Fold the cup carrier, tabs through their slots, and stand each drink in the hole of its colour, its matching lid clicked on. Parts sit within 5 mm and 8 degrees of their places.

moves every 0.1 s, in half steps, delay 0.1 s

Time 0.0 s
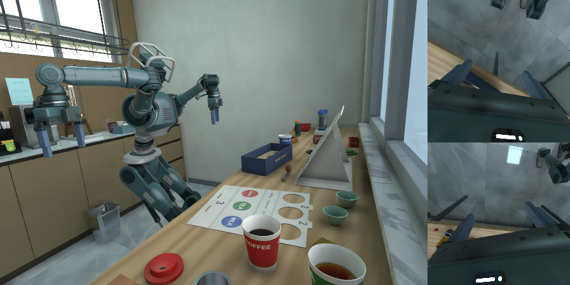C511 R387529410500600500518500598110e441478462 L500532544500600500518500598110e494473619

hold
R500494500 L500494500
R500480500e500482500 L500480500e500482500
R500464500e500464500 L500464500e500464500
R500456500e500456500 L500456500e500456500
R500458500e500458500 L500458500e500458500
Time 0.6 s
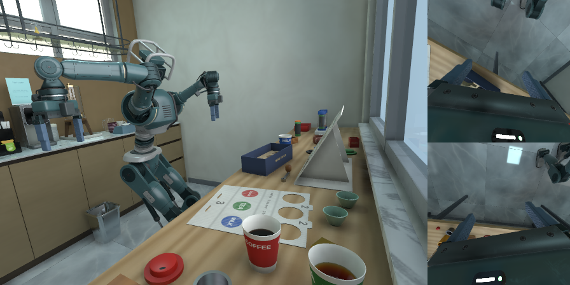C511 R387522410500600500518500598110e441472462 L500525544500600500518500598110e493466619

R500464500e500460500 L500462500e500460500
R500478500e500474500 L500478500e502474500
hold
hold
hold
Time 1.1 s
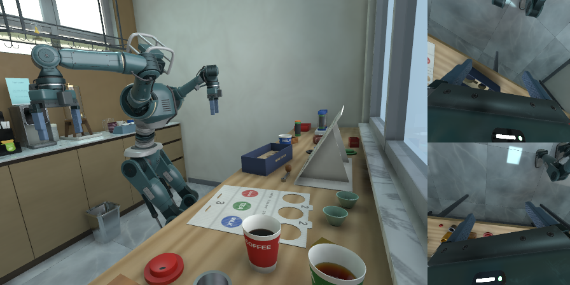C511 R387517410500600500518500598110e441466462 L500520544500600500518500598110e494461619

hold
hold
R500500500 L498500498
L493502495497498505500
L482504491491494509500
L473504484486490514500e504500510
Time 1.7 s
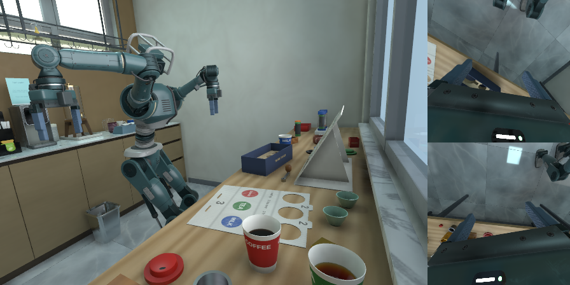C511 R387517410500600500518500598110e441466462 L498521543497600497516504599110e494462620

L460504476483486521500e502498510
L449500470478482530500e506504513
L442496463475476536500e509510519
L435486458472468543500e510512523
L430476454472462551500e510514525
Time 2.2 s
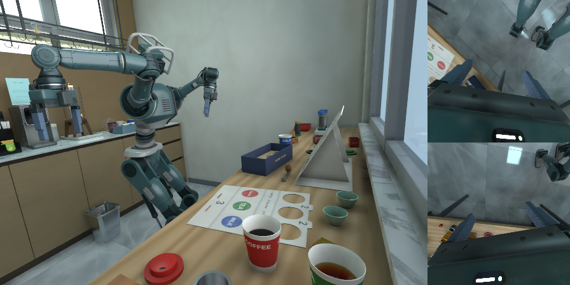C511 R387517410500600500518500598110e441466462 L484520534471592474492525596110e496463624

L432462454472458557500e511514529
L438450453474452565500e511516531
L448438451477444572500e511518535
L467430455482440578500e511520535
L485426458487436585500e512522537
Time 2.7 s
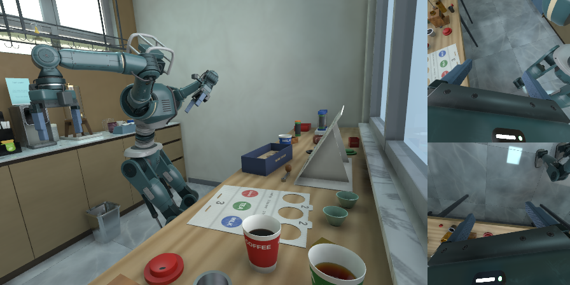C511 R387517410500600500518500598110e441466462 L469503520446550432428515568110e498467632

L509428466492432590500e510522539
L532438475496430594500e508524541
L554454485503430595500e506524540
L570476495509430598500e506526540
L578500508513428599500
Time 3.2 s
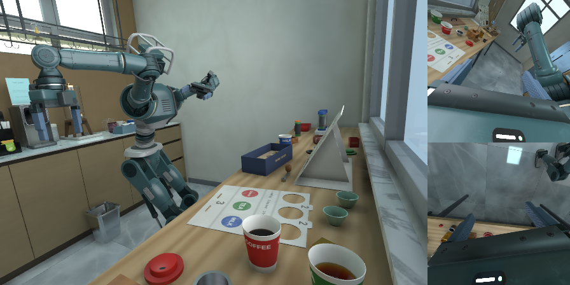C511 R387517410500600500518500598110e441466462 L479491516470517406417447517110e500473643

L579528524517430597500
L577554539523430594500e502526540
L567574552526434589500e500526536
L548592563529438584500e497518535
L534600574533440580500e497518533
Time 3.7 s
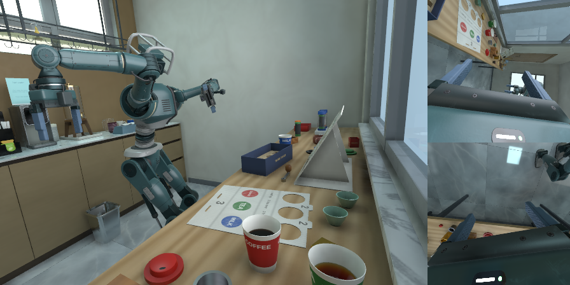C511 R387517410500600500518500598110e441466462 L499509529516536408502407464110e501479653

L515600581535444571500e496514529
L499598587536448563500e496516527
L487590587535454555500e496516525
L477578585534460549500e495510521
L472566579531466540500e494508515
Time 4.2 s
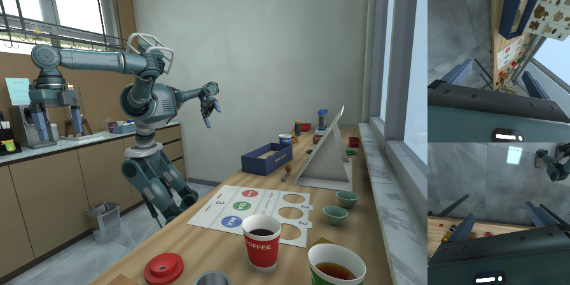C511 R387517410500600500518500598110e441466462 L496533552521573435565439453110e500483661

L470554569529472532500e497504517
L473542559524478527500e496504511
L479530546519482519500e498502510
L485518531514488512500e501506504
L491510518507494507500e500504500
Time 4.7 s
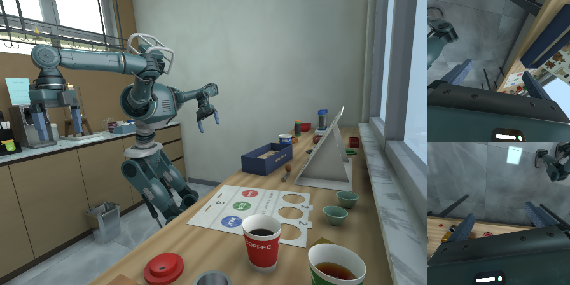C511 R387517410500600500518500598110e441466462 L491542565516587453582462457110e499485664

hold
hold
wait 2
R502498500
R506494497498500502500
R511488494494500503500e513506506
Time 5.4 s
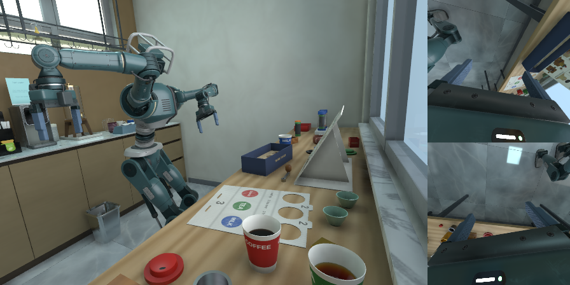C511 R387517410500600500518500598110e442466462 L490542565516587453582462457110e499485664

R517484493492498503500e518508509
R521480493492498503500e522510511
R527476492491498505500e526508514
R533474489489496506500e531510517
R539470488487496506500e536514521
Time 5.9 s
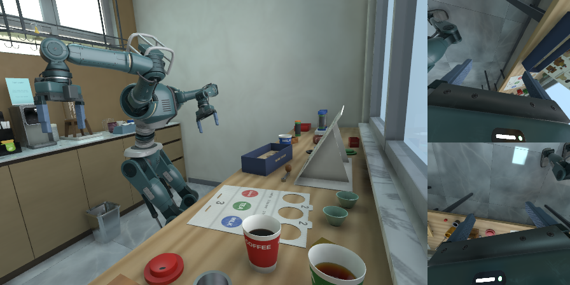C511 R394511408495599491516510598110e448468466 L490542565516587453582462457110e499485664

R547468489485494506500e540518522
R555468489483492507500e545522527
R565468490483490509500e548526533
R572470493481490509500e548532535
R582472495481488507500e549536539
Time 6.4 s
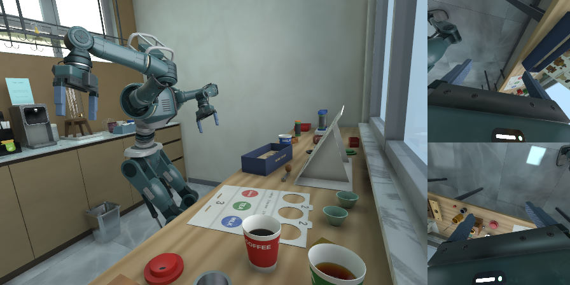C511 R407503405490597477508524597110e460475473 L490542565516587453582462457110e499485664

R593476498481484507500e549544543
R602480502481482507500e548552545
R613488509481478505500e547556551
R620496516481474505500e543562556
R627506525481472505500e540572563
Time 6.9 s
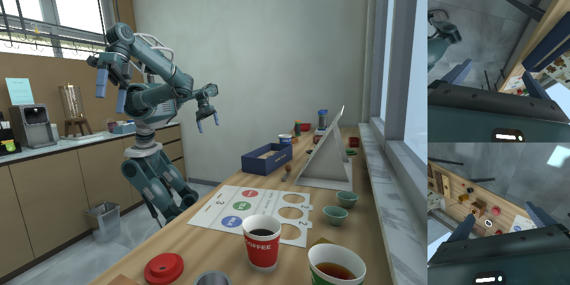C511 R434498406489590457490542590110e473489487 L490542565516587453582462457110e499485664

R635516534482470503500e533578566
R638524543484468500500e525582569
R640532553483466497500e518584574
R641538561483464493500e507588574
R640538569484464488500e497588571
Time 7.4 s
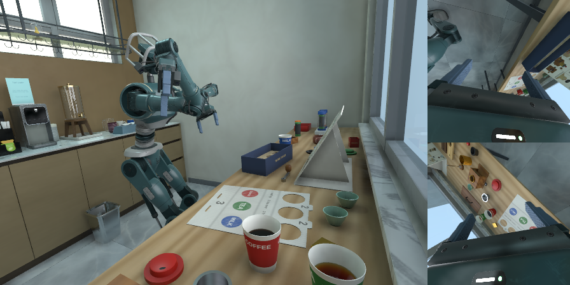C511 R472504417504581441465556575110e480512506 L490542565515587453582462457110e499485664

R640538577485462480500e486588567
R641534585485462472500e477586560
R638524590490464465500e473576549
R632514593499466458500e471564537
R624506596509470452500e471554525
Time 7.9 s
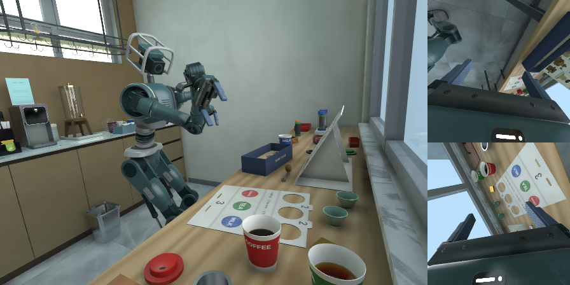C511 R510512439542567439459574553110e474533521 L490542565515587453582462457110e499485664

R621502599519472451500e474544512
R620500605531474451500e476536502
R614498606543476453500e480526491
R603500603556478459500e485520482
R593504601567482465500e488514476
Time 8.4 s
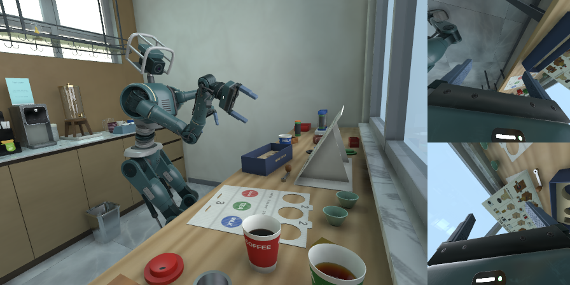C511 R541513467580551469479573565110e468543522 L490542565516587453582462457110e499485664

R577504593577484472500e491510471
R567506589582486481500e493506469
R555508580586488491500e492502465
R544510576591490500500e492500463
R533510570594492508500e492500465
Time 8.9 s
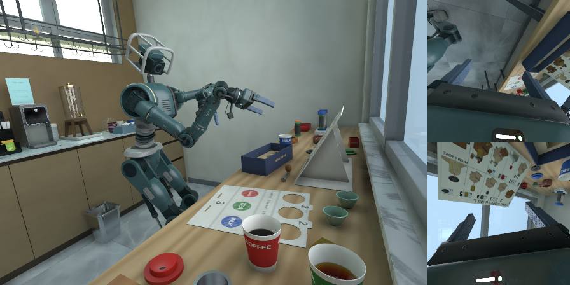C511 R560515492590541516477514596110e465544514 L490542565516587453582462457110e499485664

R526510565598492515500e494500464
R519508558597492523500e494498464
R513506555598492531500e494496464
R509500555595490538500e496492464
R504496562590486545500e501486465
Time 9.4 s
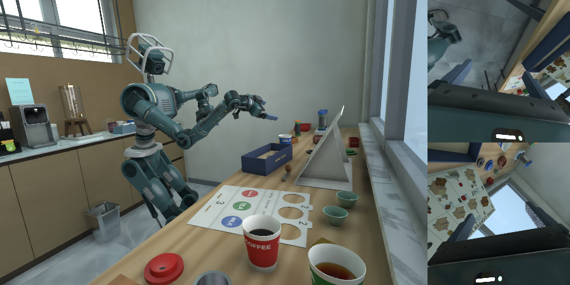C511 R566518510580526554477430568110e464544506 L490542565516587453582462457110e499485664

R500488579579480550500e507476467
R495482598554474550500e516466471
R489484611523472543500e523458478
R483490612496470529500e526452488
R478500603479470520500e527448492
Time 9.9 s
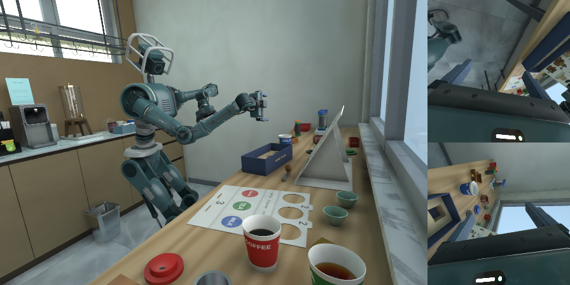C511 R565515535556523579506403524110e468535499 L490542565516587453582462457110e499485664

R472510593470472515500e525450494
R472518577467476511500e523452494
R471526563465478511500e520452497
R471532549466482513500e520452497
R471536535466484513500e516454498
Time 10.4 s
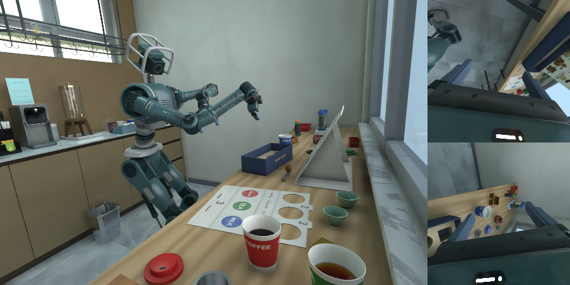C511 R557521558531555578511417555110e474521498 L490542565516587453582462457110e499485664

R473540520466488513500e514454496
R477540508466490513500e512454496
R479540497466494513500e510456496
R482538487468496513500e508458497
R482536478468498513500e506460497
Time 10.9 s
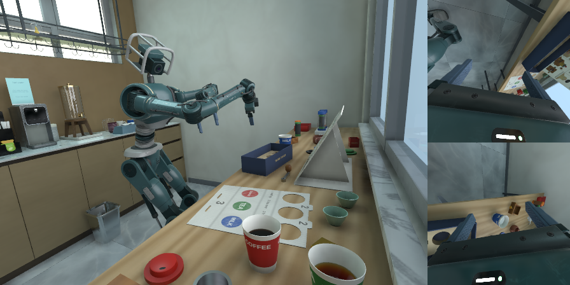C511 R551532559516580558515440579110e477509497 L490542565516587453582462457110e499485664

R485534472470500513500e504462497
R489530467471502511500e504468499
R490526461473504510500e501466496
R489522457473504510500e502468498
R491518457475506508500e501468496
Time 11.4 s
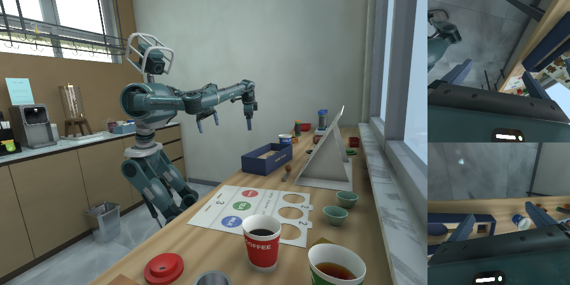C511 R548539551509593536522462590110e478500496 L490542565516587453582462457110e499485664

R493516457477506508500e499470496
R493514455477506508500e500476498
R494508459479506505500e500476500
R495508458483506505500e502478500
R496506460485506504500e497478496
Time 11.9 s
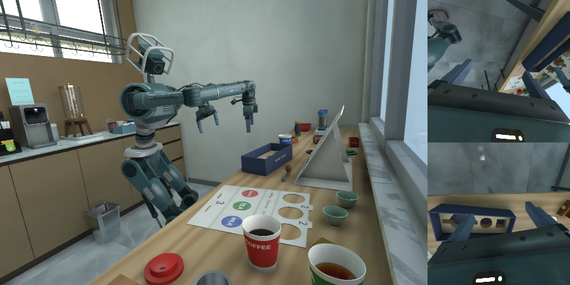C511 R546543540504599516529484594110e478494495 L490542565516587453582462457110e499485664

R496504462485506504500e498480498
R495502468486506504500e500488500
R496500472488506504500e500490500
R498502476490504502500e498488498
R499500480494504501500e500492498
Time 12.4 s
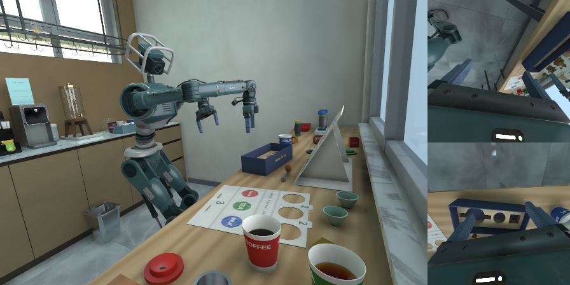C511 R545544530501600503535497594110e477489495 L490542565516587453582462457110e499485664

R498500486496504503500e500494500
R498500490496502501500
hold
hold
hold
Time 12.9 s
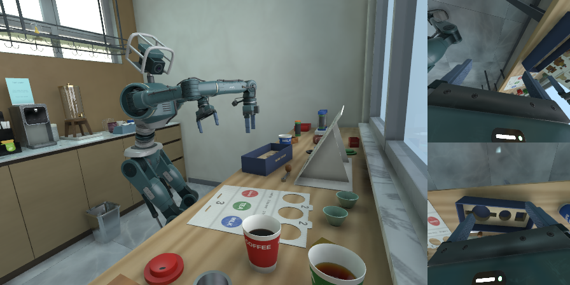C511 R545544528500600500536500593110e477489495 L490542565516587453582462457110e499485664

B500499500
B501496500
B503493499
B504490499
B505487499
B505484499
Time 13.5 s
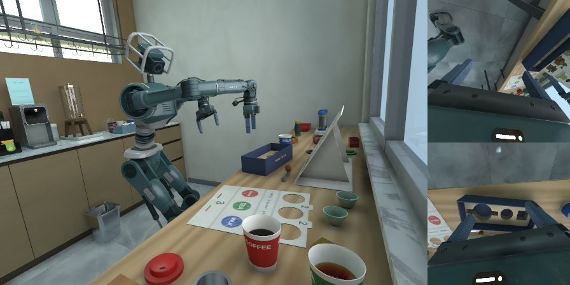C511 R545544523500600500537500593110e478489490 L491542561515587453582462457110e500485660

B507480498
R500500498 L500500500502500500500 B508478498
B509475498
B509473497
B510471497
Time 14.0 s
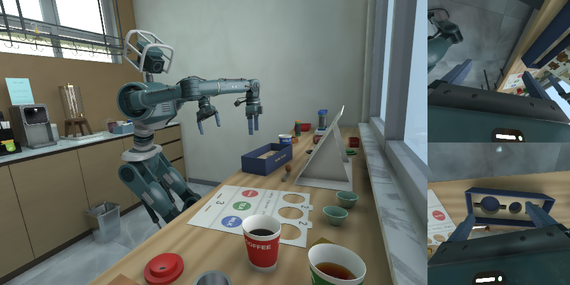C511 R547544511500600500537500593110e479489476 L493542549515587453582462456110e502485646

L500500498 B511469497
B511467497
B512465497
B512464497
B513463497
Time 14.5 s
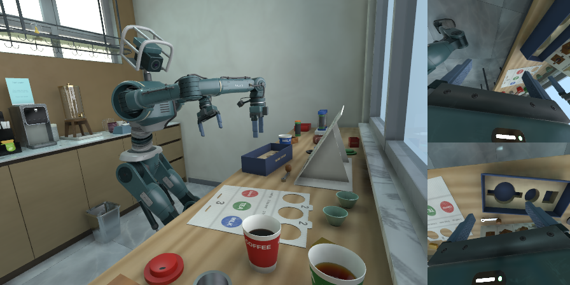C511 R549544488500600500538500592110e480489457 L495542527515587453581462455110e506485626

B513462496
B514461496
B514460496
B514460497
B514460497
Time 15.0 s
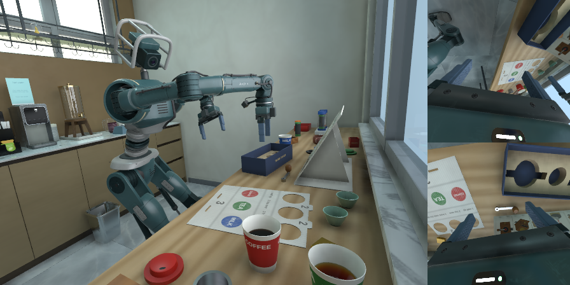C511 R551544467500600500540500592110e482489433 L498542506514587453581462454110e510485602

B514461496
B513461496
B513462496
B512463497
B512465497
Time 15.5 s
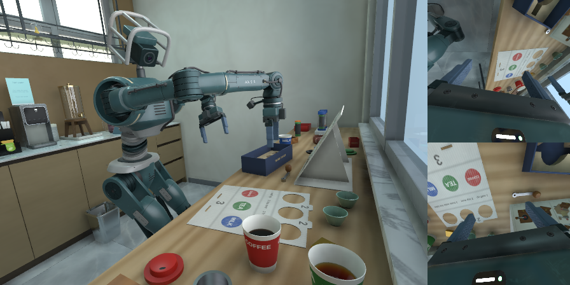C511 R552544442500600500541500591110e483489411 L500542482513587453580462453110e513485579

B512466497
B512468497
B511469497
B510471497
B509474498
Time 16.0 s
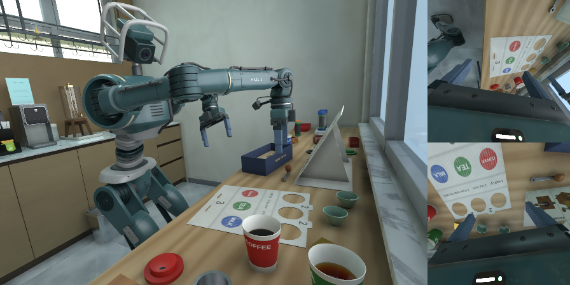C511 R554544422500600500542500591110e484489392 L502542463513587453579462452110e516485559

B508477498
B507480498
B506482498
B505485499
B504488499
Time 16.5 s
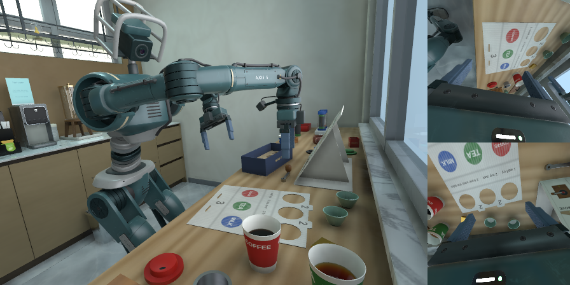C511 R554544409500600500542500591110e485489380 L502542450513587453579462452110e517485547

B503491499
B502494499
hold
hold
hold
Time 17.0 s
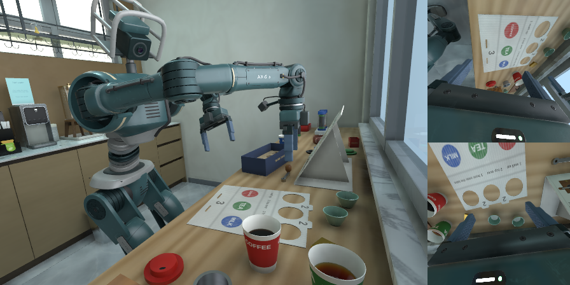C511 R554544405500600500543500590110e485489377 L503542446512587453579462451110e518485544

hold
hold
R501522504500500500460 L501522504500500500460
R503548508500500500460 L501548506500500500460
R506576511500498500460 L504574510500498502460
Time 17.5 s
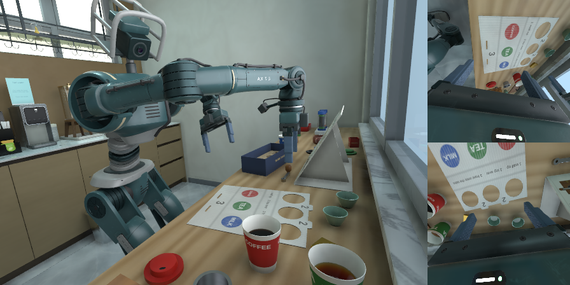C511 R554549406500600500543500590096e485491377 L503547447512587453579462451095e518488545

R508590513500498500460 L505588509500498500460
R504594510500498500460 L503590508500500500460
R503586506500500500468 L501582506500500500460
R502564502e504524514 L498562502500500500460
R500546500e504516510 L498544500500500500460
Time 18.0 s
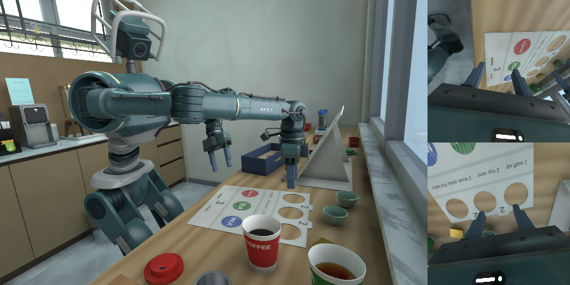C511 R556572408500600500542500591046e487503382 L504570449512587453579463452045e518502545

R500522500 L500522500500500500460
L500508500500500500466
R500498500
hold
hold
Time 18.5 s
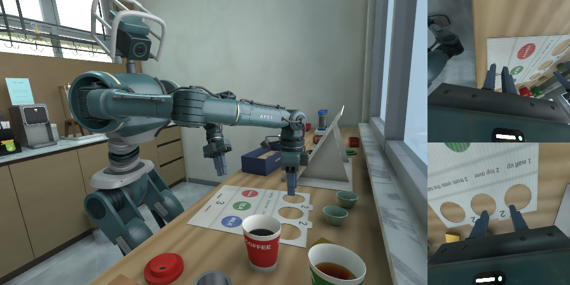C511 R556574408500600500542500591046e487504382 L503572449512587453579463452005e518504545

hold
R500510500 L495516505
R500522502 L489534508e496522501
R501534504500498500500 L485544508500498500500e496528503
R501540504 L485540508e496526501
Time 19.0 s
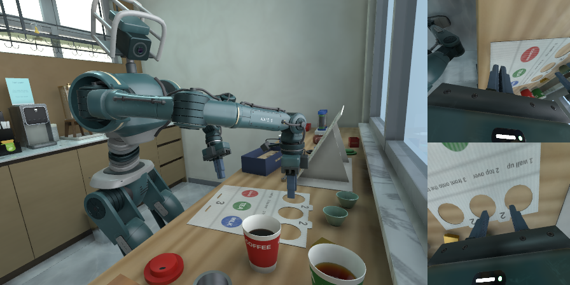C511 R556579409500600500541500591046e487506383 L501579450513587453580463453004e517508545

R501542504 L491524505
R501536504
R500528502498500500500 L500500500
R500518500
R500510502
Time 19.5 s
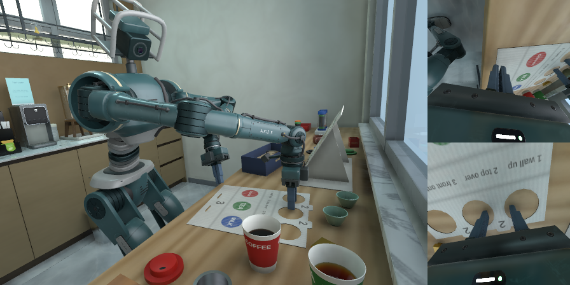C511 R556587409500600499541501591046e487511387 L500581451513587453580463453004e517510545

R500504500
hold
R500504500500500500477
hold
hold
hold
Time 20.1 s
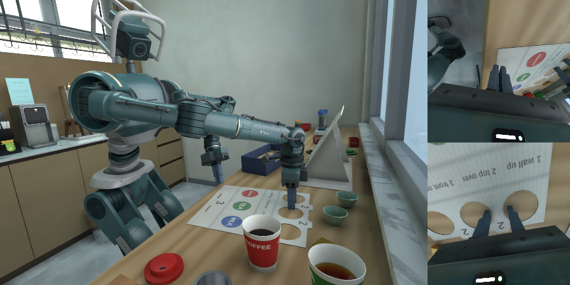C511 R556587410500600500541500591027e487511387 L500581451513587453580463453004e517510545

hold
hold
R499502496500500500496
hold
hold
hold
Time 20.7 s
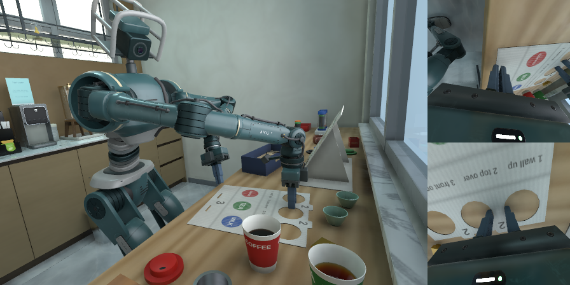C511 R556587409500600500541500591026e487511387 L500581451513587453580463453004e517510545

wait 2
R480500503500504500500
R461498510498508500500
R446498515500510502500
R442498517500512502500 L500502500
R452500514500510500500e484488464 L500512500
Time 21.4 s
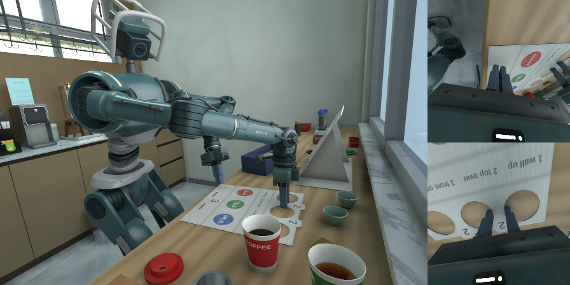C511 R546586412500600500547500588026e483509377 L500581451513587453580463453004e517510545

R463498510498508498500 L500522500
R481486505492504489500 L500528500
R492474503486500478500 L500528500
R495462505483500470500 L500520500
R491456507483498468500 L500518500500500500500
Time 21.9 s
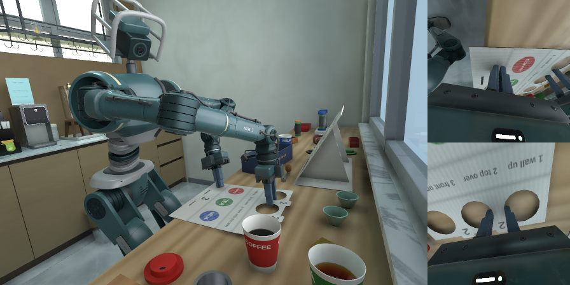C511 R541582414513599492551501586026e481503370 L500585450513587452579462453003e516513545

R487454510483498468500
R482454513481498469500
R478458516481498471500e502470502
R475464518483498470500e505474507
R471472519483498470500
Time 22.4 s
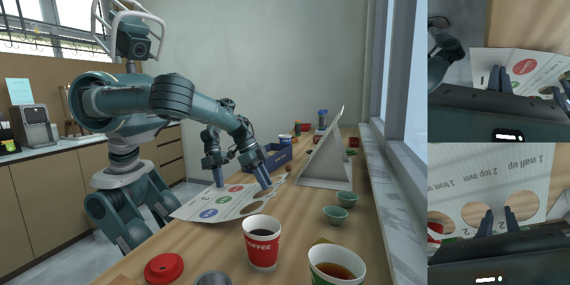C511 R538570415544586474551500586026e480495369 L500585450513587452579461453003e516513545

R473480518486498476524
R486496512498498500500
R507502495512500522527
R528494473519502533500
R542480459520500535535
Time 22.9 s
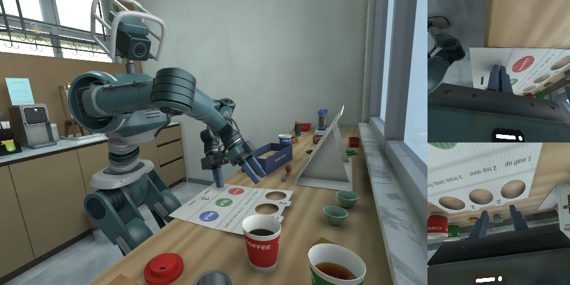C511 R535567417547584472550500586055e479493367 L500585450514586452579461453003e516513545

R552478445520498535500
R555490437520496535500
R554510431520496535500
R549530436517494534500
R536552446517494534500e522538535
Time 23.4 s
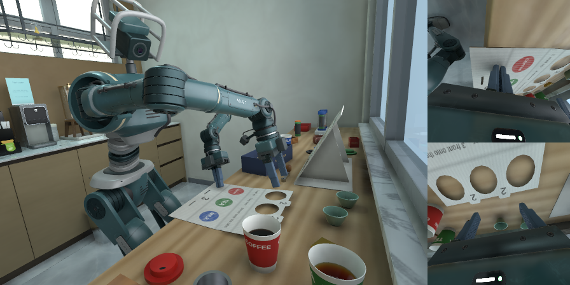C511 R550565399514599491548501588085e479496367 L500585450514587452579461453003e516513545

R522570460515494530500e528546548
R508580476509494519500e523552541
R500578490e512544524
R499550496498498500500e502526510
Re501508504
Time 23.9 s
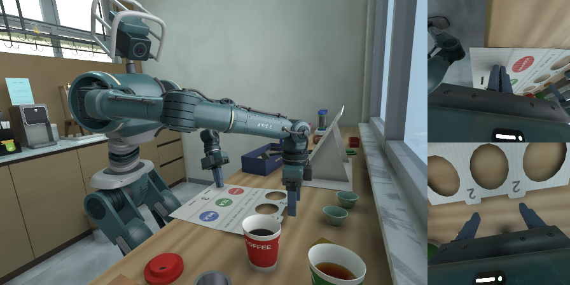C511 R552583394499600499544501590085e483507375 L500585450513587452579461453003e516513545

hold
R502500498500500500500
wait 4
R502502500
hold
R502504500
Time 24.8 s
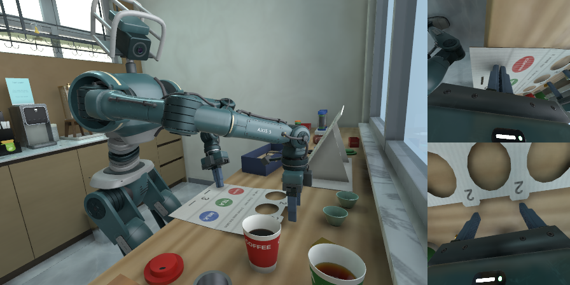C511 R552583394499600498544502590085e483507376 L500585450513587452579461453003e516513545

hold
hold
hold
R494510499
R486512500
R481480505497500492500
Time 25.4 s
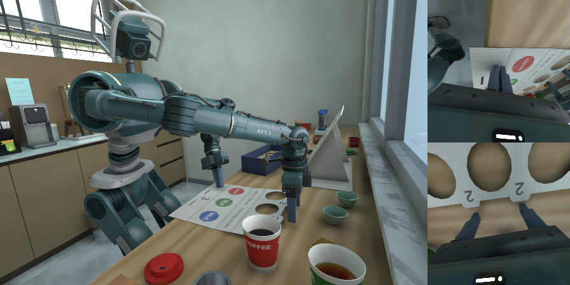C511 R551585394500600498544502590085e482508374 L500585450513587452579461453003e516513545

R478436512491500483500
R471414519486500478500e469434444
R462414526484498476500e466432453
R452424530484496476500e470442462
R447436535484496476500e473452472
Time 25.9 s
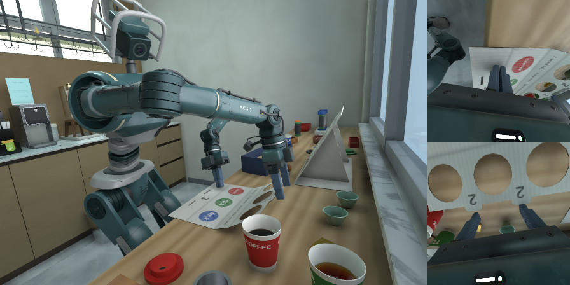C511 R543564398522597485546503589085e474492361 L500585450513587452579461453003e516513545

R447454535486496478500e481464483
R450470530487496480500
R459484525490496485500
R469496519493498493500
R472506516
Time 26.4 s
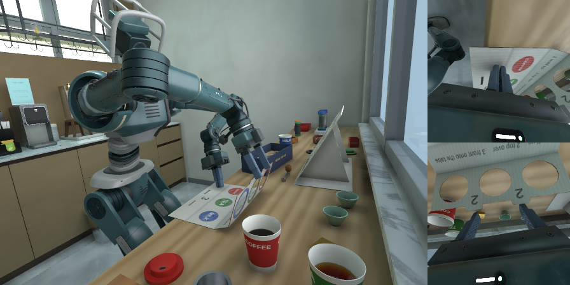C511 R531555405539589476545505589085e471486358 L500585450513587452579461453003e516513545

R472514516503498506500
R471520519509498517500
R469524519514500526500
R467526519517500532500
R470528517517500534500
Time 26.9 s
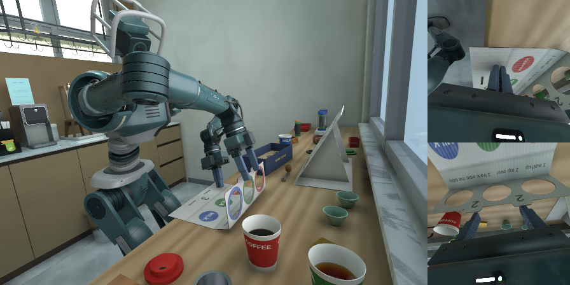C511 R524560409524596484545503589085e470489357 L500585450513587452579461453003e516513545

R481540511519500533500
R495554505519500533500e512530510
R508564497519500531500
R517566491516500528500
R519566489514498524500
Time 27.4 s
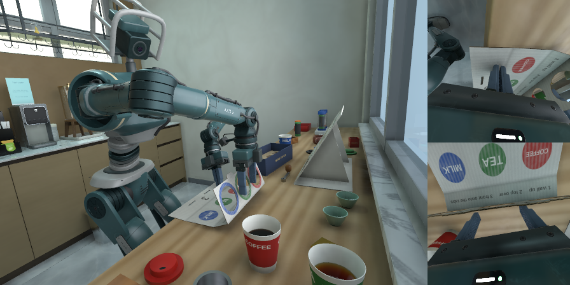C511 R524575410494600503545501589085e473498360 L500585450513587452579461453003e516513545

R517560489509498517500
R515554490500498502500
R517548489492498489500
R511534492488498486500
R504518497490500487500
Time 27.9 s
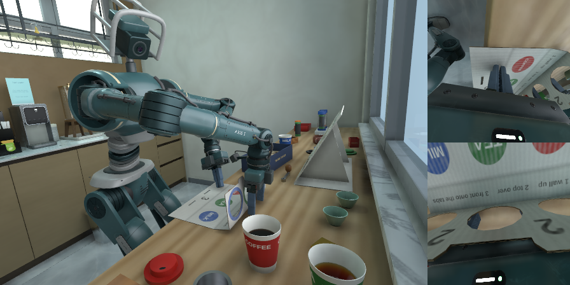C511 R527586407495600501544501590085e475505363 L500585450513587452579461453003e516513545

R494508503495500491500
R490500504e499492496
R492486503e502484498
R496470503
R494460503
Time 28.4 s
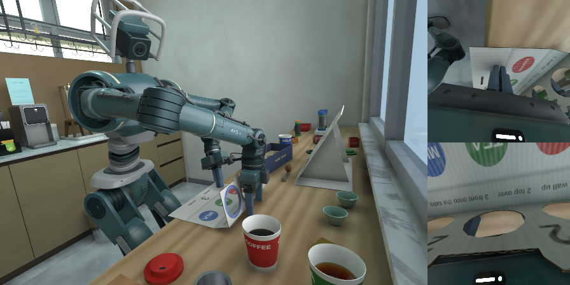C511 R526583408499600499545501590085e474502362 L500585450513587452579461453003e516513545

R493458505
R491464505
R489472508
R487486508
R485498508
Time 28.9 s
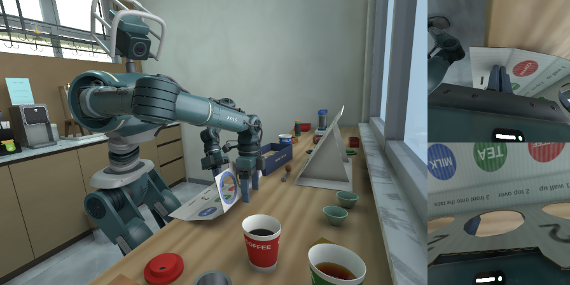C511 R523575410500600498545501589085e473498360 L500585450513587452579461453003e516513545

R478502514
R470504517
R467506519
R472504516
R500504500
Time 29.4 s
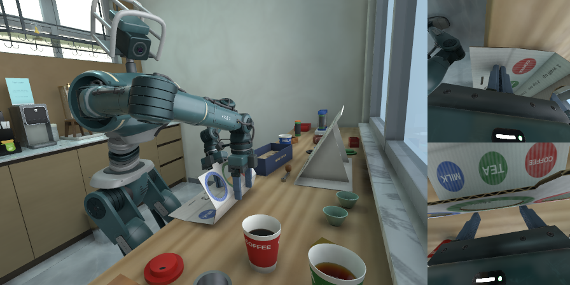C511 R517574413500600499545501589085e472498358 L500585450513587452579461453003e516513545

R530500483e507492507
R524480486
R502454500
R472440516
R450442528
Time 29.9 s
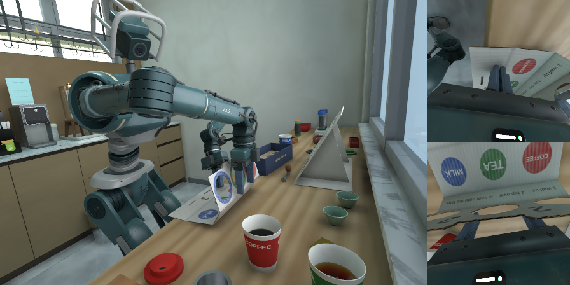C511 R518566413500600499545501590085e471493358 L500585450513587452579461453003e516513545

R437468536500502500500
R431498539500504500500
R439528534502506502500
R450548528502508502500e505518503
R465558520502508502500
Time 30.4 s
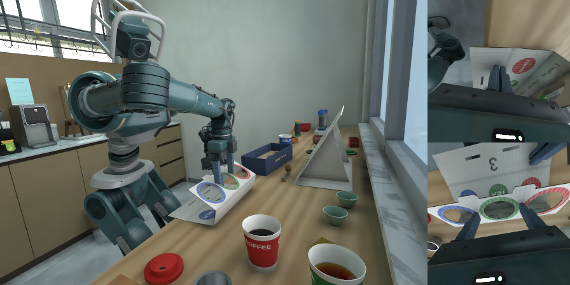C511 R502567422500600500549500587085e470493357 L500585450513587452579461453003e516513545

R480554511
R491536505500502500500
hold
hold
hold
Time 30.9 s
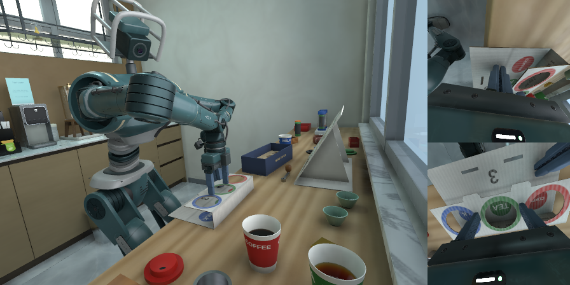C511 R499574424500600500551500586085e471497358 L500585450514587452579461453003e516513545

R506510497
R513524494
R519532493
R521532493500502502500
R515526494
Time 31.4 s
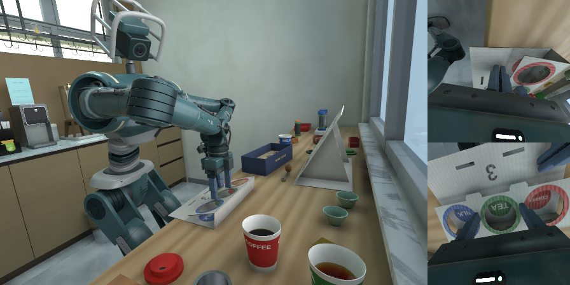C511 R502579423500600500551500586085e472500358 L500585450514587452579461453003e516513545

R508518497
R504516497
R502518500
hold
R500518500
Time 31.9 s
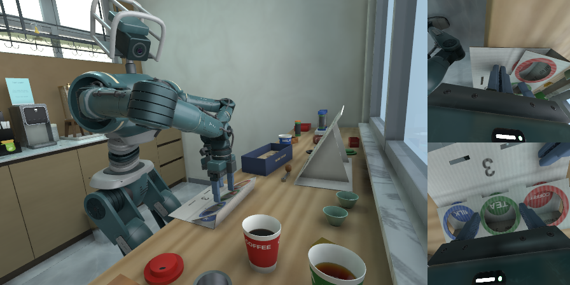C511 R503580422501600500551500586085e472500359 L500585450514586452579461453003e516513545

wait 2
R500520500 L502496502500500502540
R500520500500500502500 L501478504500500498540
L490478514497500494540
L481484519492500489540
L475492524492500489540
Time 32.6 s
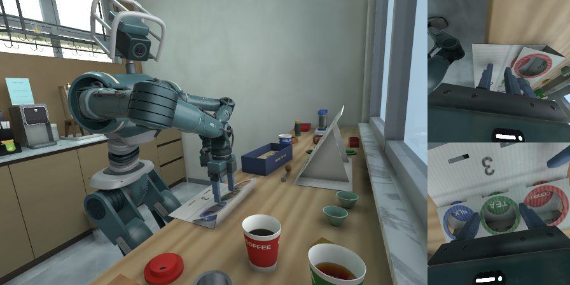C511 R503580422501600500551500586085e472500358 L498581453518585450577456454035e515513549

L477492522494502489540
L484494517495502493500
L491500509497500494500
L508518499
L520534489
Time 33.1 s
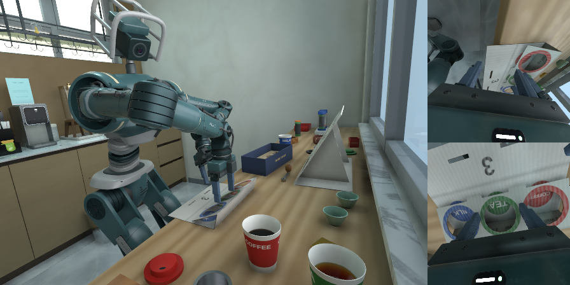C511 R503580422501600500552500586085e472500358 L495581457523581446574449455075e512517553

L526542486e502510486
L524536486
L513498494500500502500
R496520503 L502458500503500504500
L504442499503500506500
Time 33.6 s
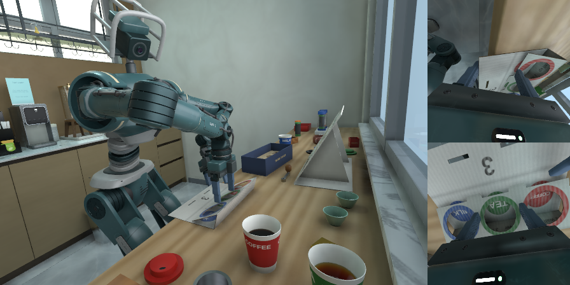C511 R503580422501600500552500586085e472500359 L499581454522582447575451455075e514515551

L509450495503500508500
L517456489505500509500
L524458486505500509500
L532464483505500509500e513448482
L535472480506500511500
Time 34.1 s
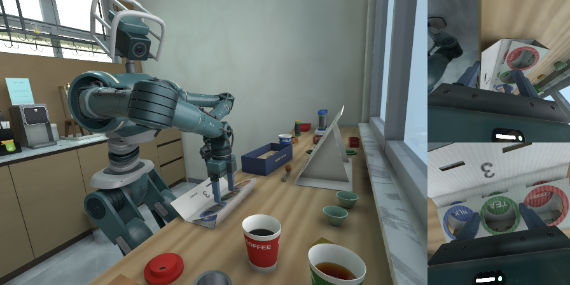C511 R503580422501600500552500586085e472500359 L503571452515586451578459452075e517503548

L539482478506500511500
L541490475503500508500
L543500475503500504500
L541508477
L537512480
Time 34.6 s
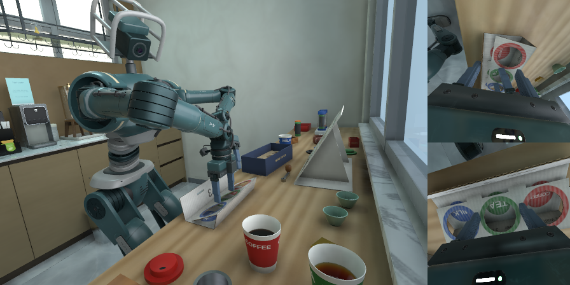C511 R503580422501600500552500586085e472500359 L512569446509588454580466450075e519498543

L530512485500498500515
L507510495506498511500
L485510504514500524500
L473516508517500530500
L471524507519500529500
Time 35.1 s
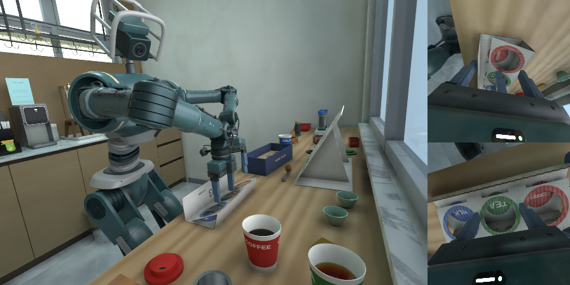C511 R503580422501600500552500586085e472500359 L512571445496592462584482449090e520498538

L476536500516500526500e505514469
L483540493511500520500
L493528493506500511500
L499512496
hold
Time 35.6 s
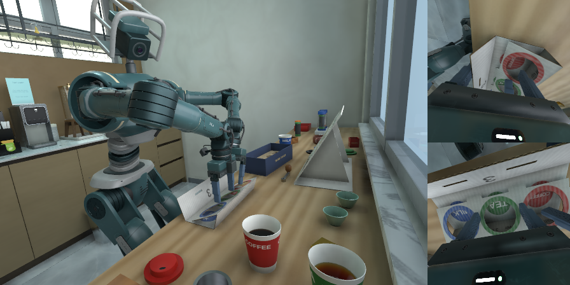C511 R503580422501600500552500586085e472500359 L508578445482594471585500448090e521502532

hold
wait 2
L504502499
L506502501
hold
hold
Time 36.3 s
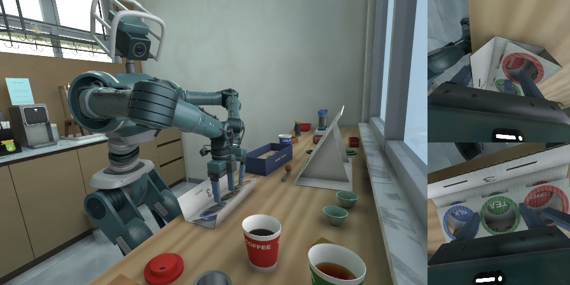C511 R503580422501600500552500586085e472500359 L508578445483594470585499448090e521502532

hold
R496502501
R496484499
R500468498
R500462498 L500500498500500500460
R498474498500500502500 L498500500500500500460
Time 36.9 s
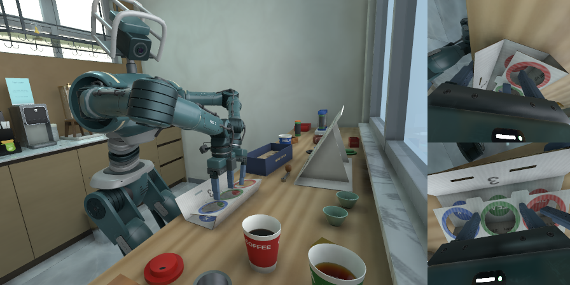C511 R503575422500600500551500586085e471498358 L509579445483594470585499448090e521502532

R498488500 L496500501500500500460
R493496505 L494500503500500500490
R485498510 L493500505500500500490
R481500511 L493498507500500500473
R481500511 L493498507
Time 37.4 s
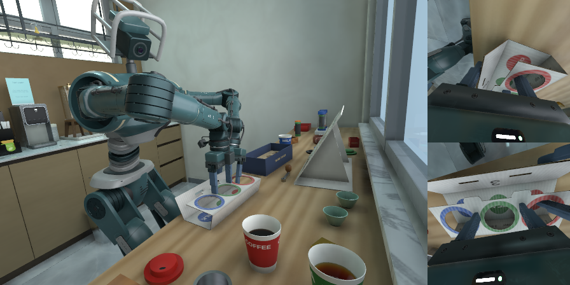C511 R500573423499600500551500586085e471497357 L507578446483594470585499448059e521501533

R485502508 L493498505
R489502506 L493498505
hold
hold
R500502500
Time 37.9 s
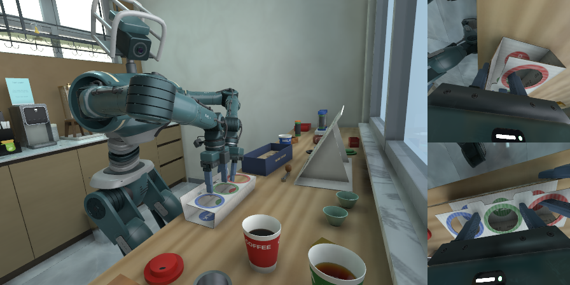C511 R498573425499600500552500586085e471497358 L506578447483594470585499448041e521501534

hold
hold
R500500500
R498500500 L498500500
hold
L498500500
R500500500
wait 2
R500504500
R500506500
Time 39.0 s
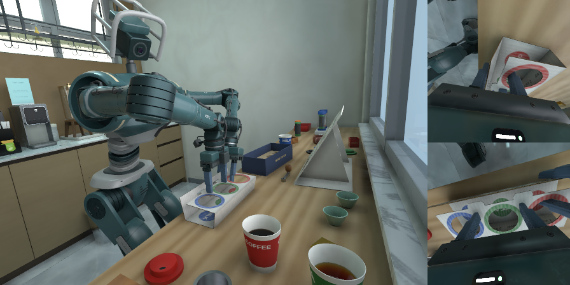C511 R498573425499600500551500586085e471497358 L506578447483594470585499448041e521501534

hold
hold
L500500500500500500490
L500500500500500500490
L500500500500500500490
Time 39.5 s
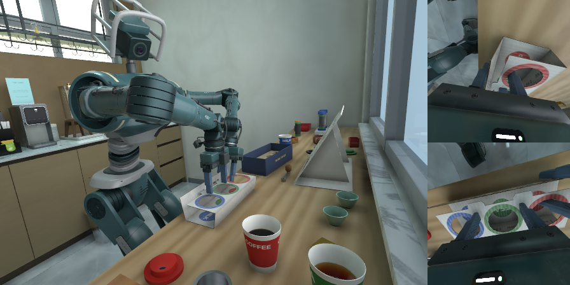C511 R498573425499600500551500586085e471498358 L506578447483594470585499448032e521501534

L500500500500500500493
hold
hold
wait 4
L500500500500500502490
hold
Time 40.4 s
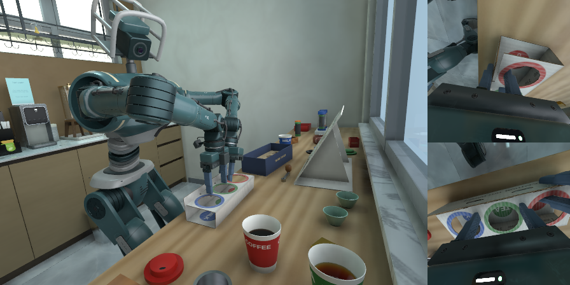C511 R498573425499600500551500586085e471498358 L506577447482594470585499448022e521501534

hold
hold
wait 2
R500494500
R498482500e500484498
R495468495e493476493 L507500495
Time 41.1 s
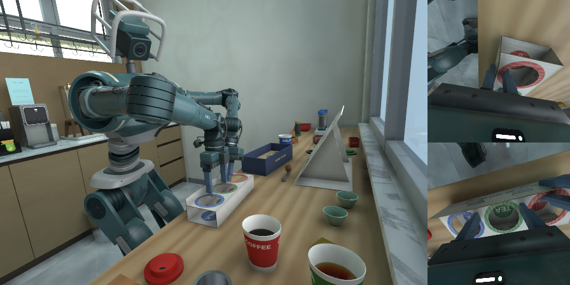C511 R498572425499600500551500586085e471496358 L506578447482594470585500448017e521501534

R492454489e486472486 L522500486
R486444478 L533500481500498498500
R481442467 L535500478
R478450465 L526500484500498500500
R481462471 L513500492
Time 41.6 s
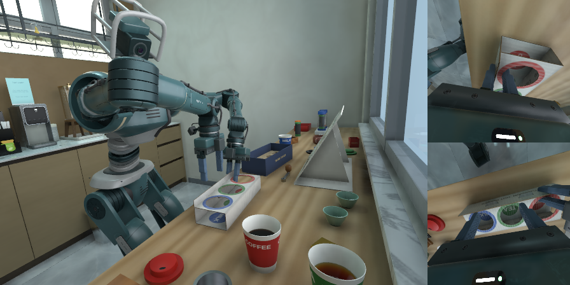C511 R493558418499600500552500586085e463489351 L513577442483594470586500449017e521502531

R489476481
hold
hold
hold
hold
R509500478500508500514 L502500502500500500523
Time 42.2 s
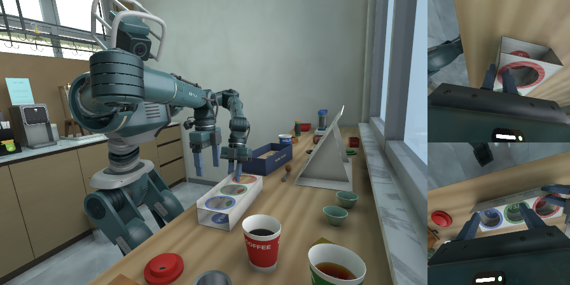C511 R492555416499600500551501586085e461488349 L513577442483594470586500449017e521502531

R519498453500518500500
R529498427500528500500
R538498409500534500500e451500471 L500496502
R543500398500538500500e449498472 L503484506
R543498398500540500500 L508468511
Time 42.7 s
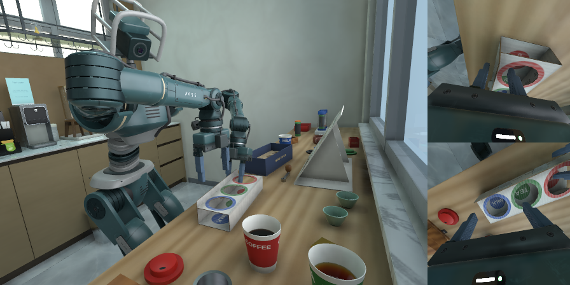C511 R499554399499600500569500572099e449488342 L513577443483594470586500449040e521501531

R543500398498538500500 L511448517
R543498398498538500500e487504496 L511428520504500497500e499454518
R543498398498538498500 L505408509522500486500e502422473
R543498398500538498500 L497396496541500477500e499398429
R542498396500540498500 L494406489541500477500e493406414
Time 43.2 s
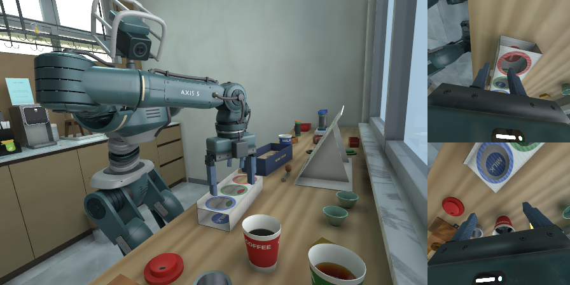C511 R511554371499600500590501543099e444489340 L515558446489597480586499449040e521485528

R541498400498538500500 L495430491533500481500
R534498422498530500500 L497464496519500489500
R526500445498522500500
R514500472498512498500
hold
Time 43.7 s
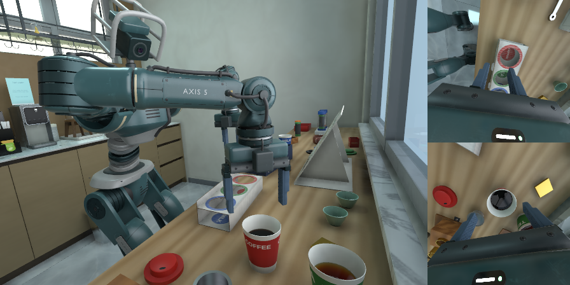C511 R519554350499600500599501516099e446490341 L514546444501600500586500449040e519476519

L500500500
hold
hold
R503508506
R505518509
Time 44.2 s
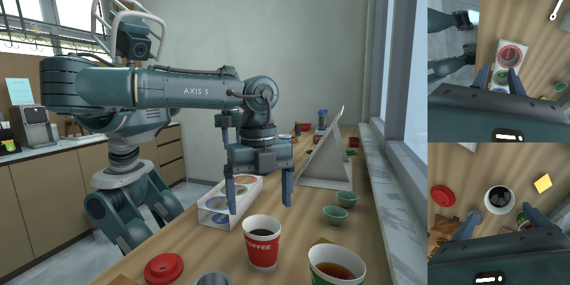C511 R520554350500600500599501516099e446490341 L514546444500600500586500449040e519476519

R504534510
R501544508
R501546504
R500540500
R500530500
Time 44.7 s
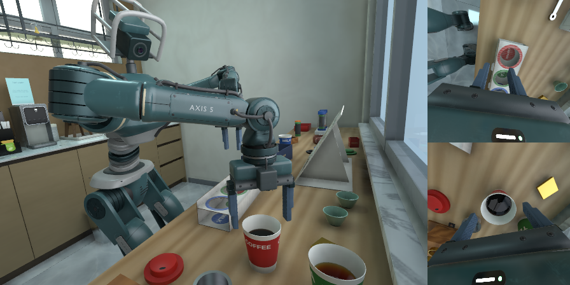C511 R520565352499600500599501516099e448494341 L514546444500600500586500449040e519476519

R500522500
R502512500
R500504500
hold
R500500500500500498475
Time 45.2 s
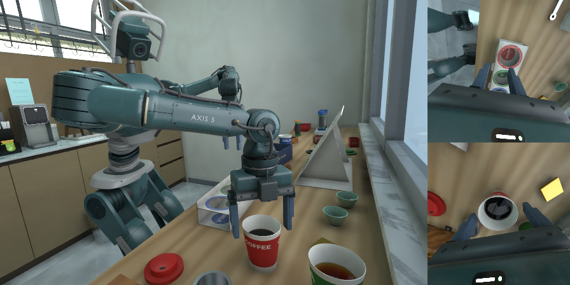C511 R520568352499600500599501516099e448495341 L514546444500600500586500449040e519476519

R500500500e500492500 Le500500502
hold
hold
hold
hold
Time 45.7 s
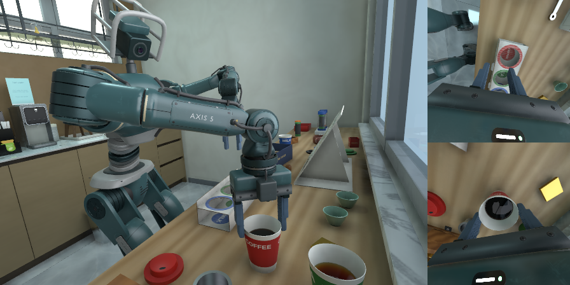C511 R520568352500600500599500516077e448494341 L514546444500600500586499449040e519476519

hold
R500500500502500500497
hold
R500500500500500500500
hold
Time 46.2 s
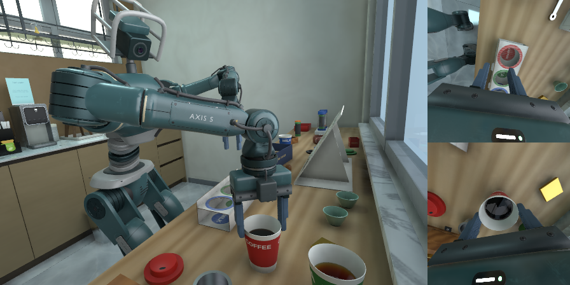C511 R520568352500600500599500516077e448494341 L514546444500600500586500449040e519476519

hold
hold
hold
hold
R500478500
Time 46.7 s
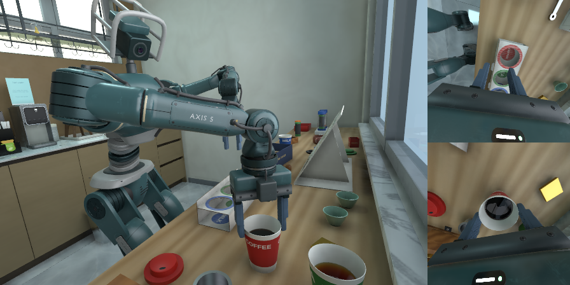C511 R520568352500600500599500516077e448494341 L514546444500600500586500449040e519476519

R500454500
R502424500
R500406500
R500396500
R500402502e496462503
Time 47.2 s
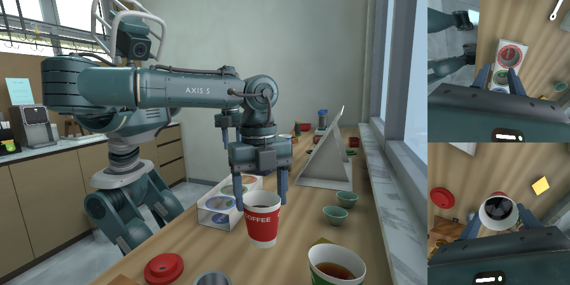C511 R520545352500600500599500516077e446488341 L514546444500600500586500449040e519476519

R500420500
R500444500
R500468500
hold
hold
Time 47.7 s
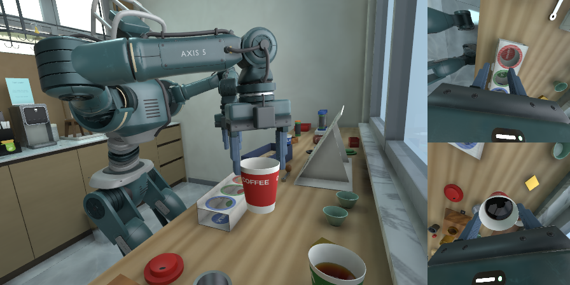C511 R520535352500600500599500516077e446483341 L514546444500600500586500449040e519476519

hold
B504501496
B514505484
B529509468
B543512453
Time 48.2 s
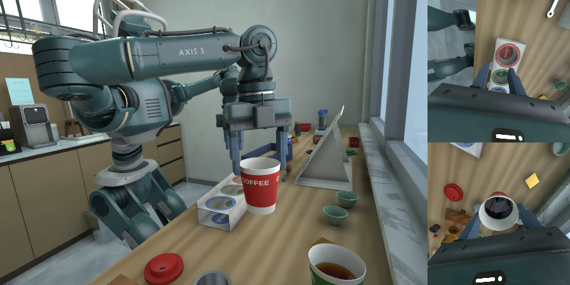C511 R520535348501600500599500511077e446483341 L519546440501600500583499445040e527476514

B551513444
B554514441
B552514443
B544512452
B531509465
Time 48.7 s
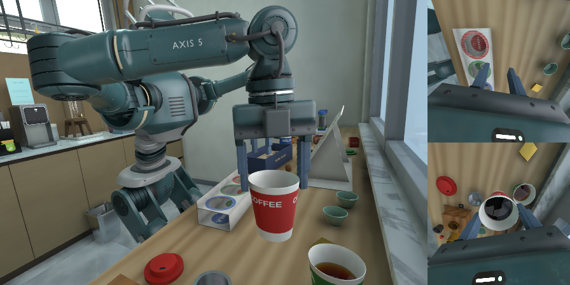C511 R522535328500600500600500491077e447483336 L539546419500600500570500429040e562476490

B516505481
hold
hold
hold
hold
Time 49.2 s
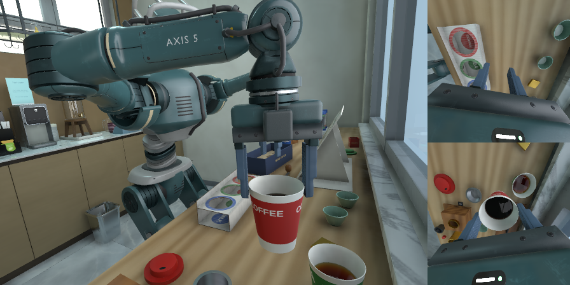C511 R521535325500600500599500487077e446483336 L541546415500600500568500427040e566476485

hold
hold
R499498504 L501500504500500500540
R500500524 L508502525500498500540
R502500550 L518502552500498500540
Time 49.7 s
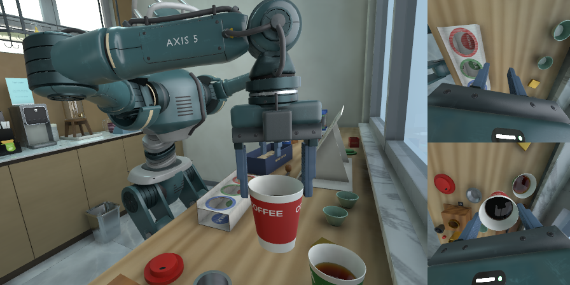C511 R521535327500600500599500487077e446483336 L542546417500600500568500427049e567476487

R503498585500502500500 L531502584500496500540
R503498607 L539504607500494500540e517498611
R500500619500502500500 L541504619500494500533e509498624
R501500621 L541504619500494502500e500506630
R500500619 L543504617e490514631
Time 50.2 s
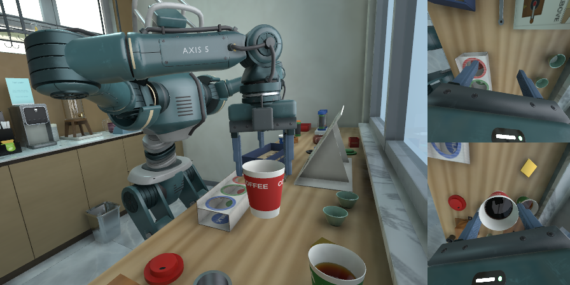C511 R521535358500600499599499486077e448482336 L553547448500600499572499431098e571476517

R502500619500502502500 L543506619502494500500e478518631
R502500617 L541506617502494500500e467522627
R502500617502502500500 L540506615500494500500e454530623
R502502617502502500500 L543506617500494500500e442534620
R502502619500502500500 L543504617502494500500
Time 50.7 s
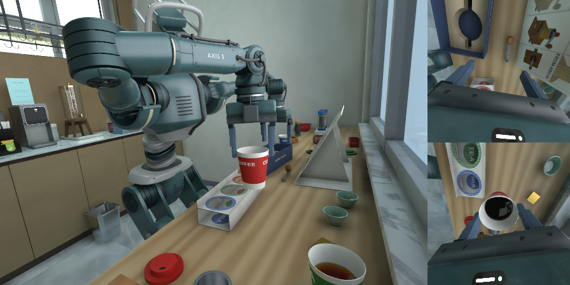C511 R522536386500600500599500484077e463478340 L564549476500600499575499434100e560483552

R502500617500502500500e575476539 L542504615502494502500
R500500617 L545504617500494500500
R502500615500502500500 L545506617500494500500
R502500617502504500500 L543506617502494500500
R502500619 L545506617502494500500
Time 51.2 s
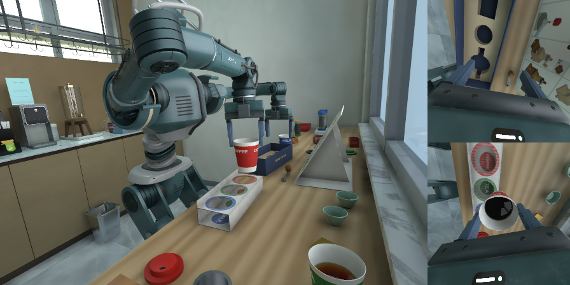C511 R522536418500600500598500482077e484473354 L576550508500600499579500438100e539495575

R502500613e571480580 L544504615502494500500
R500500593e549456577 L545504617502494500500e448534528
R500500567500502500500e521432570 L545504617500494500500
R501498534e505448544 L545506617500494500500
Re498480514 L545506617502494498500
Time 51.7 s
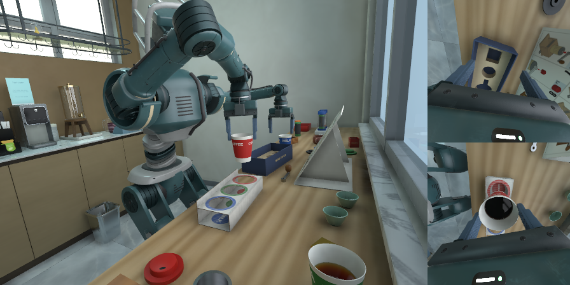C511 R523536440500600499598500481077e496462372 L588551540499600499582500443100e526503582

L547504616502494498500
L545504617502496500500
L545504617502494500500
L546504614
R500500500 L539502593502496498500
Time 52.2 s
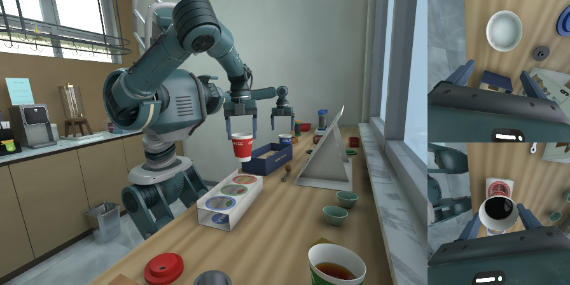C511 R523536439500600500598500481077e495462372 L600553571499600499585500447100e525502582

L528500564502496498500
L517500532
L508500511
hold
hold
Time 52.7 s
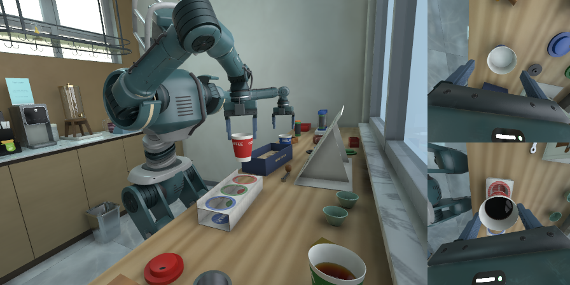C511 R523537439500600500598500481077e495462372 L604553580500600500586500448100e528501581

R500512500e503500504
R502530500e504494510
R502550500e505488519
R502560500500500498500e509484529
R500564500e512482537
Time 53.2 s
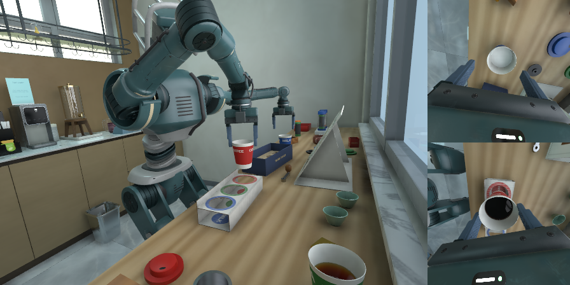C511 R523546440500600500598500481077e497460377 L604553580500600500586500448100e528501581

R500562498e513482543 Le500506500
R500562498e513486546
R500558500e514490548
R500550500e513494546
R500542500e512496541
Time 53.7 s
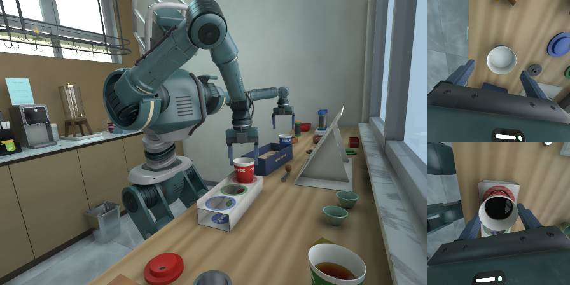C511 R523563439500600500598500481077e501457389 L604553580500600500586500449100e528502581

R502532500e511498533
R500522500e508500523
R500510500
hold
hold
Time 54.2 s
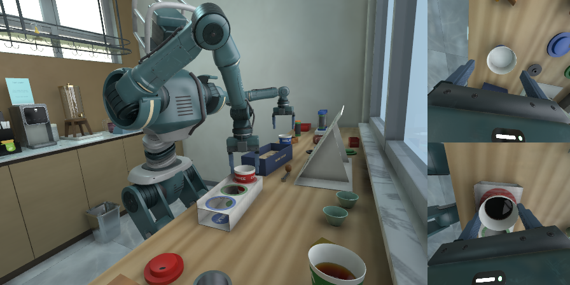C511 R523568439500600500598500481077e502457393 L604553580500600500586500449100e528502581

R500502500500500500515
R500502502
R500500502
R500494502
R500476500
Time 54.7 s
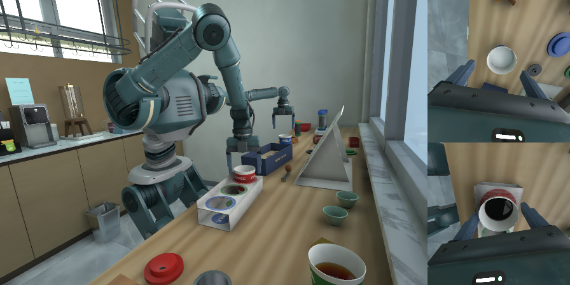C511 R523567440500600500598500481092e502457393 L604553580500600500586500449100e528502581

R499458496500500500508
R504452473
R510458446
R517472414
R519488392e457500422
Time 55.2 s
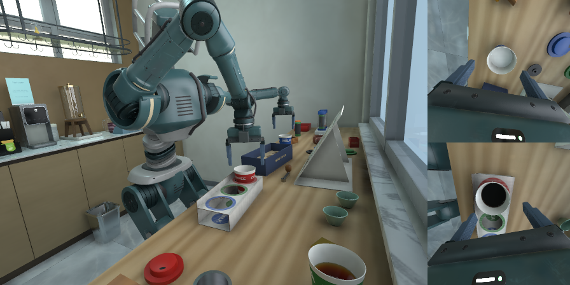C511 R526557426501600500598500481100e494453381 L604553580500600500586500449100e528502581

R520496381e453506422
R520496381
R522496379
R522496381e448550411
R522496379e442576404
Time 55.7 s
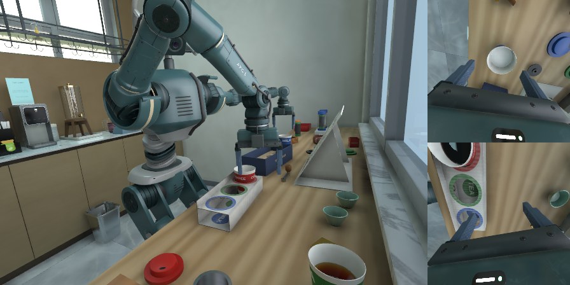C511 R531556397500600501598500481100e481459359 L604553580500600500586500449100e528502581

R520498380e445576420
R520496380e450562441
R522496379e462538463
R522496381e475522480
R522496383e484518486
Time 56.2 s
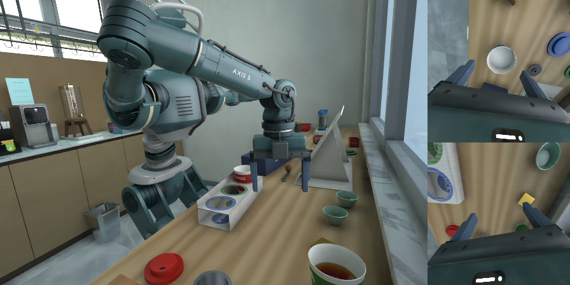C511 R536555364500600501598500481100e469473345 L604553580500600500586500449100e528502581

R522496383e490520489
R522496381e501522494
R520496381e510522498
R521496387
R518496408
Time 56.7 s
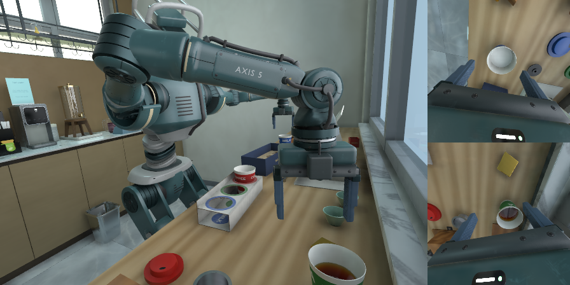C511 R542554333500600501598500481100e470479343 L604553580500600500586500449100e528502581

R512496433
R507498467
hold
hold
hold
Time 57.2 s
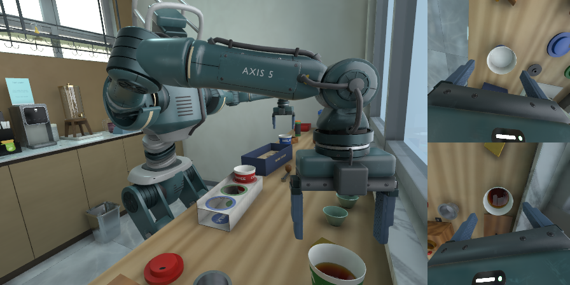C511 R543553324500600500598500481100e473482344 L604553580500600500586500449100e528502581

R502510500 L506508497
R500522502 L510520496
R501536504 L510534496
R501544504 L506544497
R500546502 L502546498
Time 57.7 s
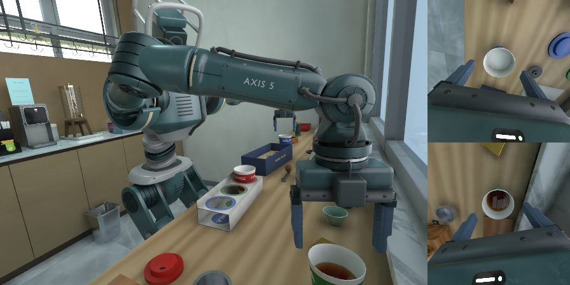C511 R543560324501600500598499481100e473486344 L606560579500600500586500448100e530501580

R500540502 L500540500
R500530502 L500532500
R500522502e509506503 L500524500
R500512500 L500512500
hold
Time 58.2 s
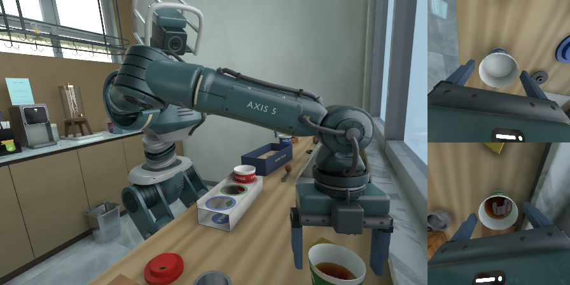C511 R543568325501600500598499481100e475489344 L606567579500600500586500448100e531500580

hold
R500500500498500502475 L500498500500500500475
hold
R500500500500500500500 L500500500
hold
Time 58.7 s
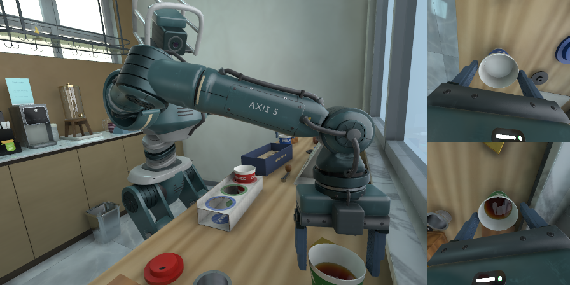C511 R543568325500600499598500481080e475489344 L606567579500600500586500448077e531500580

hold
hold
hold
R500500500500500500497
hold
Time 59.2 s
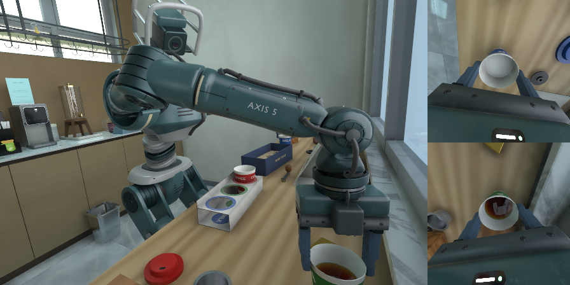C511 R543568325500600499598500481077e475489344 L606567579500600500586500448076e531500580

hold
hold
hold
R500472500 L500474500
R500442500 L500444500
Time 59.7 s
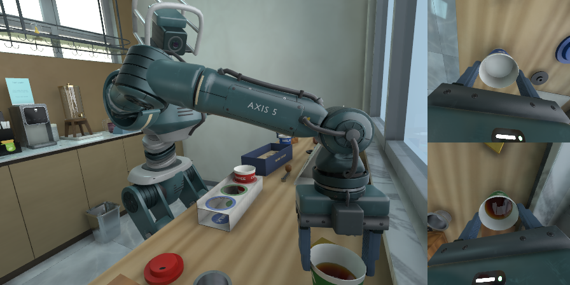C511 R543566325500600500598500481077e475488344 L606565579500600500586500448076e530500580

R500408500 L500412498
R494390501e482444501 L499392494
R480392503e469442497 L491394481
R460412506e450452490 L480416465
R433440509e424464480 L467444442
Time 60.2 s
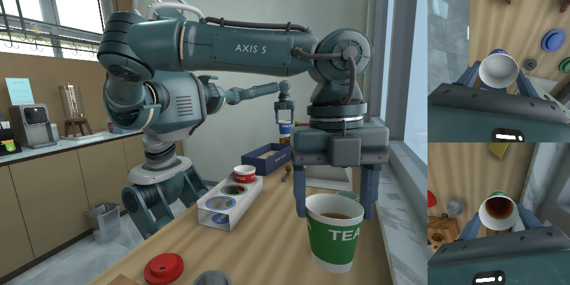C511 R539541325500600499598500481077e467475343 L603541575500600500586500448076e529500580

R408464510 L455464422e483516507
R389484513e382504470 L447482405e481520507
R379492517 L441494394e485518504
R375496516 L438500390
R373498516 L436500391498500502500
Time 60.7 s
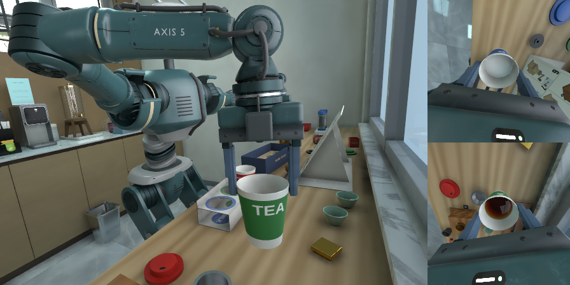C511 R506535330501600499598499481077e435475337 L587536547501600501586500449076e524504582

R375498516 L437500393
R381498517 L439500392
R401500513 L438500390
R427500509 L438500388
R460500504 L438500388
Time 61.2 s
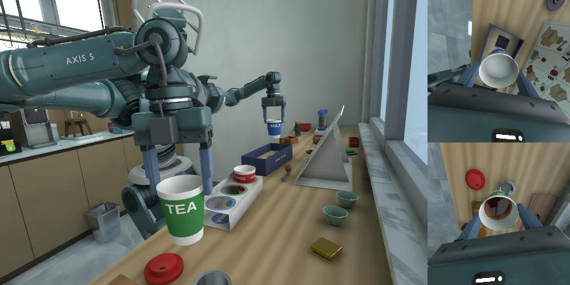C511 R482535333501600499598499481077e407490340 L572536522500600500586500449076e529500580

L438500390
L438502390
L439500392e576450446
L436500391e582436428
L438500390500500500500
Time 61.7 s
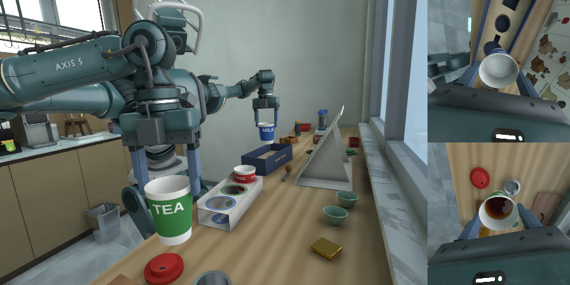C511 R480535333500600499598500481077e406490341 L556536493500600500586500448076e548488568

L438500390
R500498500 L436500389
L436500389
L438500390e548450357
L438500390e531454349
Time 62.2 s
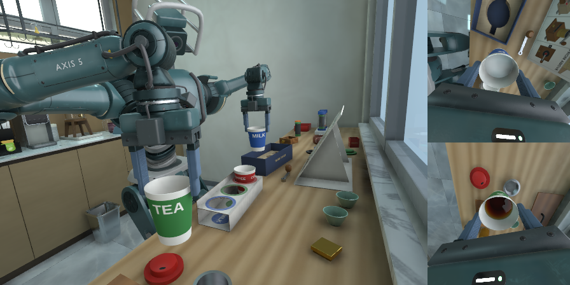C511 R480535333500600499598500481077e406490341 L537536461501600500585500448076e566472534

L440500388e515460348
L438500386
L438500386498498500500
L438500388
L438500388e463490368
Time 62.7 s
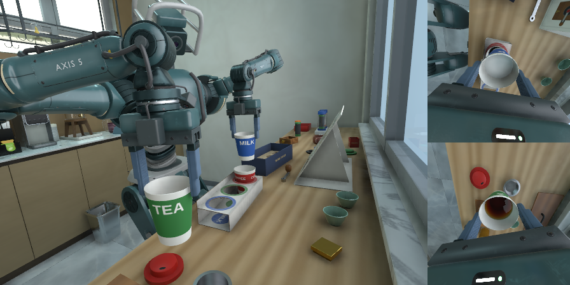C511 R480535333500600499598500481077e406490341 L522536435501600500586500449076e565465495

L438500386e454494376
L438498386e447502383
L438500386e440508390
L441500392e436512401
L450500411e443514422
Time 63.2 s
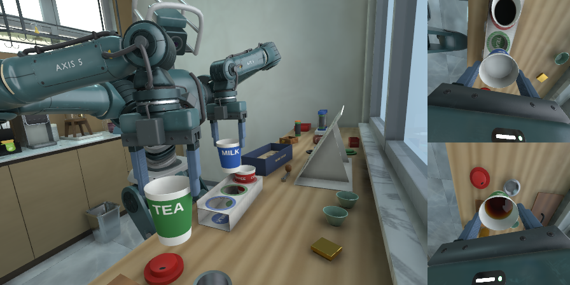C511 R480535333500600499598500481077e406491341 L506536406500600501586500449076e551465465

L463500435e457512444
L480500465
hold
L499500496
hold
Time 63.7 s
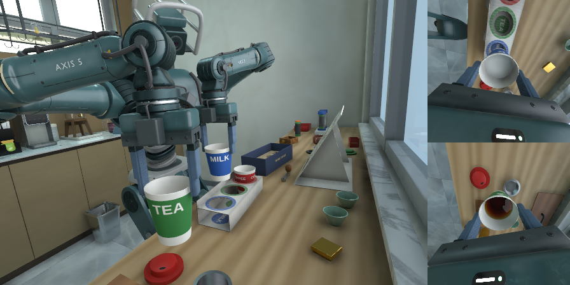C511 R480535333500600499598500481077e406490341 L500536398500600500586500449076e545467457

hold
hold
hold
L494520499
L488542498500500498500
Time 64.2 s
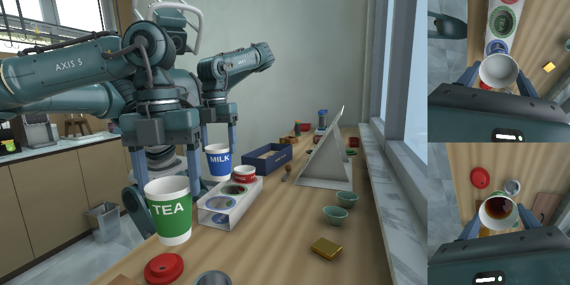C511 R480535333500600499598500481077e406490341 L500537397500600500586500449076e545468457

L488558498
L496562499
L500564500e498528488
L500560502e496524488
L500558502e496524488
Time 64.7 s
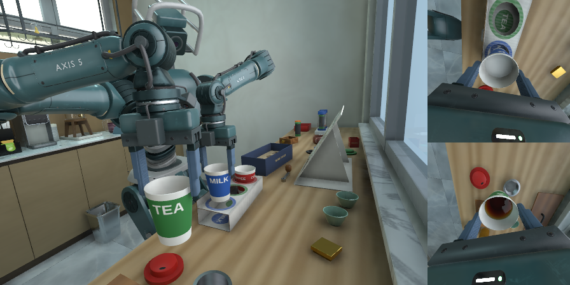C511 R480535333500600499598500481077e406491341 L498554397501600500586499449076e544475453

L500556502
L500550500
L500538500
L500528500
L500522500
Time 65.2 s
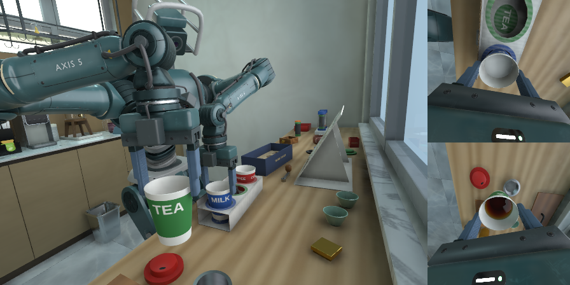C511 R480535333500600499598500481077e406490341 L498567397500600500586499449076e543482451

hold
L500504500
hold
hold
L500502502502500500516
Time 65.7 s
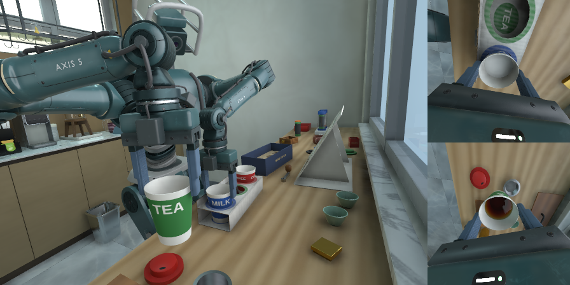C511 R480535333500600499598500481077e406490341 L498567397501600499586499449076e543483450

hold
L502500502
L502494502
L500468502
L500444500
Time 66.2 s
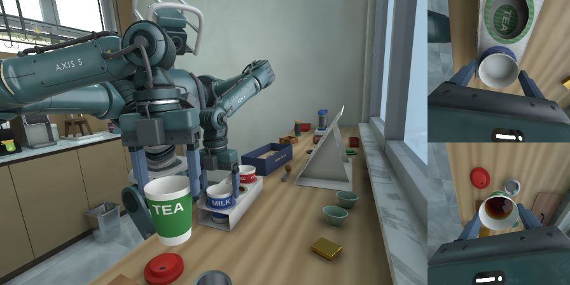C511 R480535333500600499598500481077e406491341 L499565397501600500586500449092e544481451

L500438498e502464512
L498446498e499470508
L498468498e499482504
hold
hold
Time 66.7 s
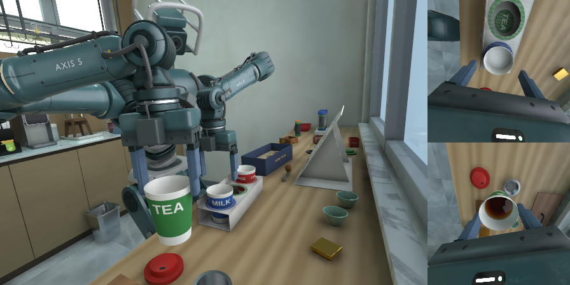C511 R480535333500600499598500481077e406490341 L498554397501600500586499449092e544475453

hold
B499501499
B498504495
B496509489
B495515483
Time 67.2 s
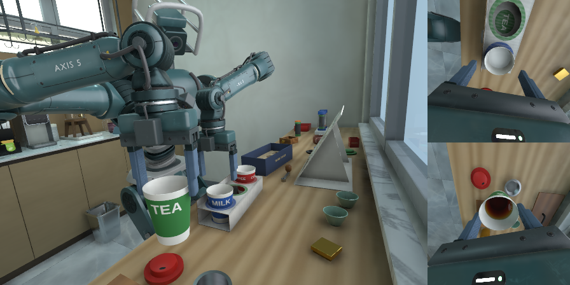C511 R479535335500600499598500479077e405490344 L498554398501600500585500447092e544475453

B493520478
L500498502 B492524473
B491528468
B490531465
B489534462
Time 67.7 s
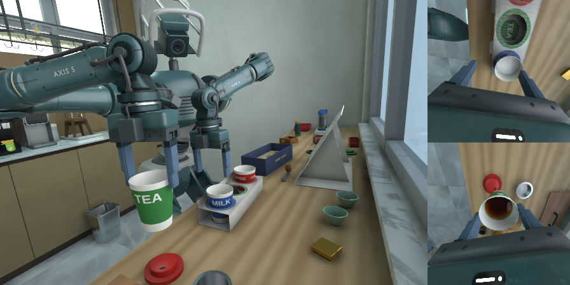C511 R468535347500600499595500469077e395490363 L493554408501600500579500439092e545475458

B489536460
B488537458
B488538457
B488538457
B489537458
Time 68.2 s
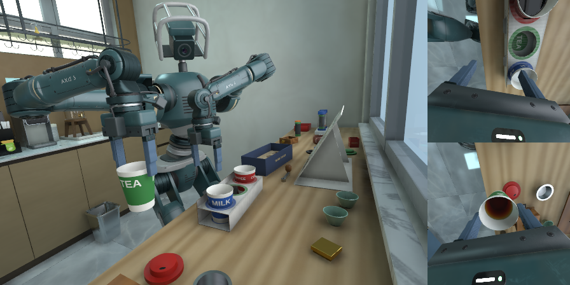C511 R454535367500600499589500455077e385490395 L489554423501600500568499427092e548475464

B489535460
B490532463
B490529467
B491526470
B493522475
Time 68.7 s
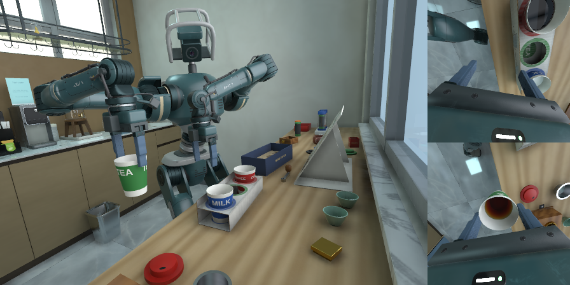C511 R445535387500600499582500442077e380490422 L487554437501600500557499418092e551475469

B494517480
B495513485
B497508491
hold
hold
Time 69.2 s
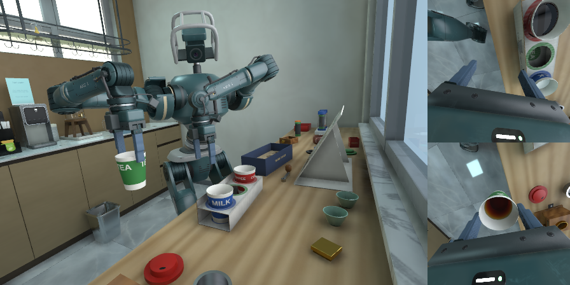C511 R443535392500600499579500439077e380490432 L487554441501600500554499416092e553475471

hold
hold
hold
L500474500
L500444500
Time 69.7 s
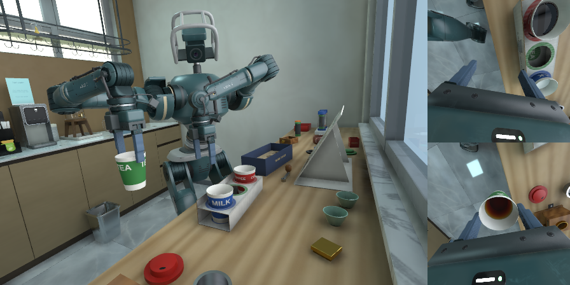C511 R443535392500600499579500439077e380490432 L487552441501600500554500416092e553474471

L500410500
R504498501 L500386500e505446521
R522500509 L502376500e502442524
R545500517500498500500 L507382503500498500500e504446526
R573500529500496500500 L522402513500492500500
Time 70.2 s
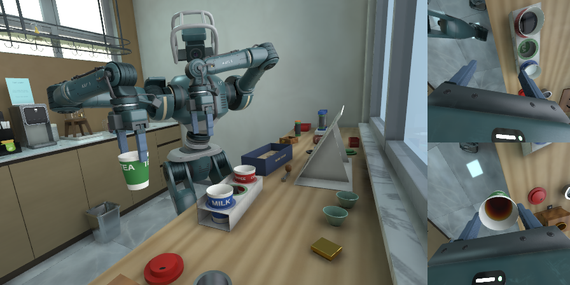C511 R449535394500600499580500440077e382488430 L488521442501600500555499416092e554461477

R595502536500494500500 L544422523500486500480
R603502539500494500500 L569452538500478500500
R604502540500496500500e578448453 L588476547500472500500e583480554
R604500540500496500500e586448456 L601490553500468500500e593486564
R604500540500494500500e593456461 L608498558502466500500e595494574
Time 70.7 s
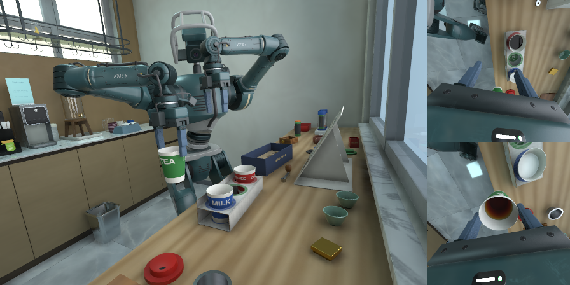C511 R477536405499600499583500444077e401475417 L510511453501600499573499432072e573454490

R605502538e598464466 L611502560502466500500e592500583
R605502538502496498500e603468472 L613502559502464500500e589506591
R605500540500494498500 L613502559500464500500e582512598
R601500539500494498500 L611502562502464500500e575518606
R582500532 L611502560502466500500e564524609
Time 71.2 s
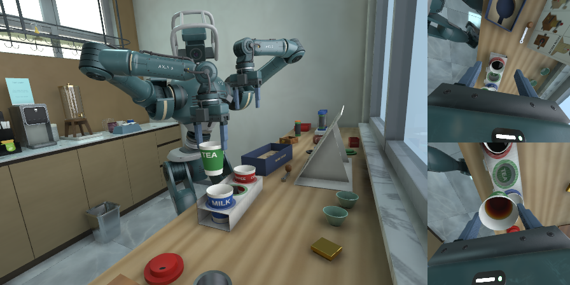C511 R504537415500600500585500448077e428467410 L541511468500600500591500459072e596457515

R558500521500498500500 L610500558502466500500
R530500511500498500500 L608500558500466500500
L610500558500464498500
L610500558502464498500
L610500558502466500500e512544605
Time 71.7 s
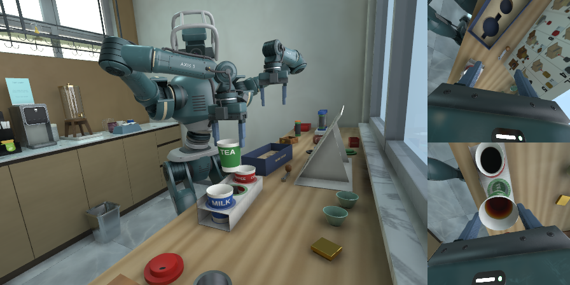C511 R510537417500600500586500448077e437466410 L568511482500600500599500488072e608468545

L612502557500466500500
L612502557500466498500
L612500557502466498500
L612500555502464500500
L612500557502464500500
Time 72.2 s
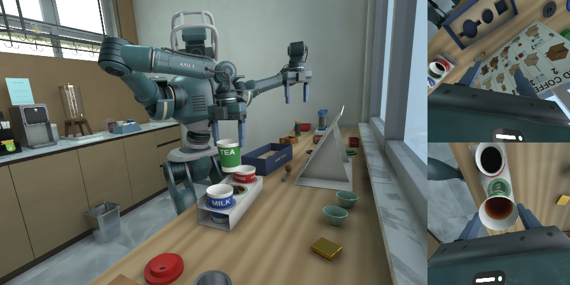C511 R510537417500600500586500448077e437466410 L598511497500600500598500520072e608482568

L614502557502466498500
L616500557502464498500
L614500557500464498500
L614500557500464498500
L614500557502466500500
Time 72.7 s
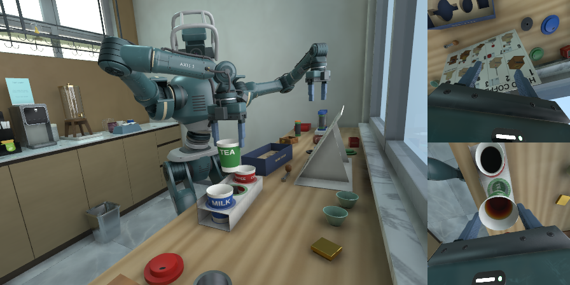C511 R510537417500600500586500448077e437466410 L628511513500600499586501551072e605489578

L616500557502466500500
L614500557502466498500e501490492
L614500557502464498500e505480483
L614500557502464498500
L605512552502468498500
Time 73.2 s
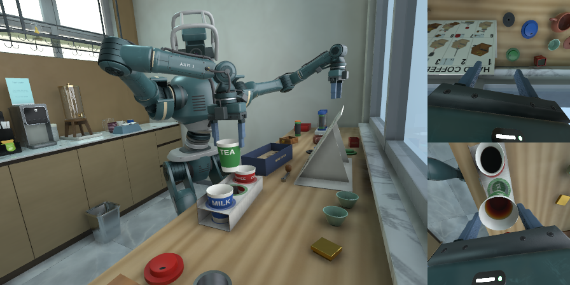C511 R510537417500600500586500448077e437466410 L660512530498600500563501578072e606486574

L590528545501474496500
L568552534501480496500
L546576521502486498500
L524600510
L509618505
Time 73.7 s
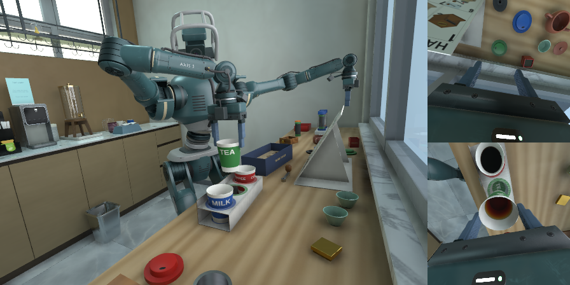C511 R510537417500600500586500448077e437466410 L673528536499600500552500586072e608488570

L502624500
L500626500
L500624500
Re500500500 L500620502e504512489
L500596502
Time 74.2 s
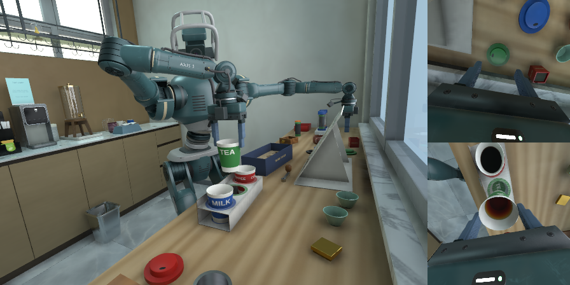C511 R510537417500600500586500448077e437466410 L673562536499600501552500585072e608494571

L500566500
L500536500
hold
hold
hold
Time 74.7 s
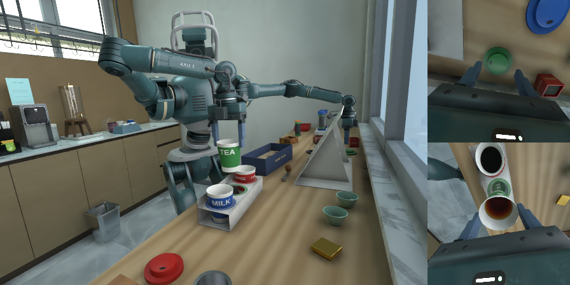C511 R510537417500600500586500448077e437466409 L674571536500600500552500585072e609495568

L500500500500498500500
hold
R503510504 L502506500
R509528509 L507516495
R511548508 L511534494
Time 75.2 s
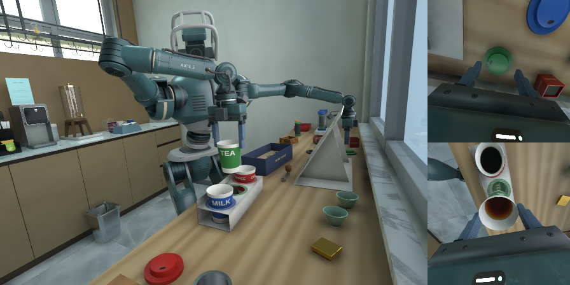C511 R510540418500600500586500448077e438467409 L674573536500600500551500586072e609496567

R507560505 L507550495
R502562502 L502552500
R500560500e513520494 L500540500
R500558500 L500524500500500498484
R500556500 L502508500
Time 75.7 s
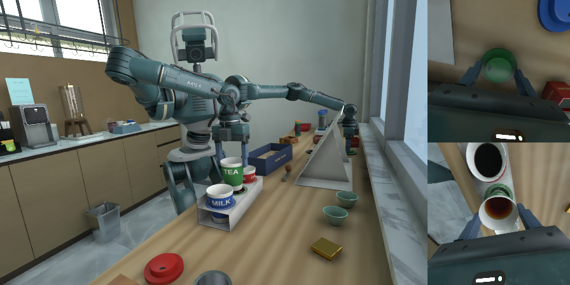C511 R511556419500600500586500448077e443474407 L675584535500600500551500586068e611500561

R500552500
R500544500
R500532500
R500524500
R500516500
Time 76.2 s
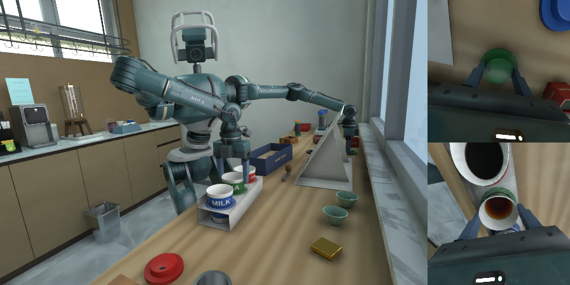C511 R512567419500600500586500448077e445480406 L675584535500600500551500586059e611500561

hold
hold
L500502500
hold
R500504500500500500515 L500486500
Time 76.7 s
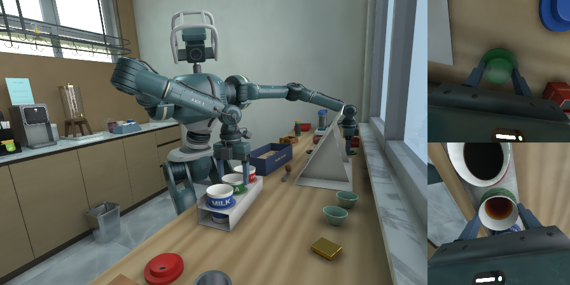C511 R512567419500600500586500448077e445480406 L675584535500600500551500586059e611500561

R500502500 L500460500
L500428498
R500496502 L500400498
R500482502e500498502 L500382498e490468530
R500458500e491474505 L500378500e493470521
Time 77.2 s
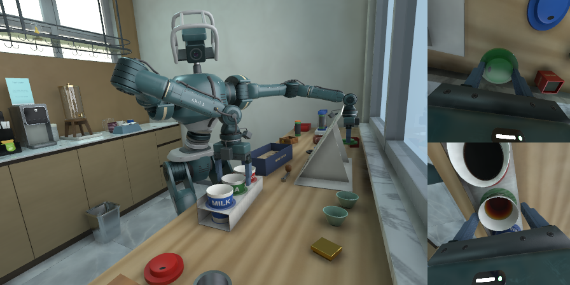C511 R512566419500600500586500448092e445480406 L675563535501600500551500586059e609494569

R489448483500500498480 L500374500500500502500e494474511
R471456456 L500376500e498478500
R450474427 L500378500e499476492
R438486404 L500376498e503468481
R433494397 L495382495e503460477
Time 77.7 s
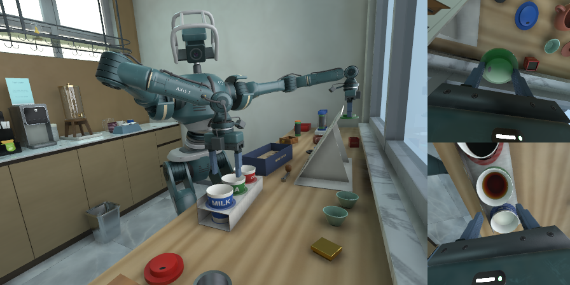C511 R502557405501600500586499448072e432476407 L675529535500600500551500586059e608487569

R431498393 L484394488500502500500
R431498393 L466416475
R431496393 L447442460
R431496393e472510504 L427468445
R431498393e484508502 L411486435
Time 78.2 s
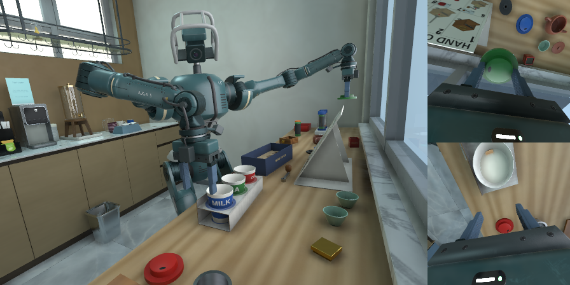C511 R482556373501600500586499448072e419480408 L661509525501600500552500586059e607483570

R433498395 L402498428
R434500399 L399502427
R444520414 L397502425
R462554441 L397502425
R481574467 L395502423e503482483
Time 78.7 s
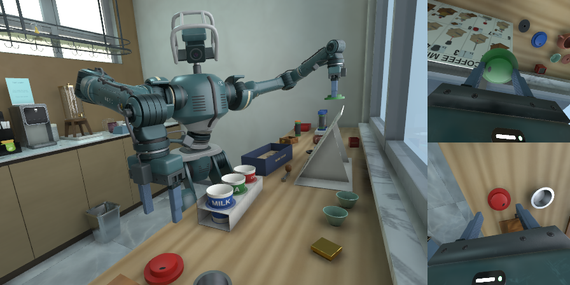C511 R467563352501600500586500448072e420487407 L634509506501600500552499586059e607484571

R496572488 L397502425
R500552498 L397500427
L397502425500498502500
R502504500 L399502425e506462446
L399502425
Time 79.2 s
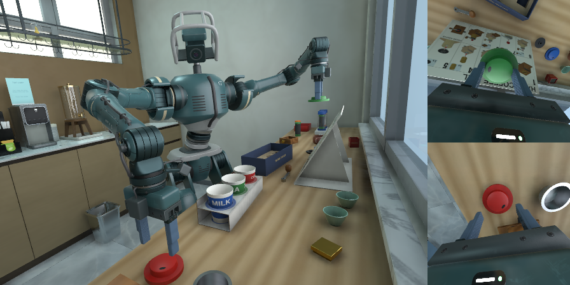C511 R467572351500600500586499448072e422492406 L609509489501600500551499586059e608476561

L397500425
L397502423
L397502423e491456416
L397500423e482454412
Re504494499 L399500425e477460406
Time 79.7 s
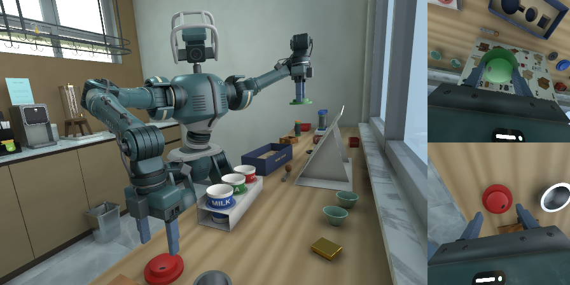C511 R467572351500600500586499448072e422492406 L582509469501600500551499586059e606465540

L397502423e470466401
L397502423e462468401
L399500425e452472402
L399498427498500500500
L399500425
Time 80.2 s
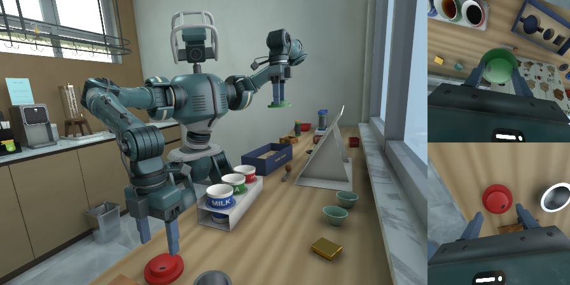C511 R467572351500600500586499448072e422491406 L554509449501600500551500586059e595456513

L401504426
L404506428e428492416
L417520438e434500427
L436542451e450514441
L456572466e471528454
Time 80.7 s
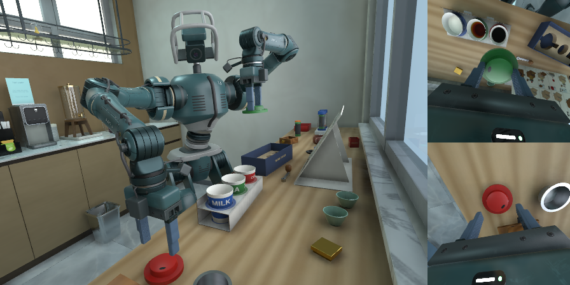C511 R467572351500600500586499448072e422491406 L530514432500600500551500586059e578456491

L477596481e489538467
L493610491e502546475
L500620498e506550477
L500610500500500500500
L500584500
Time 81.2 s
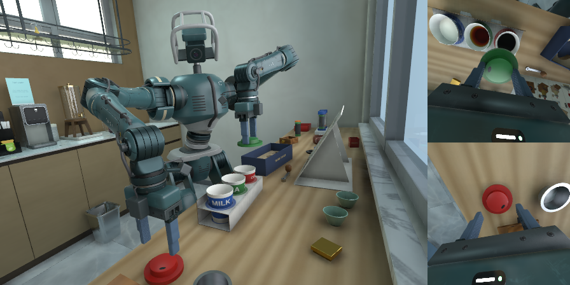C511 R467572351500600500586499448072e422491406 L527542430500600500551500586059e577468484

L500554502
L502522502
hold
hold
hold
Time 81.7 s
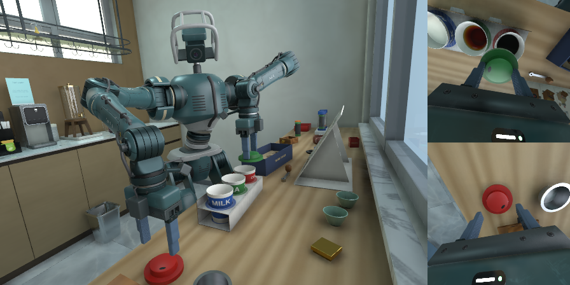C511 R467572351500600500586499448072e422491406 L527550430500600500551500586059e577472482

hold
R501512506 L489502492
R502528510 L475506480
R499548506500500502500 L459512470
R500558502 L452514463
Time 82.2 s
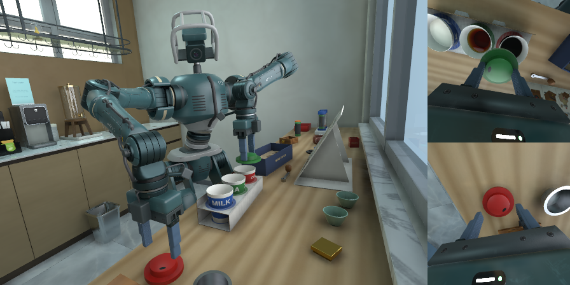C511 R467577352500600500586500448072e423494406 L522551426500600500551500586059e572474479

R500550500 L447514460e442514467
R498532500500500500485 L449516461
R500516500 L461518472
L477524481
L491526491
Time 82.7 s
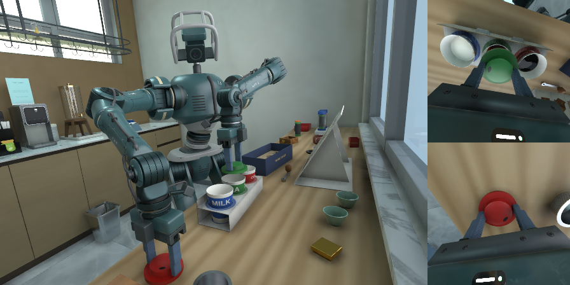C511 R467585352500600500586500448059e425498405 L510556418500600500551500586059e560479472

L497526496
L500524500498500500500
R498502502502500500497 L500520500
L500518500
L500516500
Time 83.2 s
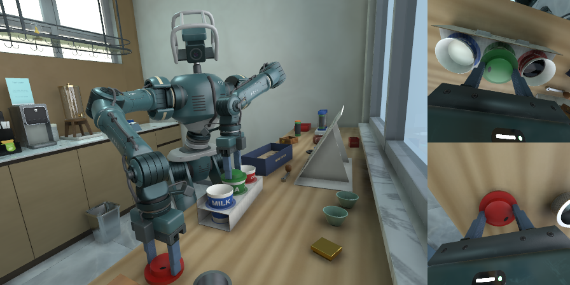C511 R467585352500600500586500448059e425498405 L510561418500600499551500586059e559483471

L500518500
L500526500
L500526500500500500500
hold
hold
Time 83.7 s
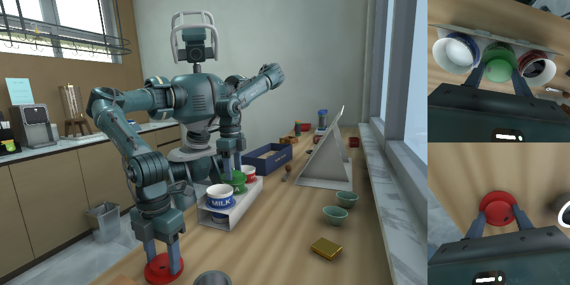C511 R467585352500600500586500448058e425498405 L510562418501600501551499586058e558484471

hold
hold
R501504496
R501504494
hold
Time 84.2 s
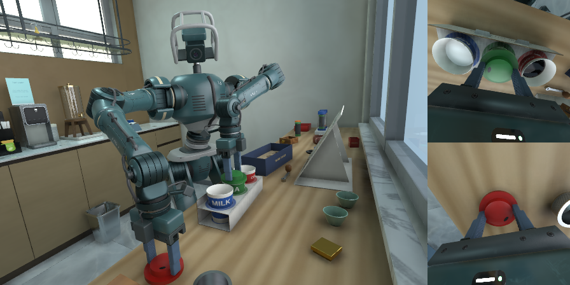C511 R467585352500600500586500448058e425498405 L510562418501600501551499586058e558484471

hold
hold
R500480498 L500504498
R500450498 L500484500
R502414498e483450505 L500466500
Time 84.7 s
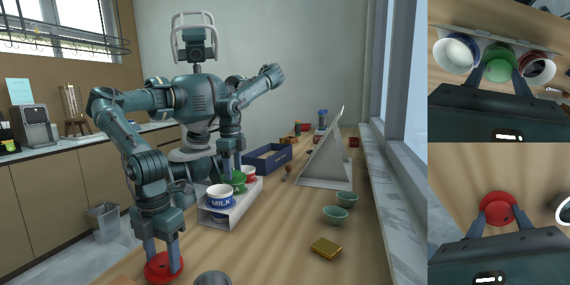C511 R467580352500600500586500448058e424496405 L510561418501600501551499586059e559483471

R502390502 L508454497
R500380500 L533458481
R500386500 L561464462e516488510
R500406500 L567474461
R500434500e497470507 L550482472
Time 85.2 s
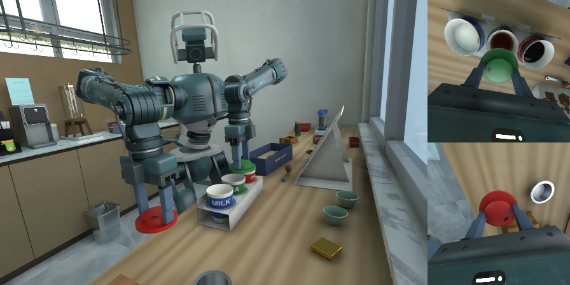C511 R467551352500600500586500448058e419483407 L521551412500600500551500586059e562479473

R500464500 L526490484
L509498495
hold
hold
hold
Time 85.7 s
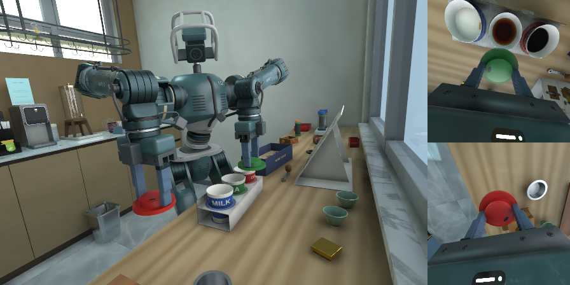C511 R467546352500600500586500448058e419480408 L524549410500600500551500586059e563479473

hold
R500500500
R500500502
hold
hold
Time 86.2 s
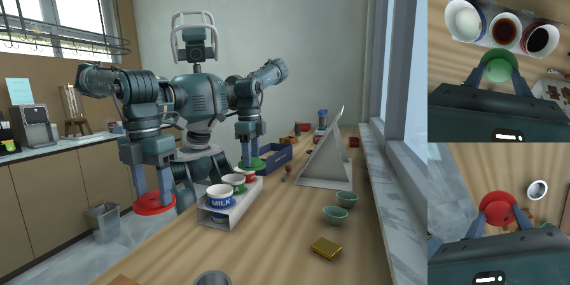C511 R467546352500600500586500448058e419480408 L524549410500600500551500586059e563479473

hold
L489504506
L476508514
L461512522500502498500
L452516528
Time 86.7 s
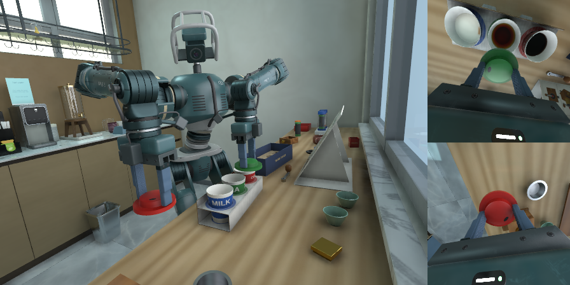C511 R467546352500600500586500448058e419480408 L520551412501600500551500586059e562479473

L450518530498500498500
L456518527
L472522516e485500494
L487526506
L494524503
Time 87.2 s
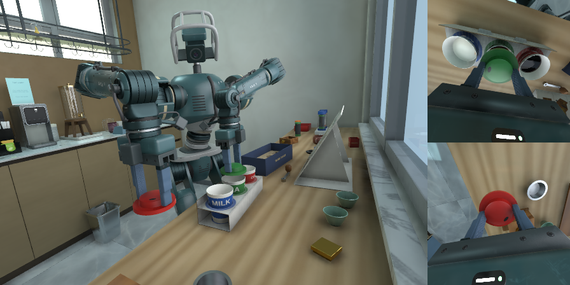C511 R467547352500600500586500448058e419481408 L510557418502600498551500586059e559479472

L498522502
L500520500
L500518498
L500516500
L502516500
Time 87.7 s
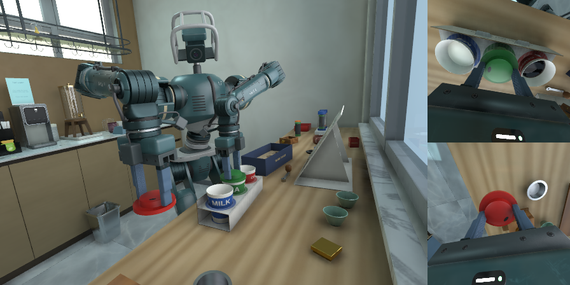C511 R467546352500600500586500448058e419481408 L510562418501600499551500586059e558482471

L502516500
L502520500
R500502498
L502518502
hold
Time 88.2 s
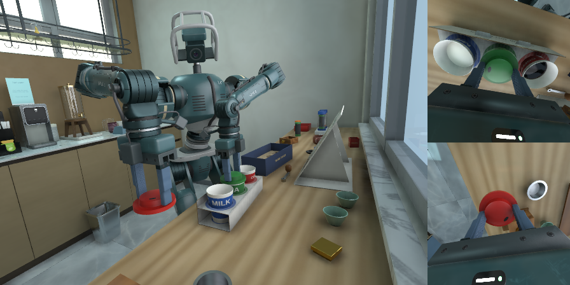C511 R467546352500600500586500448059e419481408 L510563418501600498551501586059e558483471

hold
L502514502502500498511
L500510502
L500506502
R502500502 L500498500
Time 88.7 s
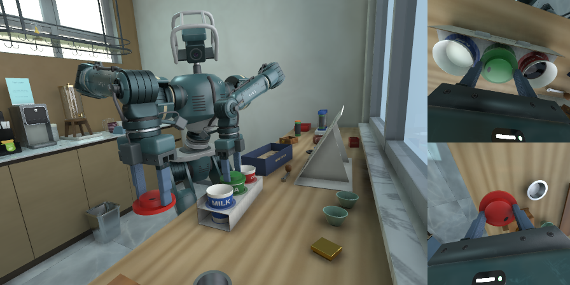C511 R467546352500600500586500448059e419481408 L510563418502600499551500586070e558483471

R513500520 L500476500
R527502542 L503452504
R543502568 L522444525e532456521
R554504589 L546456549500500500503e558452535
R562504600 L568474570500500502500e581456550
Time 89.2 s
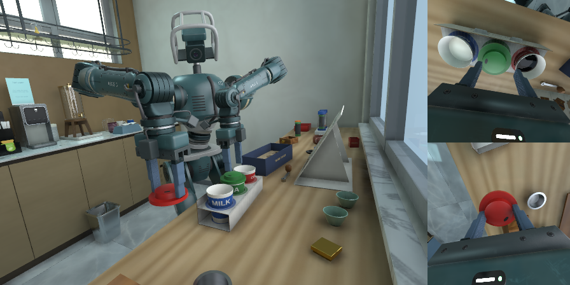C511 R476547366500600500586500448059e416479409 L515553423502600498551500586073e565475475

R562504598 L578492585e590468561
R562506600 L585500592e592474571
R562506598 L585500590e585480576
R562504600 L585500592e580484585
R562504598500500500500 L585502592e575490591
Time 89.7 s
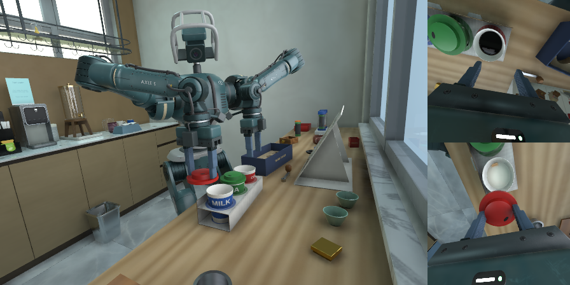C511 R493548392500600500586500448059e422475408 L537551446502600498551501586073e589468494

R562506598 L583502592502500502500e570494600
R562504598e560482497 L583500590
R562504598e569482499 L585500590
R560504596e575484502 L585502592
R549504577e563490504 L583502590e543532633
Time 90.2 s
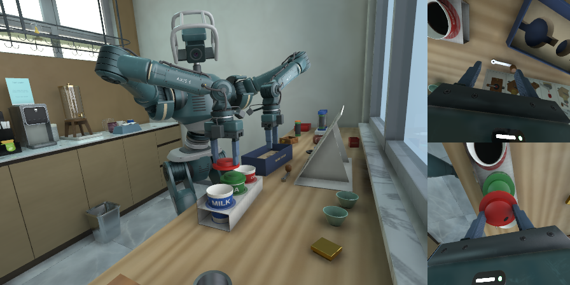C511 R509550419500600500586500448059e439470408 L560551471501600498551501586073e606468525

R535504555e547494505 L585500588502500500500e537554644
R519502529 L585502588e524574652
L585502590502500500500
L585502590
L587500590502502500500
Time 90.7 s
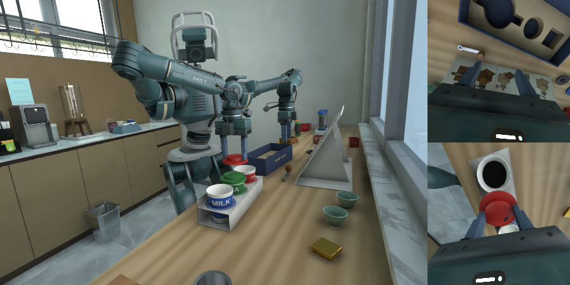C511 R514550426500600500586500448059e446470408 L586551497501600498551501586073e609486565

L587502590
L587502588
L589500589
L589500589502500500500e440560572
L589502591e443554560
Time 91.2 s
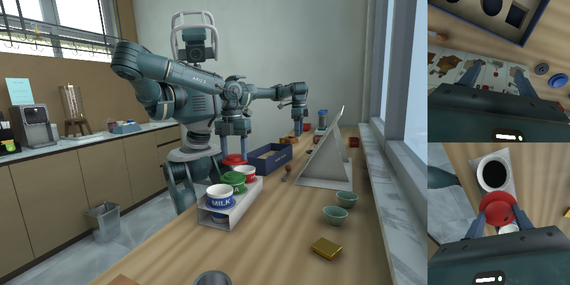C511 R514550426500600500586500448059e446470408 L609551521500600498552501585073e594504593

L589502591e452542542
L589500591e462528530
L590500593e470508525
L590500593e480496517
L591500591
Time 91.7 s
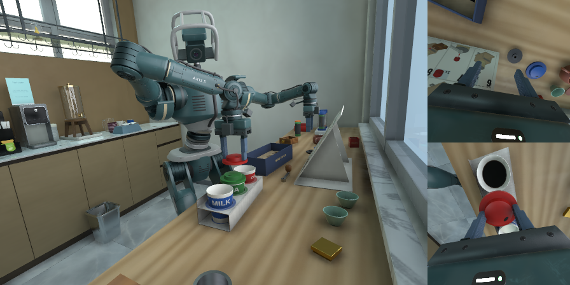C511 R514550426500600500586500448059e446469408 L632551545500600499552501585073e584510602

L591500591502500500500
L587502590
L582510584e511492492
L572524574e513496490
L552554550e513498490
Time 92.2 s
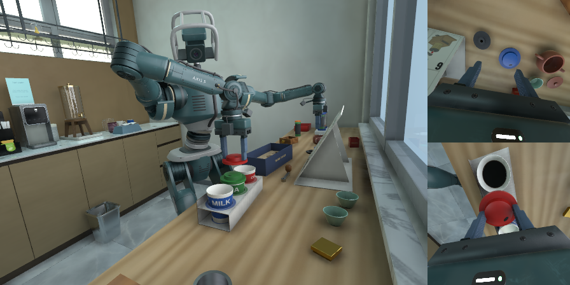C511 R514550426500600500586500448059e446470408 L653556566500600499552501585073e585508601

L531582530
L514582512
L505564503
L500534500
hold
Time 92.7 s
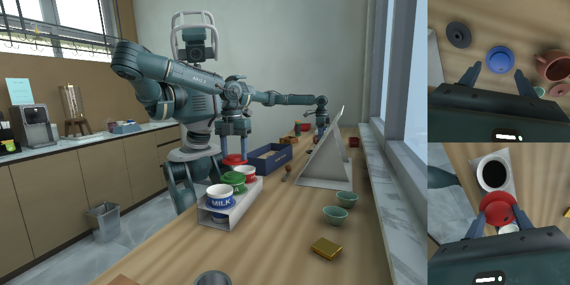C511 R514550426500600500586500448059e446470408 L655571568500600500552500585073e587508600

hold
hold
R508504511 L508512501
R516508524 L512526502
R526512538 L512542502
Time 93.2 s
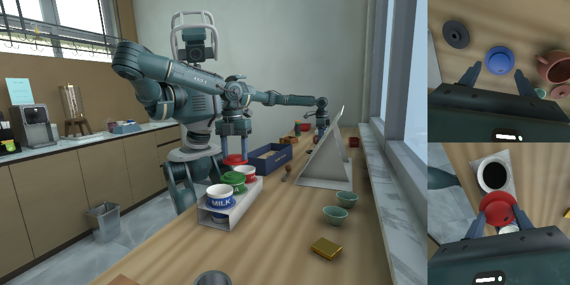C511 R516551428500600500586500448059e448470409 L656574569500600500552500585073e588508599

R531514546 L506552501
R532516550 L502546500
R529518542 L500532500500500500484
R518522527 L498516500
R508524513 L500504500
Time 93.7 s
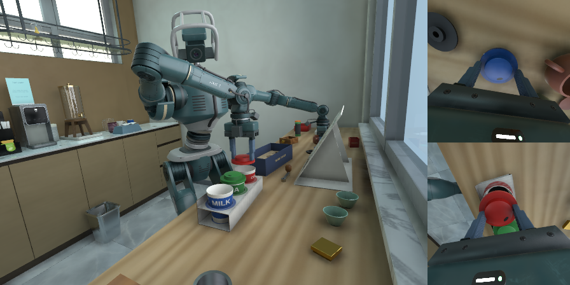C511 R523555439500600500586500448059e460472410 L657584569500600500552500585064e591507597

R503524504
R500522500
R500520500
R500518500e506502501 L500502500500500500497
R500516498
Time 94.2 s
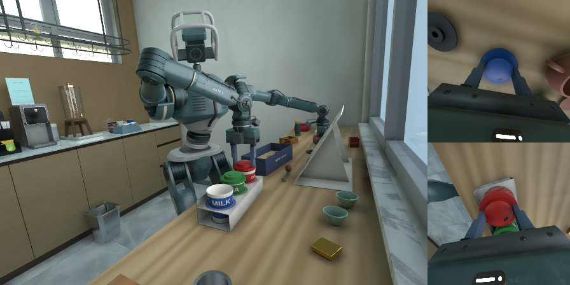C511 R523561440500600500586500448059e462474410 L657584569500600500552500585059e591507597

R500514498
R500516500
R500518502
R500518500
R500518500
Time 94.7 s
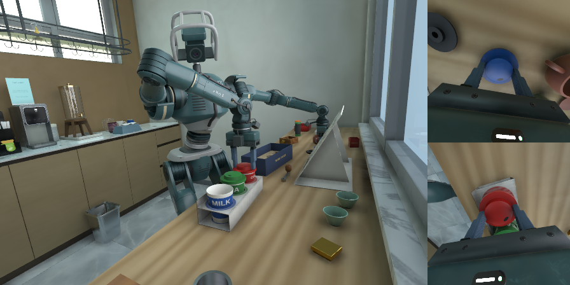C511 R523563440500600500586500448058e463475410 L657584569500600500552500585059e591507597

hold
hold
R500514500500500500511 L502480500
R500510502 L502456500
R498506502 L502428498
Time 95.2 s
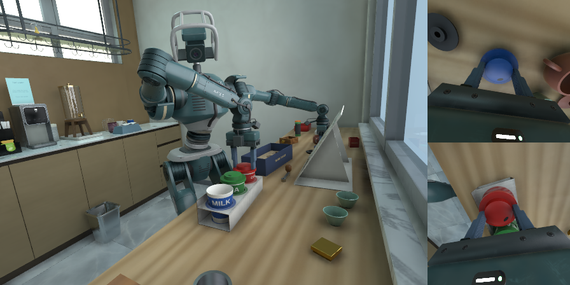C511 R524563439500600500586500448068e463475410 L657578569500600500552500585059e590507598

R496500503 L500410500e488502512
R496482503 L500400500e493502507
R498456502 L500404500e498498502
R500422500 L500420500
R500402500 L500444500
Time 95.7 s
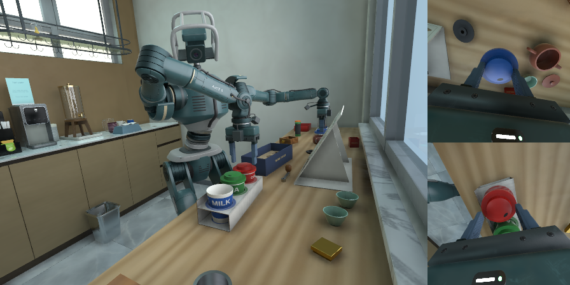C511 R523554440500600500586500448069e460470411 L657555569500600500552500586059e588506600

R500408500e478454512 L502472500
R502434500e485466510 L500492500
R502466500e493482505
R500490498
hold
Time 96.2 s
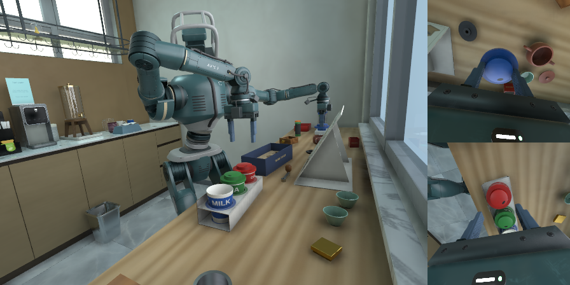C511 R523539440500600500586500448069e456463413 L657552569500600500552500585059e588506599

hold
hold
B501497503
B501493508
R500500500 B502488514
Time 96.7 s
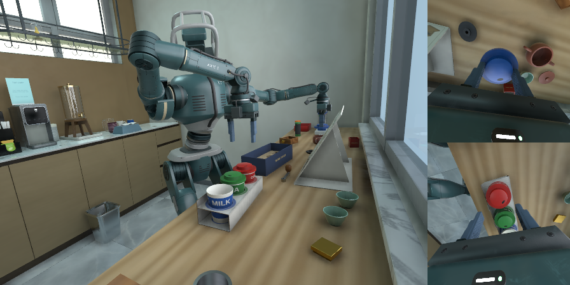C511 R523539439500600500586500450069e456463412 L655552570500600500551500586059e586506600

L500498500 B503483519
B504478524
B505474528
B505471532
B506469535
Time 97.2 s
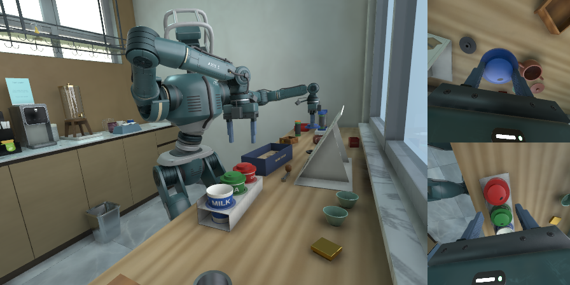C511 R522539435500600500590500457069e458463401 L642552577500600500543500590059e570505601

B507466539
B507464540
B507463541
B507463542
B507464542
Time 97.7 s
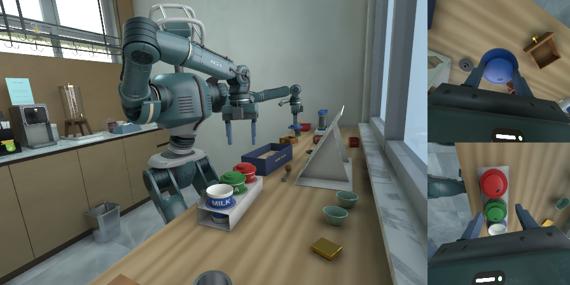C511 R521539428500600500596500472069e463463385 L618552587500600500529500596059e544505599

B507465540
B507466537
B506469534
B505472531
B504476528
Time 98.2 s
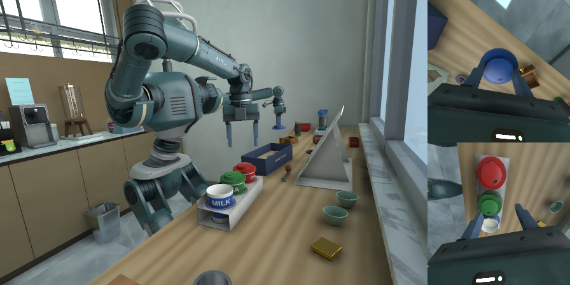C511 R521539421500600500599500486069e470463371 L594552593500600500514500599059e520505594

B504480523
B503484518
B502489513
B501494507
hold
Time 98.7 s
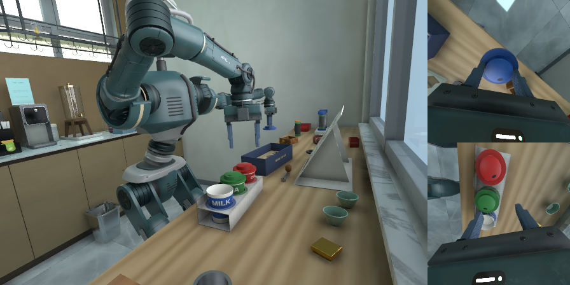C511 R522539419500600500600500491069e473463366 L585552594500600500509500600059e510505591

hold
hold
hold
R484502478 L490500475
R468504452 L477500445
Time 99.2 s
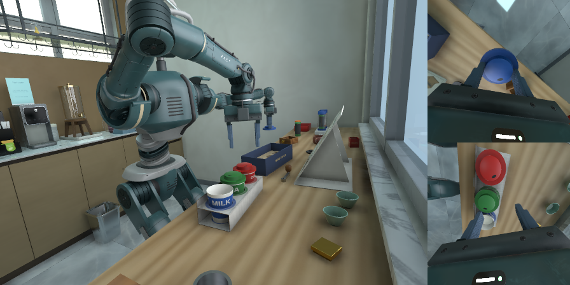C511 R520539416500600500600500491069e472463364 L584552591500600500509500600059e510506591

R448508425 L464496413500502500500
R435510405 L455496392e474516504
R429510398 L451498382500502500500e478514503
R429508398e383522450 L451498380e490508502
R427510398e378528460 L451498380498502502500e502502500
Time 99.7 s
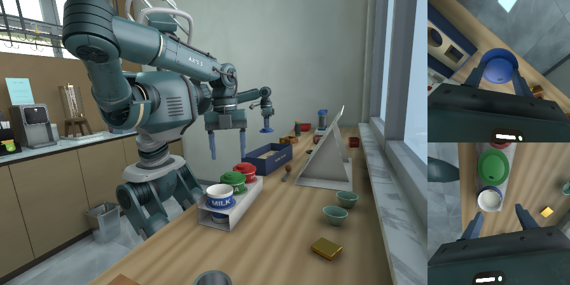C511 R504541393501600500600499491069e446468349 L573551564501600501510499599059e504509592

R427510396e376536469 L451496380e514496498
R427510394e375546479 L449498378498502500500e526490496
R429510396e381550492 L451498378498502500500e539484492
R429512396 L451498380e556478485
R429510396e394566510 L451496380500502500500e572466479
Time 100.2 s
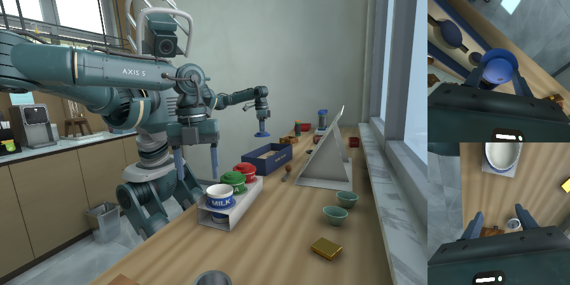C511 R483544363501600500600499491069e412481345 L558551529500600500512500599059e512505590

R427510396 L453496382500504500500e586456468
R429510398 L451498380
R445506418 L455498382
R458506440 L455500380
R479502467 L455498378498502500500e611432392
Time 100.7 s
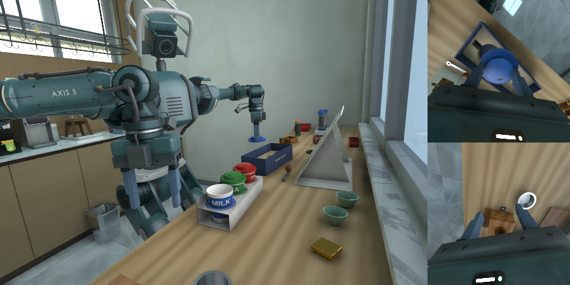C511 R468546342501600500600499491069e393494350 L545551497500600500514499599059e539491575

R494500487500500502500 L451496378e601432371
L453496380500502500500e587440357
L453500380
L455498378498502500500
L454498376498502500500
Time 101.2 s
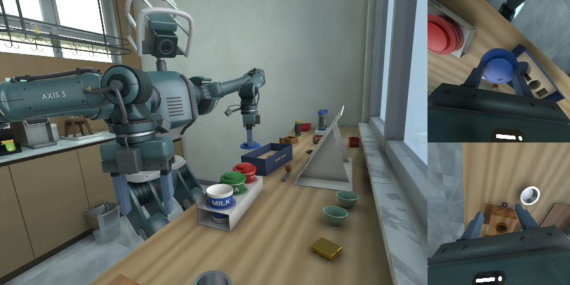C511 R467546341500600500600500491069e393494350 L531550465500600501516499599059e560478536

L454498376498502500500e514482346
L452498374e499486348
L453498378498502500500e486494360
L455498378e475502368
L454498374498502498500e464504372
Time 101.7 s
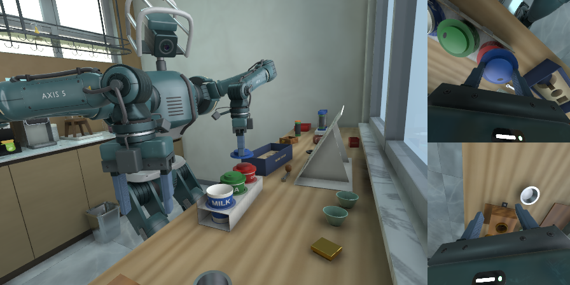C511 R467546341500600500600500491069e393494350 L519550436500600501517499598059e559475497

L455498380498502498500e455506383
L462496399
L472498427498502500500
L486500460
hold
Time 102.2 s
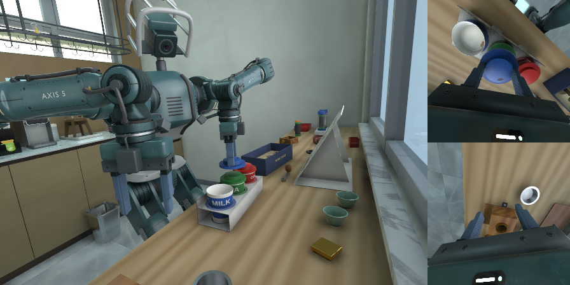C511 R467546341500600500600500491069e393494350 L510550414500600500519500598059e550477476

hold
hold
hold
L494502487
L486506474
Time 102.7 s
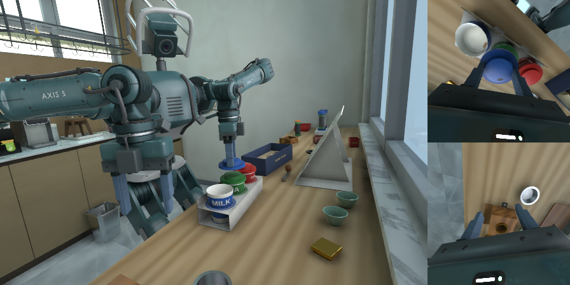C511 R467546341500600500600500491069e393494350 L510550413500600500519500598059e549477475

L475510459
L468514448
L465516443
L467516444
L475520459
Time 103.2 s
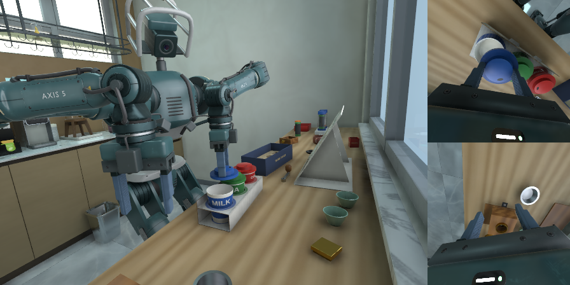C511 R467546341500600500600500491069e393494350 L500554399500600500519500598059e540482463

L486524478
L495524491e488504488
L497526496e493508491
L500522498
L500520500
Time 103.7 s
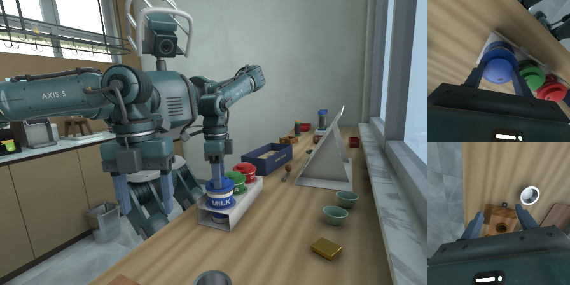C511 R467546341500600500600500491069e393494350 L499560397500600500519500598059e537486459

L500516502
L500516502
L500520500
L500526498
hold
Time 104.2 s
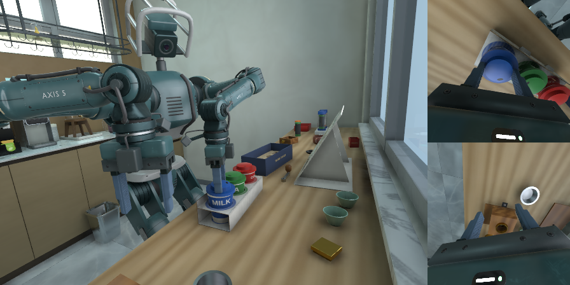C511 R467546341500600500600500491069e393494350 L499562397500600501519499598059e537487459

hold
hold
hold
L500506500
L500486500
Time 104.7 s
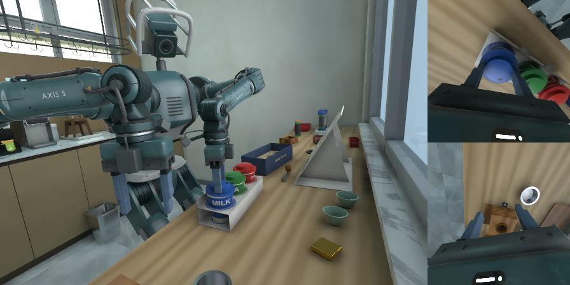C511 R467546341500600500600500491069e393494350 L499562397500600501519499598059e537487459

L502466500
L508452499
L539456492
L571464487e517482520
L573474487
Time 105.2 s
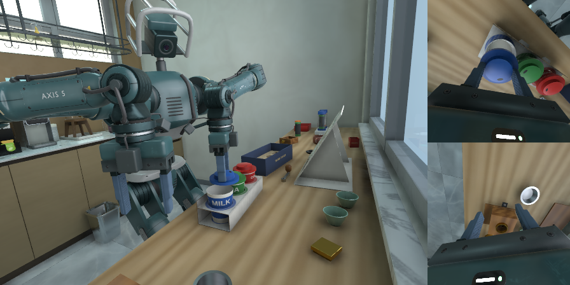C511 R468546341500600500600500491069e393494350 L509551395500600500519500598059e540482462

L557482489
L529492493
hold
hold
hold
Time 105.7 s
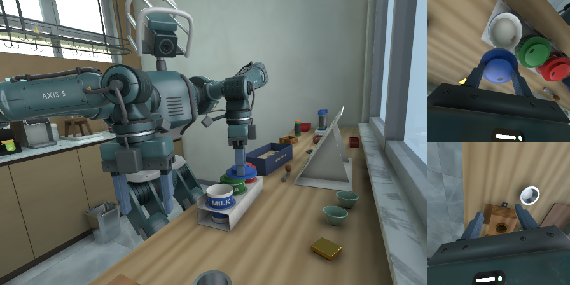C511 R467546341500600500600500491069e393494350 L515549394500600500519500598059e541482464

L486504502500500498500
L473508506
L457514509500500498500
L447518510500500498500
L441520511500500498500
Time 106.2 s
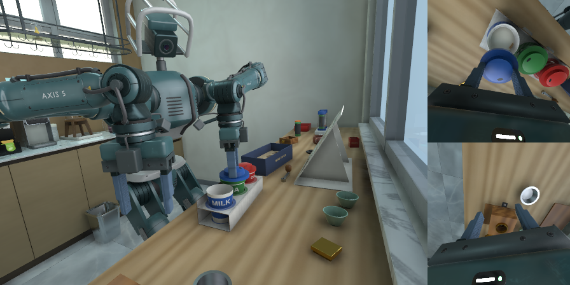C511 R467546341500600500600500491069e393494350 L505552396501600499519500598059e539482462

L449520510500500498500e484496486
L467522507500500498500
L484524502
L496526501
L500524500
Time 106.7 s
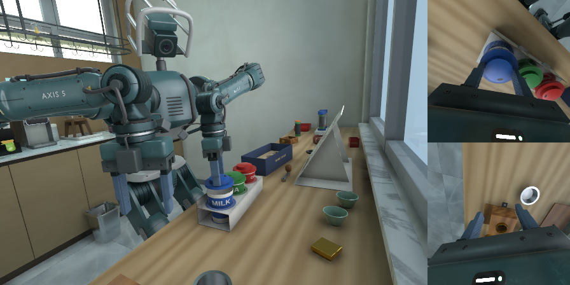C511 R467546341500600500600500491069e393494350 L499559397503600499519500598059e537484459

L500518500
L500516500
L502516500
L502516500
L500516500
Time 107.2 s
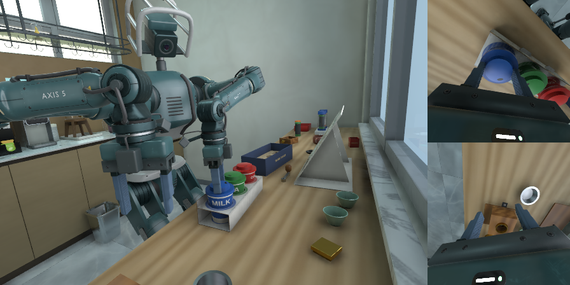C511 R467546341500600500600500491069e393494350 L499562397503600499519501598059e537486459

L500520502
L500522502
hold
hold
L500516500500500500511
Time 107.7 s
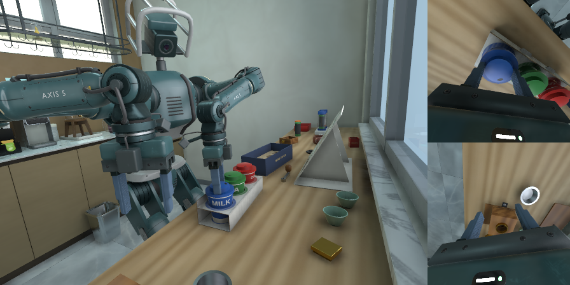C511 R467546341500600500600500491069e393494350 L499562397503600499519501598059e537486459

L500512502
L500508502
R500500500 L501502504
L501484504
L497460505
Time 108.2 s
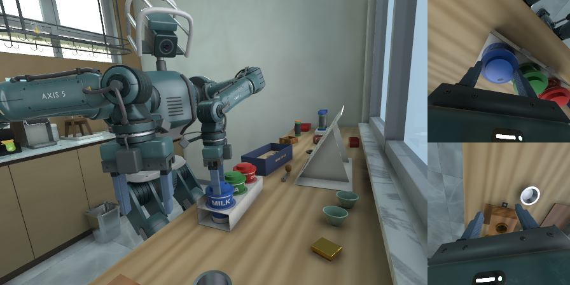C511 R467546341500600500600500491069e393494350 L499561397502600499519501598070e537486459

L481428511e497454507
L465408520502500502500e496444511
L453400524e491444509
L451402526e489448510
L459422523500500502500e489458508
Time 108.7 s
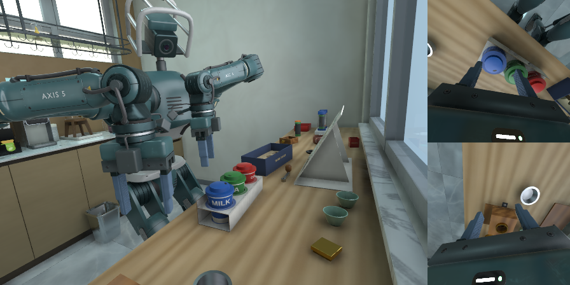C511 R467546341500600500600500491069e393494350 L490538403502600499519500598070e535472462

L470442517
L485470508
hold
hold
hold
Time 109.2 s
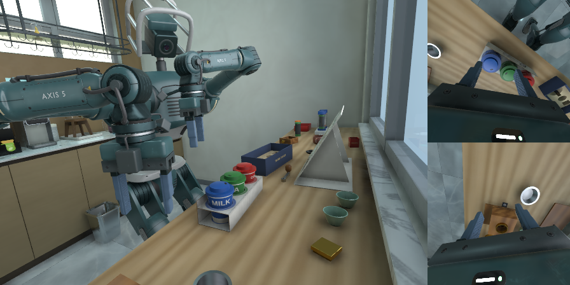C511 R467546341500600500600500491069e393494350 L486530405501600500519500598070e534468462

hold
L500500500
hold
hold
hold
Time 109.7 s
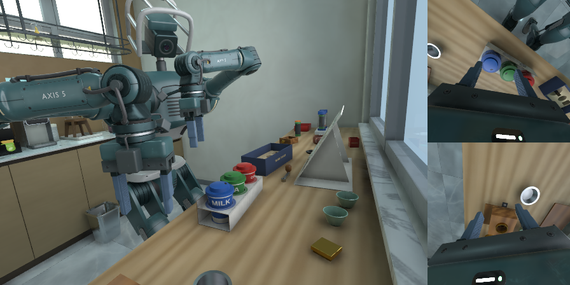C511 R467546341500600500600500491069e393494350 L486530405501600500519500598070e534468462

hold
hold
hold
hold
hold
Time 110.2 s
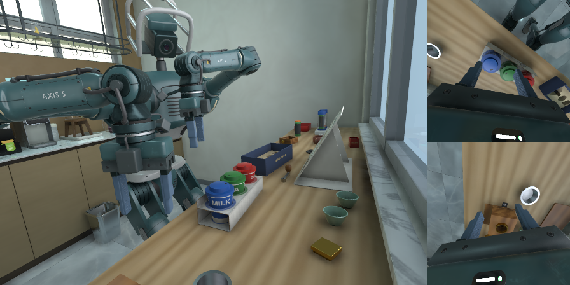C511 R467546341500600500600500491069e393494350 L486530405501600500519500598070e534468462

hold
hold
hold
hold
hold
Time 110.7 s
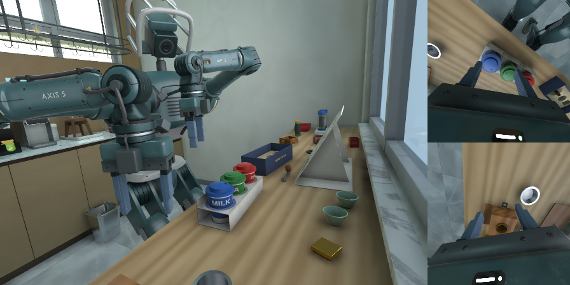C511 R467546341500600500600500491069e393494350 L486530405501600500519500598070e534468462

done
